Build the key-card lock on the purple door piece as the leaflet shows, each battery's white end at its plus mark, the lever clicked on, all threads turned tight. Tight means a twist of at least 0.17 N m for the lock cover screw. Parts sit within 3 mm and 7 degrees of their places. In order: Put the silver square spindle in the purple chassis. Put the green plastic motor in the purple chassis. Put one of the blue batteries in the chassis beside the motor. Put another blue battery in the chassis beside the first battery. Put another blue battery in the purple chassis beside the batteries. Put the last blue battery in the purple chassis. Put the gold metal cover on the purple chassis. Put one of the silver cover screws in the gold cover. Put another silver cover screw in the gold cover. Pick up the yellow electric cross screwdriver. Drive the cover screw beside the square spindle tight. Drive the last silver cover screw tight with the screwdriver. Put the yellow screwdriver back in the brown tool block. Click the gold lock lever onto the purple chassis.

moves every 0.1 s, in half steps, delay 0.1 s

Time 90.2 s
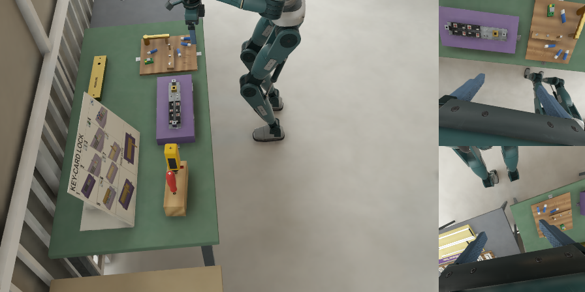C553 R455773708501600501496501400110e463736780 L454788603500600500504500600110e526750590

hold
B500501501
B501503504
B501506509
B502510514
B503514518
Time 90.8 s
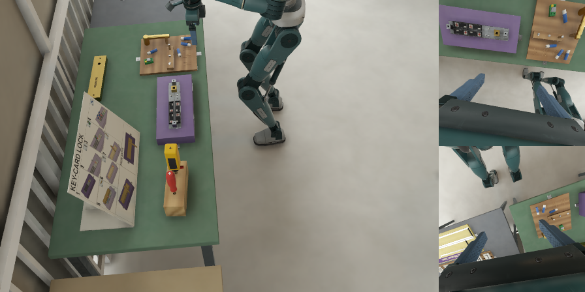C553 R455773706501600500497500400110e462736778 L455788601500600500503500600110e528750588

B504517522
B504520526
B504522530
B504525533
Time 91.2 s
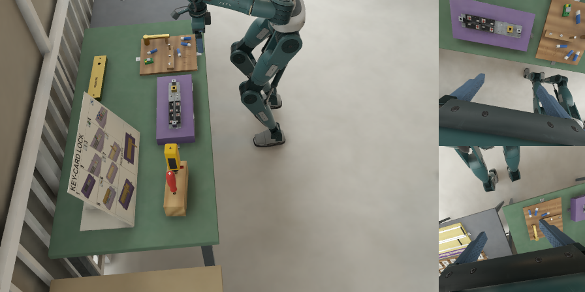C553 R455773694501600500504500400110e457736766 L461788589500600500497500600110e534750581

B505528537
B505531540
B506533543
B506535546
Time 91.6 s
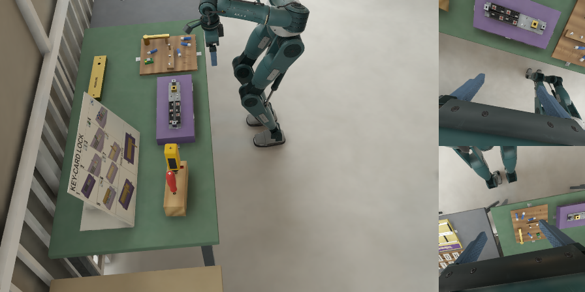C553 R456773673501600501514500401110e450736745 L473788569499600500486500599110e547750569

B506536549
B506537550
B506539551
B507540553
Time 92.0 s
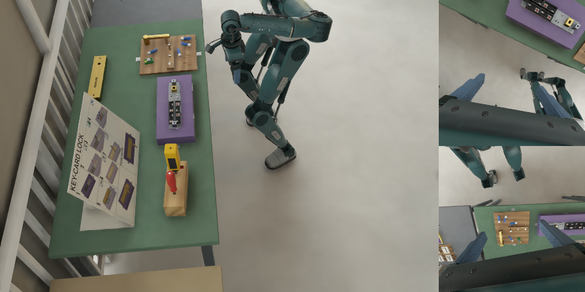C553 R461773646501600501528501404110e445736717 L493788546499600500472500596110e566750556

B507540553
B507541554
B506541554
B506541554
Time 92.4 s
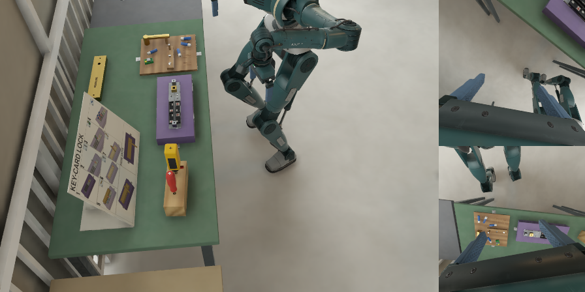C553 R470773617501600501543501410110e444736685 L518788523499600500458500591110e588750545

B506540553
B507539552
B507538551
B506537549
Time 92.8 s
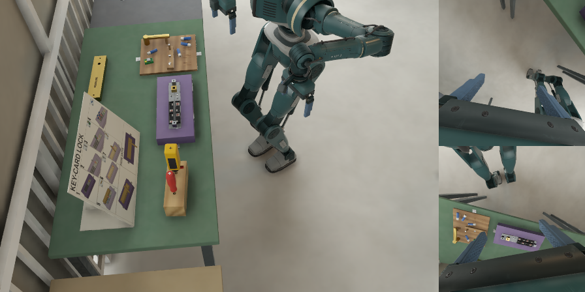C553 R485773590500600501556501417110e448736653 L546788505499600500444500583110e612750537

B506535546
B505533544
B505531541
B505529538
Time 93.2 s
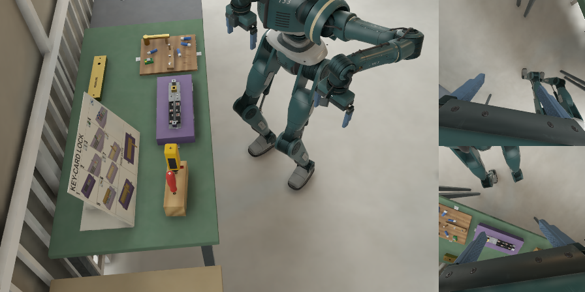C553 R501773568500600501567501426110e455736625 L574788492499600500433500574110e634750534

B505526535
B505524532
B504521528
B503518523
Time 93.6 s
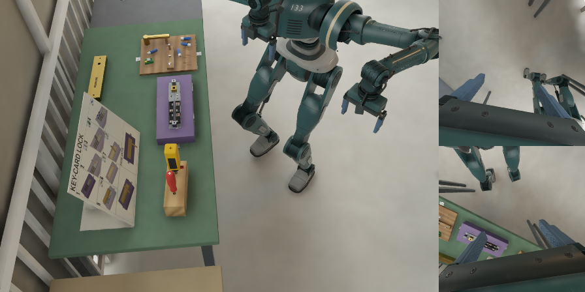C553 R515773553500600501575501434110e464736605 L595788486499600500425500567110e651750533

B503514519
B502511515
B502508511
B501504506
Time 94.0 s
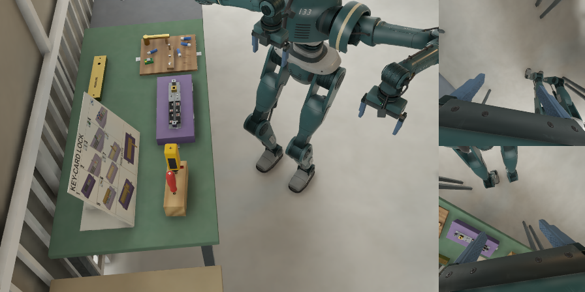C553 R524773546500600501579501438110e469736594 L608788483500600500422500562110e661750534

hold
hold
hold
hold
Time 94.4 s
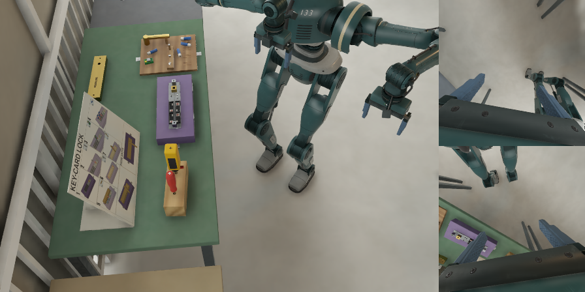C553 R525773545500600501579501439110e470736592 L610788483500600500421500561110e662750534

R488508511500502500485e486492517
R471516528500506500470e469486536
R450528549500512500500e444496552
R436538564500514500464e429512563
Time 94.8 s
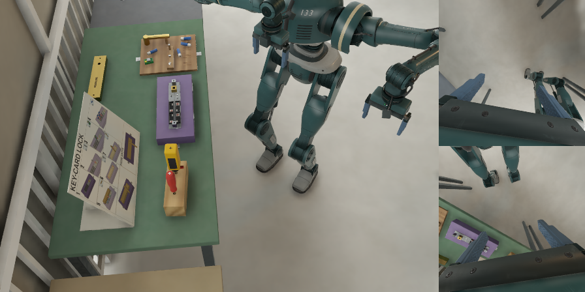C553 R522775547500600501578501437101e467734596 L610788482500600500421500561110e662750534

R427544572500516500500
R426542570500516500467
R426542570500516500500
R427544572502516501470
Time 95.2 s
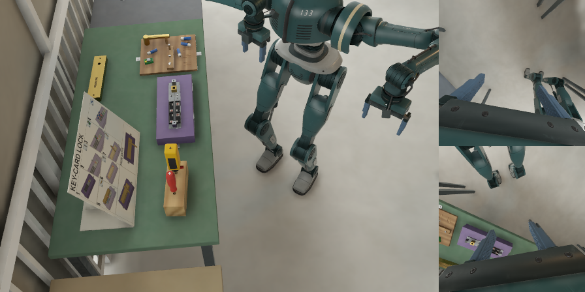C553 R508783561500600500571500429065e452739611 L610788482500600500421500561110e662750534

R426544573502518501500e447532594
R426542570500518500479e455532601
R426542570500516500500e462538605
R426544573502516501500e471544607
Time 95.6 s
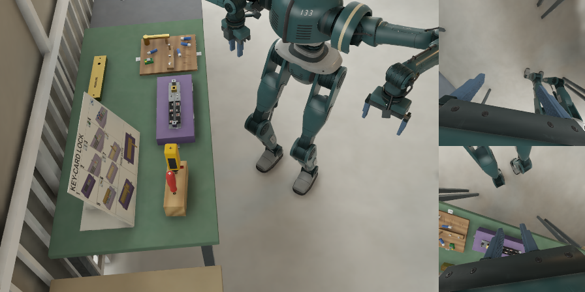C553 R492792576500600500561500421029e440746631 L610788482500600500421500561110e662750534

R426544573502516501500e481546611
R424542572502516501500e491546614
R426542570500516500500e503548616
R427544572500516500500e515546614
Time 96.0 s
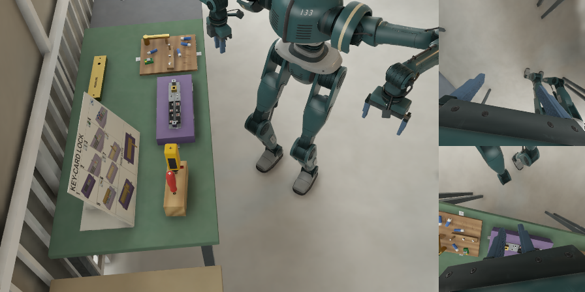C553 R477801592500600500552500414026e436756654 L610788482500600500421500561110e663750534

R427542572502516501500
R426542573502518501500
R426542573502518501500
R426544573502516501500
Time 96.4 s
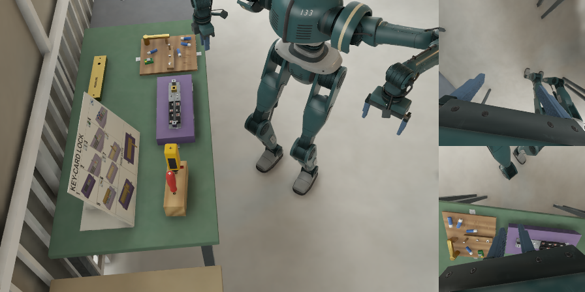C553 R461810607500600500541500409026e440765679 L610788482500600500421500561110e663750534

R427542572502516501500
R427542572500516500500
R427542572500516500500
R426544573502516501500e547516549
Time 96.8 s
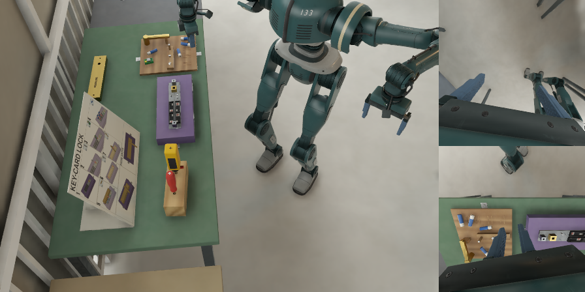C553 R446820622501600500530500404026e451771697 L610788482500600500421500561110e663750534

R427544572502516501500e541516541
R427542569499516502500
R427544569499516502500
R431548567502516501500
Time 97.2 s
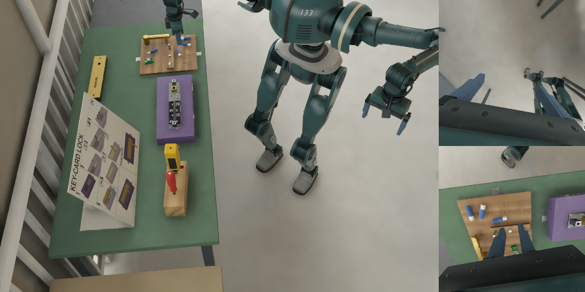C553 R430829637501600500518500402026e460774706 L610788482500600500421500561110e663750534

R446544553502514501500
R464536535
R480522520499504502500
R491514508
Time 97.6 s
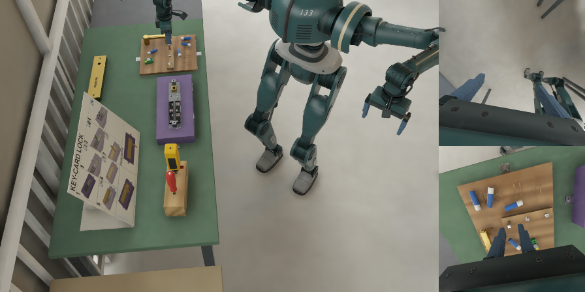C553 R418838649500600500509500400026e463774709 L610788482500600500421500561110e663750534

hold
R500502500
R500500500
hold
hold
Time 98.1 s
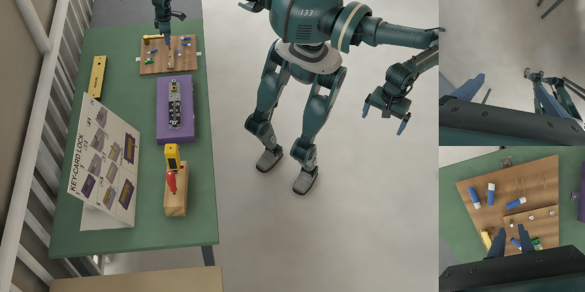C553 R417840650500600500508500400026e463774709 L610788482500600500421500561110e663750534

R503520500e497506495
R503538500e495504496
R503542500e494500495
R502534501503500500500e494502495
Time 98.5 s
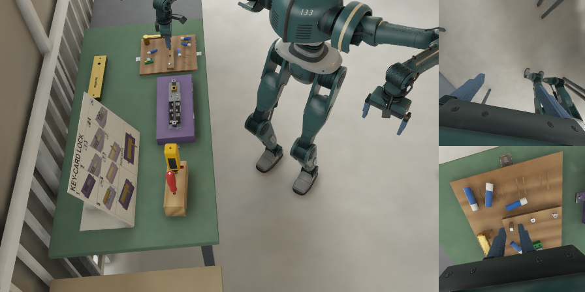C553 R418845650500600500508500400026e463774708 L610788482500600500421500561110e663750534

R500520500
hold
R500500500
R500498500499500502474
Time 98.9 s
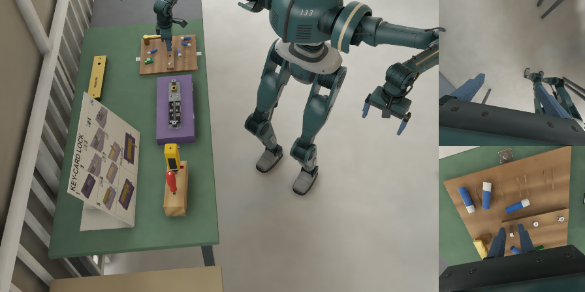C553 R418849650500600501508501400026e462774707 L610788482500600500421500561110e663750534

hold
R500500500
hold
hold
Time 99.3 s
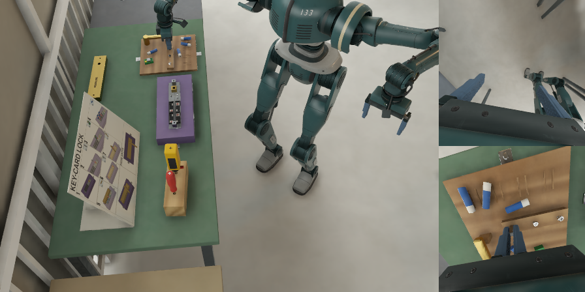C553 R418848650499600500508500400008e462774708 L610788482500600500421500561110e663750534

hold
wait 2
R500486500
R501468496
R504454477
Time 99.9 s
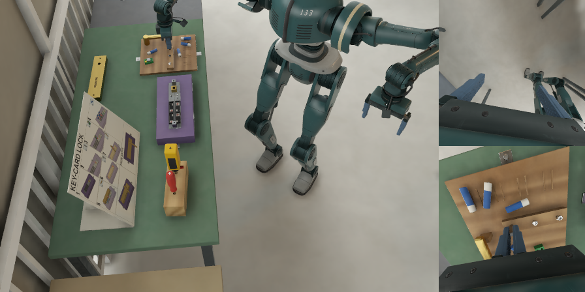C553 R418846650499600500508500400007e462774708 L610788482500600500421500561110e663750534

R508450454
R510456424
R514466401
R518478391
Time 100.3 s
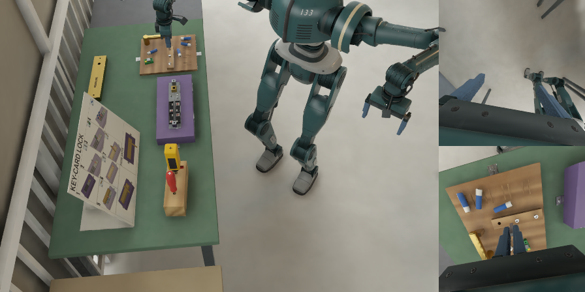C553 R420837638499600501508501400007e458773705 L610788483500600500421500561110e663750534

R518484391498500499500
R518486391
R516486390
R516488390
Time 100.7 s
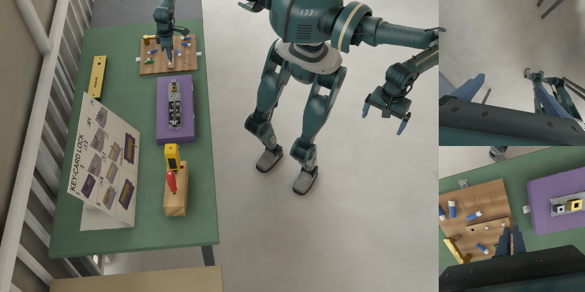C553 R423834615500600501508501400007e446771689 L610788483500600500421500561110e663750534

R518488391e460484402
R517492393e468480403
R515494394
R514500411
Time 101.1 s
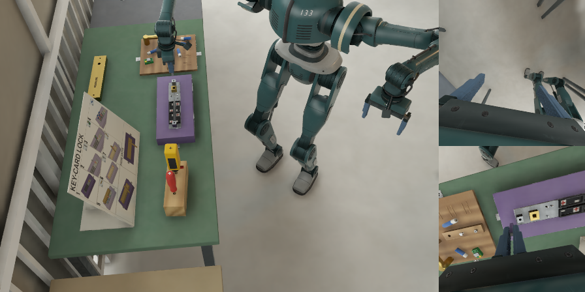C553 R427832592500600501508501400007e437768669 L610788482500600499421500561110e662750534

R511506435
R506508466
R502508486
R500506497
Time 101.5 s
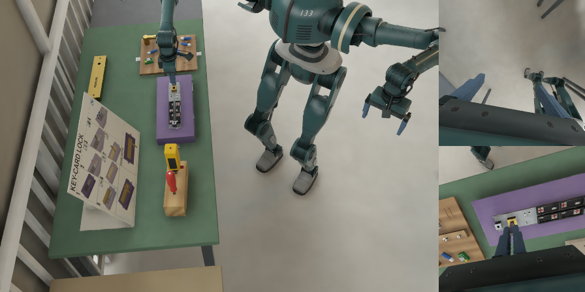C553 R429833580500600501508501400007e434767655 L610788482500600500421500561110e662750534

hold
R500500500
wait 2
R499506502
R496512502498498499500
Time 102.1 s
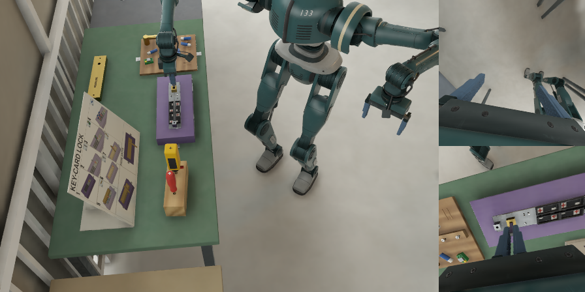C553 R429833580500600500508500400007e434767654 L610788482500600500421500561110e662750534

R496516502
R500512500
hold
R500502500
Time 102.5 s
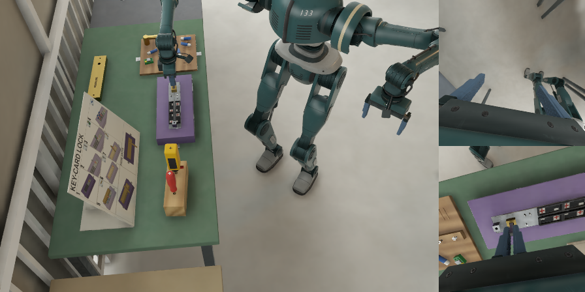C553 R428836580500600500509500400007e434768655 L610788482500600500421500561110e662750534

hold
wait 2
R500508500
R501514498
R501518498
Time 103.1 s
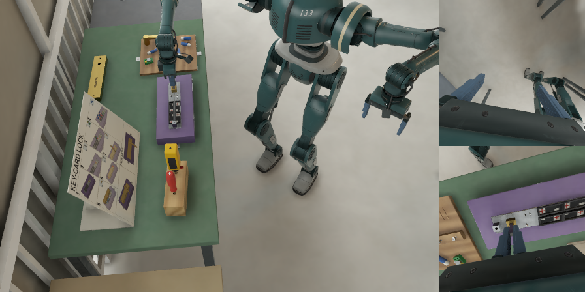C553 R428837581500600500509500400007e434768655 L610788482500600500421500561110e662750534

R501514498501500498515
R500508500
R500502500500500500500
hold
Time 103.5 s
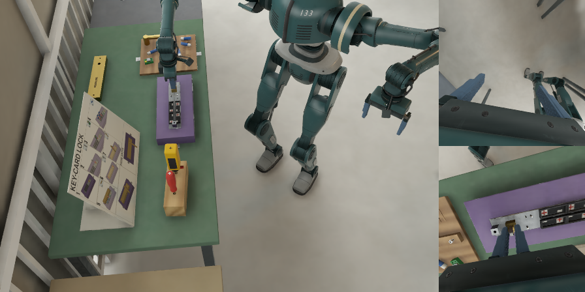C553 R428840580501600500509500400019e434769654 L610788482500600500421500561110e662750534

hold
R500500500
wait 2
R500486500
R500470500
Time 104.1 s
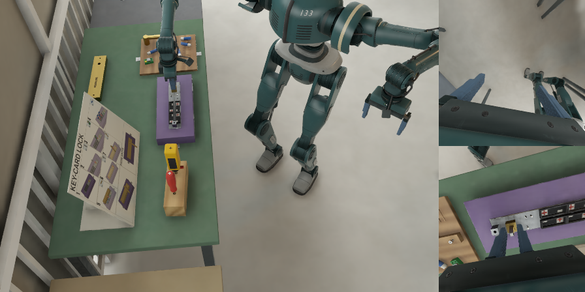C553 R428840580500600500509500400022e434769654 L610788482500600500421500561110e662750534

R500452500
R502440501
R502438501
R500446500
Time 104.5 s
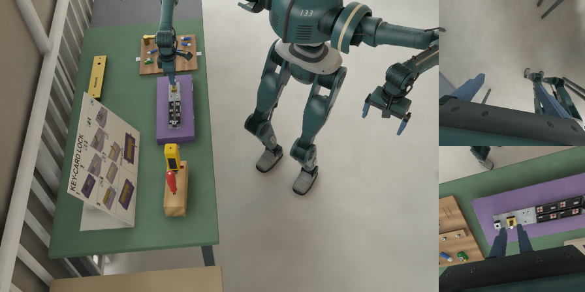C553 R428831580500600500509500400022e434767655 L610788482500600500421500561110e662750534

R500462500
R500478500
R500490500
hold
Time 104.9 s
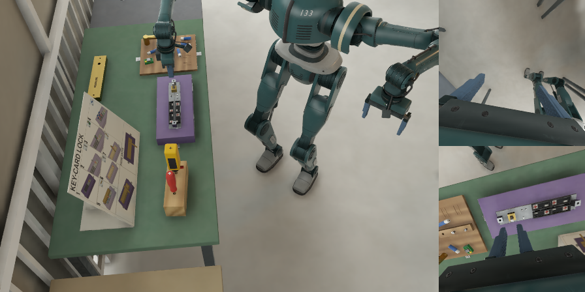C553 R428822580500600500509500400022e435764656 L610788482500600500421500561110e662750534

hold
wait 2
B499499499
B499498498
hold
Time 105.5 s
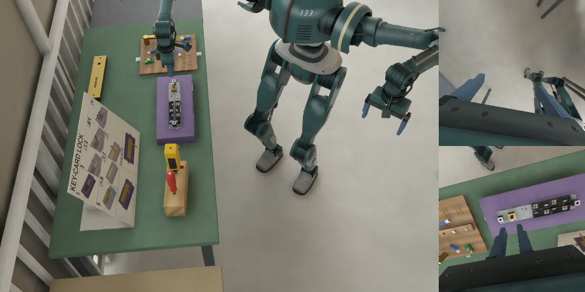C553 R428822581500600500509500400022e435764656 L610788483500600500421500561110e662750534

hold
hold
hold
hold
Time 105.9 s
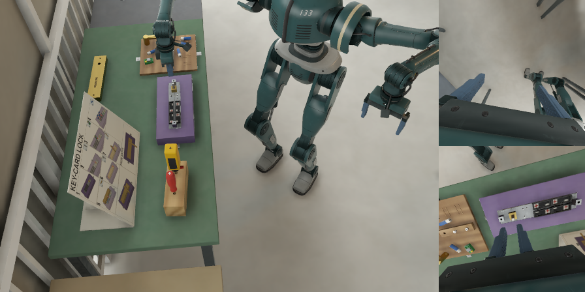C553 R428822581500600500509500400022e435764656 L609788483500600500421500561110e662750534

hold
hold
R491506513500510500515
R480514533500524500534
R463524558500542500500
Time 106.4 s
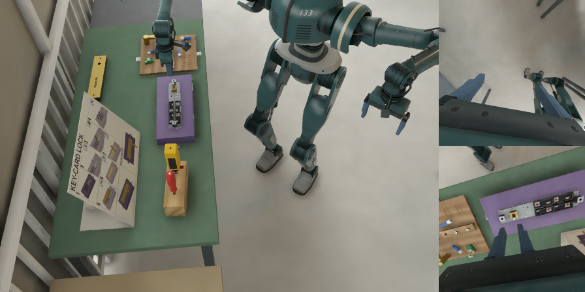C553 R427822583500600500504500400029e435764657 L609788483500600500421500561110e662750534

R451530574500556500500
R446534583500564500500
R445536588500566500500
R447534586500564500500
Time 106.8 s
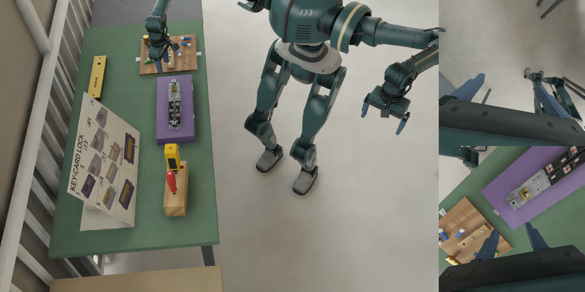C553 R417829599500600500463500407056e437768669 L609788483500600500421500561110e662750534

R445534588500564500500
R445536585500564500500
R445538585500566500500
R446540583500564500500
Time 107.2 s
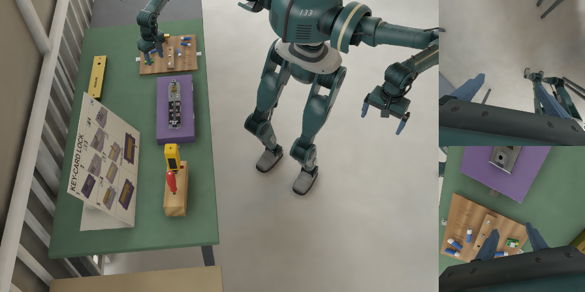C553 R405836617500600500425500434056e441771681 L609788483500600500421500561110e662750534

R450540579500560500500
R462536562500548500500
R473530543502530501500
R485520524500514503500
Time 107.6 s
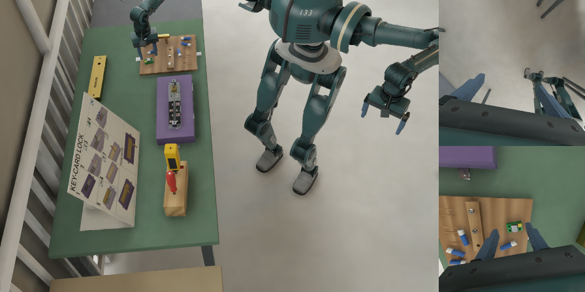C553 R396844632501600500405501468056e444772687 L609788483500600500421500561110e662750534

R494514510
R499506502500500500500
hold
hold
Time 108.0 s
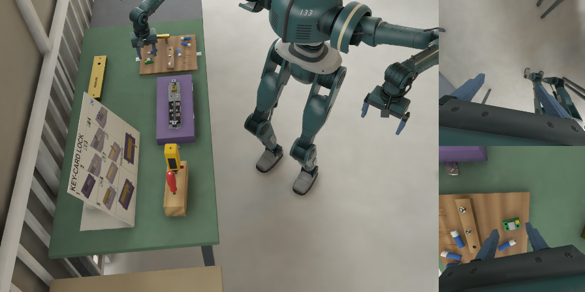C553 R394847634500600500404500472056e444773687 L609788483500600500421500561110e662750534

R500500500
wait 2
R500518500
R500534500
R500538500500498500500
R498530499
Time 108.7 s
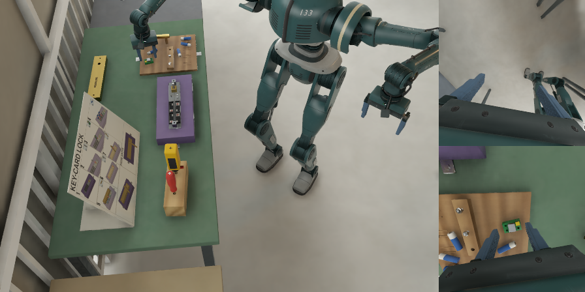C553 R394850634500600500404500472056e444773686 L609788483500600500421500561110e662750534

R500516500
hold
R500500500
R500500500500500500475
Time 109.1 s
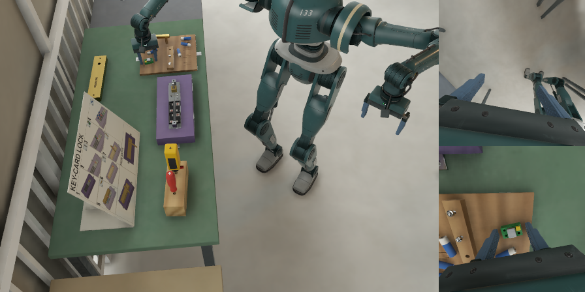C553 R394854634500600500404500471056e443774685 L609788483500600500421500561110e662750534

hold
hold
hold
hold
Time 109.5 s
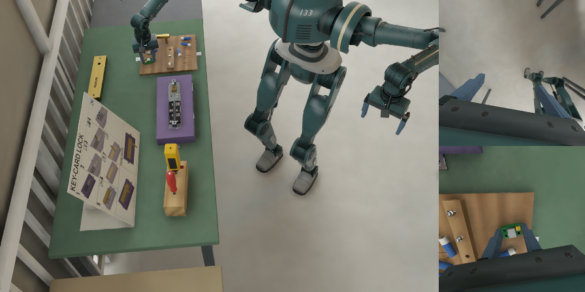C553 R394854634500600500404500471040e443774685 L609788483500600500421500561110e662750534

hold
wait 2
R500482500
R501458498500502500500
R505424491499504502500
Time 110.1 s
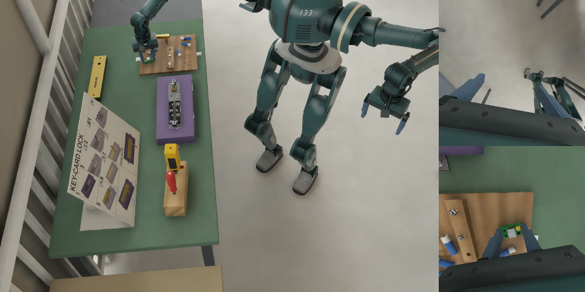C553 R394852634500600500404500471040e443774686 L609788483500600500421500561110e662750534

R511402481500506500500
R520398465500508500500
R532408445501508498500
R541430425501506498500e482482469 Le498500499
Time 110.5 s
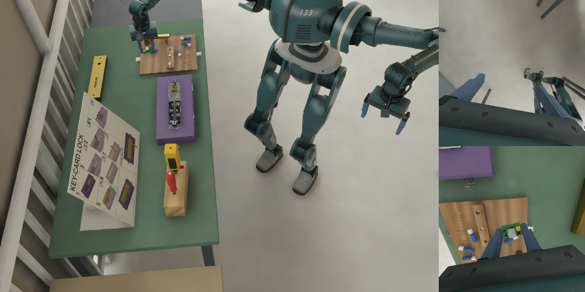C553 R398832628499600500403499476040e444772688 L609788483500600500421500561110e662750534

R548452412500506500500
R551474401500508500500
R555490397498508499500
R555498397498508499500
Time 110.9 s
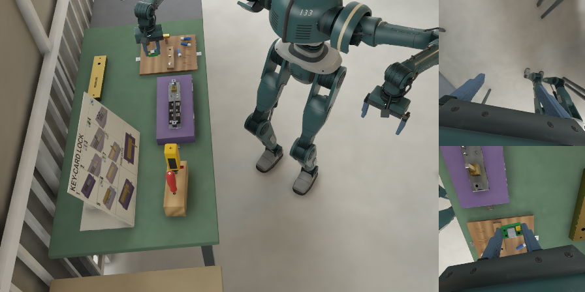C553 R408823609499600501402500481040e440768679 L609788483500600500421500561110e662750534

R555500397498506499500
R555506397500506500500e482484420
R555514397500508500500e486486416
R551528404498508499500e490498414
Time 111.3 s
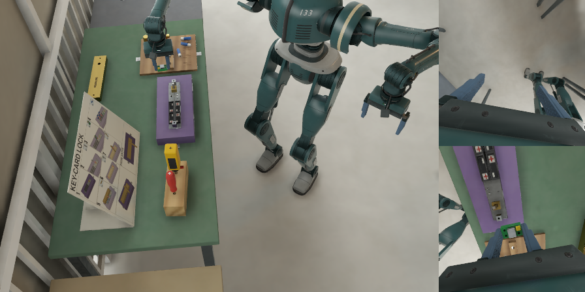C553 R420824588499600501401500486040e435766664 L609788483500600500421500561110e662750534

R546546413498506499500
R534558437499506502500
R520560462499504502500
R509546484
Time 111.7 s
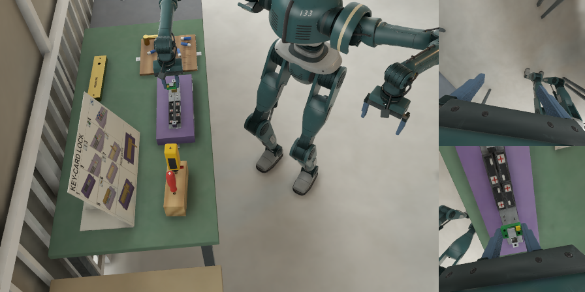C553 R428834572500600500400500491040e434767647 L609788483500600500421500561110e662751534

R502530494498502499500
R500518497
R500510500500500500500
hold
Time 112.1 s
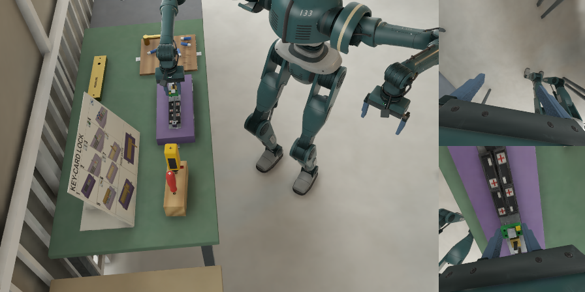C553 R429840570500600500400500492040e434770644 L609788483500600500421500561110e662751534

hold
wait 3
R500506500
R501514498
R501516498
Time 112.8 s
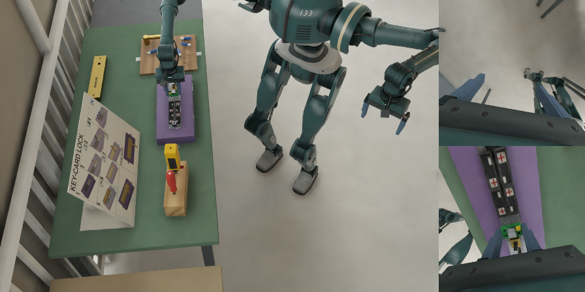C553 R429841570500600500400500492040e434770644 L609788483500600500421500561110e662751534

R498512499
R500508500
R500504500
R500500500
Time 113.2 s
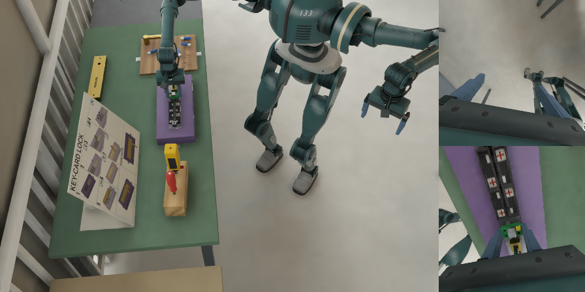C553 R429843570500600500400500492040e434772644 L609788483500600500421500561110e662751534

hold
hold
R500506500
R500514500500500500510
R500512500500500500508
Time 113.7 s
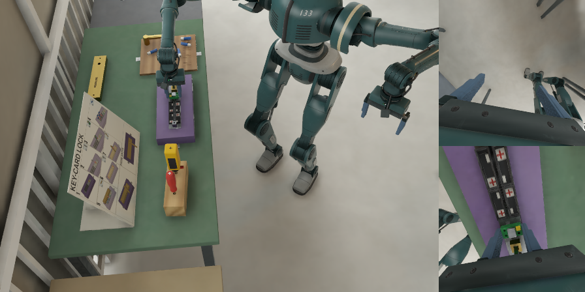C553 R429844570500600500400500492040e434772644 L609788483500600500421500561110e662751534

hold
hold
hold
hold
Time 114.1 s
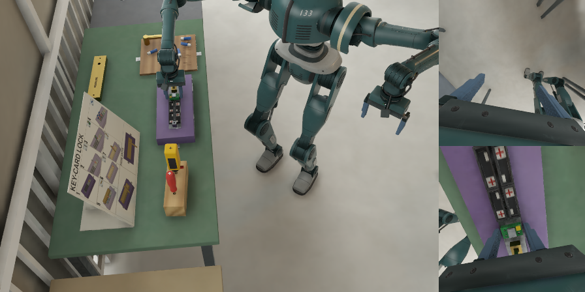C553 R429845570500600500400500492048e434772643 L609788483500600500421500561110e662751534

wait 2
R500484500
R499466504500496500485
R500448524500482500500
R505440549500468500480
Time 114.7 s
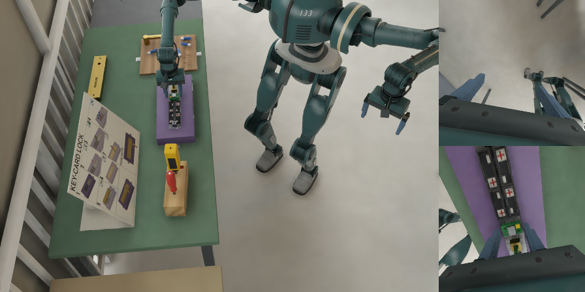C553 R429842570500600500400500491046e434771644 L609788483500600500421500561110e662751534

R506448579502460501500
R506468600502456501500
R505486610501454498500
R505494613501454498500
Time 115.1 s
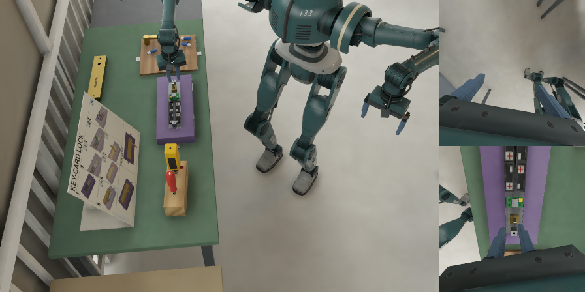C553 R430832585499600500407499464026e435768660 L609788483500600500421500561110e662751534

R505498613503454500500
R507500614502454501500
R507502614502454501500
R507502614503454500500
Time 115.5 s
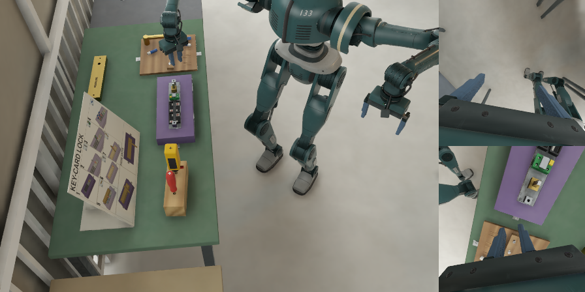C553 R431831609500600499424499435026e442771684 L609788483500600500421500561110e662751534

R506502612501454498500
R505502613501454498500
R507502614503454500500e586520580
R507504614503454500500e590524570
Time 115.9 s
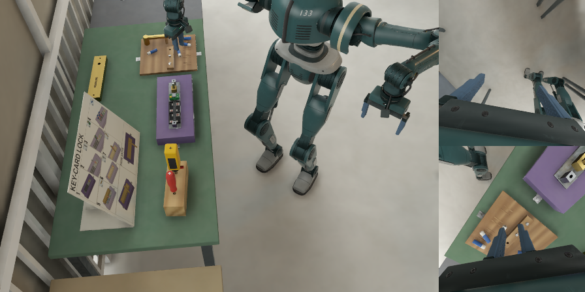C553 R432831633500600499449499414026e457773704 L609788483500600500421500561110e662751534

R508510610502454501500
R506518609503454500500
R504536602503454500500
R503554588501454498500e572506530
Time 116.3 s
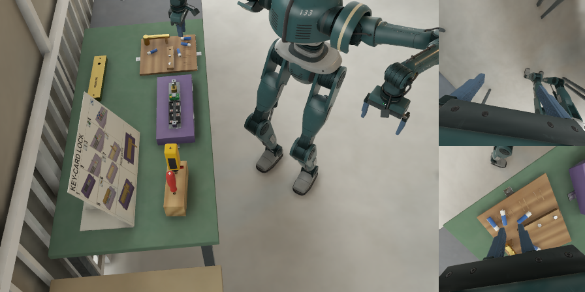C553 R434833657500600500481500402026e477777718 L609788483500600500421500561110e662750534

R503560561500464500500
R502554531500476500500
R501536511503488500500
R499518502
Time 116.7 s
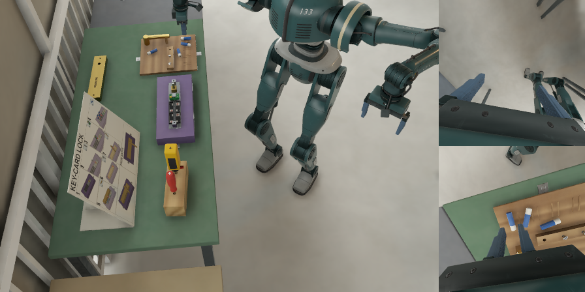C553 R435844670500600499507499400026e488777722 L609788483500600500421500561110e662750534

R500508500
hold
hold
hold
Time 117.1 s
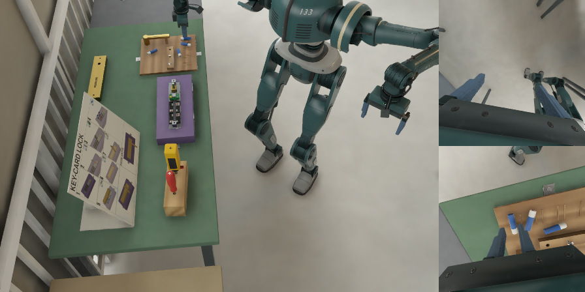C553 R435847671500600500508500400026e487777722 L609788483500600500421500561110e662750534

hold
R500514497499500502500
R500528494
R501532496e494510498
R501528498
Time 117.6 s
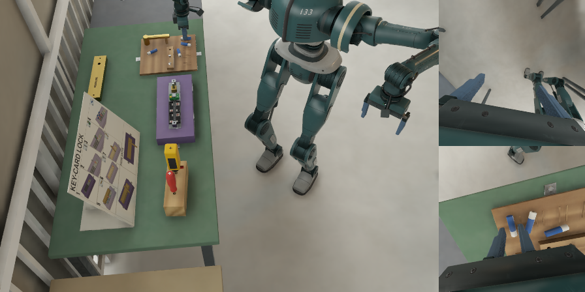C553 R435851670500600500509500400026e486777722 L609788483500600500421500561110e662750534

R500516500
hold
hold
R501500498500500500481
hold
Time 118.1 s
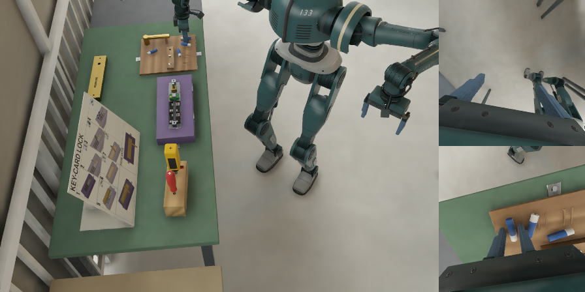C553 R435853670500600500508500400026e486778722 L609788483500600500421500561110e662751534

R500500500
hold
hold
hold
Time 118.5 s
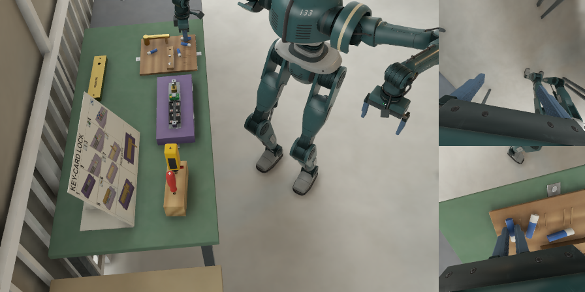C553 R435853670500600500508500400013e486778722 L609788483500600500421500561110e662751534

R500482497500504500500
R501464487500508500500
R505458454500522500500
R510460418498536499500e452508479
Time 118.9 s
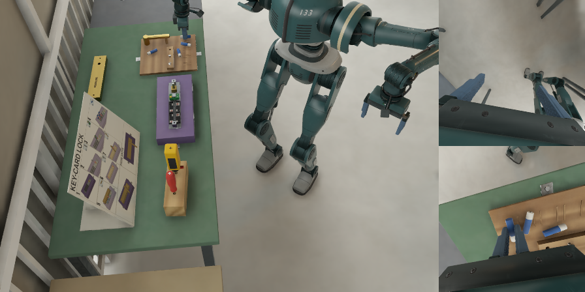C553 R435849668499600500504500400013e486778722 L609788483500600500421500561110e662751534

R512470394498542499500
R512480389500544500500
R513486384500544500500
R513490384497544500500
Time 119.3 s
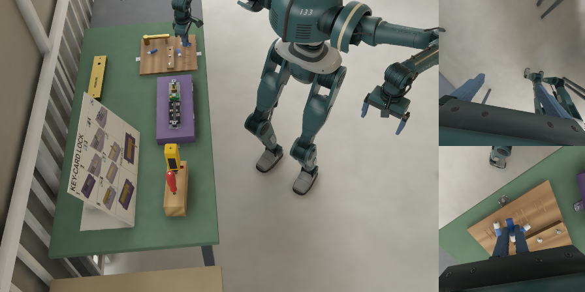C553 R437843646499600501473500404013e471778715 L609788483500600500421500561110e662750534

R516492384497546500500
R515490386498546499500
R513490384498546499500
R513490384497544500500
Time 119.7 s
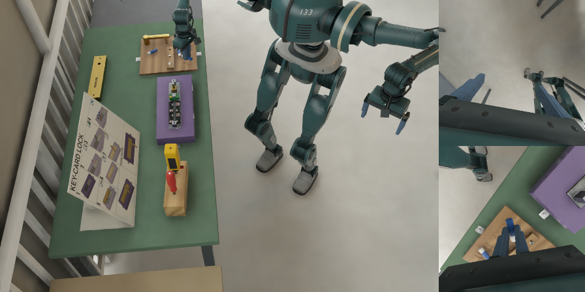C553 R441841622500600501444500417013e451773698 L609788483500600500421500561110e662750534

R512490383497544500500
R509490383497546500500
R506490386498546499500e464476386
R505490385498544499500e474478380
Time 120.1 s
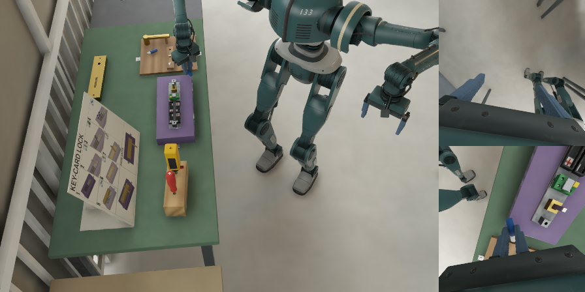C553 R443839597500600500420500440013e438768673 L609788483500600500421500561110e662750534

R499490385497544500500e485482386
R493492386497544500500
R475492391497544500500
R462494398498542499500
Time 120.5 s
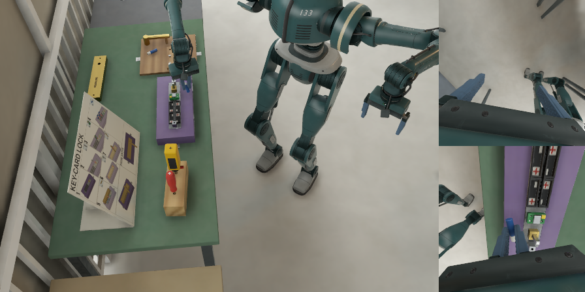C553 R442838573500600500405500469013e434764649 L609788483500600500421500561110e662751534

R459502422498534499500
R463512444499524502500
R477516472499514502500
R489512488
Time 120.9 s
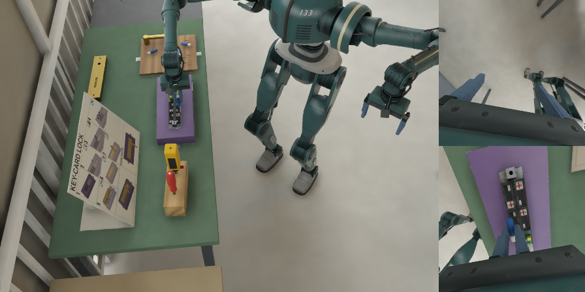C553 R434839558500600500400500491013e436766632 L609788483500600500421500561110e662751534

R496506499
hold
hold
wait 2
R499510502502498501500
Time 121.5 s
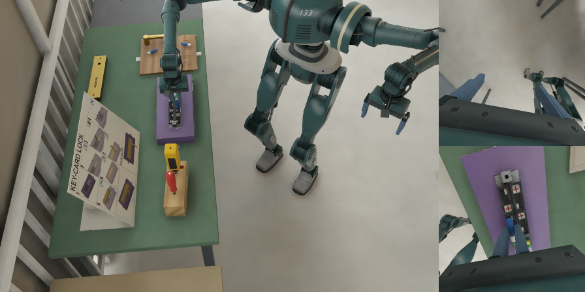C553 R433840557500600499400500492013e436767630 L609788483500600500421500561110e662751534

R499520502
R499524502
R500518500
R500510500
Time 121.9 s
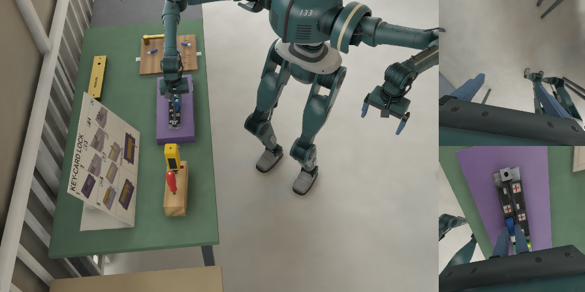C553 R433843557499600500400499491013e436768630 L609788483500600500421500561110e662751534

hold
hold
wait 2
R500504500500500500510
R500504500500500500504
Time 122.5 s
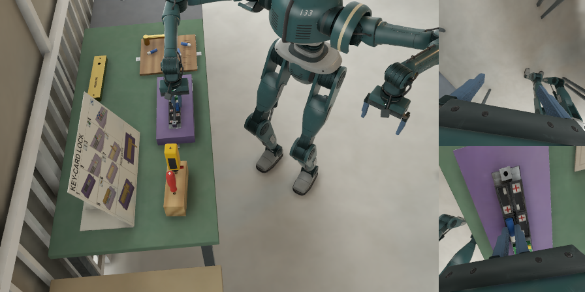C553 R433844557499600500400499491013e436769630 L609788483500600500421500561110e662751534

hold
hold
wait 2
R502488501500502500509
R505472507500510500500
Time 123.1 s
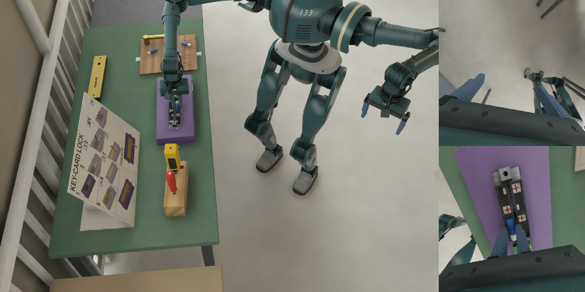C553 R433844557499600500400499491017e436769630 L609788483500600500421500561110e662751534

R520460528498528499500
R539462555498544499500e491470556
R544480581500554500500
R538496594500558500500
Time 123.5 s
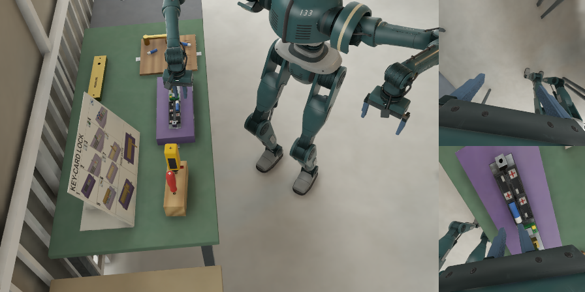C553 R439837565499600500401500514026e435765636 L609788483500600500421500561110e662751534

R521508603501558498500
R509508606500558497500
R501508609501560498500
R496508608500558500500
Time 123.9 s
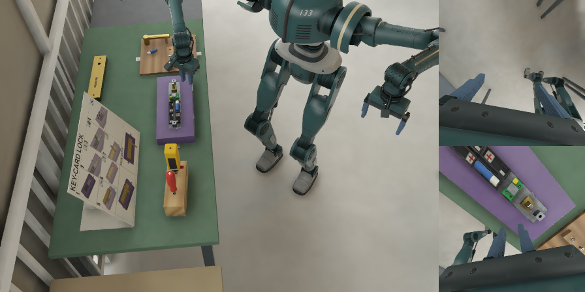C553 R443838587500600500416500554026e435765657 L609788483500600500421500561110e662751534

R493508608500558500500
R491508608501558498500
R488508609501558498500
R488510609500558500500
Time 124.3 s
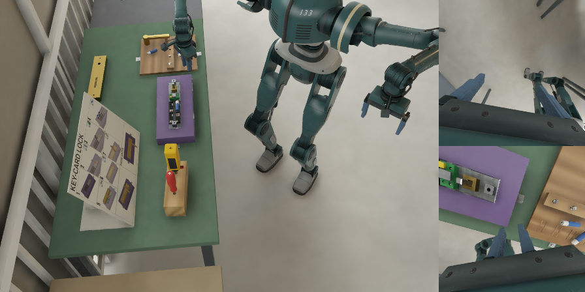C553 R441839610500600500446500584026e441769681 L609788483500600500421500561110e662751534

R488508609500558500500
R486508607501556498500e577530591
R486508607501556498500e584536581
R486510607500558500500e589532572
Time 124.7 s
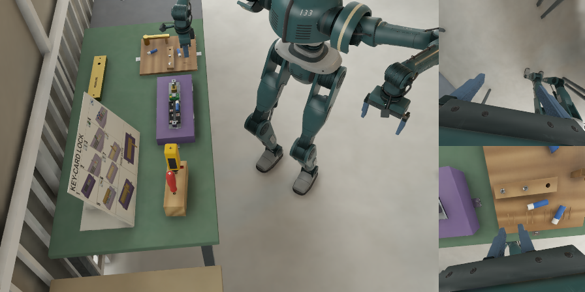C553 R438841632500600500486500599026e456775703 L609788483500600500421500561110e662751534

R488514606502558501500e588520563
R489516601503554500500e581518550
R491516580501542498500
R491518556500526500500
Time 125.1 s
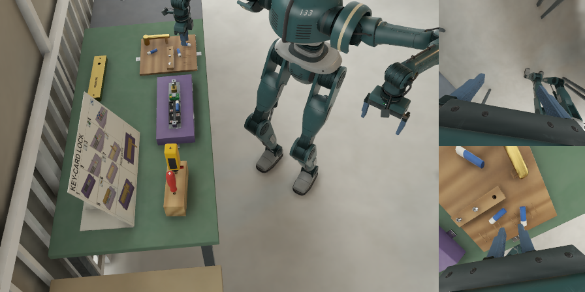C553 R436843654500600500526500597026e474781716 L609788483500600500421500561110e662751534

R495516530502512501500
R498512514
hold
R500502500500500500500
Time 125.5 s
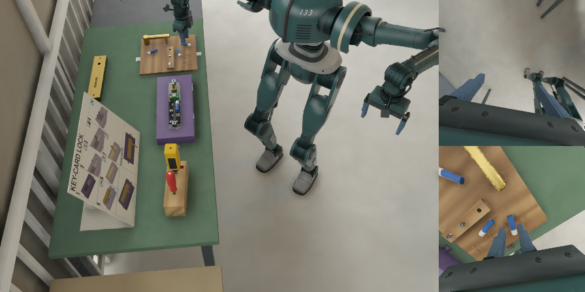C553 R435846660500600500534500594026e480782719 L609788483500600500421500561110e662751534

hold
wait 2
R504516498500496500500
R507532498498494499500
R504536498
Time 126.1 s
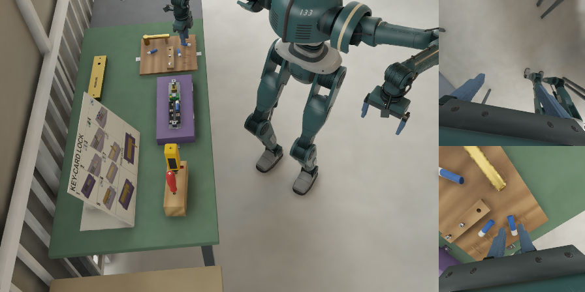C553 R435848660500600500533500594026e480781719 L609788483500600500421500561110e662751534

R501528498500498500500
R500516500e498506499
hold
hold
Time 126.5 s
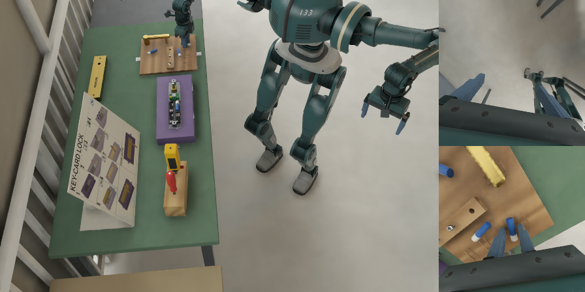C553 R436854659500600500531500595026e479781719 L609788483500600500421500561110e662751534

R500500500500500500482
hold
hold
hold
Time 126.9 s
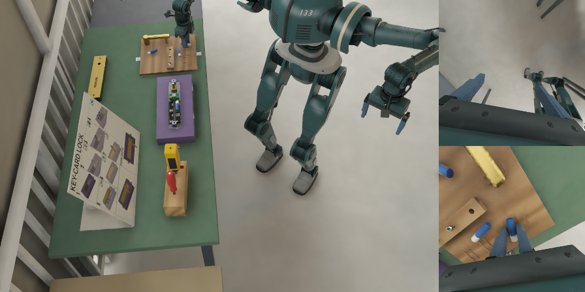C553 R436854659500600500531500595016e479782719 L609788483500600500421500561110e662751534

hold
hold
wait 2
R501482498500496500500
R502466489500490500500
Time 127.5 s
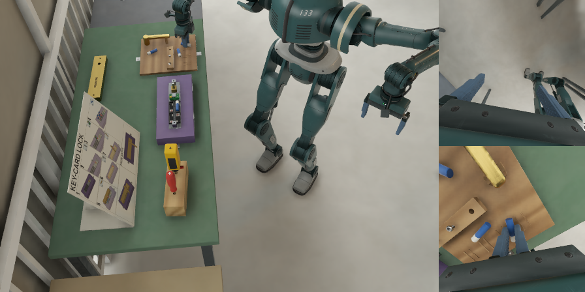C553 R436853659500600500531500595013e479782719 L609788483500600500421500561110e662751534

R505458457500474500500
R509460423500460500500
R510470400500450500500
R511480393500448500500
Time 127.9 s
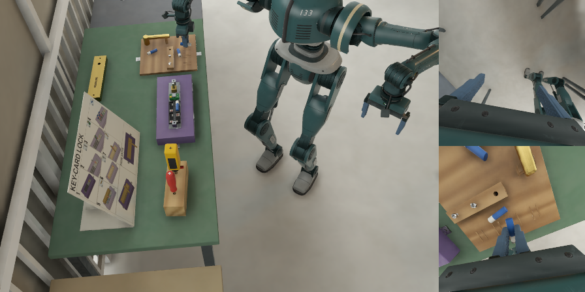C553 R437845648500600500510500600013e473780716 L609788483500600500421500561110e662751534

R512486391500448500500
R513490390500450500500
R513492390500450500500
R511492390500450500500
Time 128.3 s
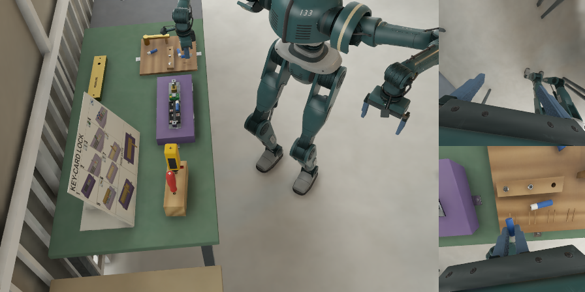C553 R440843625500600501472499596013e454775701 L609788483500600500421500561110e662751534

R512490391497448500500e440468395
R513490390497448500500e447466390
R511490390499450502500
R509492392500450500500
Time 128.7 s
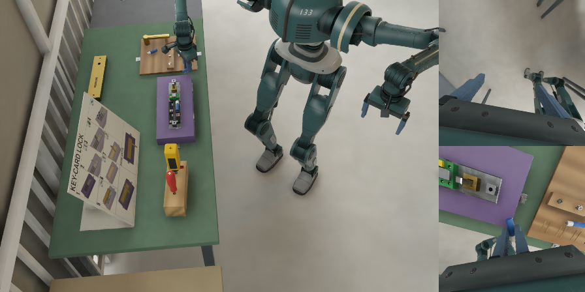C553 R443841603500600500439500579013e440768678 L609788483500600500421500561110e662750534

R508492390500448500500
R507490392500448500500
R505490390500450500500
R501492392497450500500e503488399
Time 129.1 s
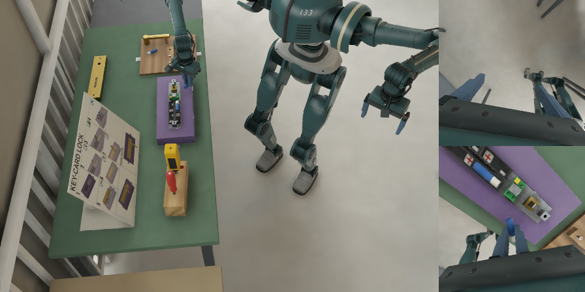C553 R444839579500600501414500551013e434764654 L609788483500600500421500561110e662751534

R495492393497450500500
R488490394499450502500
R474494398500450500500
R459498406500450500500
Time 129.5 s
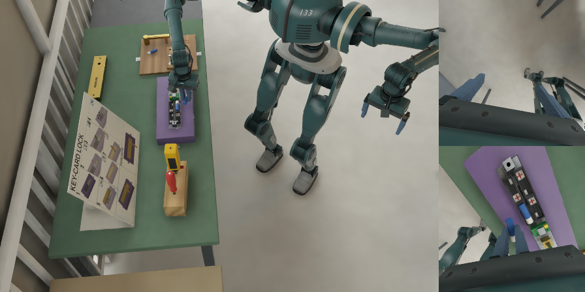C553 R443838557500600500401500516013e436763632 L609788483500600500421500561110e662751534

R460506431499462502500
R468512454499476502500
R480514477499488502500
R489512491
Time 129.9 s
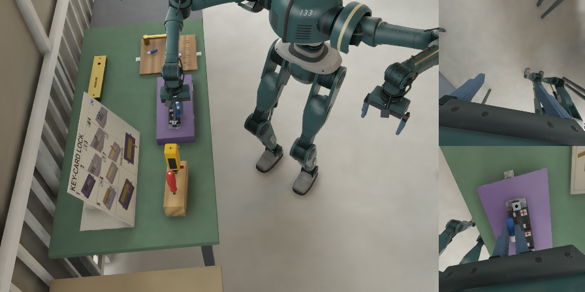C553 R436839543500600500400500492013e441767617 L609788483500600500421500561110e662751534

hold
R499502502
hold
hold
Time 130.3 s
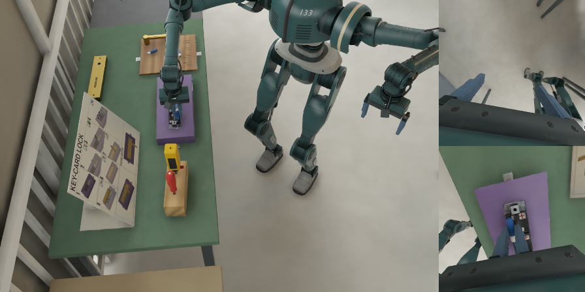C553 R435840543500600500400500491013e441768616 L609788483500600500421500561110e662751534

R500500500
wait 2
R498510499
R497518497
R498520499
R498516499
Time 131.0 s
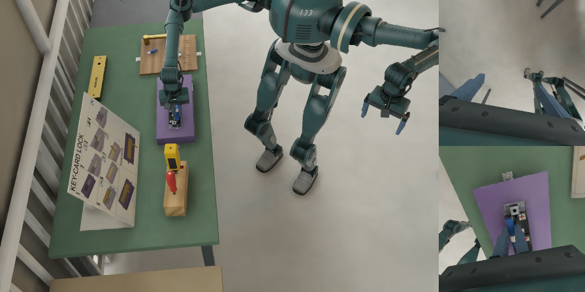C553 R435842542500600500400500491013e442769615 L609788483500600500421500561110e662751534

R500510500
hold
R499508502
hold
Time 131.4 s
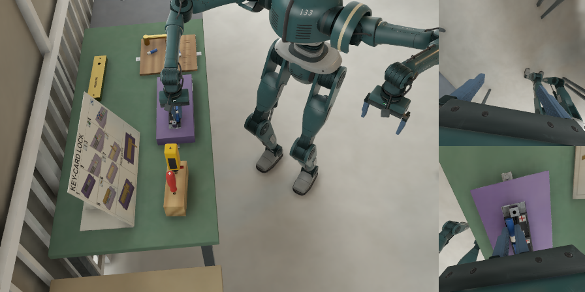C553 R434844542500600499400500491013e442770615 L609788483500600500421500561110e662751534

hold
R499500502
R499496502
R499500502
R500506503
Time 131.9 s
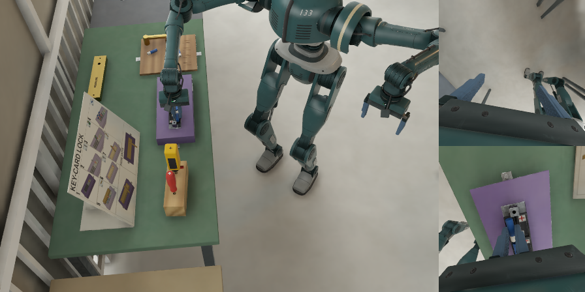C553 R434844542500600500400500491013e442770615 L609788483500600500421500561110e662751534

R502508501
hold
hold
hold
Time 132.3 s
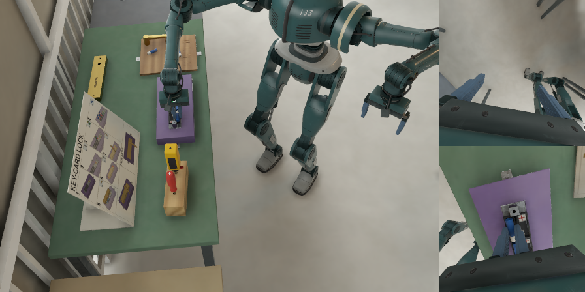C553 R434844543500600500400500491013e442770615 L609788483500600500421500561110e662751534

hold
R500504500500500500510
R500504500500500500504
hold
hold
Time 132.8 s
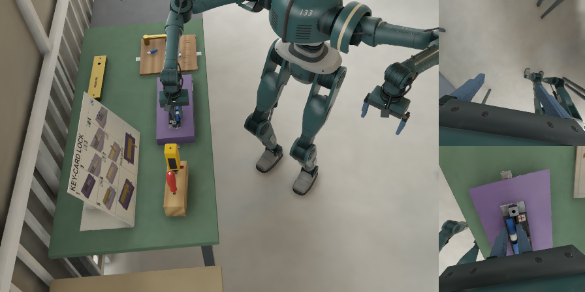C553 R434844543500600500400500491017e442770615 L609788483500600500421500561110e662751534

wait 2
R499486502500502500509
R498466506500506500500
R488446532498514499500
R479442561498522499500
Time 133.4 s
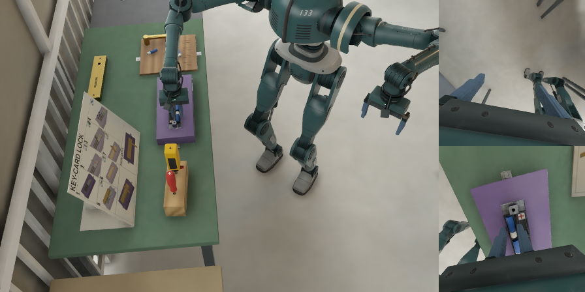C553 R434841543500600500400500493026e441768616 L609788483500600500421500561110e662751534

R469454584500526500500e475464584
R466474595500526500500e478474592
R463490603500528500500e482490601
R462496605500528500500
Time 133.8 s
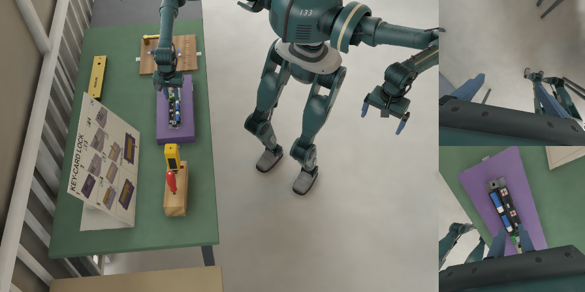C553 R428832559500600499401500510026e436762633 L609788483500600500421500561110e662751534

R463500603501528498500
R463500603501526498500
R462502605503526500500
R463500603502528501500
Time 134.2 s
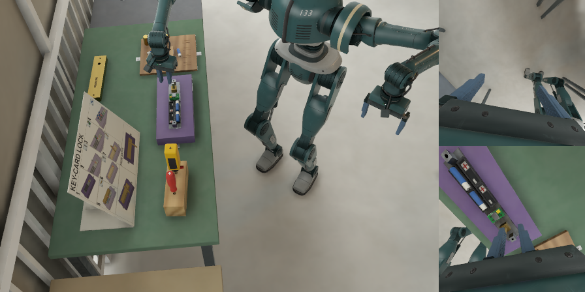C553 R421831581500600499405500530026e435763654 L609788483500600500421500561110e662751534

R463500603500528500500
R462500605501528498500
R462502605501526498500
R463502603500526500500
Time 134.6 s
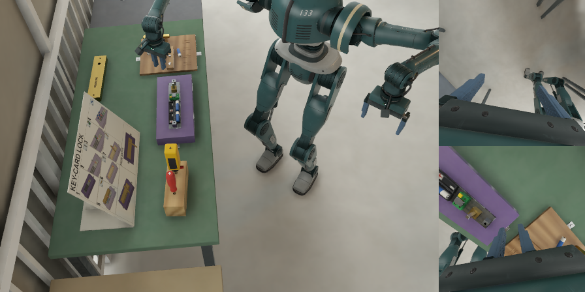C553 R413831603500600500413500549026e438766674 L609788483500600500421500561110e662751534

R463502603500528500500
R463502603500528500500
R463510603503526500500
R465520602503526500500
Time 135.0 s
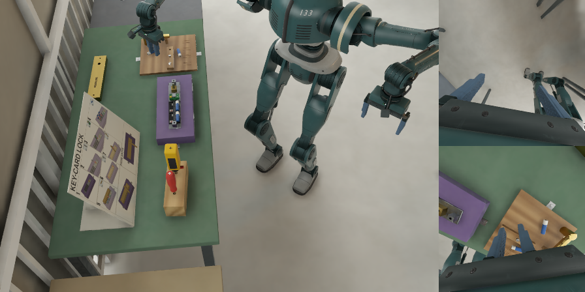C553 R405831625500600499424501565026e445770689 L609788483500600500421500561110e662751534

R467538593500528500500
R472554579500526500500
R481558552500520500500
R491550526502512501500
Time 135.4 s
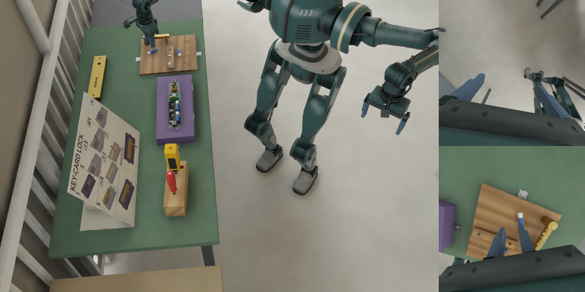C553 R398839644500600500438501579026e451773697 L609788483500600500421500561110e662751534

R498534509502506501500
R499520502
R498508499
hold
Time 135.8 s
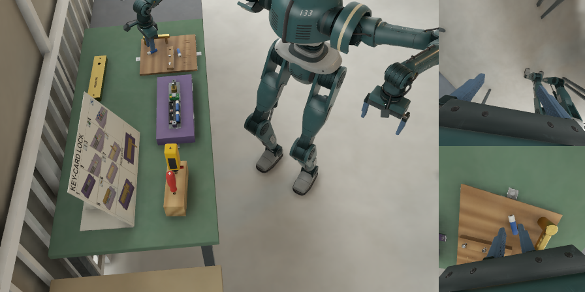C553 R397847648500600500443500582026e451774697 L609788483500600500421500561110e662751534

hold
hold
hold
R500514503
R500528506
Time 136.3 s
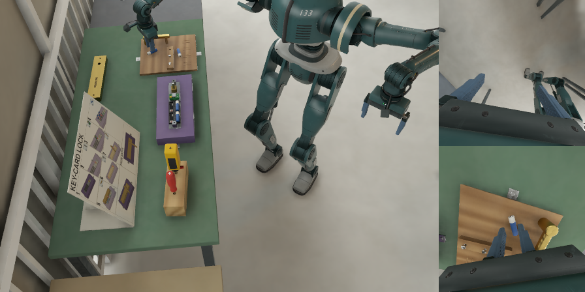C553 R397847648500600500443500582026e451774697 L609788483500600500421500561110e662751534

R500532506500498500500
R500526503
R500514500
hold
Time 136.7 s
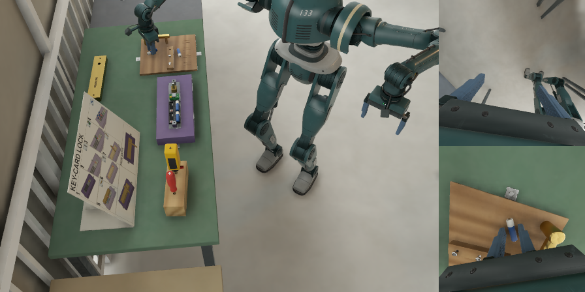C553 R397853649500600500442500582026e450774696 L609788483500600500421500561110e662751534

R500500500
R500500500500500500481
hold
hold
hold
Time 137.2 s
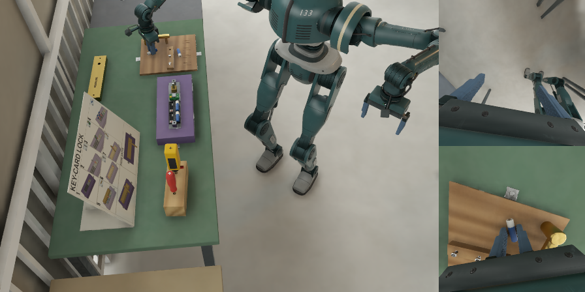C553 R397853649500600500442500582017e450774696 L609788483500600500421500561110e662751534

hold
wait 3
R500482500500498500500
R502462494500494500500
R509442468500484500500
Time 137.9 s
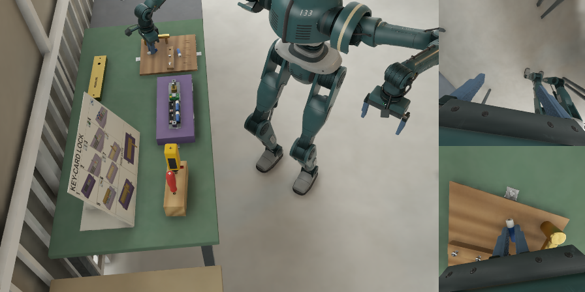C553 R397852649500600500442500581013e450774696 L609788483500600500421500561110e662751534

R518436439500474500500
R525448413500468500500
R530468399500466500500
R532484393500468500500
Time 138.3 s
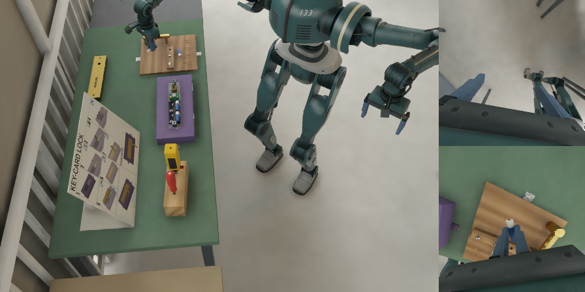C553 R400840637500600500429500571013e448773694 L609788483500600500421500561110e662751534

R532492390500468500500
R532496390500468500500
R532496390498466499500e468486421
R533496388498466499500e470480416
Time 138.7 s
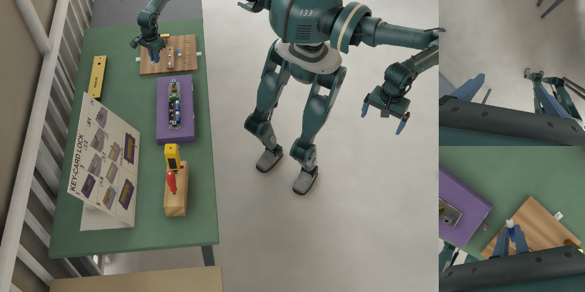C553 R407838615500600500414500552013e441770681 L609788483500600500421500561110e662751534

R530496389500468500500e474486411
R532498390500468500500e479492408
R533498391500466500500e485496405
R533496391499466502500e492494406
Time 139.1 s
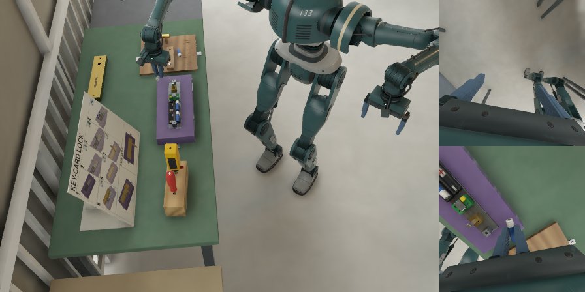C553 R414837591500600500404500530013e435768662 L609788483500600500421500561110e662751534

R535496390499468502500e499494404
R535496390499468502500
R535498395500468500500
R534506424500474500500
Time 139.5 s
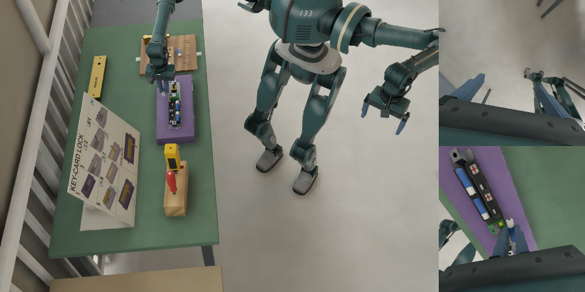C553 R421837568500600500400500506013e434767641 L609788483500600500421500561110e662751534

R529514454498484499500
R517518480497492500500
R505514494
R500508500
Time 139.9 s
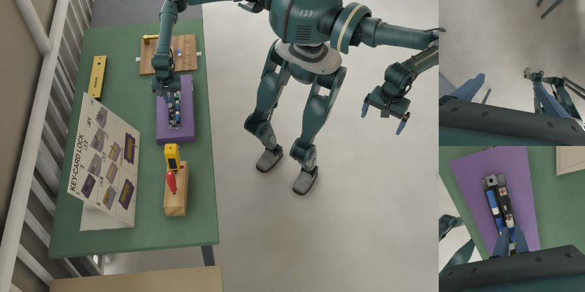C553 R427839557500600500400500492013e436768630 L609788483500600500421500561110e662751534

hold
hold
hold
hold
R500510500
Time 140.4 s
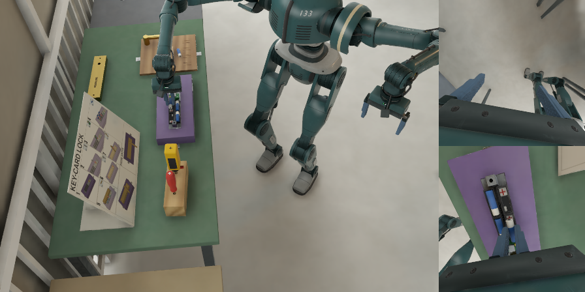C553 R427840556500600499400500492013e436769630 L609788483500600500421500561110e662751534

R500520500503498500500
R500522500
R501516498
R502510501
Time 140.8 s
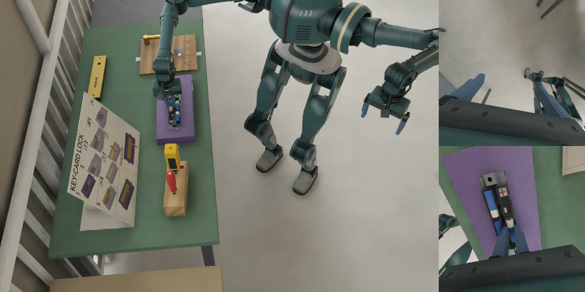C553 R427844556500600501400500491013e437770629 L609788483500600500421500561110e662751534

hold
R499502502
hold
hold
R499502502500500500510
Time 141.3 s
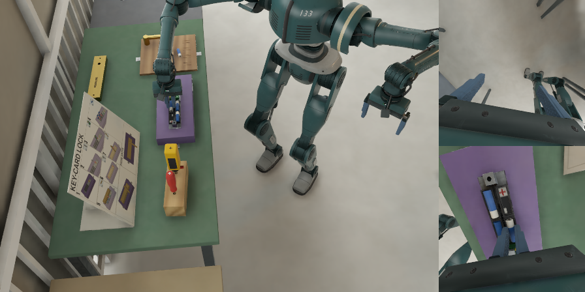C553 R427844556500600500400500491013e437771628 L609788483500600500421500561110e662751534

R499502502500500500504
hold
hold
hold
hold
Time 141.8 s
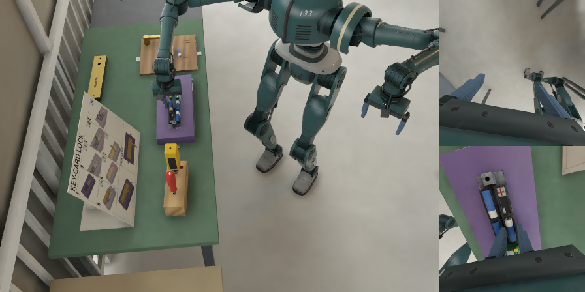C553 R426844556500600500400500491023e437771629 L609788483500600500421500561110e662751534

hold
R500502500
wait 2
R500484500500500500509
R499466507
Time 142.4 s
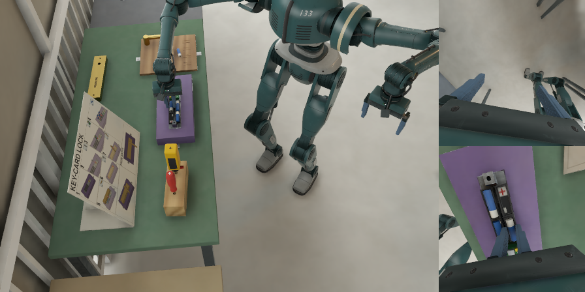C553 R427844557500600500400500491017e437771629 L609788483500600500421500561110e662751534

R501446533499498502500
R503442564500496500500
R502454589500494500500
R500472603500494500500
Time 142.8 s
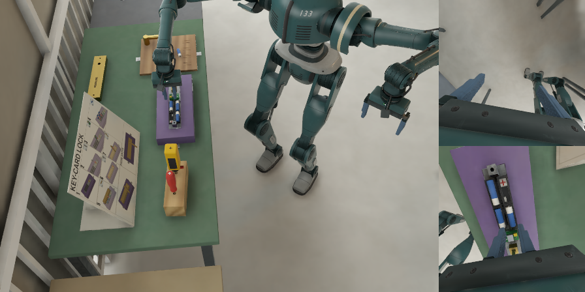C553 R427835563500600500401500490026e435766637 L609788483500600500421500561110e662751534

R501488609500494500500e501494609
R502496610e509496609
R502498610501496498500e516508607
R502500613501494498500e525516609
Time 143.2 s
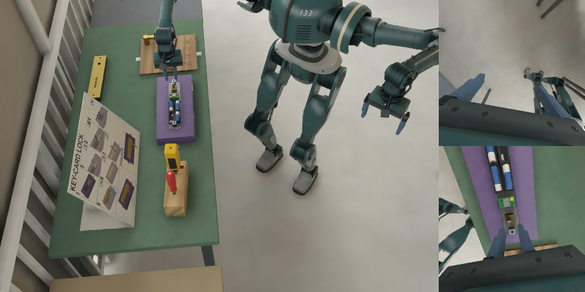C553 R427831585500600500401500486026e435765660 L609788483500600500421500561110e662751534

R501502612503494500500
R502502610503494500500
R502500610
R502502610500496500500
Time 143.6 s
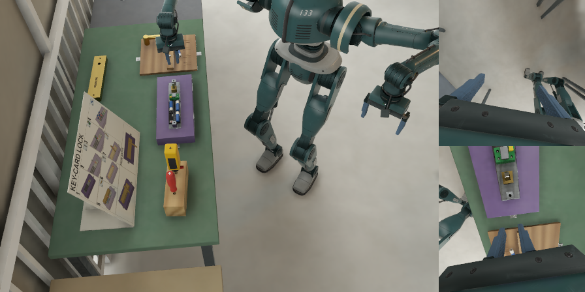C553 R428831609500600500402500482026e442769683 L609788483500600500421500561110e662751534

R502510610500494500500
R502520608501494498500
R500538601503496500500
R501552588503496500500e562522557
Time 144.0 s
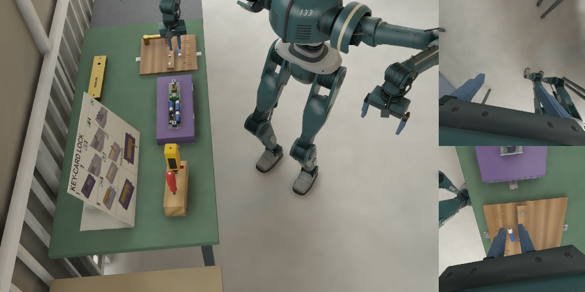C553 R428833632500600500402500478026e455775702 L609788483500600500421500561110e662751534

R501556559500496500500e542514534
R499550528e518506513
R499536510e503498503
R500520503e500500500
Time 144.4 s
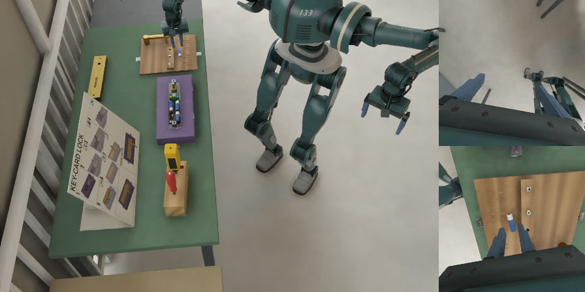C553 R428843645500600500403500475026e464777710 L609788483500600500421500561110e662751534

Re498498499
hold
hold
R498500499
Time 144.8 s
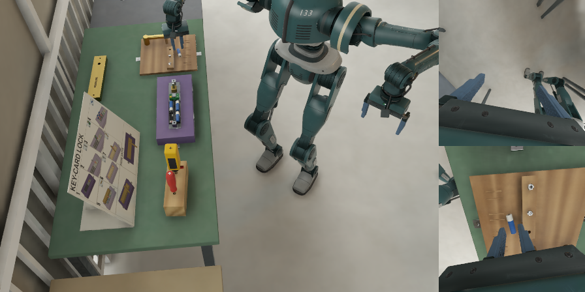C553 R428846646500600500403500476026e464777710 L609788483500600500421500561110e662751534

hold
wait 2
R503518500502498501500
R503534500502496501500
R503538500
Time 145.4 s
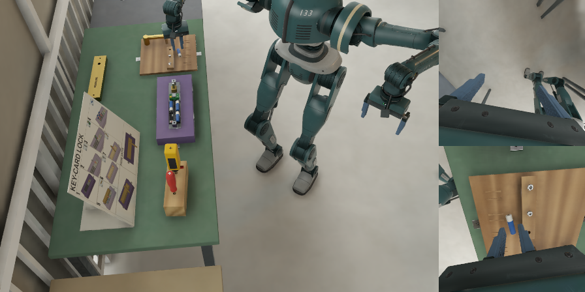C553 R428847646500600500403500475026e464777710 L609788483500600500421500561110e662751534

R500532500
R500520500
hold
hold
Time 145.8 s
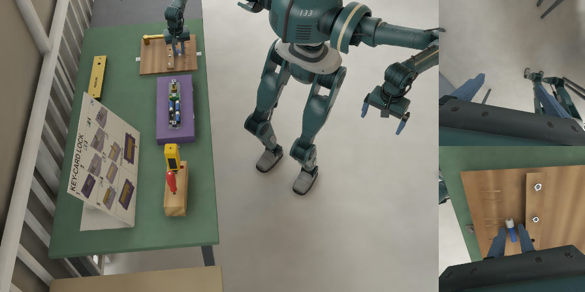C553 R429854646500600501403500474026e462776709 L609788483500600500421500561110e662751534

R500500500500500500481
hold
hold
hold
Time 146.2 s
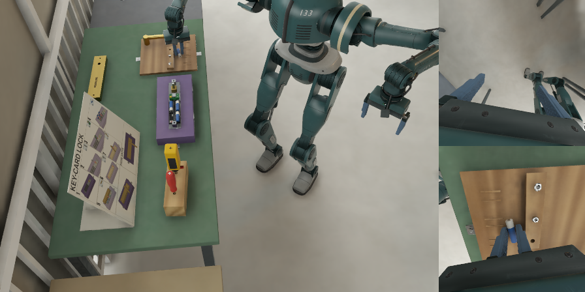C553 R429854646499600500403500474014e462776709 L609788483500600500421500561110e662751534

hold
hold
R501482498e504508501
R504466490
R512458455500502500500
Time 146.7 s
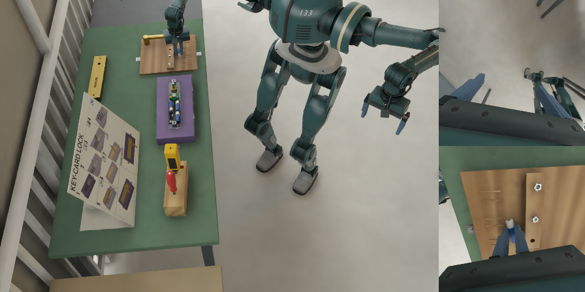C553 R429853645500600501403500474013e463777709 L609788483500600500421500561110e662751534

R523460422501504498500
R528468397500504500500
R531478392498506499500
R531486392498506499500
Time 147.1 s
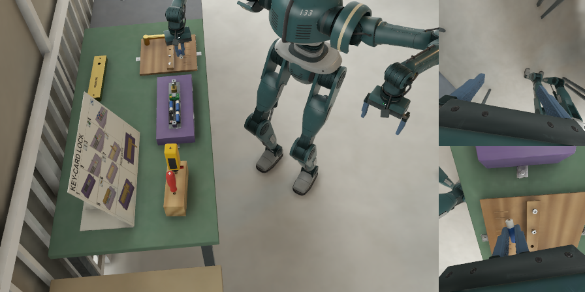C553 R433845631500600501403500476013e454775701 L609788483500600500421500561110e662751534

R532490390498504499500
R532492390500504500500
R532490390499506502500e453478390
R530490389497506500500e462476391
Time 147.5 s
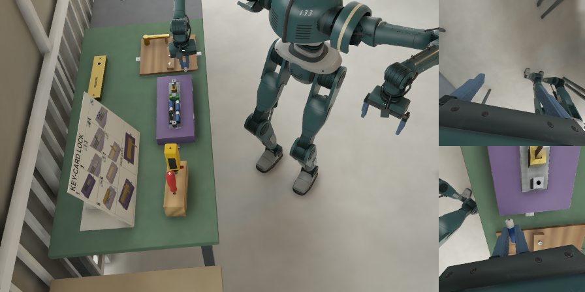C553 R439842608500600501402500480013e441770681 L609788483500600500421500561110e662751534

R528490389498504499500e472478386
R525490389498504499500e482482386
R520490388500504500500
R513490387499506502500
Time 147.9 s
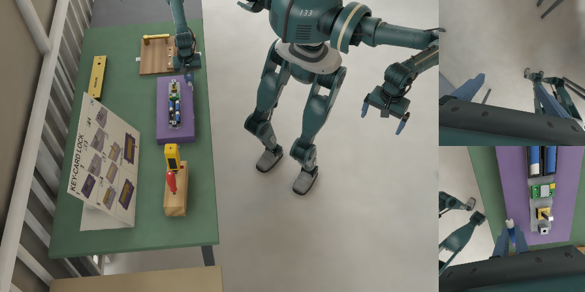C553 R445841585500600501401500483013e434766656 L609788483500600500421500561110e662751534

R503492386
R488492389498504499500
R470492394498504499500
R443494410497506500500
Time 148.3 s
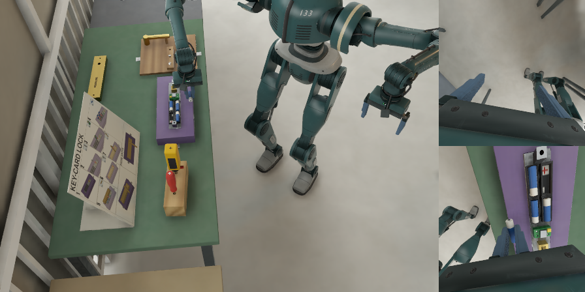C553 R446839561500600501401500487013e436765633 L609788483500600500421500561110e662751534

R424498429499506502500
R427506447
R442514463499502502500
R466516481
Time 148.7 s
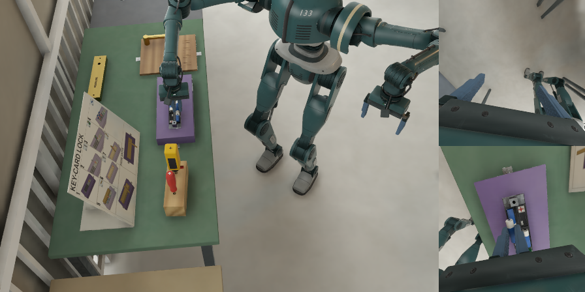C553 R433839545501600501400501491013e441768617 L609788483500600500421500561110e662751534

R484512494
R493506499
hold
hold
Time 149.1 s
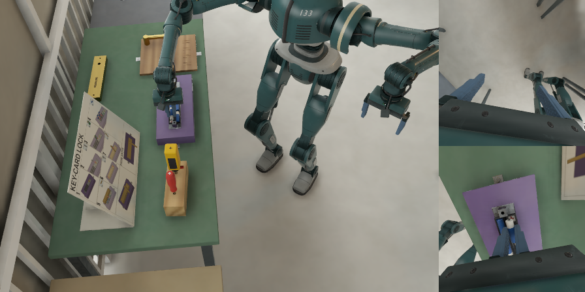C553 R429841542500600500400500491013e442770614 L609788483500600500421500561110e662751534

hold
R499500502
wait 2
R496506502
R493514502
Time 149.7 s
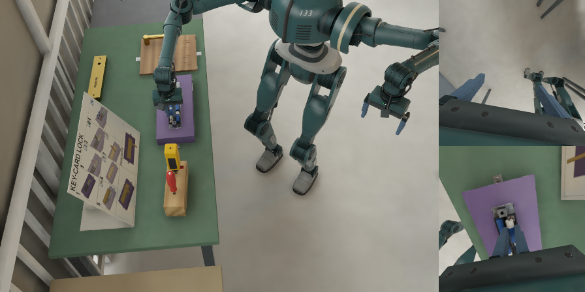C553 R429841542500600500400500491013e442770614 L609788483500600500421500561110e662751534

R494516500
R498514499
hold
hold
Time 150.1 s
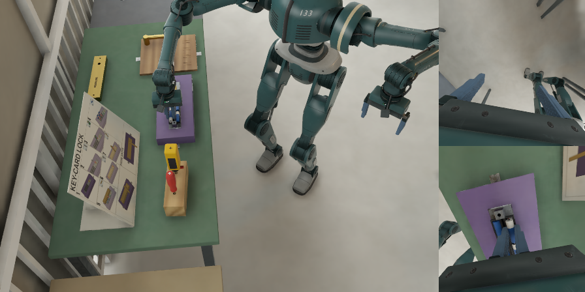C553 R428844542500600500400500491013e442772614 L609788483500600500421500561110e662751534

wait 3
R500502500500500500510
R500502500500500500504
R502502501
hold
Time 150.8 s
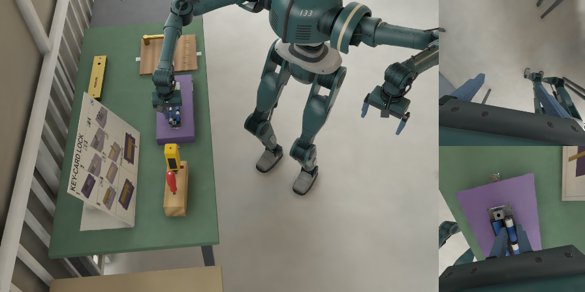C553 R428844542500600500400500491019e442772614 L609788483500600500421500561110e662751534

hold
hold
R500488500
R502472504
R512448516e490462523
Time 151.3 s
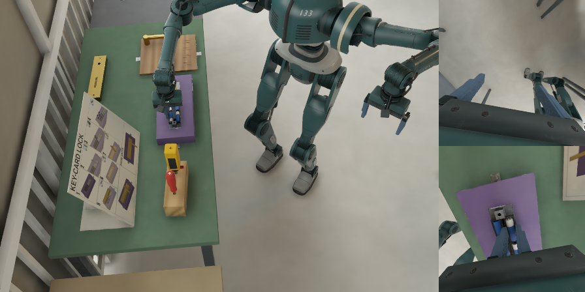C553 R428844542500600500400500491017e442772614 L609788483500600500421500561110e662751534

R526436534
R540438551
R548452560
R542472555
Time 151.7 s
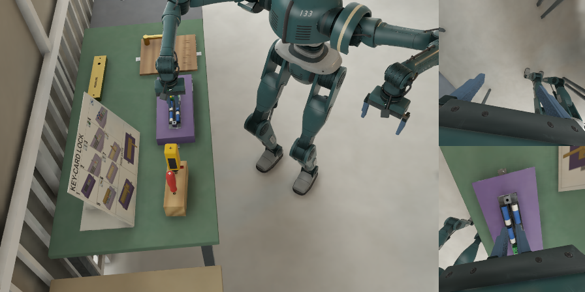C553 R433832548500600500400500491017e439763622 L609788483500600500421500561110e662751534

R531490540
R519504521
R508508509
hold
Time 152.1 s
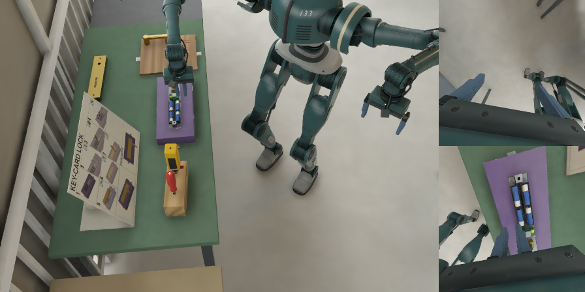C553 R440829557500600500400500491017e437761632 L609788483500600500421500561110e662751534

hold
hold
B503499500
B513497501
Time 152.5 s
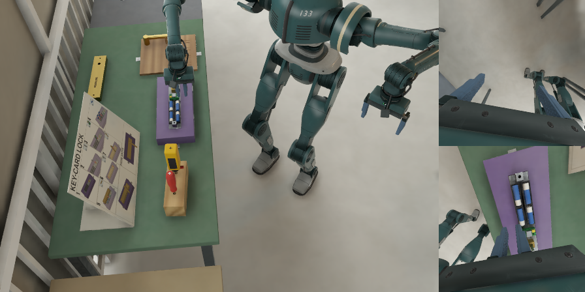C553 R440829558500600500400500491017e437761632 L609788483500600500421500561110e662751534

B526493502
R497504497 B540489502
B550486503
B557485503
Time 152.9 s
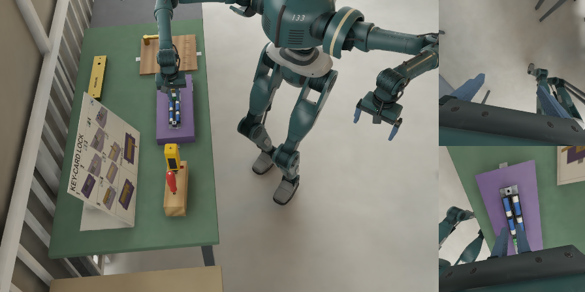C553 R430829550500600500400500491017e428761625 L600788475499600499421500561110e654751528

B560484504
B560484503
B555486503
B547488503
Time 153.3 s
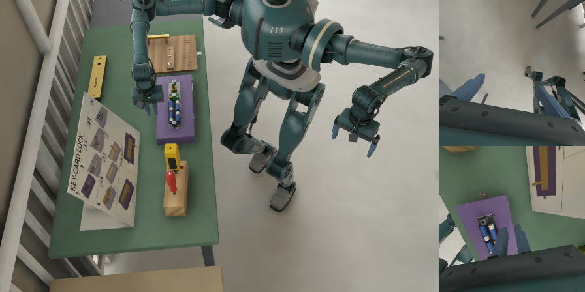C553 R410830532500600500401500490017e408761608 L580788460500600500420500560110e635751514

B536490503
B523493502
B510497500
hold
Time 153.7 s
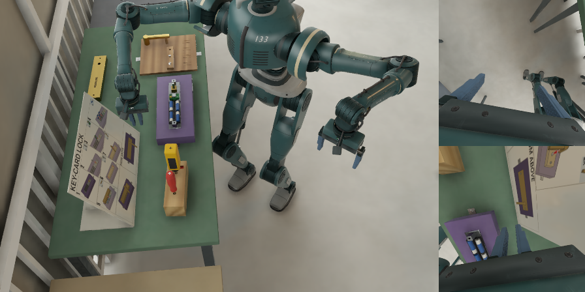C553 R399830523500600500401500489017e395761597 L570788451500600500420500560110e622751504

hold
hold
hold
hold
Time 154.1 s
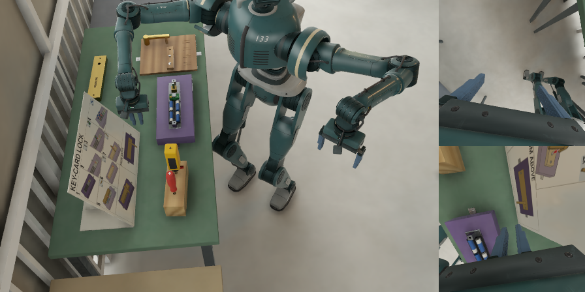C553 R400829523500600500401500489017e395761597 L570788452500600500420500560110e622751504

hold
R506500521500500500515
R507502543500500500530
R494502574500502500500
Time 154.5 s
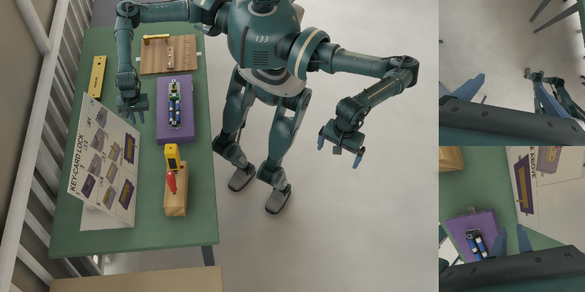C553 R400829526500600500401500489026e394761598 L570788451500600500420500560110e622751504

R477502594500502500532
R458502601
R442502598500502500528
R433502593
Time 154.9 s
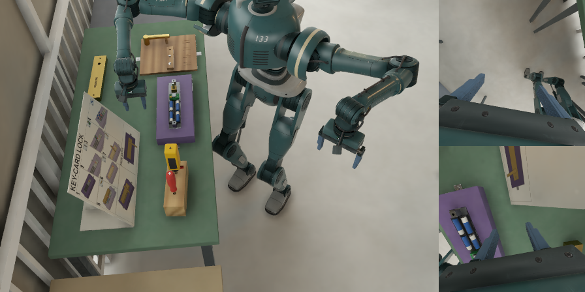C553 R394830545500600500400500490062e392763617 L570788452500600500420500560110e622751504

R428502592
R427502590502502501500
R427502590e519506570
R425502589e520506562
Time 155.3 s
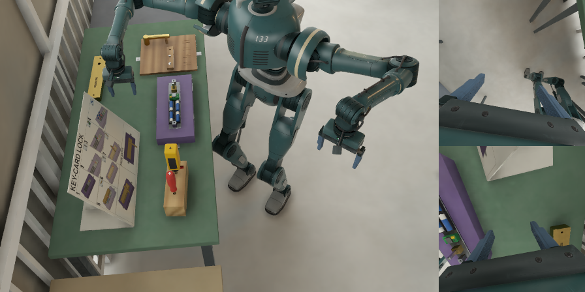C553 R379830564500600500400500492077e394766636 L570788452500600500420500560110e622751504

R424502588500502500500
R424504588
R425502586
R425502586502502501500
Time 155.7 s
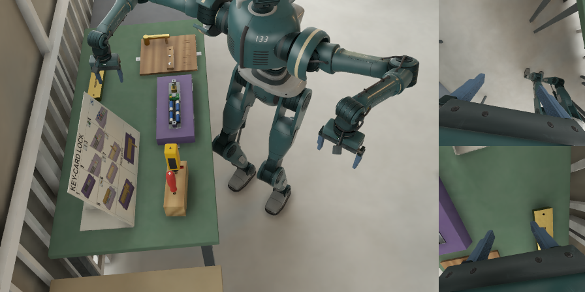C553 R363830582500600499400500492077e398769648 L570788452500600500420500560110e622751504

R424504588
R425506586500502500500
R429508582500502500500
R441512568
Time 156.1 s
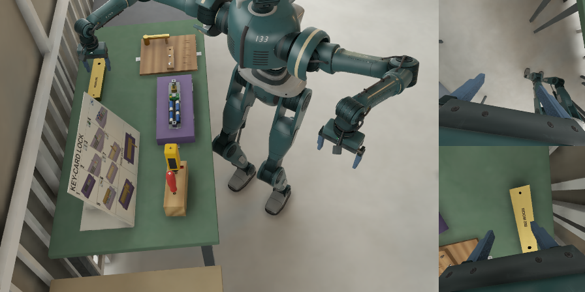C553 R347831601500600499400500494077e401771653 L570788452500600500420500560110e622751504

R457514550
R474514527
R490512512
R497506503
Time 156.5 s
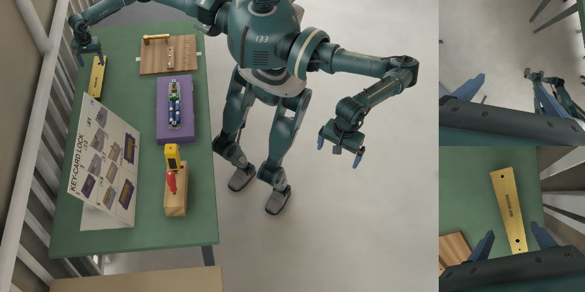C553 R339834610500600500400500494077e401771653 L570788452500600500420500560110e622751504

hold
hold
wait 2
R499516502500502500500
R499534504
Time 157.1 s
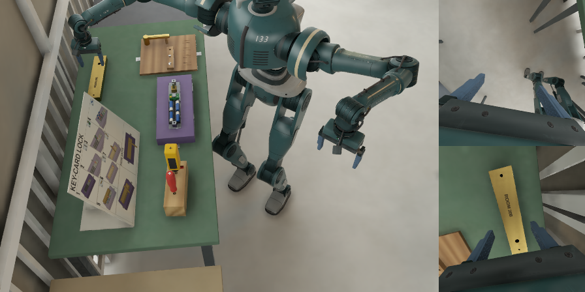C553 R339835610500600500400500494077e401771653 L570788452500600500420500560110e622751504

R499550504501502498500
R499560502
R501564498
R500562500
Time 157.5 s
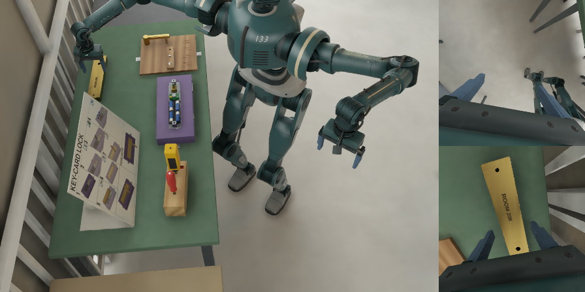C553 R339846611501600500400501495077e400772651 L570788452500600500420500560110e622751504

R500548500
R498532499
R500516500
hold
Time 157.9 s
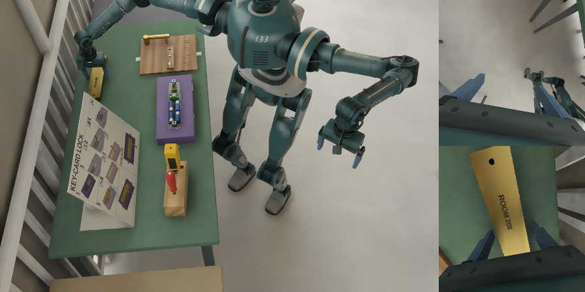C553 R339855611500600500400500496077e399774648 L570788452500600500420500560110e622751504

hold
R500500500500500500471
hold
hold
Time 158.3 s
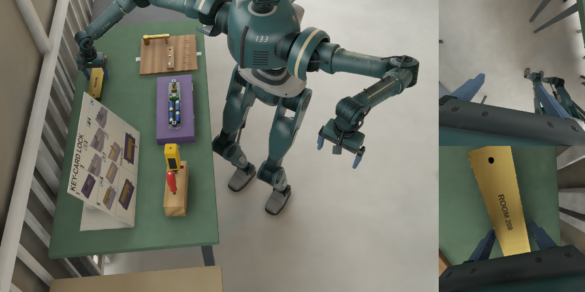C553 R339856611500600500400500496069e398774648 L570788452500600500420500560110e622751504

hold
hold
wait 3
R500484500
R500468500
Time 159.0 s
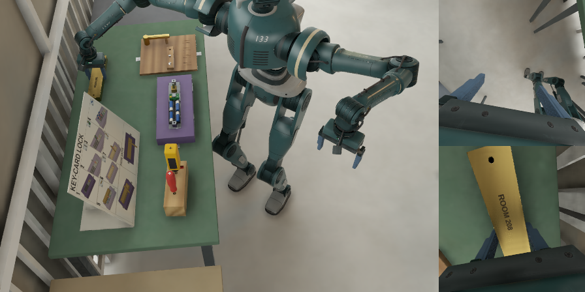C553 R339855611500600500400501495056e398774648 L570788452500600500420500560110e622751504

R500440500
R500418500
R500402500
R502402501
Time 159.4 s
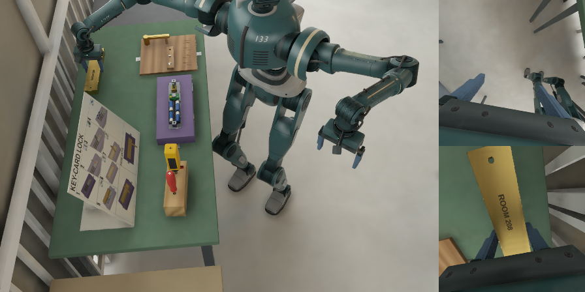C553 R339842611500600500400500495056e400772651 L570788452500600500420500560110e622751504

R501416498
R500436500500500500500
R500460500
R500478500
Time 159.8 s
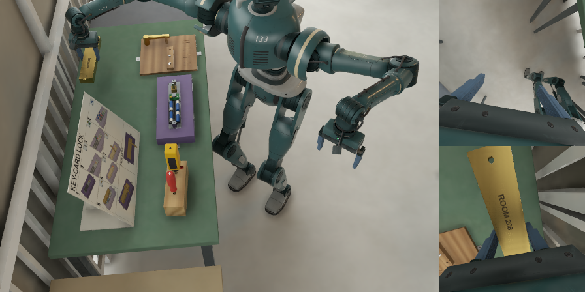C553 R339826611500600500400500495056e401771653 L570788452500600500420500560110e622751504

R500490500
hold
hold
hold
B500502498
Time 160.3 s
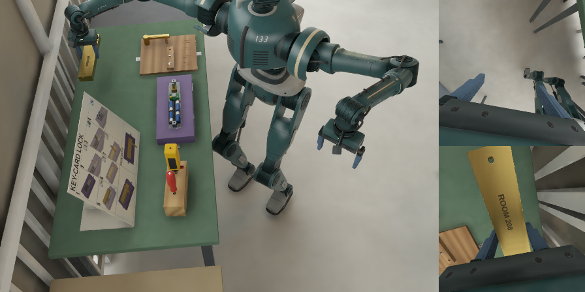C553 R339824611500600500400500495056e401771653 L570788452500600500420500560110e622751504

B501505493
B503511485
B506517477
B508523470
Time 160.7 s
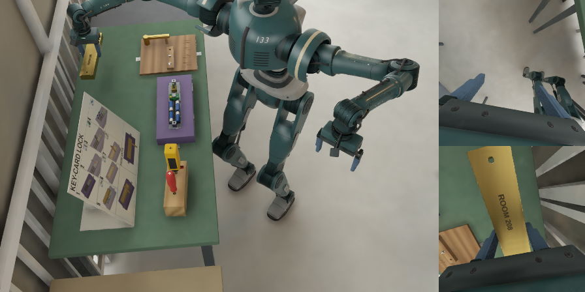C553 R341824614500600500400500498056e404771654 L568788448500600499422500562110e621751500

B510528464
B511531459
B512533455
B513535452
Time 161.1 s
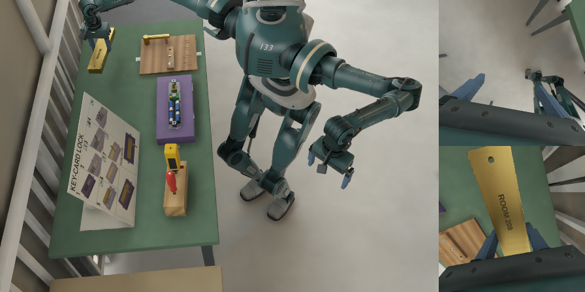C553 R352824623500600500400500509056e417771656 L559788433500600500429500570110e618751480

B514536451
R501498498 B513536453
B513535455
B512532457
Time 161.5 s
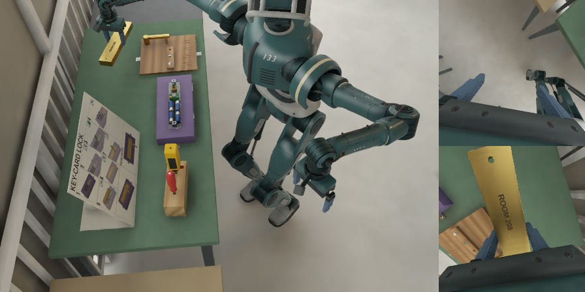C553 R366824633500600500403500523056e435771656 L544788416500600500440500580110e609751454

B510528461
B508524467
B507519475
B505514482
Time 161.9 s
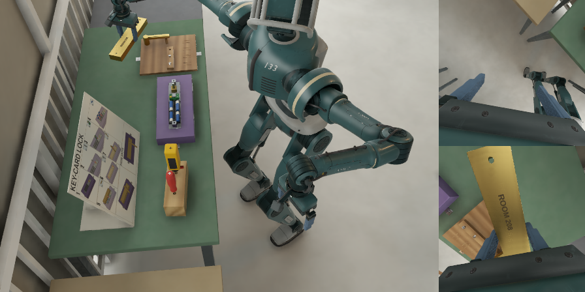C553 R378824639500600500406500534056e451771655 L532788404500600500449500586110e600751434

B503508490
hold
hold
hold
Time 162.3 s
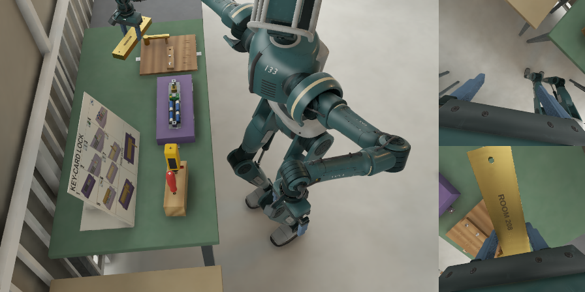C553 R381824640500600500407500536056e455771654 L529788401500600500451500587110e597751428

hold
hold
R507498480500496500500
R517500456500492500500
R529500427500488500500
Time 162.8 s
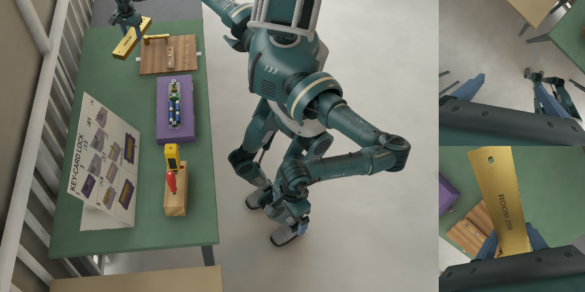C553 R381824639500600500406500535056e455771654 L529788401500600500451500587110e597751428

R536500404500486500500
R538502392500482500500
R539502391500482500500
R540502389498482499500
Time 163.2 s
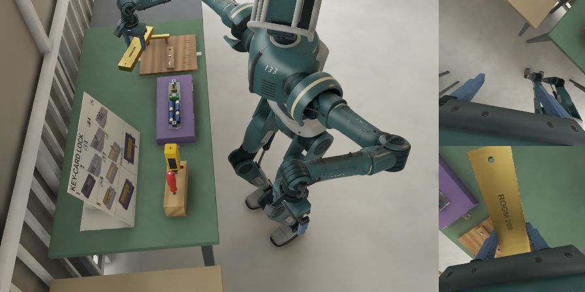C553 R388825620500600501403500525056e456771654 L529788401500600500451500587110e597751428

R540502389498482499500
R539502391500482500500
R539502391500482500500e467490468
R541502392498482499500e462484462
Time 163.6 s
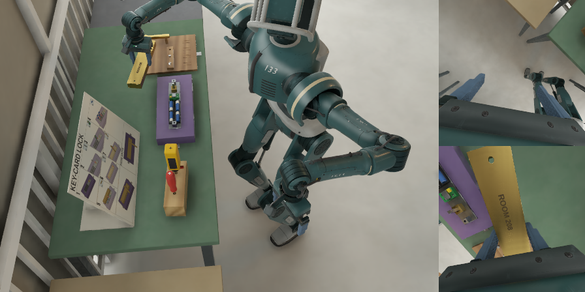C553 R397826597500600501401500512056e450770650 L529788401500600500451500587110e597751428

R541502392498482499500
R539506391499482502500
R538510395499484502500
R532512414500486500500
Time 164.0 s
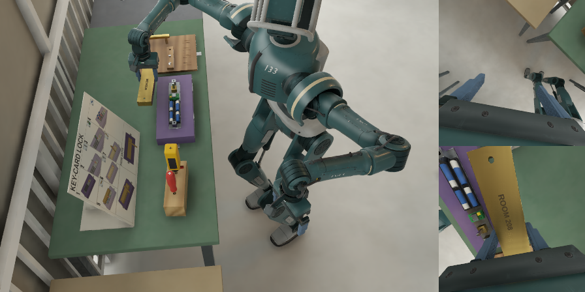C553 R405827574500600500400500499056e441768640 L529788401500600500451500587110e597751428

R524514436500490500500
R513512464
R506510484498498499500
hold
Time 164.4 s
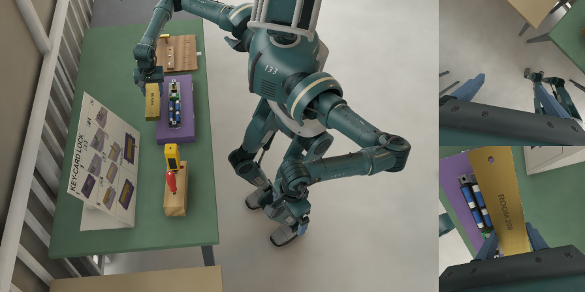C553 R411830560500600501400500492056e435768631 L529788401500600500451500587110e597751428

hold
R500498500
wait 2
R520498501
R543498503e508494512
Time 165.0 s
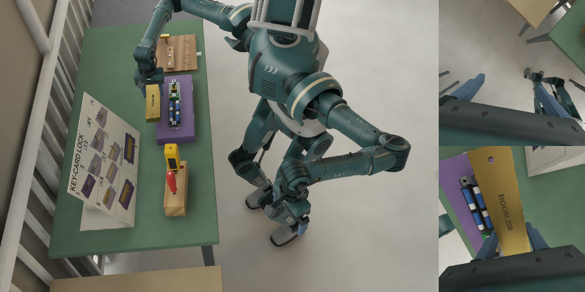C553 R411831560500600500400500492056e435768631 L529788401500600500451500587110e597751428

R566498507e513492519
R578500507
R570512505500502500500
R550526504
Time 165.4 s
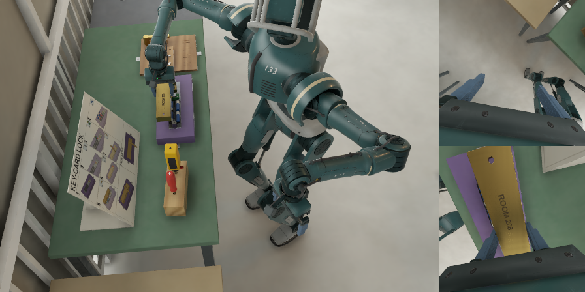C553 R423831561500600500400500492056e437767634 L529788401500600500451500587110e597751428

R524538503500500500500
R509542502
R500538500
R498532499
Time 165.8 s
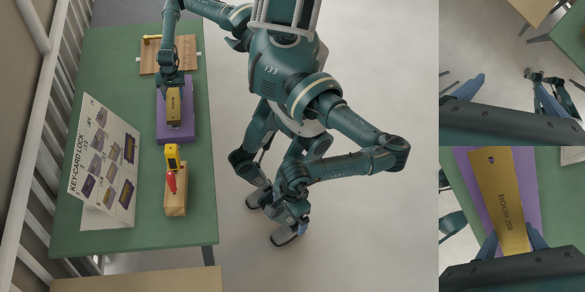C553 R430838561500600500400500492056e438770635 L529788401500600500451500587110e597751428

R500526500
R500520500
hold
R500502500
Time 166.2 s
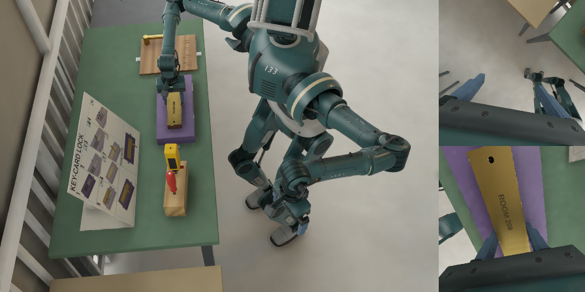C553 R430844561500600500400500492056e437772634 L529788401500600500451500587110e597751428

hold
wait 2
R500504500500500500512
hold
hold
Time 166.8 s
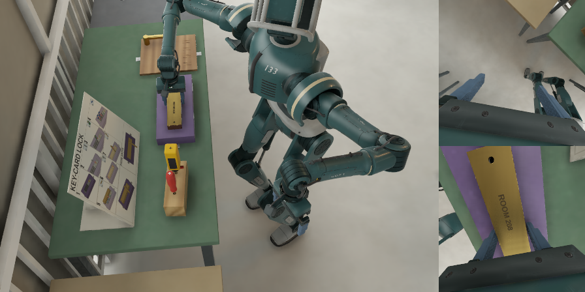C553 R430845561500600500400500492065e437772634 L529788401500600500451500587110e597751428

hold
hold
hold
R500484500
R500466503500504500485
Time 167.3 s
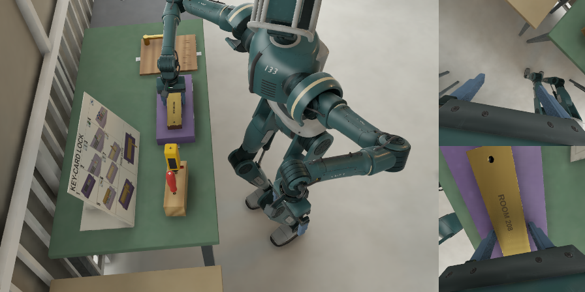C553 R430845561500600500400500492068e437772634 L529788401500600500451500587110e597751428

R498450517500518500500
R496444539500536500474
R491452569500554500500
R487466595500566500478
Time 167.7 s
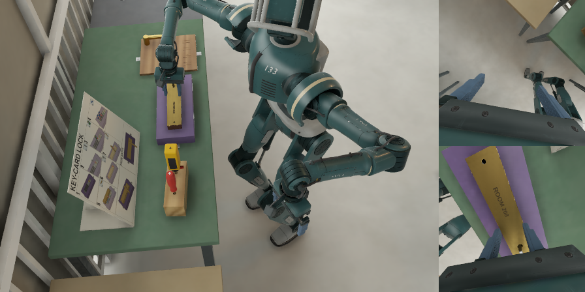C553 R429834567500600500401500510041e440770639 L529788401500600500451500587110e597751428

R484482610500570500500
R484492613500570500500
R484498613500570500500
R484502613500570500500
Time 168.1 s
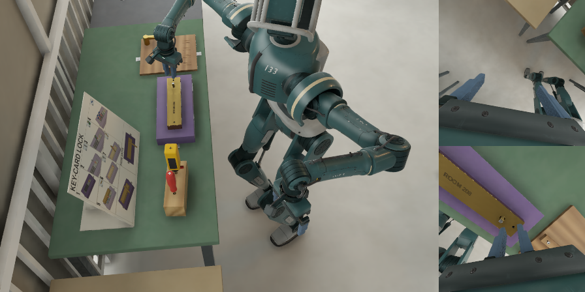C553 R426831589500600500418500558024e457772655 L529788401500600500451500587110e597751428

R484506610500568500500e582516540
R484514610500570500500e576520531
R485528606500570500500e565518522
R486542596500566500500
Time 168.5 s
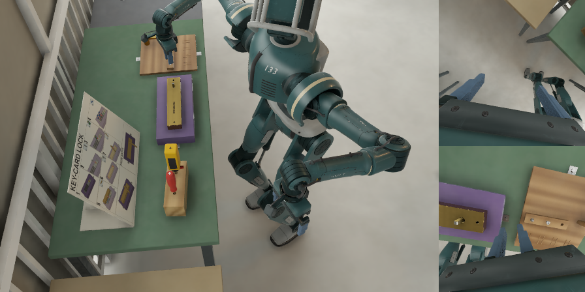C553 R422833613499600500458500591024e475776665 L529788401499600500451500587110e597751428

R491550569500552500500
R494550537500536500500
R495534515500518500500
R498520506
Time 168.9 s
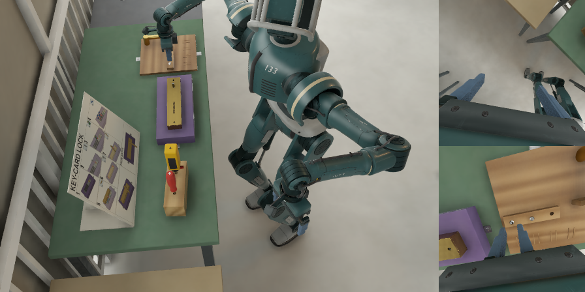C553 R420843625500600500491500600024e483777667 L529788401500600500451500587110e597751428

R500508500
hold
hold
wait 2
R498514496
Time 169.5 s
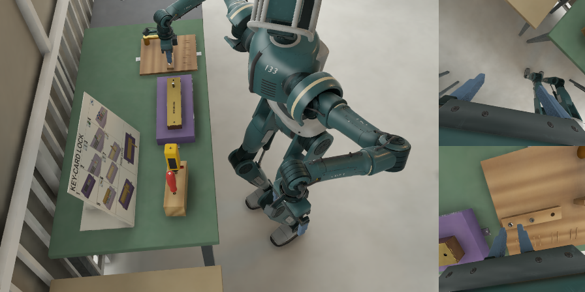C553 R420844626500600500492500600024e482776667 L529788401500600500451500587110e597751428

R497526495503500500500
R497530495
R498524499
R500514500
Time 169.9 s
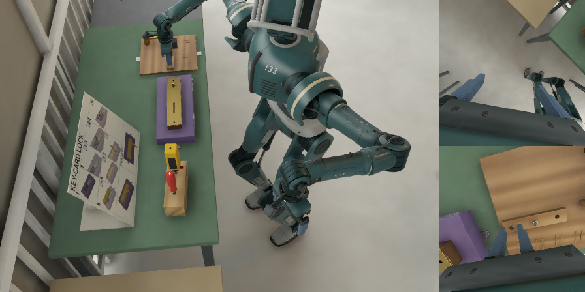C553 R420848625500600501491499600024e480776666 L529788401500600500451500587110e597751428

hold
hold
R500500500500500500476
hold
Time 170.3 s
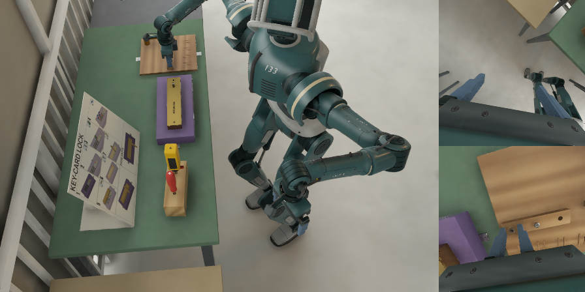C553 R420850625500600501492499600024e479776666 L529788401500600500451500587110e597751428

hold
hold
hold
hold
R500484500
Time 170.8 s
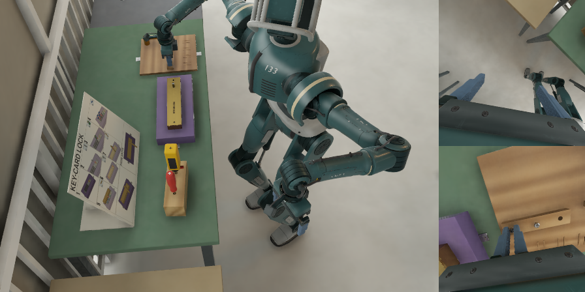C553 R420850625500600501492499600010e479776666 L529788401500600500451500587110e597751428

R501466498e509506502
R505442488e513512503
R511426475
R522428447
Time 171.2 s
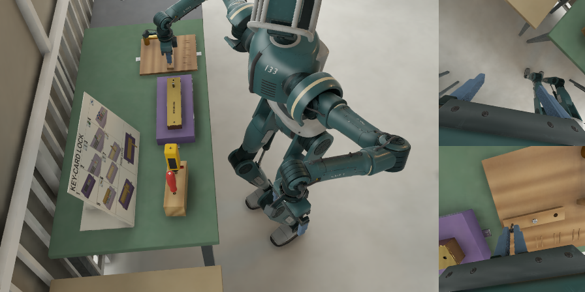C553 R420844624500600501492499600010e481777667 L529788401500600500451500587110e597751428

R531444421
R537466402498500499500
R541482395
R541494392
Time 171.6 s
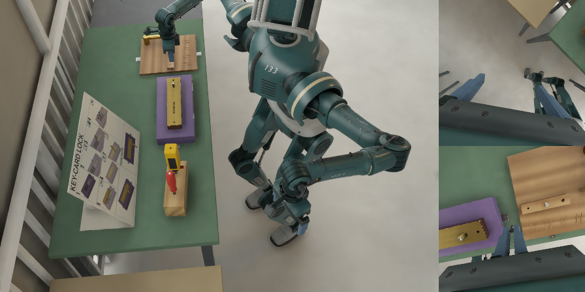C553 R426831609500600501492499600010e476776665 L529788401500600500451500587110e597751428

R536498391
R529498387
R522498386
R515498386
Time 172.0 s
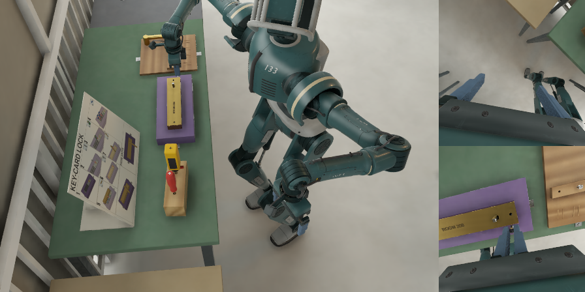C553 R434830586500600501492499600010e459772657 L529788401500600500451500587110e597751428

R507498385e404476400
R499498382e413474396
R491498386
R488500386
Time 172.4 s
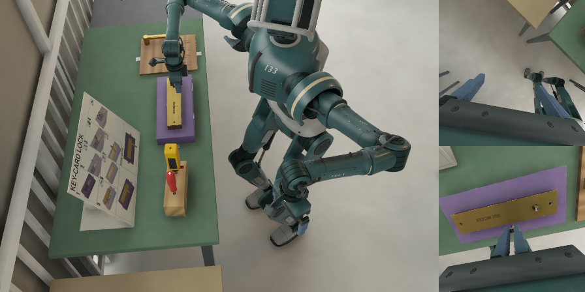C553 R436830562500600501492499600010e439767636 L529788401500600500451500587110e597751428

R488502389
R489506406
R489508427
R492510454
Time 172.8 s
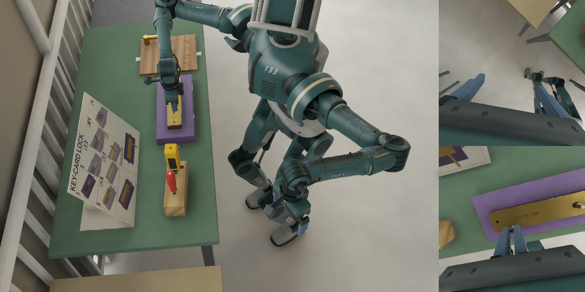C553 R433831539500600501492499600010e428765613 L529788401500600500451500587110e597751428

R494512473
R498510487
R498508496
hold
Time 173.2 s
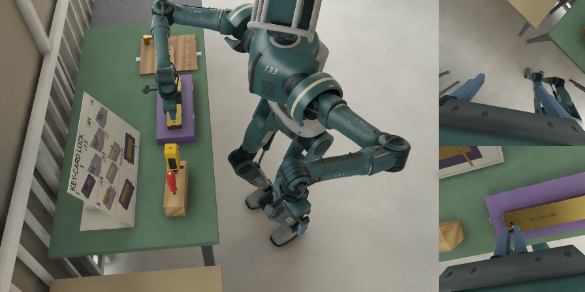C553 R432833532500600501492499600010e426766606 L529788401500600500451500587110e597751428

hold
hold
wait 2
R500506500
R502512501497500500500
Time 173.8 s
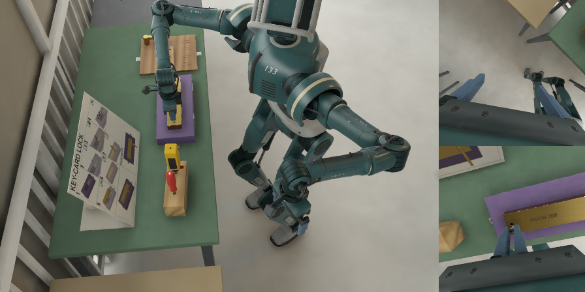C553 R432833532500600501492499600010e426767606 L529788401500600500451500587110e597751428

R500514503
R499512502
R500508500
hold
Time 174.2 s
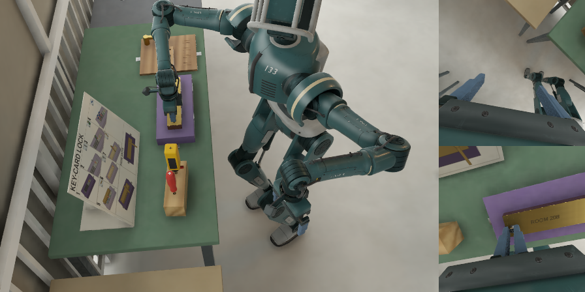C553 R432836533500600499492501600010e426768607 L529788401500600500451500587110e597751428

hold
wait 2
R500508500
R500514500
R500516500
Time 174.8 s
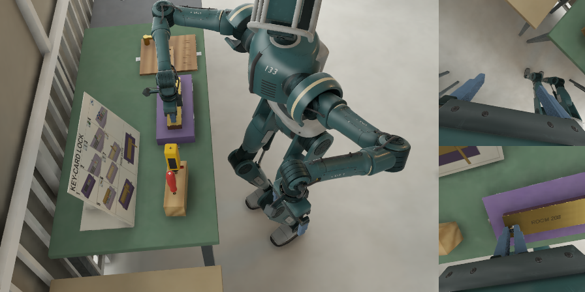C553 R432837533500600499492501600010e426768607 L529788401500600500451500587110e597751428

R498514499500500500512
hold
hold
hold
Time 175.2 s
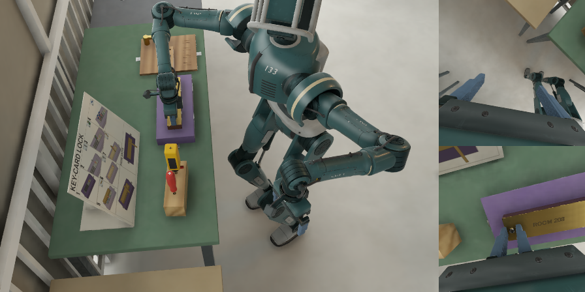C553 R432839532500600499492501600022e426770606 L529788401500600500451500587110e597751428

hold
hold
R500484503e502484501
R499468513
R495460543500500500503
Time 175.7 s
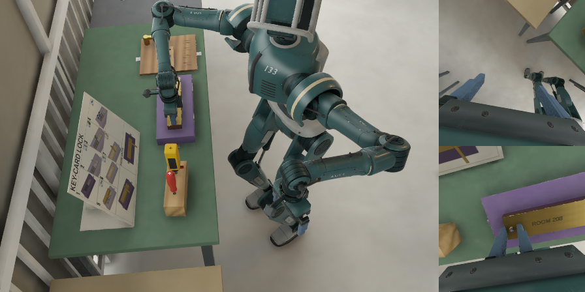C553 R432837533500600500492500600022e426769606 L529788401500600500451500587110e597752428

R490464579
R486476602
R487488610
R487496610
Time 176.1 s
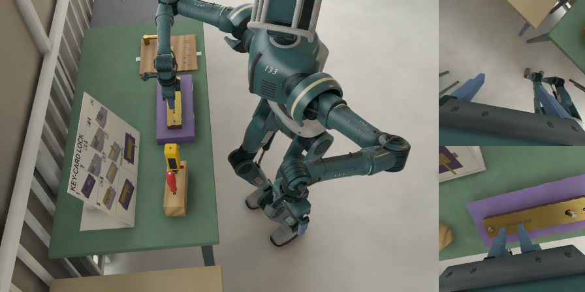C553 R430831550500600499492501600025e431766622 L529788401500600500451500587110e597752428

R487500610
R485500612
R487500613
R487500610
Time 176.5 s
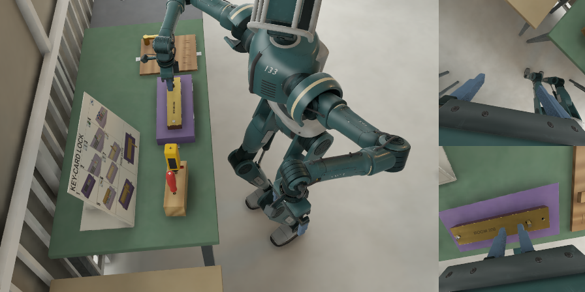C553 R427831573500600499492501600025e444770644 L529788401499600500451500587110e597752428

R485502612503500500500
R485502612
R488502611
R488500611
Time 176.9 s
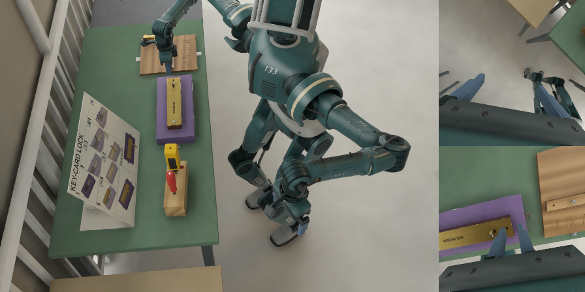C553 R424831596500600499492501600025e462773659 L529788401500600500451500587110e597752428

R485502612e574516530
R487508610e565516522
R488514609e559514517
R487528603e552510513
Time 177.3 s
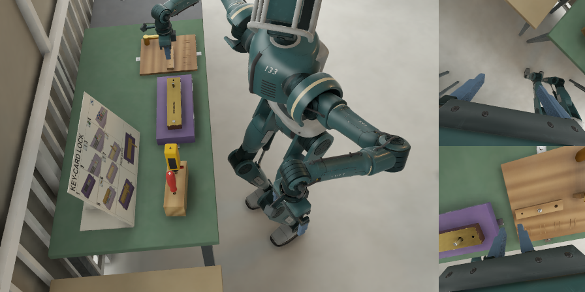C553 R421832620500600499492501600025e479777666 L529788401500600500451500587110e597752428

R488544593e536508507
R492552564
R494548534
R497534513
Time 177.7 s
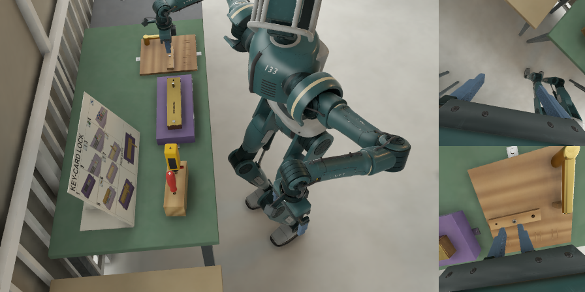C553 R419841636500600499492501600025e487778668 L529788401499600500451500587110e597751428

R499520504
R500508500
hold
hold
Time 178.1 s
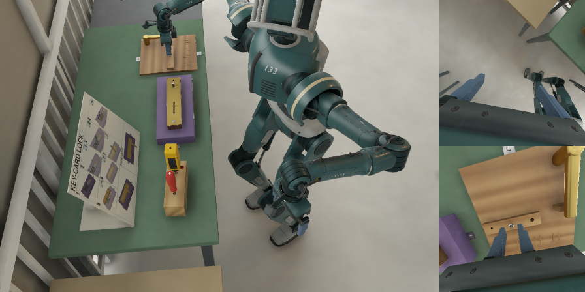C553 R419845637500600500492500600025e487778668 L529788401500600500451500587110e597751428

hold
hold
R501512498
R501526498
R500530500
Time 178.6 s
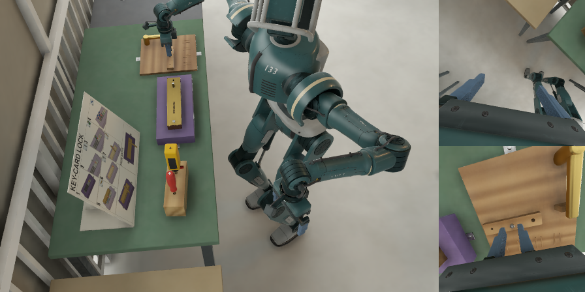C553 R419846637500600500492500600025e487778668 L529788401500600500451500587110e597751428

R498524499
hold
R500504500
R502500501
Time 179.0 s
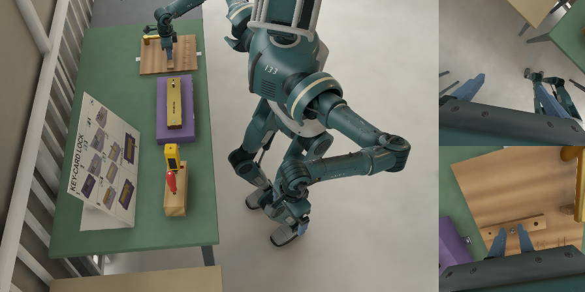C553 R419850637500600500492500600025e485777668 L529788401500600500451500587110e597751428

R502500501500500500475
hold
hold
hold
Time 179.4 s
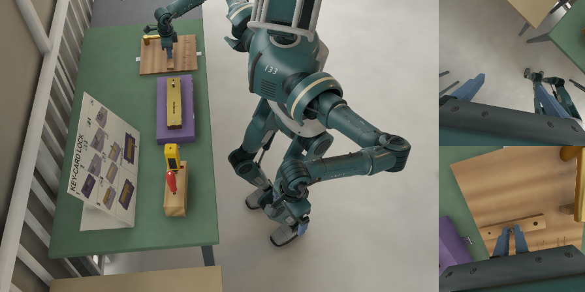C553 R419850637500600500492500600011e485777668 L529788401500600500451500587110e597751428

hold
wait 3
R500486500
R501468496e507506501
R504452480e503506500
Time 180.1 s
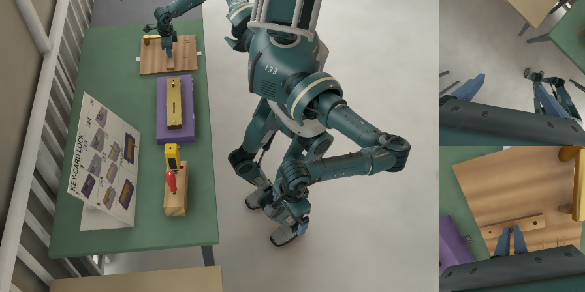C553 R419848637500600500492500600010e486777668 L529788401500600500451500587110e597751428

R507446458e496504499
R512450431e478498494
R516458408e467498492
R518468397
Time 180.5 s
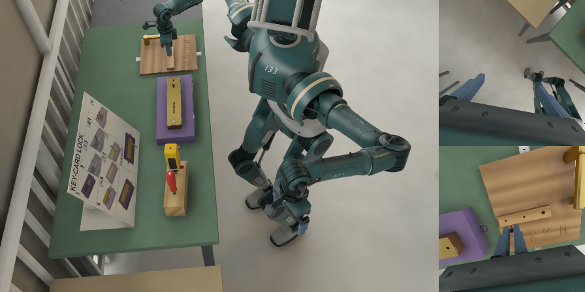C553 R421838626500600500492500600010e485778667 L529788401500600500451500587110e597751428

R518472394
R519478392
R520482395
R515488410
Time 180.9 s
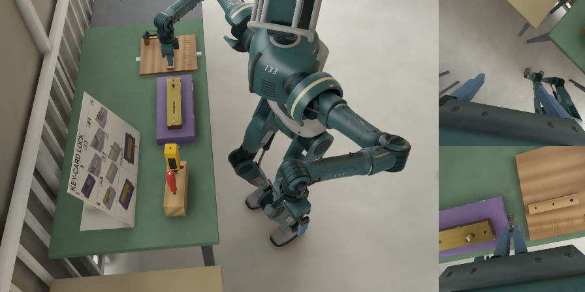C553 R425832604500600500492500600010e473776664 L529788401500600500451500587110e597751428

R512496431
R508502457
R504506474
R501506487
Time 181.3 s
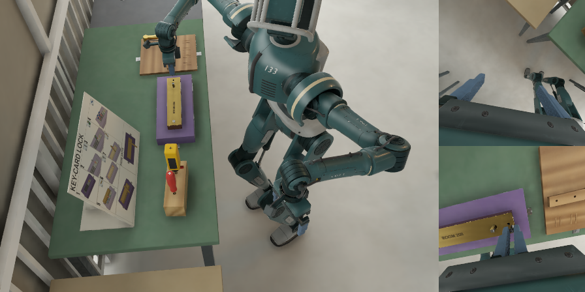C553 R428831591500600500492500600010e462773658 L529788401500600500451500587110e597751428

R500506494
hold
hold
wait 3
R501508498
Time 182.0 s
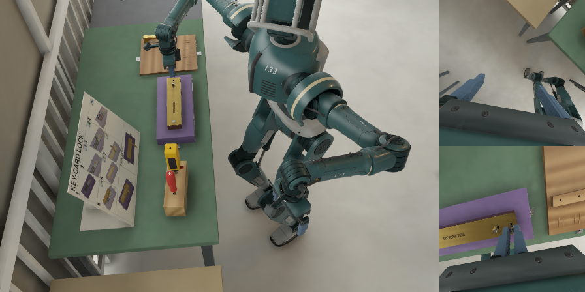C553 R428832590500600500492500600010e460773657 L529788401500600500451500587110e597751428

R503518497
R503520497
R501514498
R498508499
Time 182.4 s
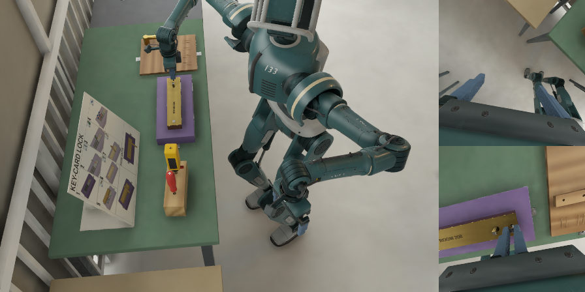C553 R428836589500600500492500600010e460773657 L529788401500600500451500587110e597751428

hold
hold
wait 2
R500508500
R500514500
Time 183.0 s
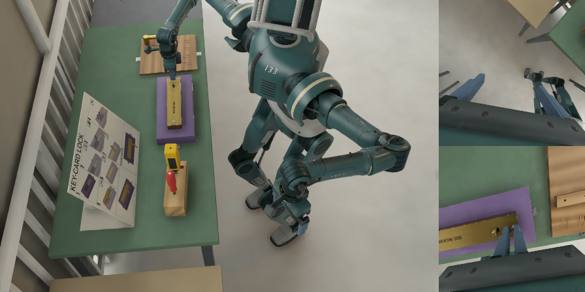C553 R428836589500600500492500600010e460773657 L529788401500600500451500587110e597751428

R500516500
R500514500502500501512
hold
hold
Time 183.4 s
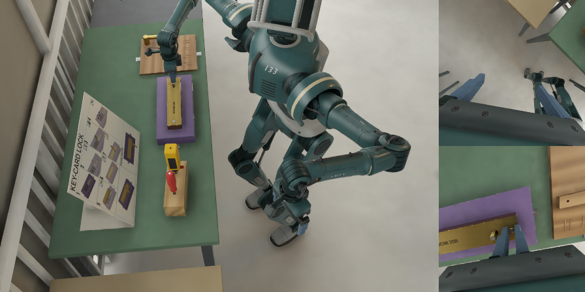C553 R428840589500600501492499600018e459773657 L529788401500600500451500587110e597751428

hold
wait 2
R500482500500496500515
R501458496500492500530
R503430481500480500500
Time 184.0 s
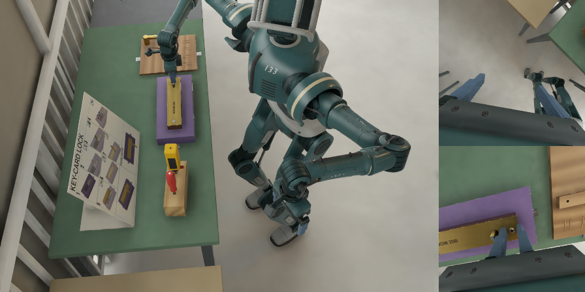C553 R428838589500600501491499600023e459773657 L529788401500600500451500587110e597751428

R505412464500470500536
R508412438500462500500
R510426416500462500500e434462442
R510446400501462498500
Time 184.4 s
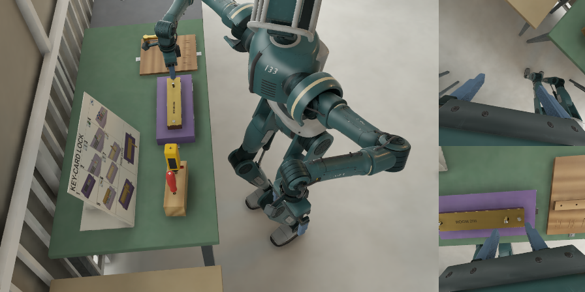C553 R429822582499600500471500596059e454770653 L529788401500600500451500587110e597751428

R511458393501462498500
R513470390498462499500
R513474387498462499500
R513478387500462500500
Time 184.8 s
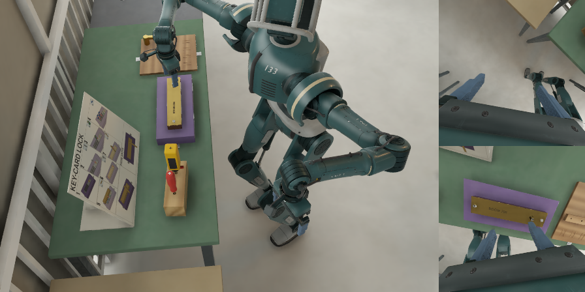C553 R431812560500600501446499584068e438761635 L529788401500600500451500587110e597751428

R512478389500462500500e460466391
R512476389500462500500
R512476386497462500500
R513478387497462500500
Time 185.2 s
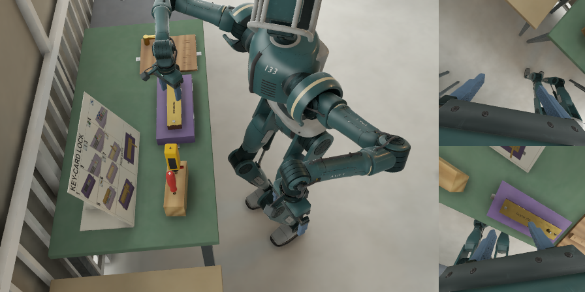C553 R434807536500600501425499566068e429755611 L529788401500600500451500587110e597751428

R512478389500462500500
R512476389500462500500
R510476387499462502500
R510476387499462502500
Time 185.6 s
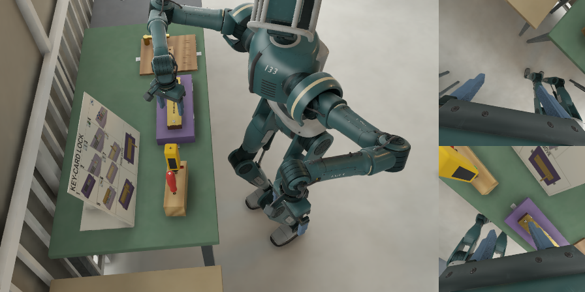C553 R436803512500600501409500542068e427752587 L529788401500600500451500587110e597751428

R510478387497462500500
R510480387498460499500
R509486392500462500500
R508494409499470502500
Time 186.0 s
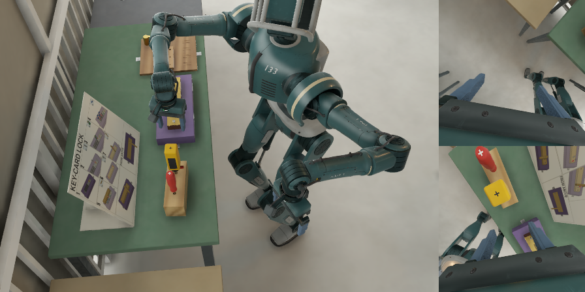C553 R439798489501600501401500515068e433751563 L529788401500600500451500587110e597751428

R506500431499480502500
R500504460499490502500
R497508482
R497506495
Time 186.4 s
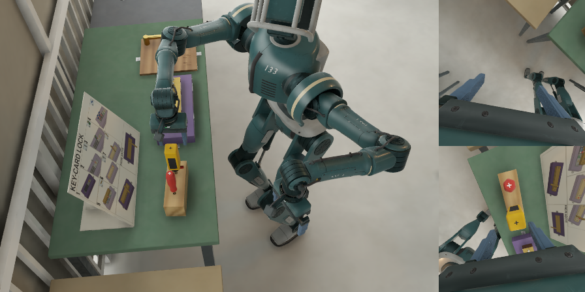C553 R441797473500600501400500499068e442752548 L529788401500600500451500587110e597751428

hold
hold
hold
hold
R489514501
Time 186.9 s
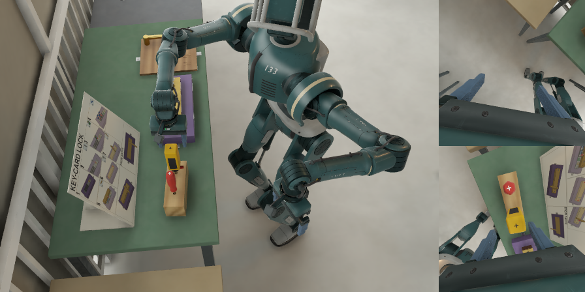C553 R440798473500600500400500499068e442752547 L529788401500600500451500587110e597751428

R480532501498502499500
R483552501
R494564500
R500572500
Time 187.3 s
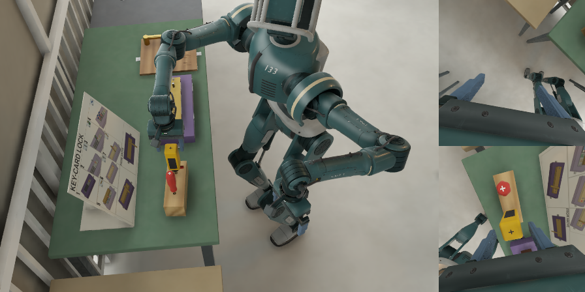C553 R438806473500600500400500500068e440755548 L529788401500600500451500587110e597751428

R501568498
R498554499
R500536500
R500518500
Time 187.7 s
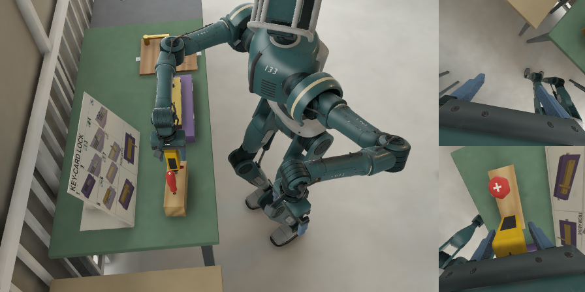C553 R438819473500600500400500500068e439762548 L529788401500600500451500587110e597751428

hold
hold
R500500500500500500465
hold
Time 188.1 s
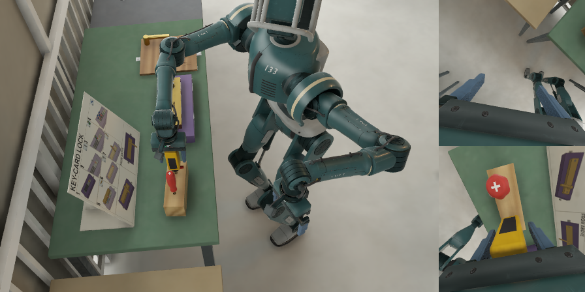C553 R438820473500600500400500500068e439763548 L529788401500600500451500587110e597751428

hold
hold
hold
hold
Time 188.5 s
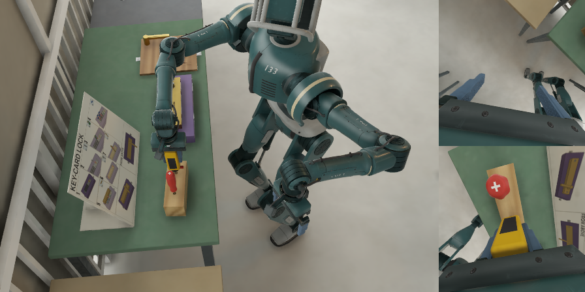C553 R438820473500600500400500500042e439763548 L529788401500600500451500587110e597751428

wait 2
R500484500
R500466500
R502440501
R503424503
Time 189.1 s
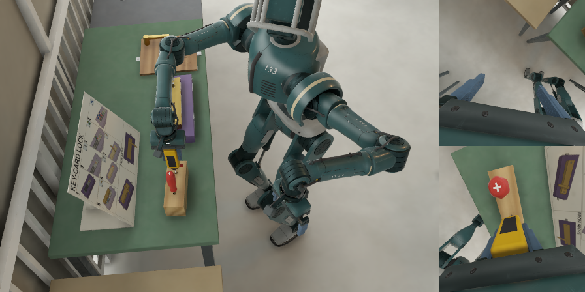C553 R438816473500600500400500500042e439762548 L529788401500600500451500587110e597751428

R501408514
R498406533
R495430567502500501500e476456561
R492460594e461470591
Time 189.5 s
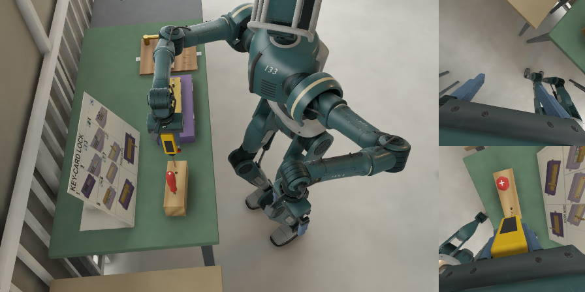C553 R437798477500600500400500500042e439753551 L529788401500600500451500587110e597751428

R489480610e458484606
R491486611
R491490611
R491494611
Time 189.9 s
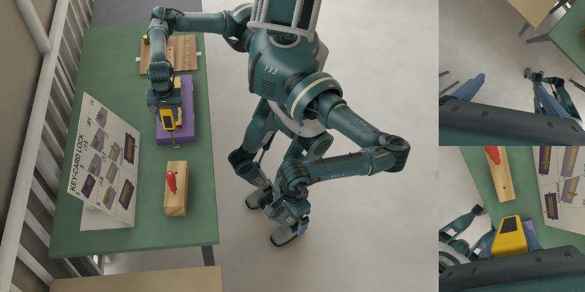C553 R435794500500600499400500500042e431749572 L529788401500600500451500587110e597752428

R491496614
R491496614
R490494613
R491494611
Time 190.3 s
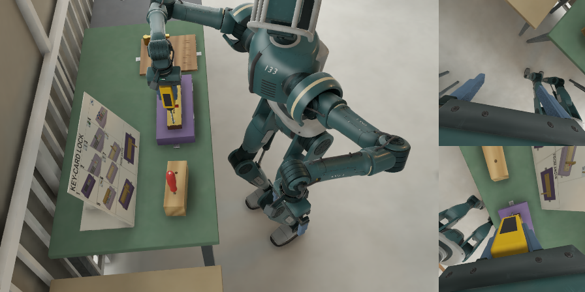C553 R434793524500600499400500500042e428750595 L529788401500600500451500587110e597752428

R492494613e519514612
R491496614e528516609
R490496616e536520608
R491496614e543524603
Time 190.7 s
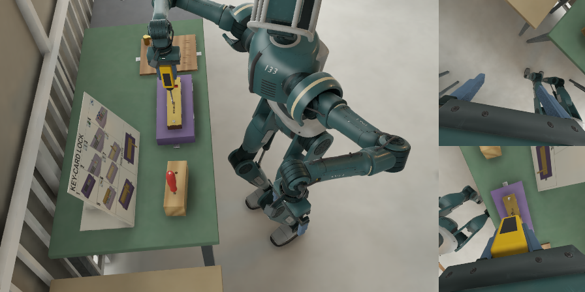C553 R432792547500600499400500500042e431754618 L529788401500600500451500587110e597752428

R491494611
R491496611
R491500611
R492502610
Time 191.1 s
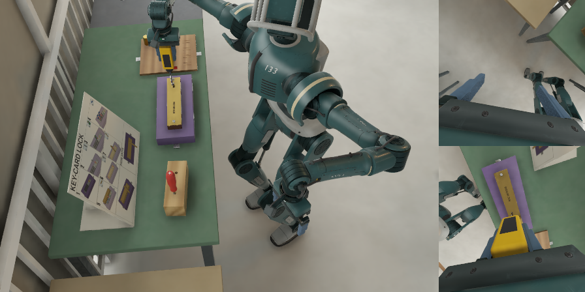C553 R430791571500600499400500499042e441759639 L529788401500600500451500587110e597751428

R494506590
R495510564
R495512536
R498510517502500501500
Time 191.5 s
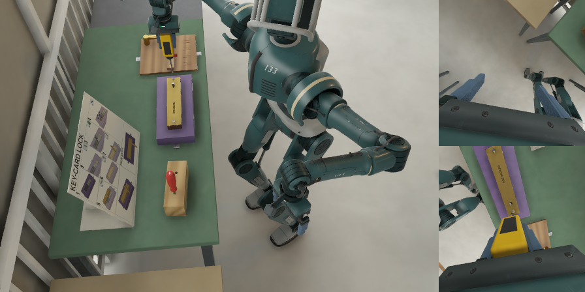C553 R428793588500600499400500500042e453766652 L529788401499600500451500587110e597752428

hold
hold
hold
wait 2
R497512500
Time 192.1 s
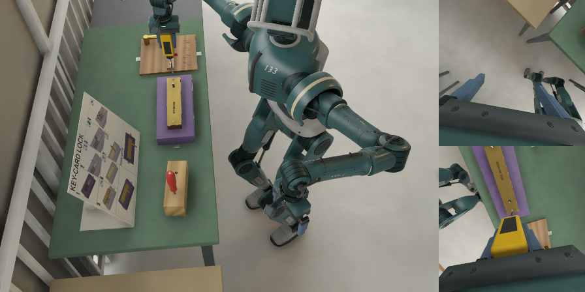C553 R428794589500600500400500499042e455767653 L529788401500600500451500587110e597751428

R496526499
R497532500
R498530499
R501524498
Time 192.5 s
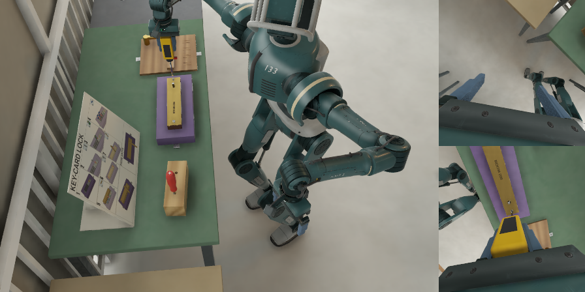C553 R428798589500600500400500499042e456768654 L529788401500600500451500587110e597751428

R501518498
R500514500
R500512500
R500514500
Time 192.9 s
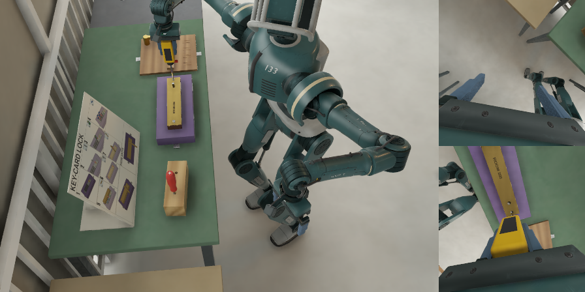C553 R428802589500600500400500499042e457769655 L529788401500600500451500587110e597751428

hold
hold
R497514500
hold
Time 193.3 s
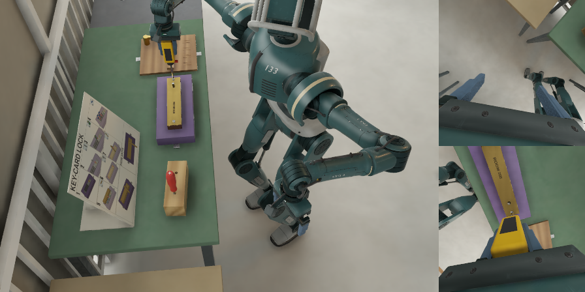C553 R428802589500600500400500499042e457769655 L529788401499600500451500587110e597751428

R499516502
hold
hold
R498516499
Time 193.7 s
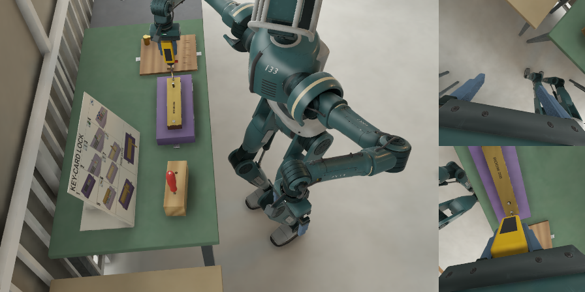C553 R428802589500600500400500499042e457769655 L529788401499600500451500587110e597752428

hold
hold
R499516502
hold
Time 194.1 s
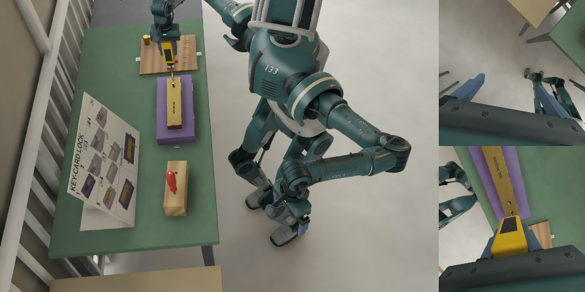C553 R428803589500600501400500499042e456769655 L529788401499600500451500587110e597752428

hold
hold
hold
R500516500
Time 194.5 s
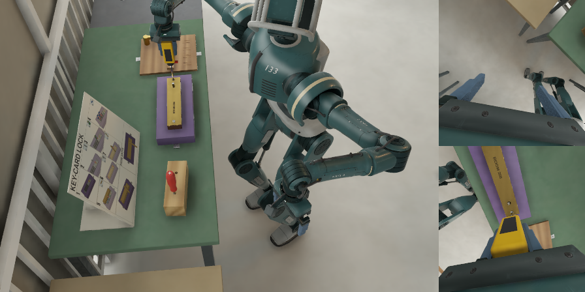C553 R428803589500600500400500499042e457769655 L529788401499600500451500587110e597751428

hold
hold
R497516500
hold
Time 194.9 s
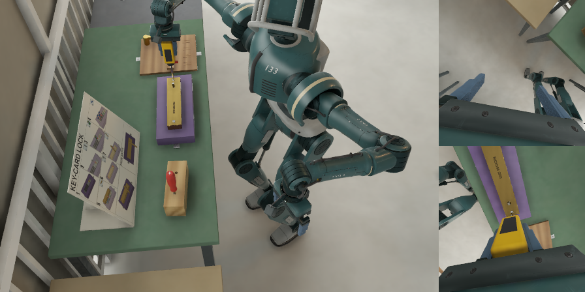C553 R428803589500600500400500499042e457769655 L529788401499600500451500587110e597751428

hold
hold
hold
hold
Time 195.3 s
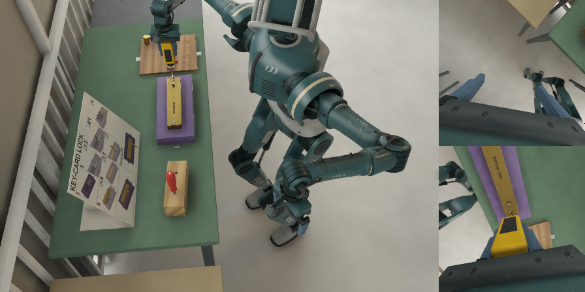C553 R428803589500600500400500499042e457769655 L529788401499600500451500587110e597751428

hold
hold
hold
hold
hold
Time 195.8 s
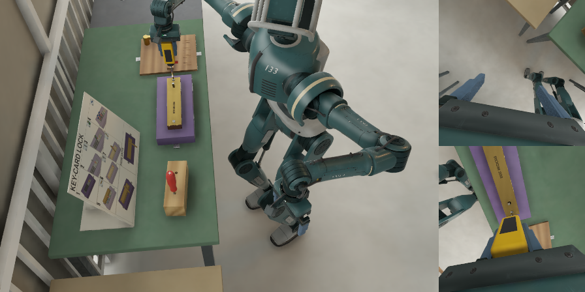C553 R428803589500600500400500497042e457769655 L529788401499600500451500587110e597751428

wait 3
R499508502
R499502502
R499500502498500499500
R500496500498496499500
R500484500500496500500
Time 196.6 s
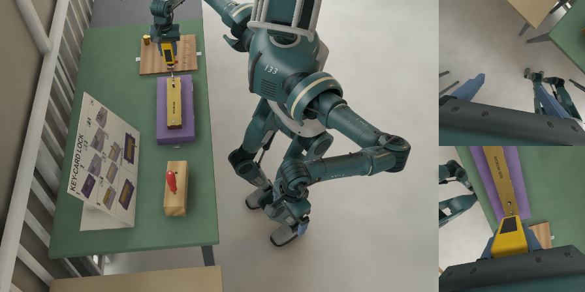C553 R428803589500600500400500497042e457769655 L529788401500600500451500587110e597752428

R501468496
R504454471
R506454444500502500500
R506462417e441462443
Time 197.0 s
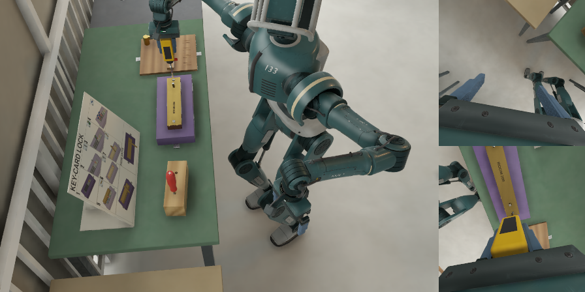C553 R428797585500600500400500496042e454768653 L529788401500600500451500587110e597751428

R506472402500502500500e438454431
R510482394499502502500e439460421
R510488394497502500500e444468415
R510492394498502499500e451466410
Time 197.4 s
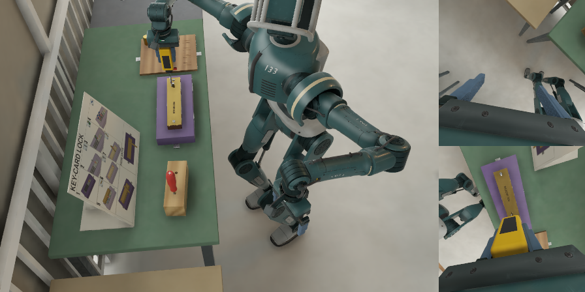C553 R430792565500600500400500497042e441759638 L529788401500600500451500587110e597751428

R508494393
R508496393499504502500
R508498399
R507504419
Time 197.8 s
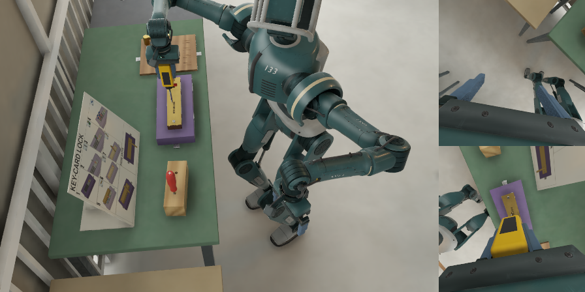C553 R431791542500600500400500500042e432753618 L529788401500600500451500587110e597752428

R504508443
R501510469
R501508487
R501504496
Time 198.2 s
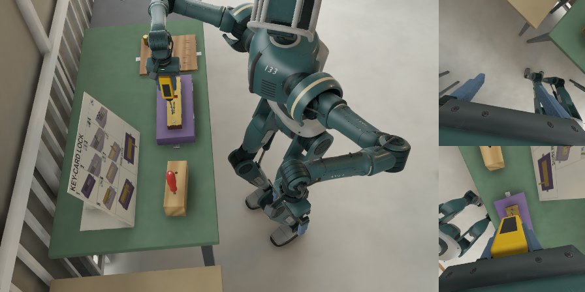C553 R432793532500600500400500500042e429752606 L529788401500600500451500587110e597752428

hold
hold
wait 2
R500512503
R499526504501500498500
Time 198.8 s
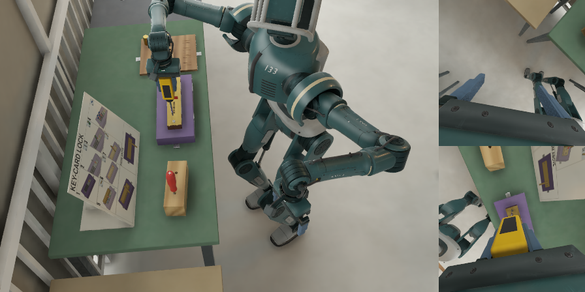C553 R432793531500600500400500500042e428752606 L529788401500600500451500587110e597752428

R499534504
R499534502
R500528500
R500520500
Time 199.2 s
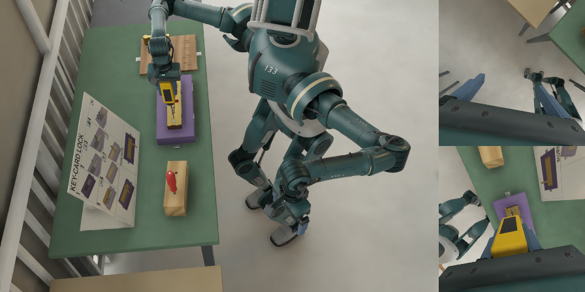C553 R432800532501600500400501500042e428755606 L529788401500600500451500587110e597752428

R500514500
R502514501
hold
hold
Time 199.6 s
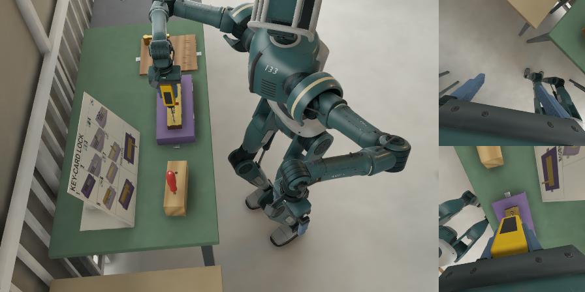C553 R432802532500600500400500500042e428756607 L529788401499600500451500587110e597752428

R500514500
hold
R500516500
hold
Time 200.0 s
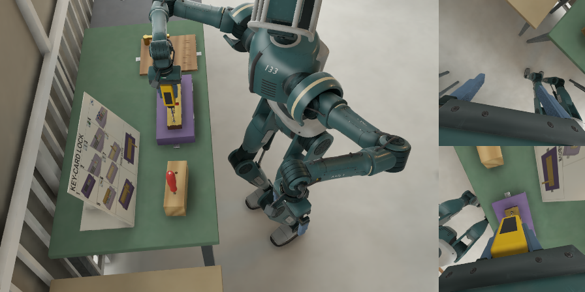C553 R432803532500600500400500500042e427756607 L529788401499600500451500587110e597752428

hold
hold
R500516503
hold
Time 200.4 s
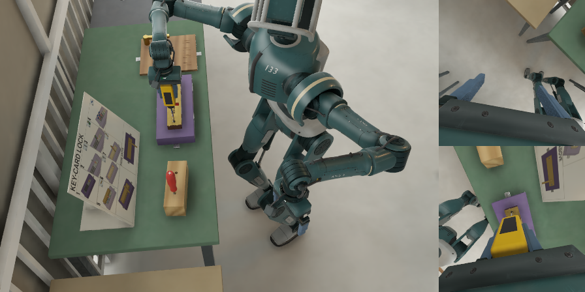C553 R432803532500600500400500500042e427756607 L529788401499600500451500587110e597752428

hold
R500516500
hold
hold
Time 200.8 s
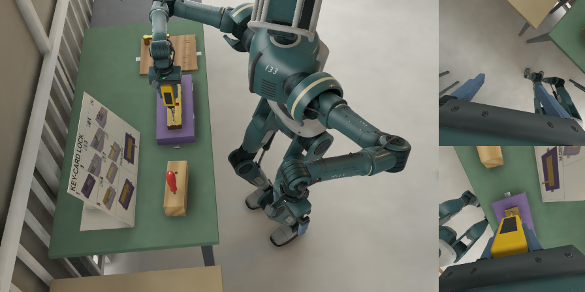C553 R432803532500600500400500500042e427757607 L529788401499600500451500587110e597752428

hold
R500516503
hold
R500516500
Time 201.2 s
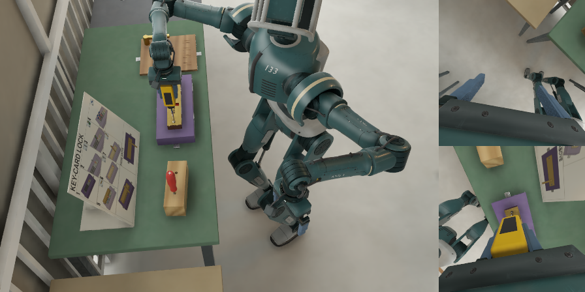C553 R432803532500600500400500500042e427757607 L529788401499600500451500587110e597752428

R500516500
hold
hold
R500516503
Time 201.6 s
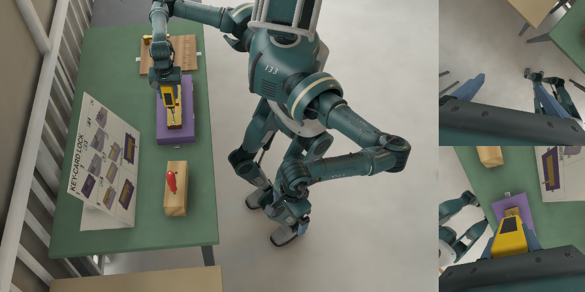C553 R432803532500600500400500500042e427757607 L529788401499600500451500587110e597752428

hold
hold
hold
hold
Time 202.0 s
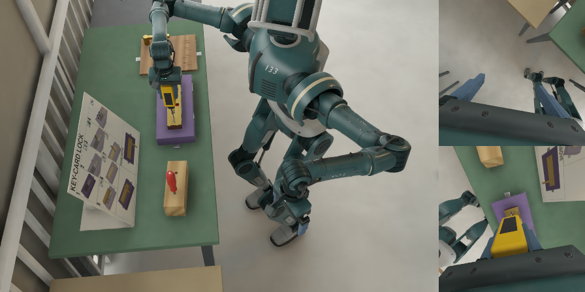C553 R432804532500600500400500499042e427757607 L529788401499600500451500587110e597752428

hold
hold
hold
hold
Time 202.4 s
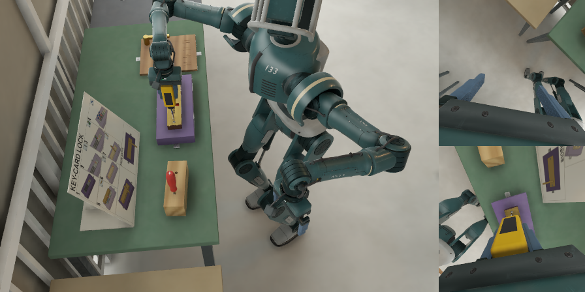C553 R432804532500600500400500498042e427757607 L529788401499600500451500587110e597752428

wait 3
R500508500
R500502500
R500500500501500498500
R500496500501496498500
R502484501
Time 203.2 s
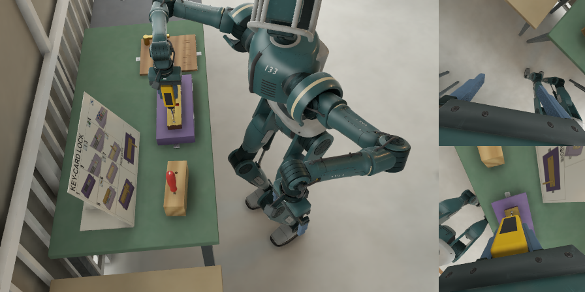C553 R432804532500600500400500497042e427757607 L529788401500600500451500587110e597752428

R503468497e502482494
R504454471e501472469
R506452441e499470441
R507464413500502500500e500472415
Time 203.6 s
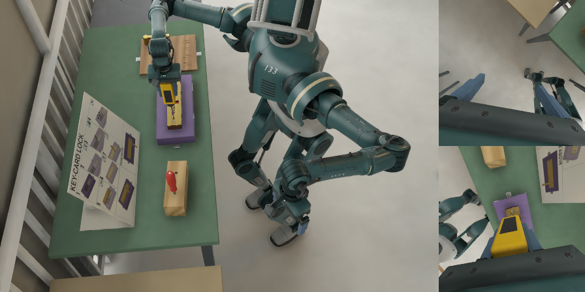C553 R432798530500600500400500496042e428754604 L529788401500600500451500587110e597752428

R510476397e504476400
R509486392500502500500
R509490392
R509494392499502502500
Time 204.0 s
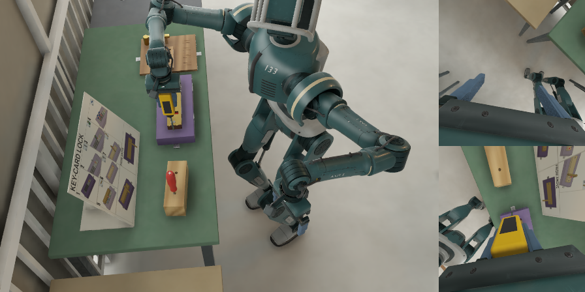C553 R434793510501600501400501497042e428749583 L529788401500600500451500587110e597752428

R509496392499502502500
R509498392499502502500
R510502394498502499500
R508506412498502499500
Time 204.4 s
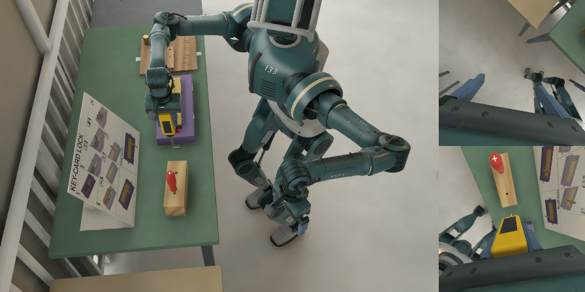C553 R436792487500600501400500499042e435748561 L529788401500600500451500587110e597752428

R504510437499502502500
R502510464
R499510486
R498506496
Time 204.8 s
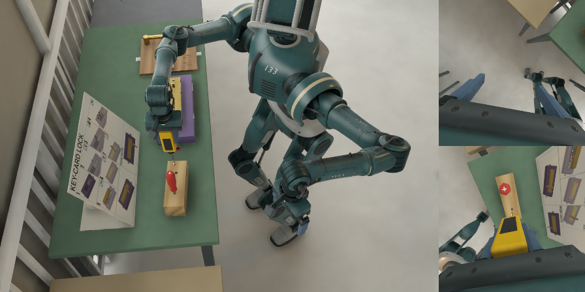C553 R438794472500600501400500500042e443750547 L529788401500600500451500587110e597752428

hold
hold
hold
hold
R502514504
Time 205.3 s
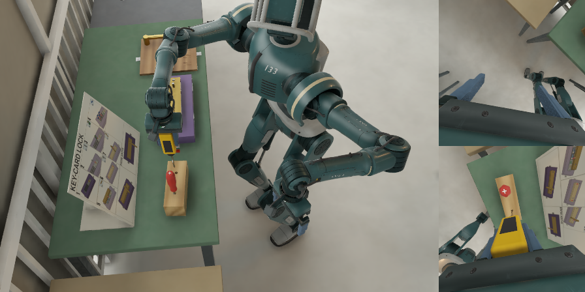C553 R437795472500600500400500500042e443751546 L529788401500600500451500587110e597752428

R502532507
R500542506
R499538502
R501530498
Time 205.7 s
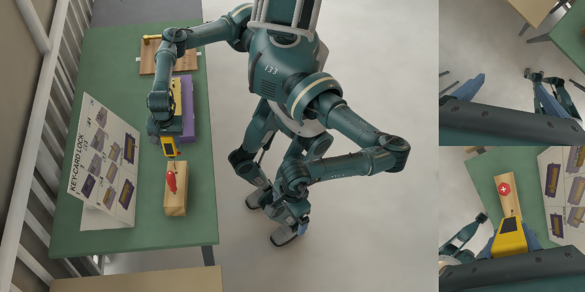C553 R438800473500600500400500500042e441753548 L529788401500600500451500587110e597752428

R501522498
R500512500
hold
hold
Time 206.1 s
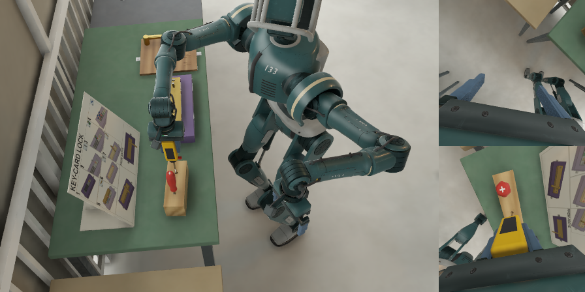C553 R438806473500600500400500500042e440756548 L529788401500600500451500587110e597752428

hold
R500516500
R500538500
R500554500
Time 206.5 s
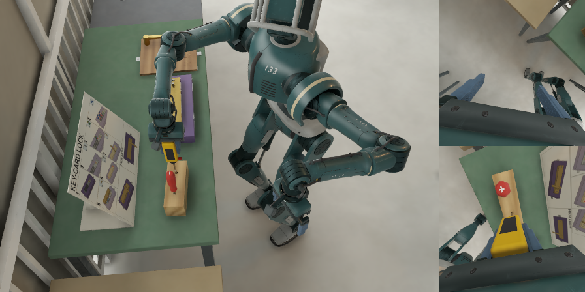C553 R438808473500600500400500500042e440756548 L529788401500600500451500587110e597752428

R500556500
R500544500
R500530500499500502524
R500512500
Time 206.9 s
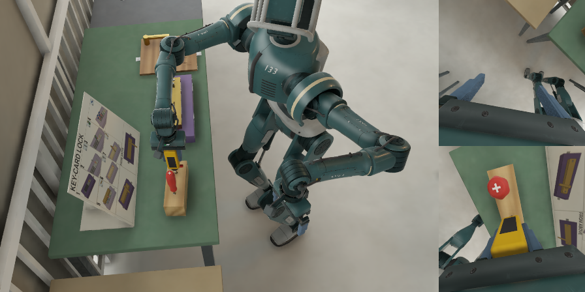C553 R438819473500600500400500500043e439762548 L529788401500600500451500587110e597752428

R502506501
hold
hold
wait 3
R500484500
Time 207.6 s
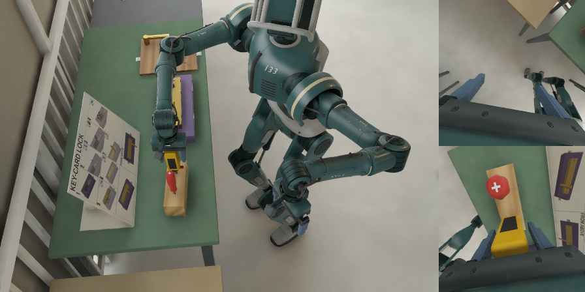C553 R438820473500600500400500500066e439763548 L529788401500600500451500587110e597752428

R500466500
R500440500
R500422503500500500485
R496414517500504500500
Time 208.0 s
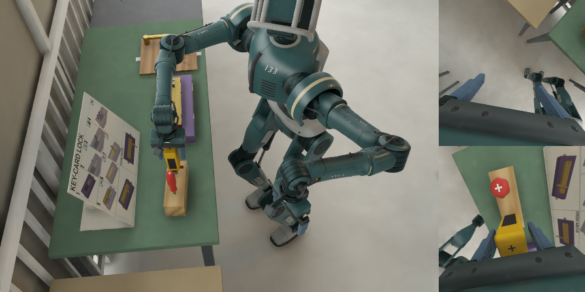C553 R438813473500600500400500500066e439760548 L529788401500600500451500587110e597752428

R491420537500510500480
R482454569500516500500
R476488595501522498500
R471512610501524498500e455496607
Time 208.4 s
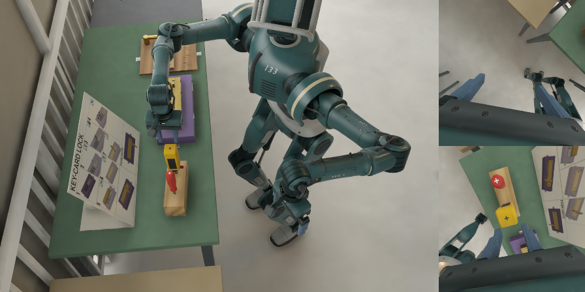C553 R436798480499600499400499506042e436752556 L529788401500600500451500587110e597752428

R472520608500524500500
R474522610500524500500
R472524608501524498500
R472526608501524498500
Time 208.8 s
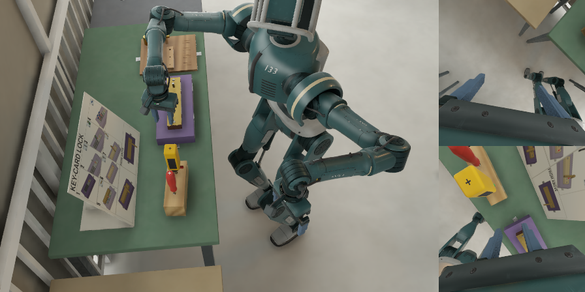C553 R430801503499600499403500524042e428752579 L529788401499600500451500587110e597752428

R474526607501524498500
R474526607501524498500
R472526608501524498500
R472524608500524500500e520514605
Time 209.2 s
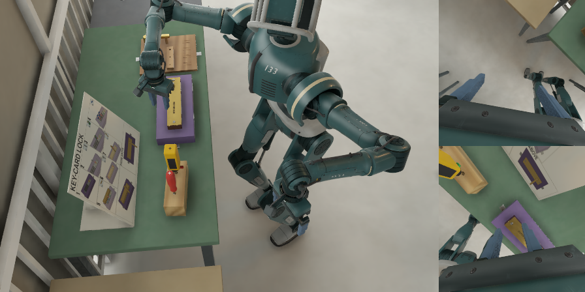C553 R424806526500600499409500541042e427756602 L529788401499600500451500587110e597752428

R472524608502524501500
R474522607502524501500
R474524607501524498500
R472524605501524498500
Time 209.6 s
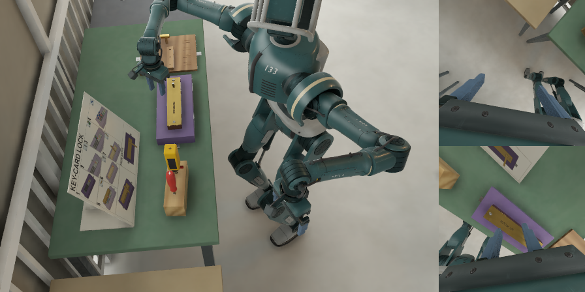C553 R418811549500600499417500556042e432760623 L529788401499600500451500587110e597752428

R474524607501524498500
R472524608500524500500
R472524608500524500500
R472524608502522501500
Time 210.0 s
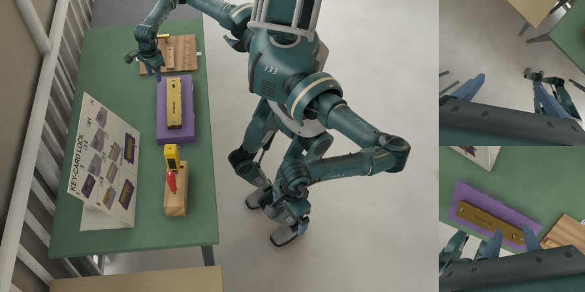C553 R413817571500600499428501570042e442766641 L529788401500600500451500587110e597752428

R474524607503522500500
R474524607501524498500
R474522607500524500500
R474522607502524501500
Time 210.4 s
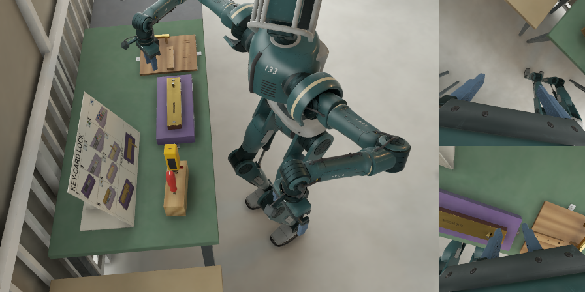C553 R407822594501600500441501581042e454771653 L529788401499600500451500587110e597752428

R474524607502524501500
R474524607500524500500
R474524607500524500500
R474522607500524500500
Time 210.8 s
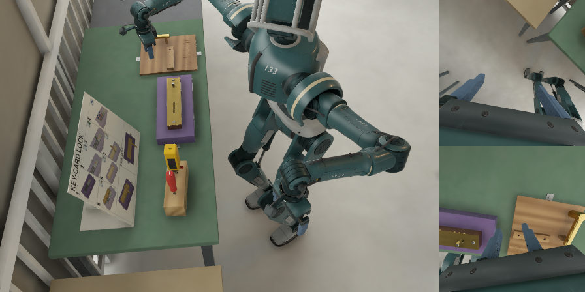C553 R401827617500600500457500590042e463773659 L529788401500600500451500587110e597752428

R474522607500524500500e518510510 Le500498500
R474524607502524501500
R472526605502524501500
R475528605500524500500
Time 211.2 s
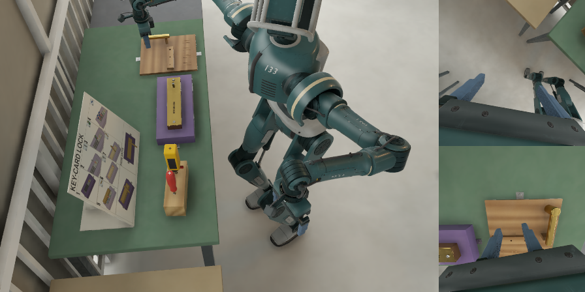C553 R395831640500600499473501596042e468774661 L529788401500600500451500587110e597752428

R474528600500522500500
R479530582502518501500
R483528559502512501500
R490520533
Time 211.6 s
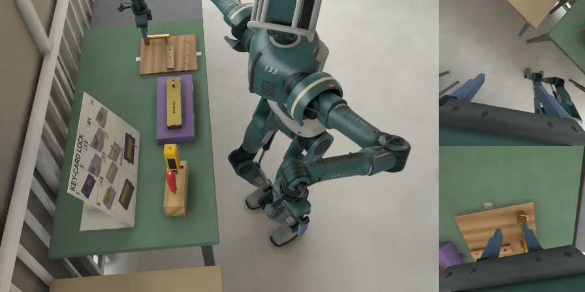C553 R390837660500600499489501599042e465774660 L529788401500600500451500587110e597752428

R495514515
hold
hold
hold
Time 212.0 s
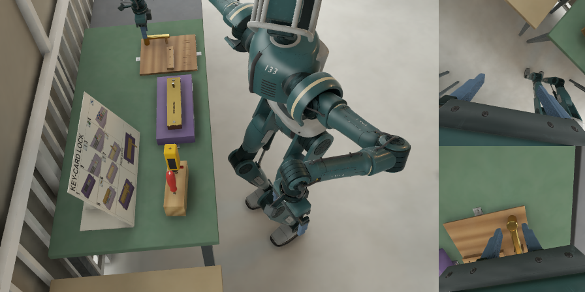C553 R389841665500600500491500600042e463774659 L529788401500600500451500587110e597752428

R500500500500502500500
hold
hold
hold
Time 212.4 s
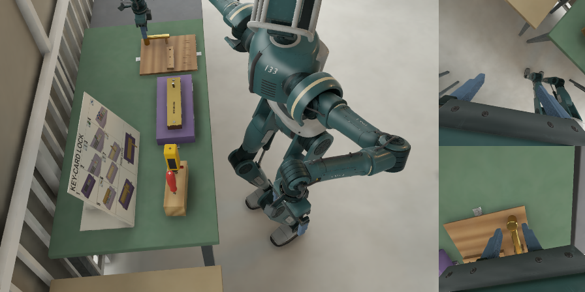C553 R389841665500600500492500600042e463774659 L529788401500600500451500587110e597752428

R498512499
R497526500
R499540502501500498500
R500546503
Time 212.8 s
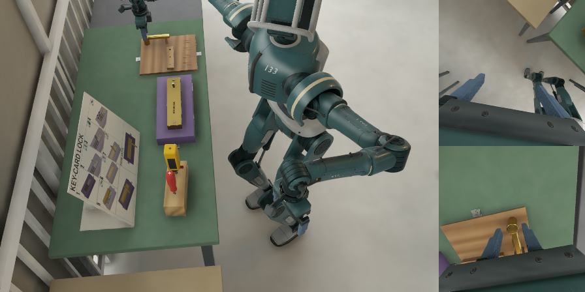C553 R389844665500600500492500600042e462774659 L529788401500600500451500587110e597752428

R500538500
R500524500
R500512500
hold
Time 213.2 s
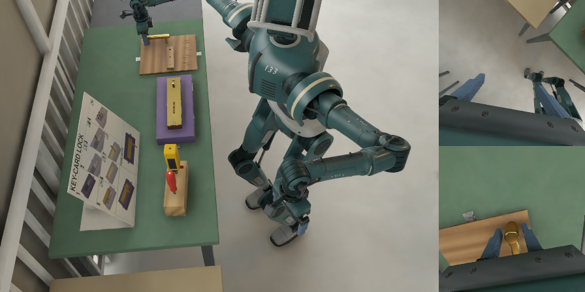C553 R389851665501600500492500600042e460774657 L529788401500600500451500587110e597751428

hold
R500500500500500500474
hold
hold
hold
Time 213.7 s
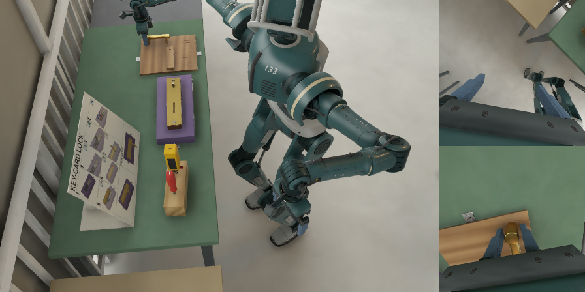C553 R389852665501600500492500600031e460774657 L529788401500600500451500587110e597752428

hold
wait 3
R500486500
R501468496
R507448482
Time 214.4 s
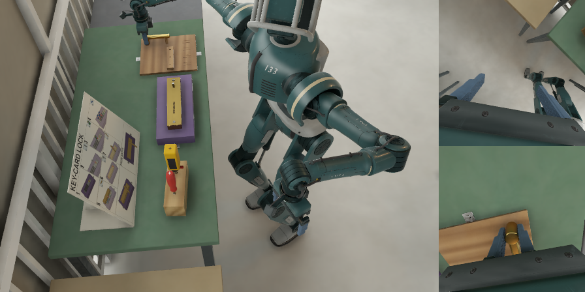C553 R389851665501600500492500600025e460774657 L529788401500600500451500587110e597752428

R516440466
R528446440
R540458418500500500500e542508518
R546470405e537512516
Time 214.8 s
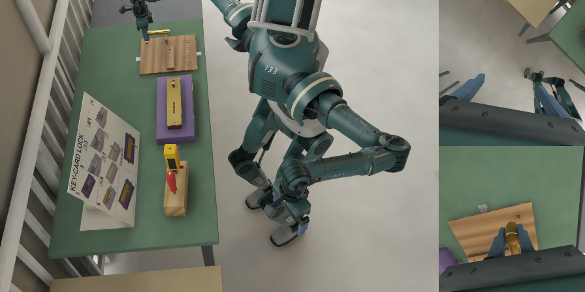C553 R392840658500600500492500600025e466774661 L529788401500600500451500587110e597751428

R548476399
R547480397
R547484397
R547484397
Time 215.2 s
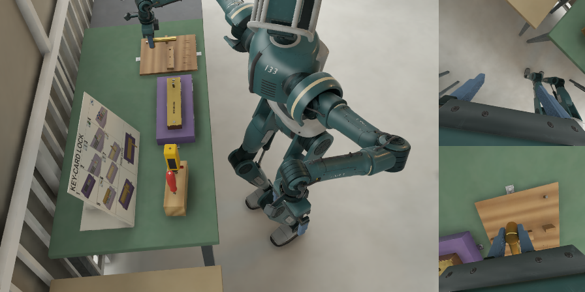C553 R402834637499600501492499600025e472775664 L529788401500600500451500587110e597751428

R547484397
R548484396
R548484396498498499500
R548484396
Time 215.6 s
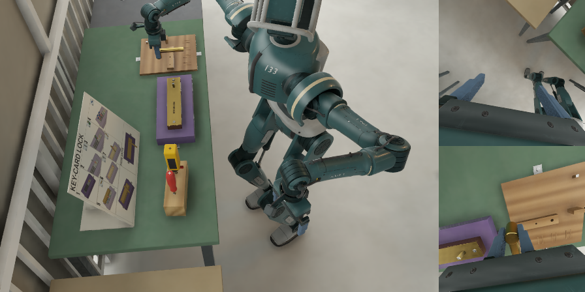C553 R412831616500600501492499600025e471774663 L529788401500600500451500587110e597752428

R547484397
R547488397
R546490402
R538498419
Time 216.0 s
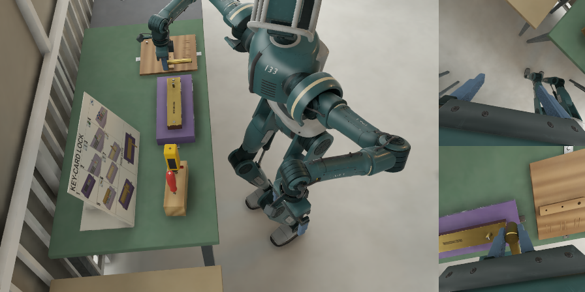C553 R422828594500600500491500600025e462772658 L529788401500600500451500587110e597752428

R528504440e460488470 Le500500500
R516508466
R506506484
hold
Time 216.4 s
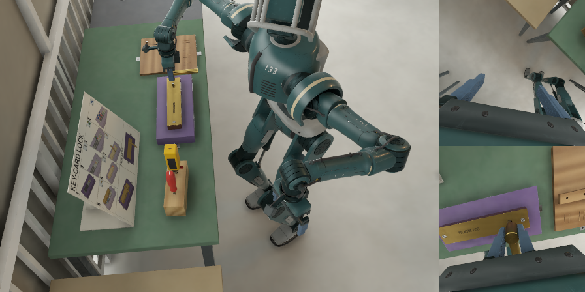C553 R428828581500600500491500600025e453770652 L529788401500600500451500587110e597751428

hold
R500500500
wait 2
R501510498
R503520497
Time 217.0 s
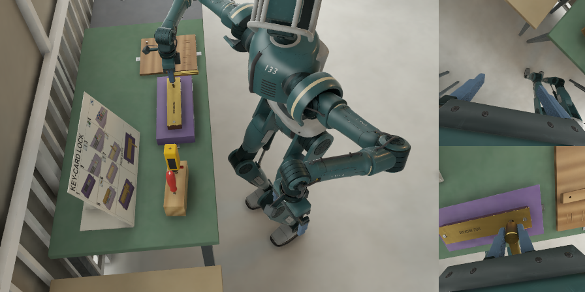C553 R428829581500600500491500600025e453771652 L529788401500600500451500587110e597752428

R503522497
R501516498
R500508500
R500502500
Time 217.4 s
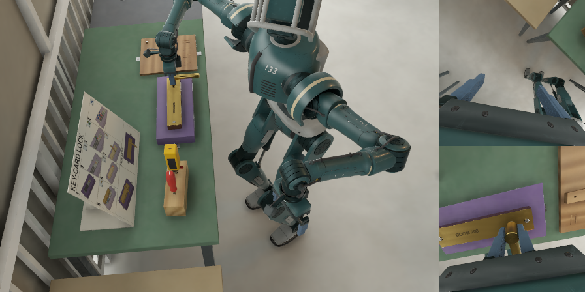C553 R429833580500600500491500600025e452771651 L529788401500600500451500587110e597752428

hold
hold
hold
R500508500
R500518500
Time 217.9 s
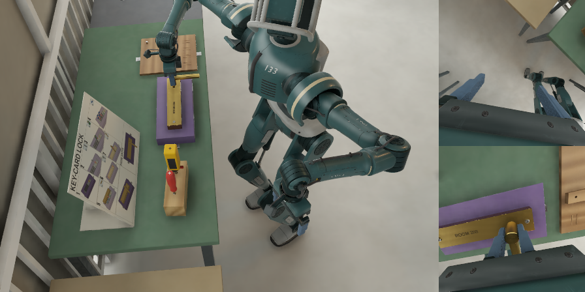C553 R429833580500600500491500600025e452771651 L529788401500600500451500587110e597752428

R500524500
R500524500
R500520500
R502526501
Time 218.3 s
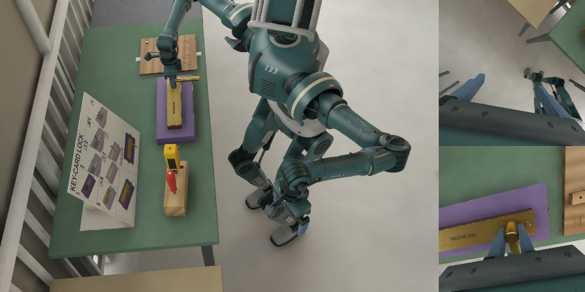C553 R429837580500600500491500600025e452772651 L529788401499600500451500587110e597751428

hold
R502524501
hold
R502520501
hold
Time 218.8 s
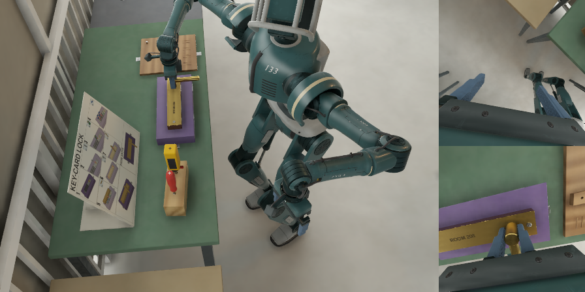C553 R428838580499600500491500600025e452772651 L529788401499600500451500587110e597752428

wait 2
R502504501
R502492501
R502490501500498500500
hold
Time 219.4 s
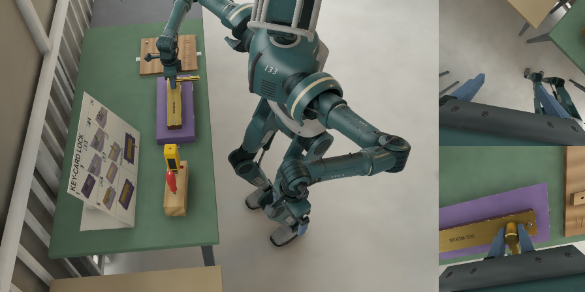C553 R429838580500600500491500600025e452772651 L528788401500600500451500587110e597752428

hold
hold
R498500499
R500502500
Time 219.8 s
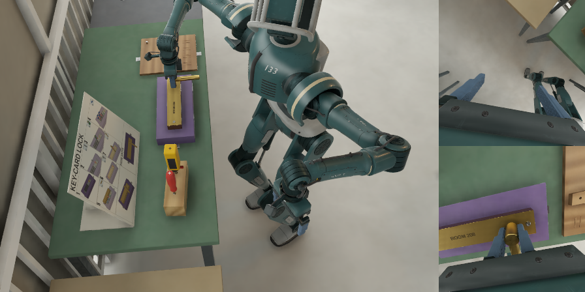C553 R429837580499600500490500600025e452772651 L529788401500600500451500587110e597751428

R500502500
hold
hold
hold
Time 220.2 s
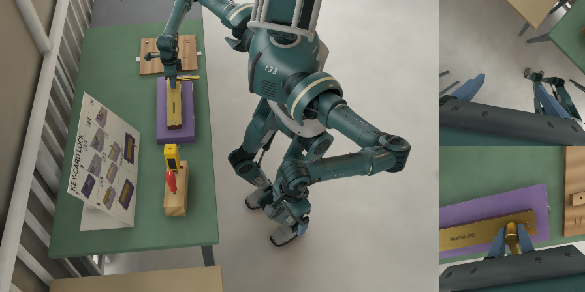C553 R428837580499600500490500600025e452772651 L529788401500600500451500587110e597751428

R500494500501502498500
R503486500
R501482498
R500484500
R500500500
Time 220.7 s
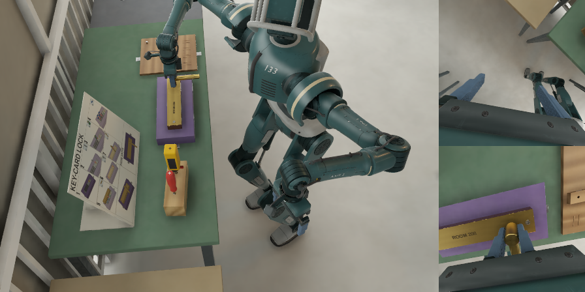C553 R429835580500600500491500600025e452772651 L529788401500600500451500587110e597752428

R500516500
R500524500
R500522500
R500522500
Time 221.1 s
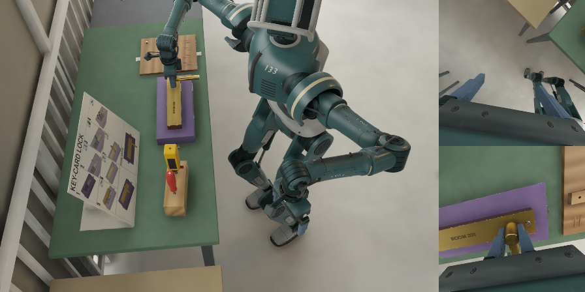C553 R429837580500600500491500600025e452772651 L529788401500600500451500587110e597752428

R502524501
hold
R502522501
hold
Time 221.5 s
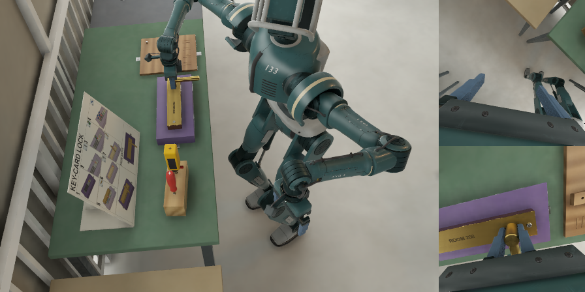C553 R428838580499600500491500600026e452772651 L529788401499600500451500587110e597751428

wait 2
R502506501
R502494501
R500492500500498500500
R500490500
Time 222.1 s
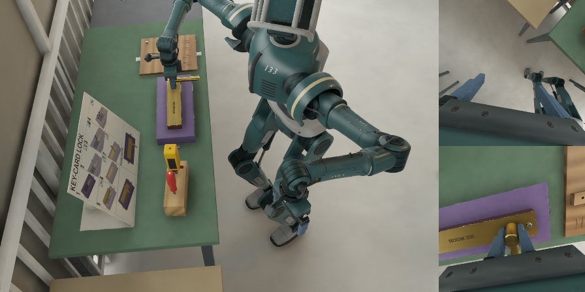C553 R429838580500600500491500600025e452772651 L528788401500600500451500587110e597752428

hold
hold
R500502500
R500502500
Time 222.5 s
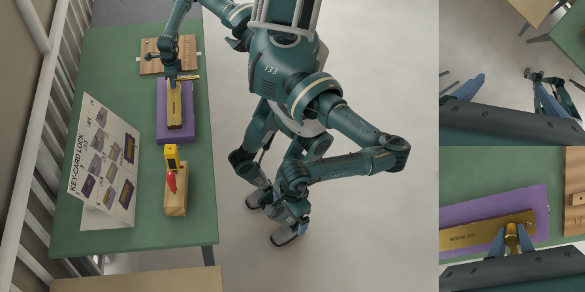C553 R428837580499600500490500600025e452772651 L529788401500600500451500587110e597751428

R500502500
hold
hold
hold
R502492501
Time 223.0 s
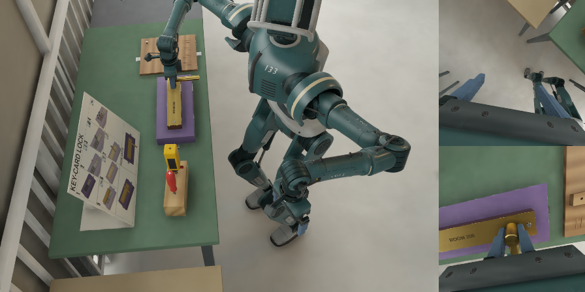C553 R428838580499600500490500600025e452772651 L529788401500600500451500587110e597751428

R503484500500502497500
R503480500
R500482500
R500498500
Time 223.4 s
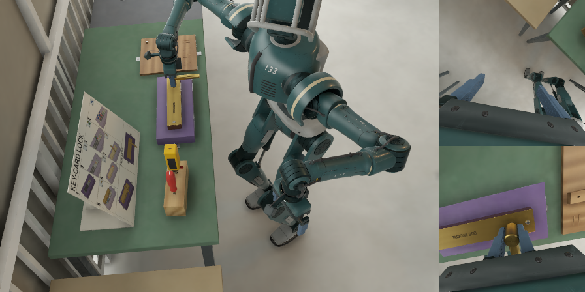C553 R429835580500600500491500600025e452772651 L529788401500600500451500587110e597751428

R500516500
R500526500
R500526500
R500524500
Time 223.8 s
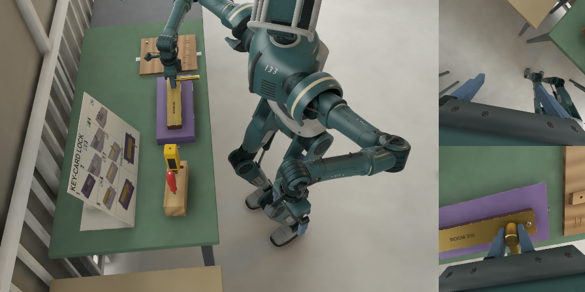C553 R429838580500600500491500600025e452772651 L529788401500600500451500587110e597752428

R502524501
R502524501
hold
hold
hold
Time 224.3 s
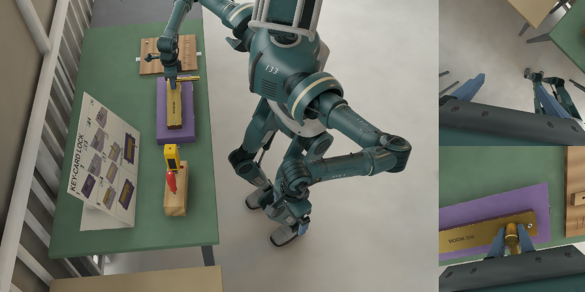C553 R429839580499600500491500600025e452772651 L529788401499600500451500587110e597752428

hold
R502508501501498498500
R502494501
R502492501
hold
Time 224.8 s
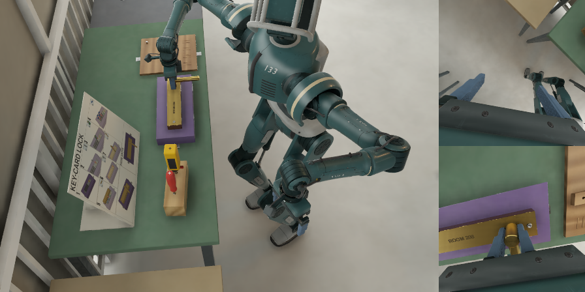C553 R428839580500600500491500600025e452773651 L528788401500600500451500587110e597752428

R500496500
hold
hold
R500500500
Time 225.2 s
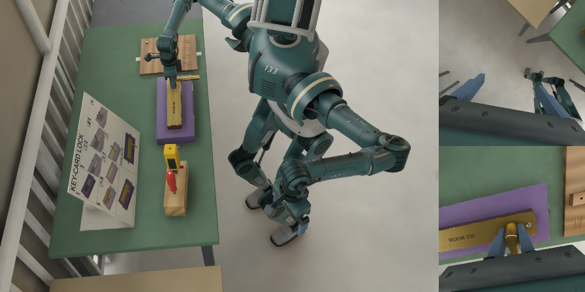C553 R428838580500600500490500600025e452772651 L529788401500600500451500587110e597751428

hold
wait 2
R500486500
R500472500
R503462500
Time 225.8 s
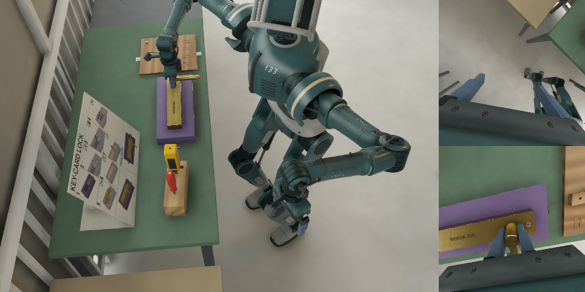C553 R428836580500600500490500600025e452772651 L529788401500600500451500587110e597751428

R503462500
R500470500
R500480500
hold
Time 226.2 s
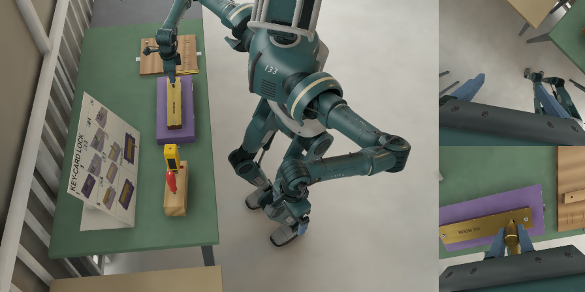C553 R429829580500600500490500600025e452771652 L529788401500600500451500587110e597751428

hold
hold
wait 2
R502510501498496499500
R502520501498492499500
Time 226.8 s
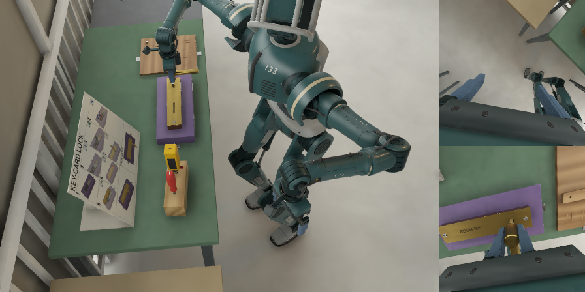C553 R429829580500600500490500600025e452771651 L529788401500600500451500587110e597752428

R502522501
R500518500500496500500
R500510500
hold
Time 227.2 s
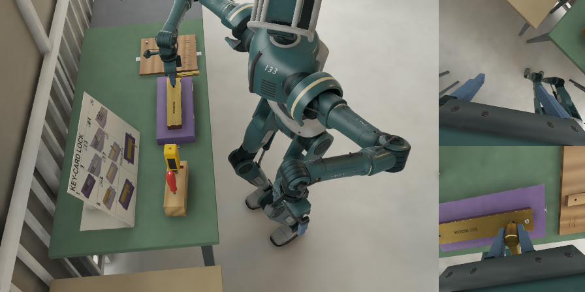C553 R429833580500600500486500599025e453772652 L529788401500600500451500587110e597752428

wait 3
R500508500
R500516500
R500524500
R500524500
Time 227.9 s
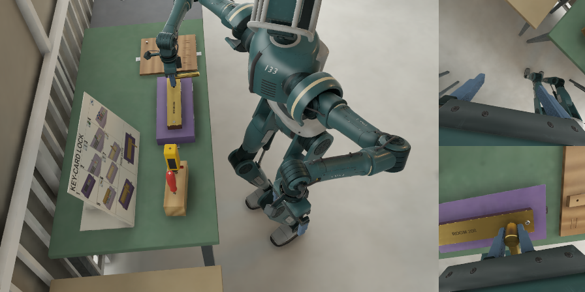C553 R429835580500600500486500599025e452772652 L529788401500600500451500587110e597752428

R500522500e495496496 Le500500500
R501520498
R500520500
R500526500
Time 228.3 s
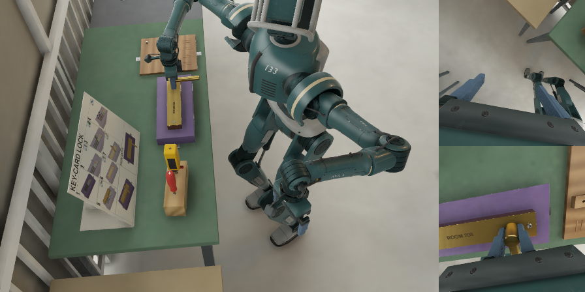C553 R429839580500600500486500599025e452772651 L529788401499600500451500587110e597751428

hold
hold
hold
hold
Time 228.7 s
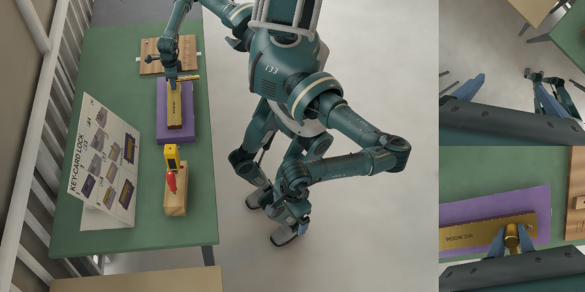C553 R428840580499600499486500599026e452772651 L529788401499600500451500587110e597752428

hold
R502506501
R502494501
R500492500500502500500
R500490500
hold
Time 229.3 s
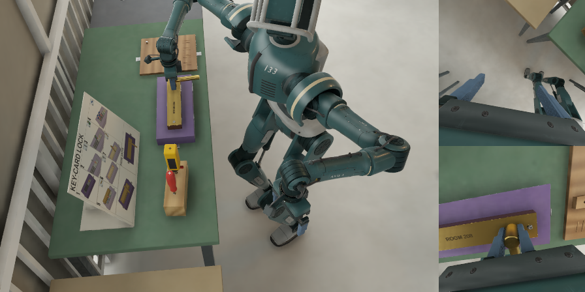C553 R428839580500600500486500599025e452772651 L528788401500600500451500587110e597752428

hold
R500502500
hold
hold
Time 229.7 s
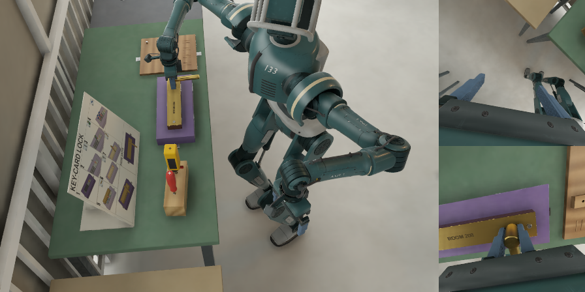C553 R429839580499600499487500599025e452772651 L529788401500600500451500587110e597751428

hold
hold
R500490500
R502480501501498498500
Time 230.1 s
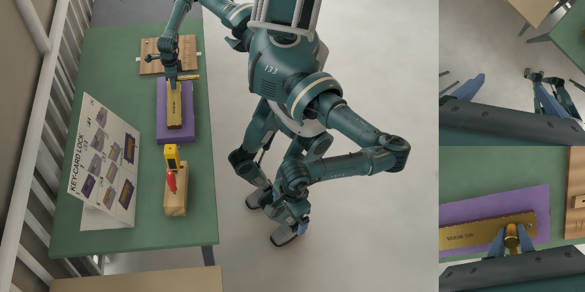C553 R429839580500600500487500599025e452772651 L529788401500600500451500587110e597751428

R503474500
R503478500
R500494500
R500512500
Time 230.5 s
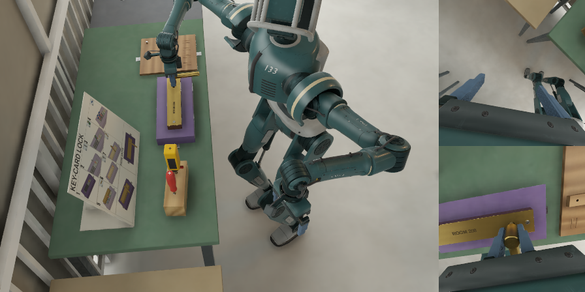C553 R429834580500600500486500599025e452771651 L529788401500600500451500587110e597751428

R500522500
R500526500
R500524500
R500520500
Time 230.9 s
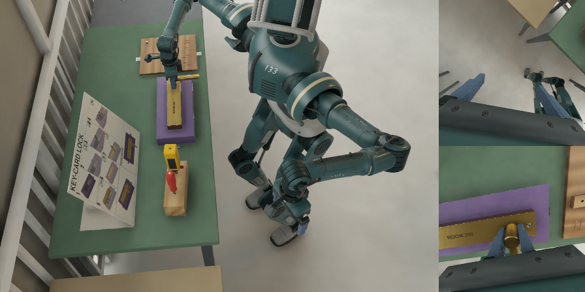C553 R429839580500600500486500599026e452772651 L529788401500600500451500587110e597752428

R500518500
R500522500
R500522500
hold
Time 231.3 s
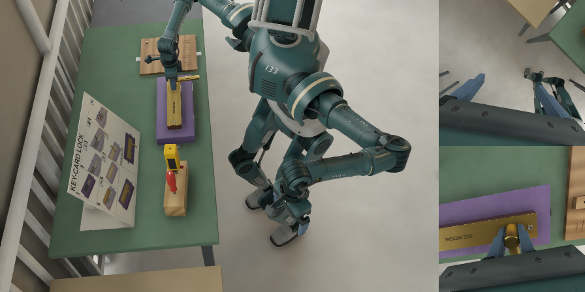C553 R429840580499600500486500599026e451772651 L529788401499600500451500587110e597751428

hold
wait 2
R502506501
R502494501500502500500
R500490500500502500500
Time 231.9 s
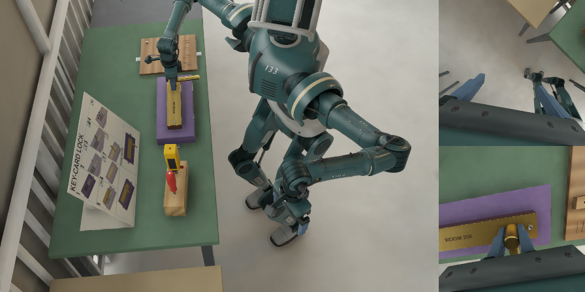C553 R429840580500600500486500599026e451772651 L529788401500600500451500587110e597752428

hold
hold
hold
R500500500
hold
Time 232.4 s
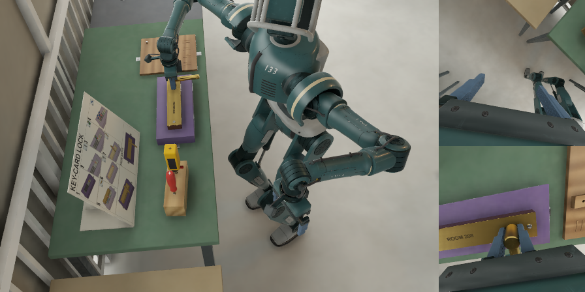C553 R428839580499600500487500599026e452772651 L529788401500600500451500587110e597751428

hold
R500500500
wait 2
R503490500
R504480501500498497500
R502474501
R500476500
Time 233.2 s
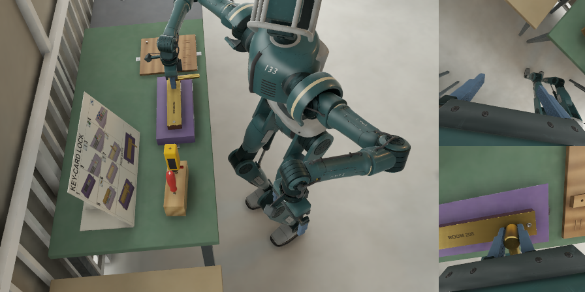C553 R429837580500600500486500599026e452772651 L529788401500600500451500587110e597751428

R500492500
R500510500
R500522500
R500526500
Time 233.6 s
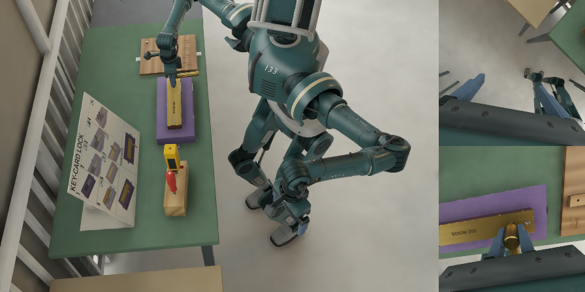C553 R429835580500600500486500599026e452772651 L529788401500600500451500587110e597751428

R500524500
R500520500
R502516501
R500520500
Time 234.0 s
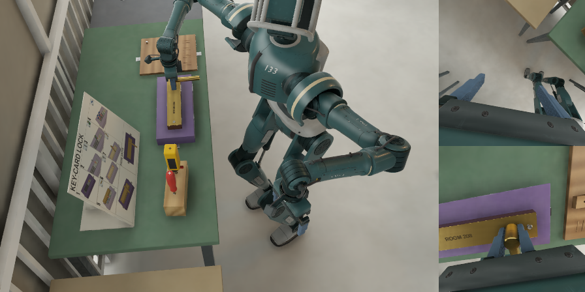C553 R429840580500600500486500599026e452772651 L529788401500600500451500587110e597751428

R500520500
R502520501
hold
hold
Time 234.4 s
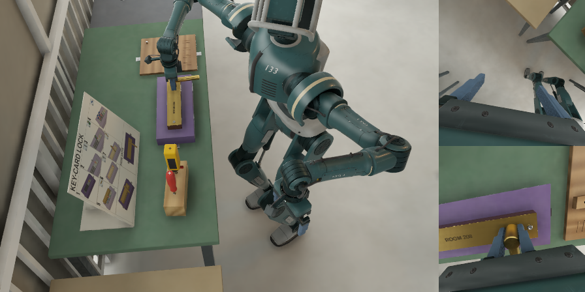C553 R429840580500600500486500599026e451772651 L529788401499600500451500587110e597751428

hold
R502506501
R502494501
R502492501
R500490500
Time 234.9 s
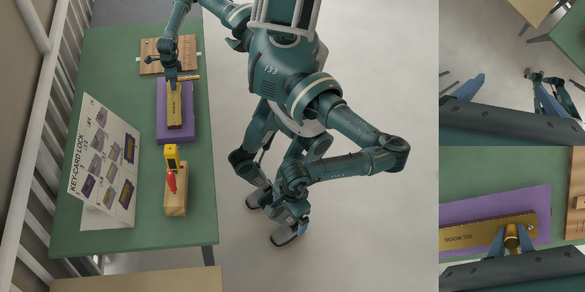C553 R429840580501600500486500599026e452773651 L528788401500600500451500587110e597752428

hold
hold
R500492500
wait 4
R500496500499502502517
R500498500
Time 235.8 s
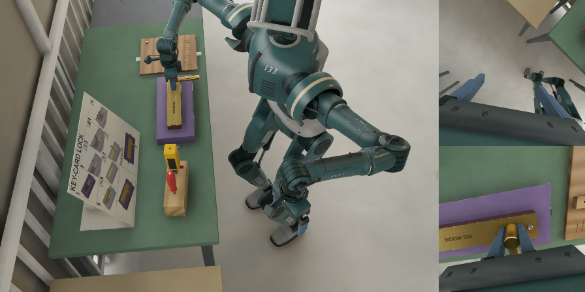C553 R429840580501600500486500599026e451772651 L528788401500600500451500587110e597751428

R502502501
hold
hold
hold
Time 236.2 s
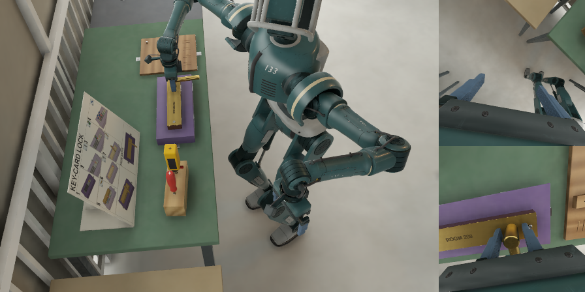C553 R429840580500600499487501599042e452772651 L529788401500600500451500587110e597751428

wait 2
R500486500
R500468500500500500518
R503446500
R507430501
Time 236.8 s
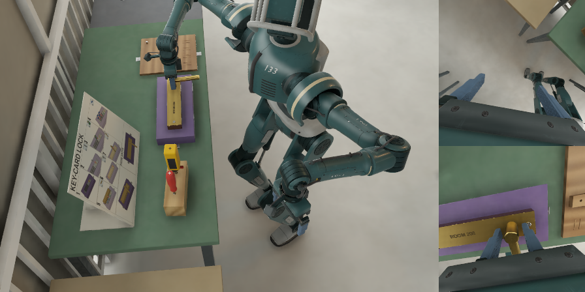C553 R429835580500600499487501599048e452772651 L529788401500600500451500587110e597752428

R511414502
R516402503
R516410503
R514428502
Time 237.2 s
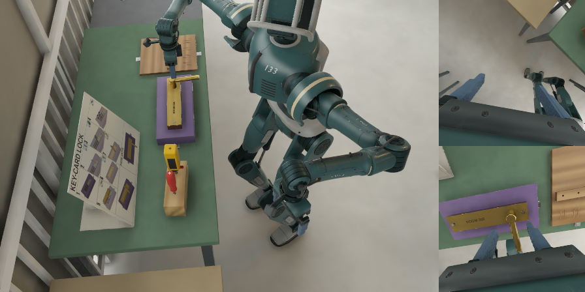C553 R431817581499600499487501599060e454770653 L529788401500600500451500587110e597752428

R510452501
R507472501
hold
R500496500
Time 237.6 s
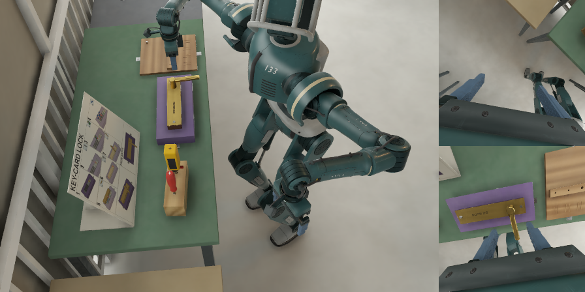C553 R433807581500600500487500599060e453768652 L529788401500600500451500587110e597752428

hold
hold
hold
hold
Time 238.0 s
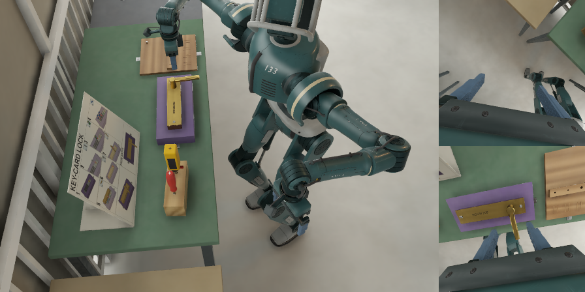C553 R433807581500600500487500599060e453768652 L529788401500600500451500587110e597751428

hold
hold
hold
hold
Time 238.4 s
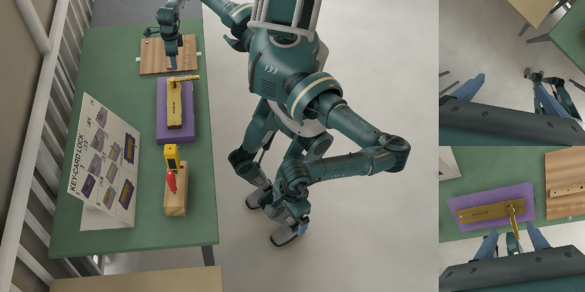C553 R433807581500600500487500599060e453768652 L529788401500600500451500587110e597752428

done
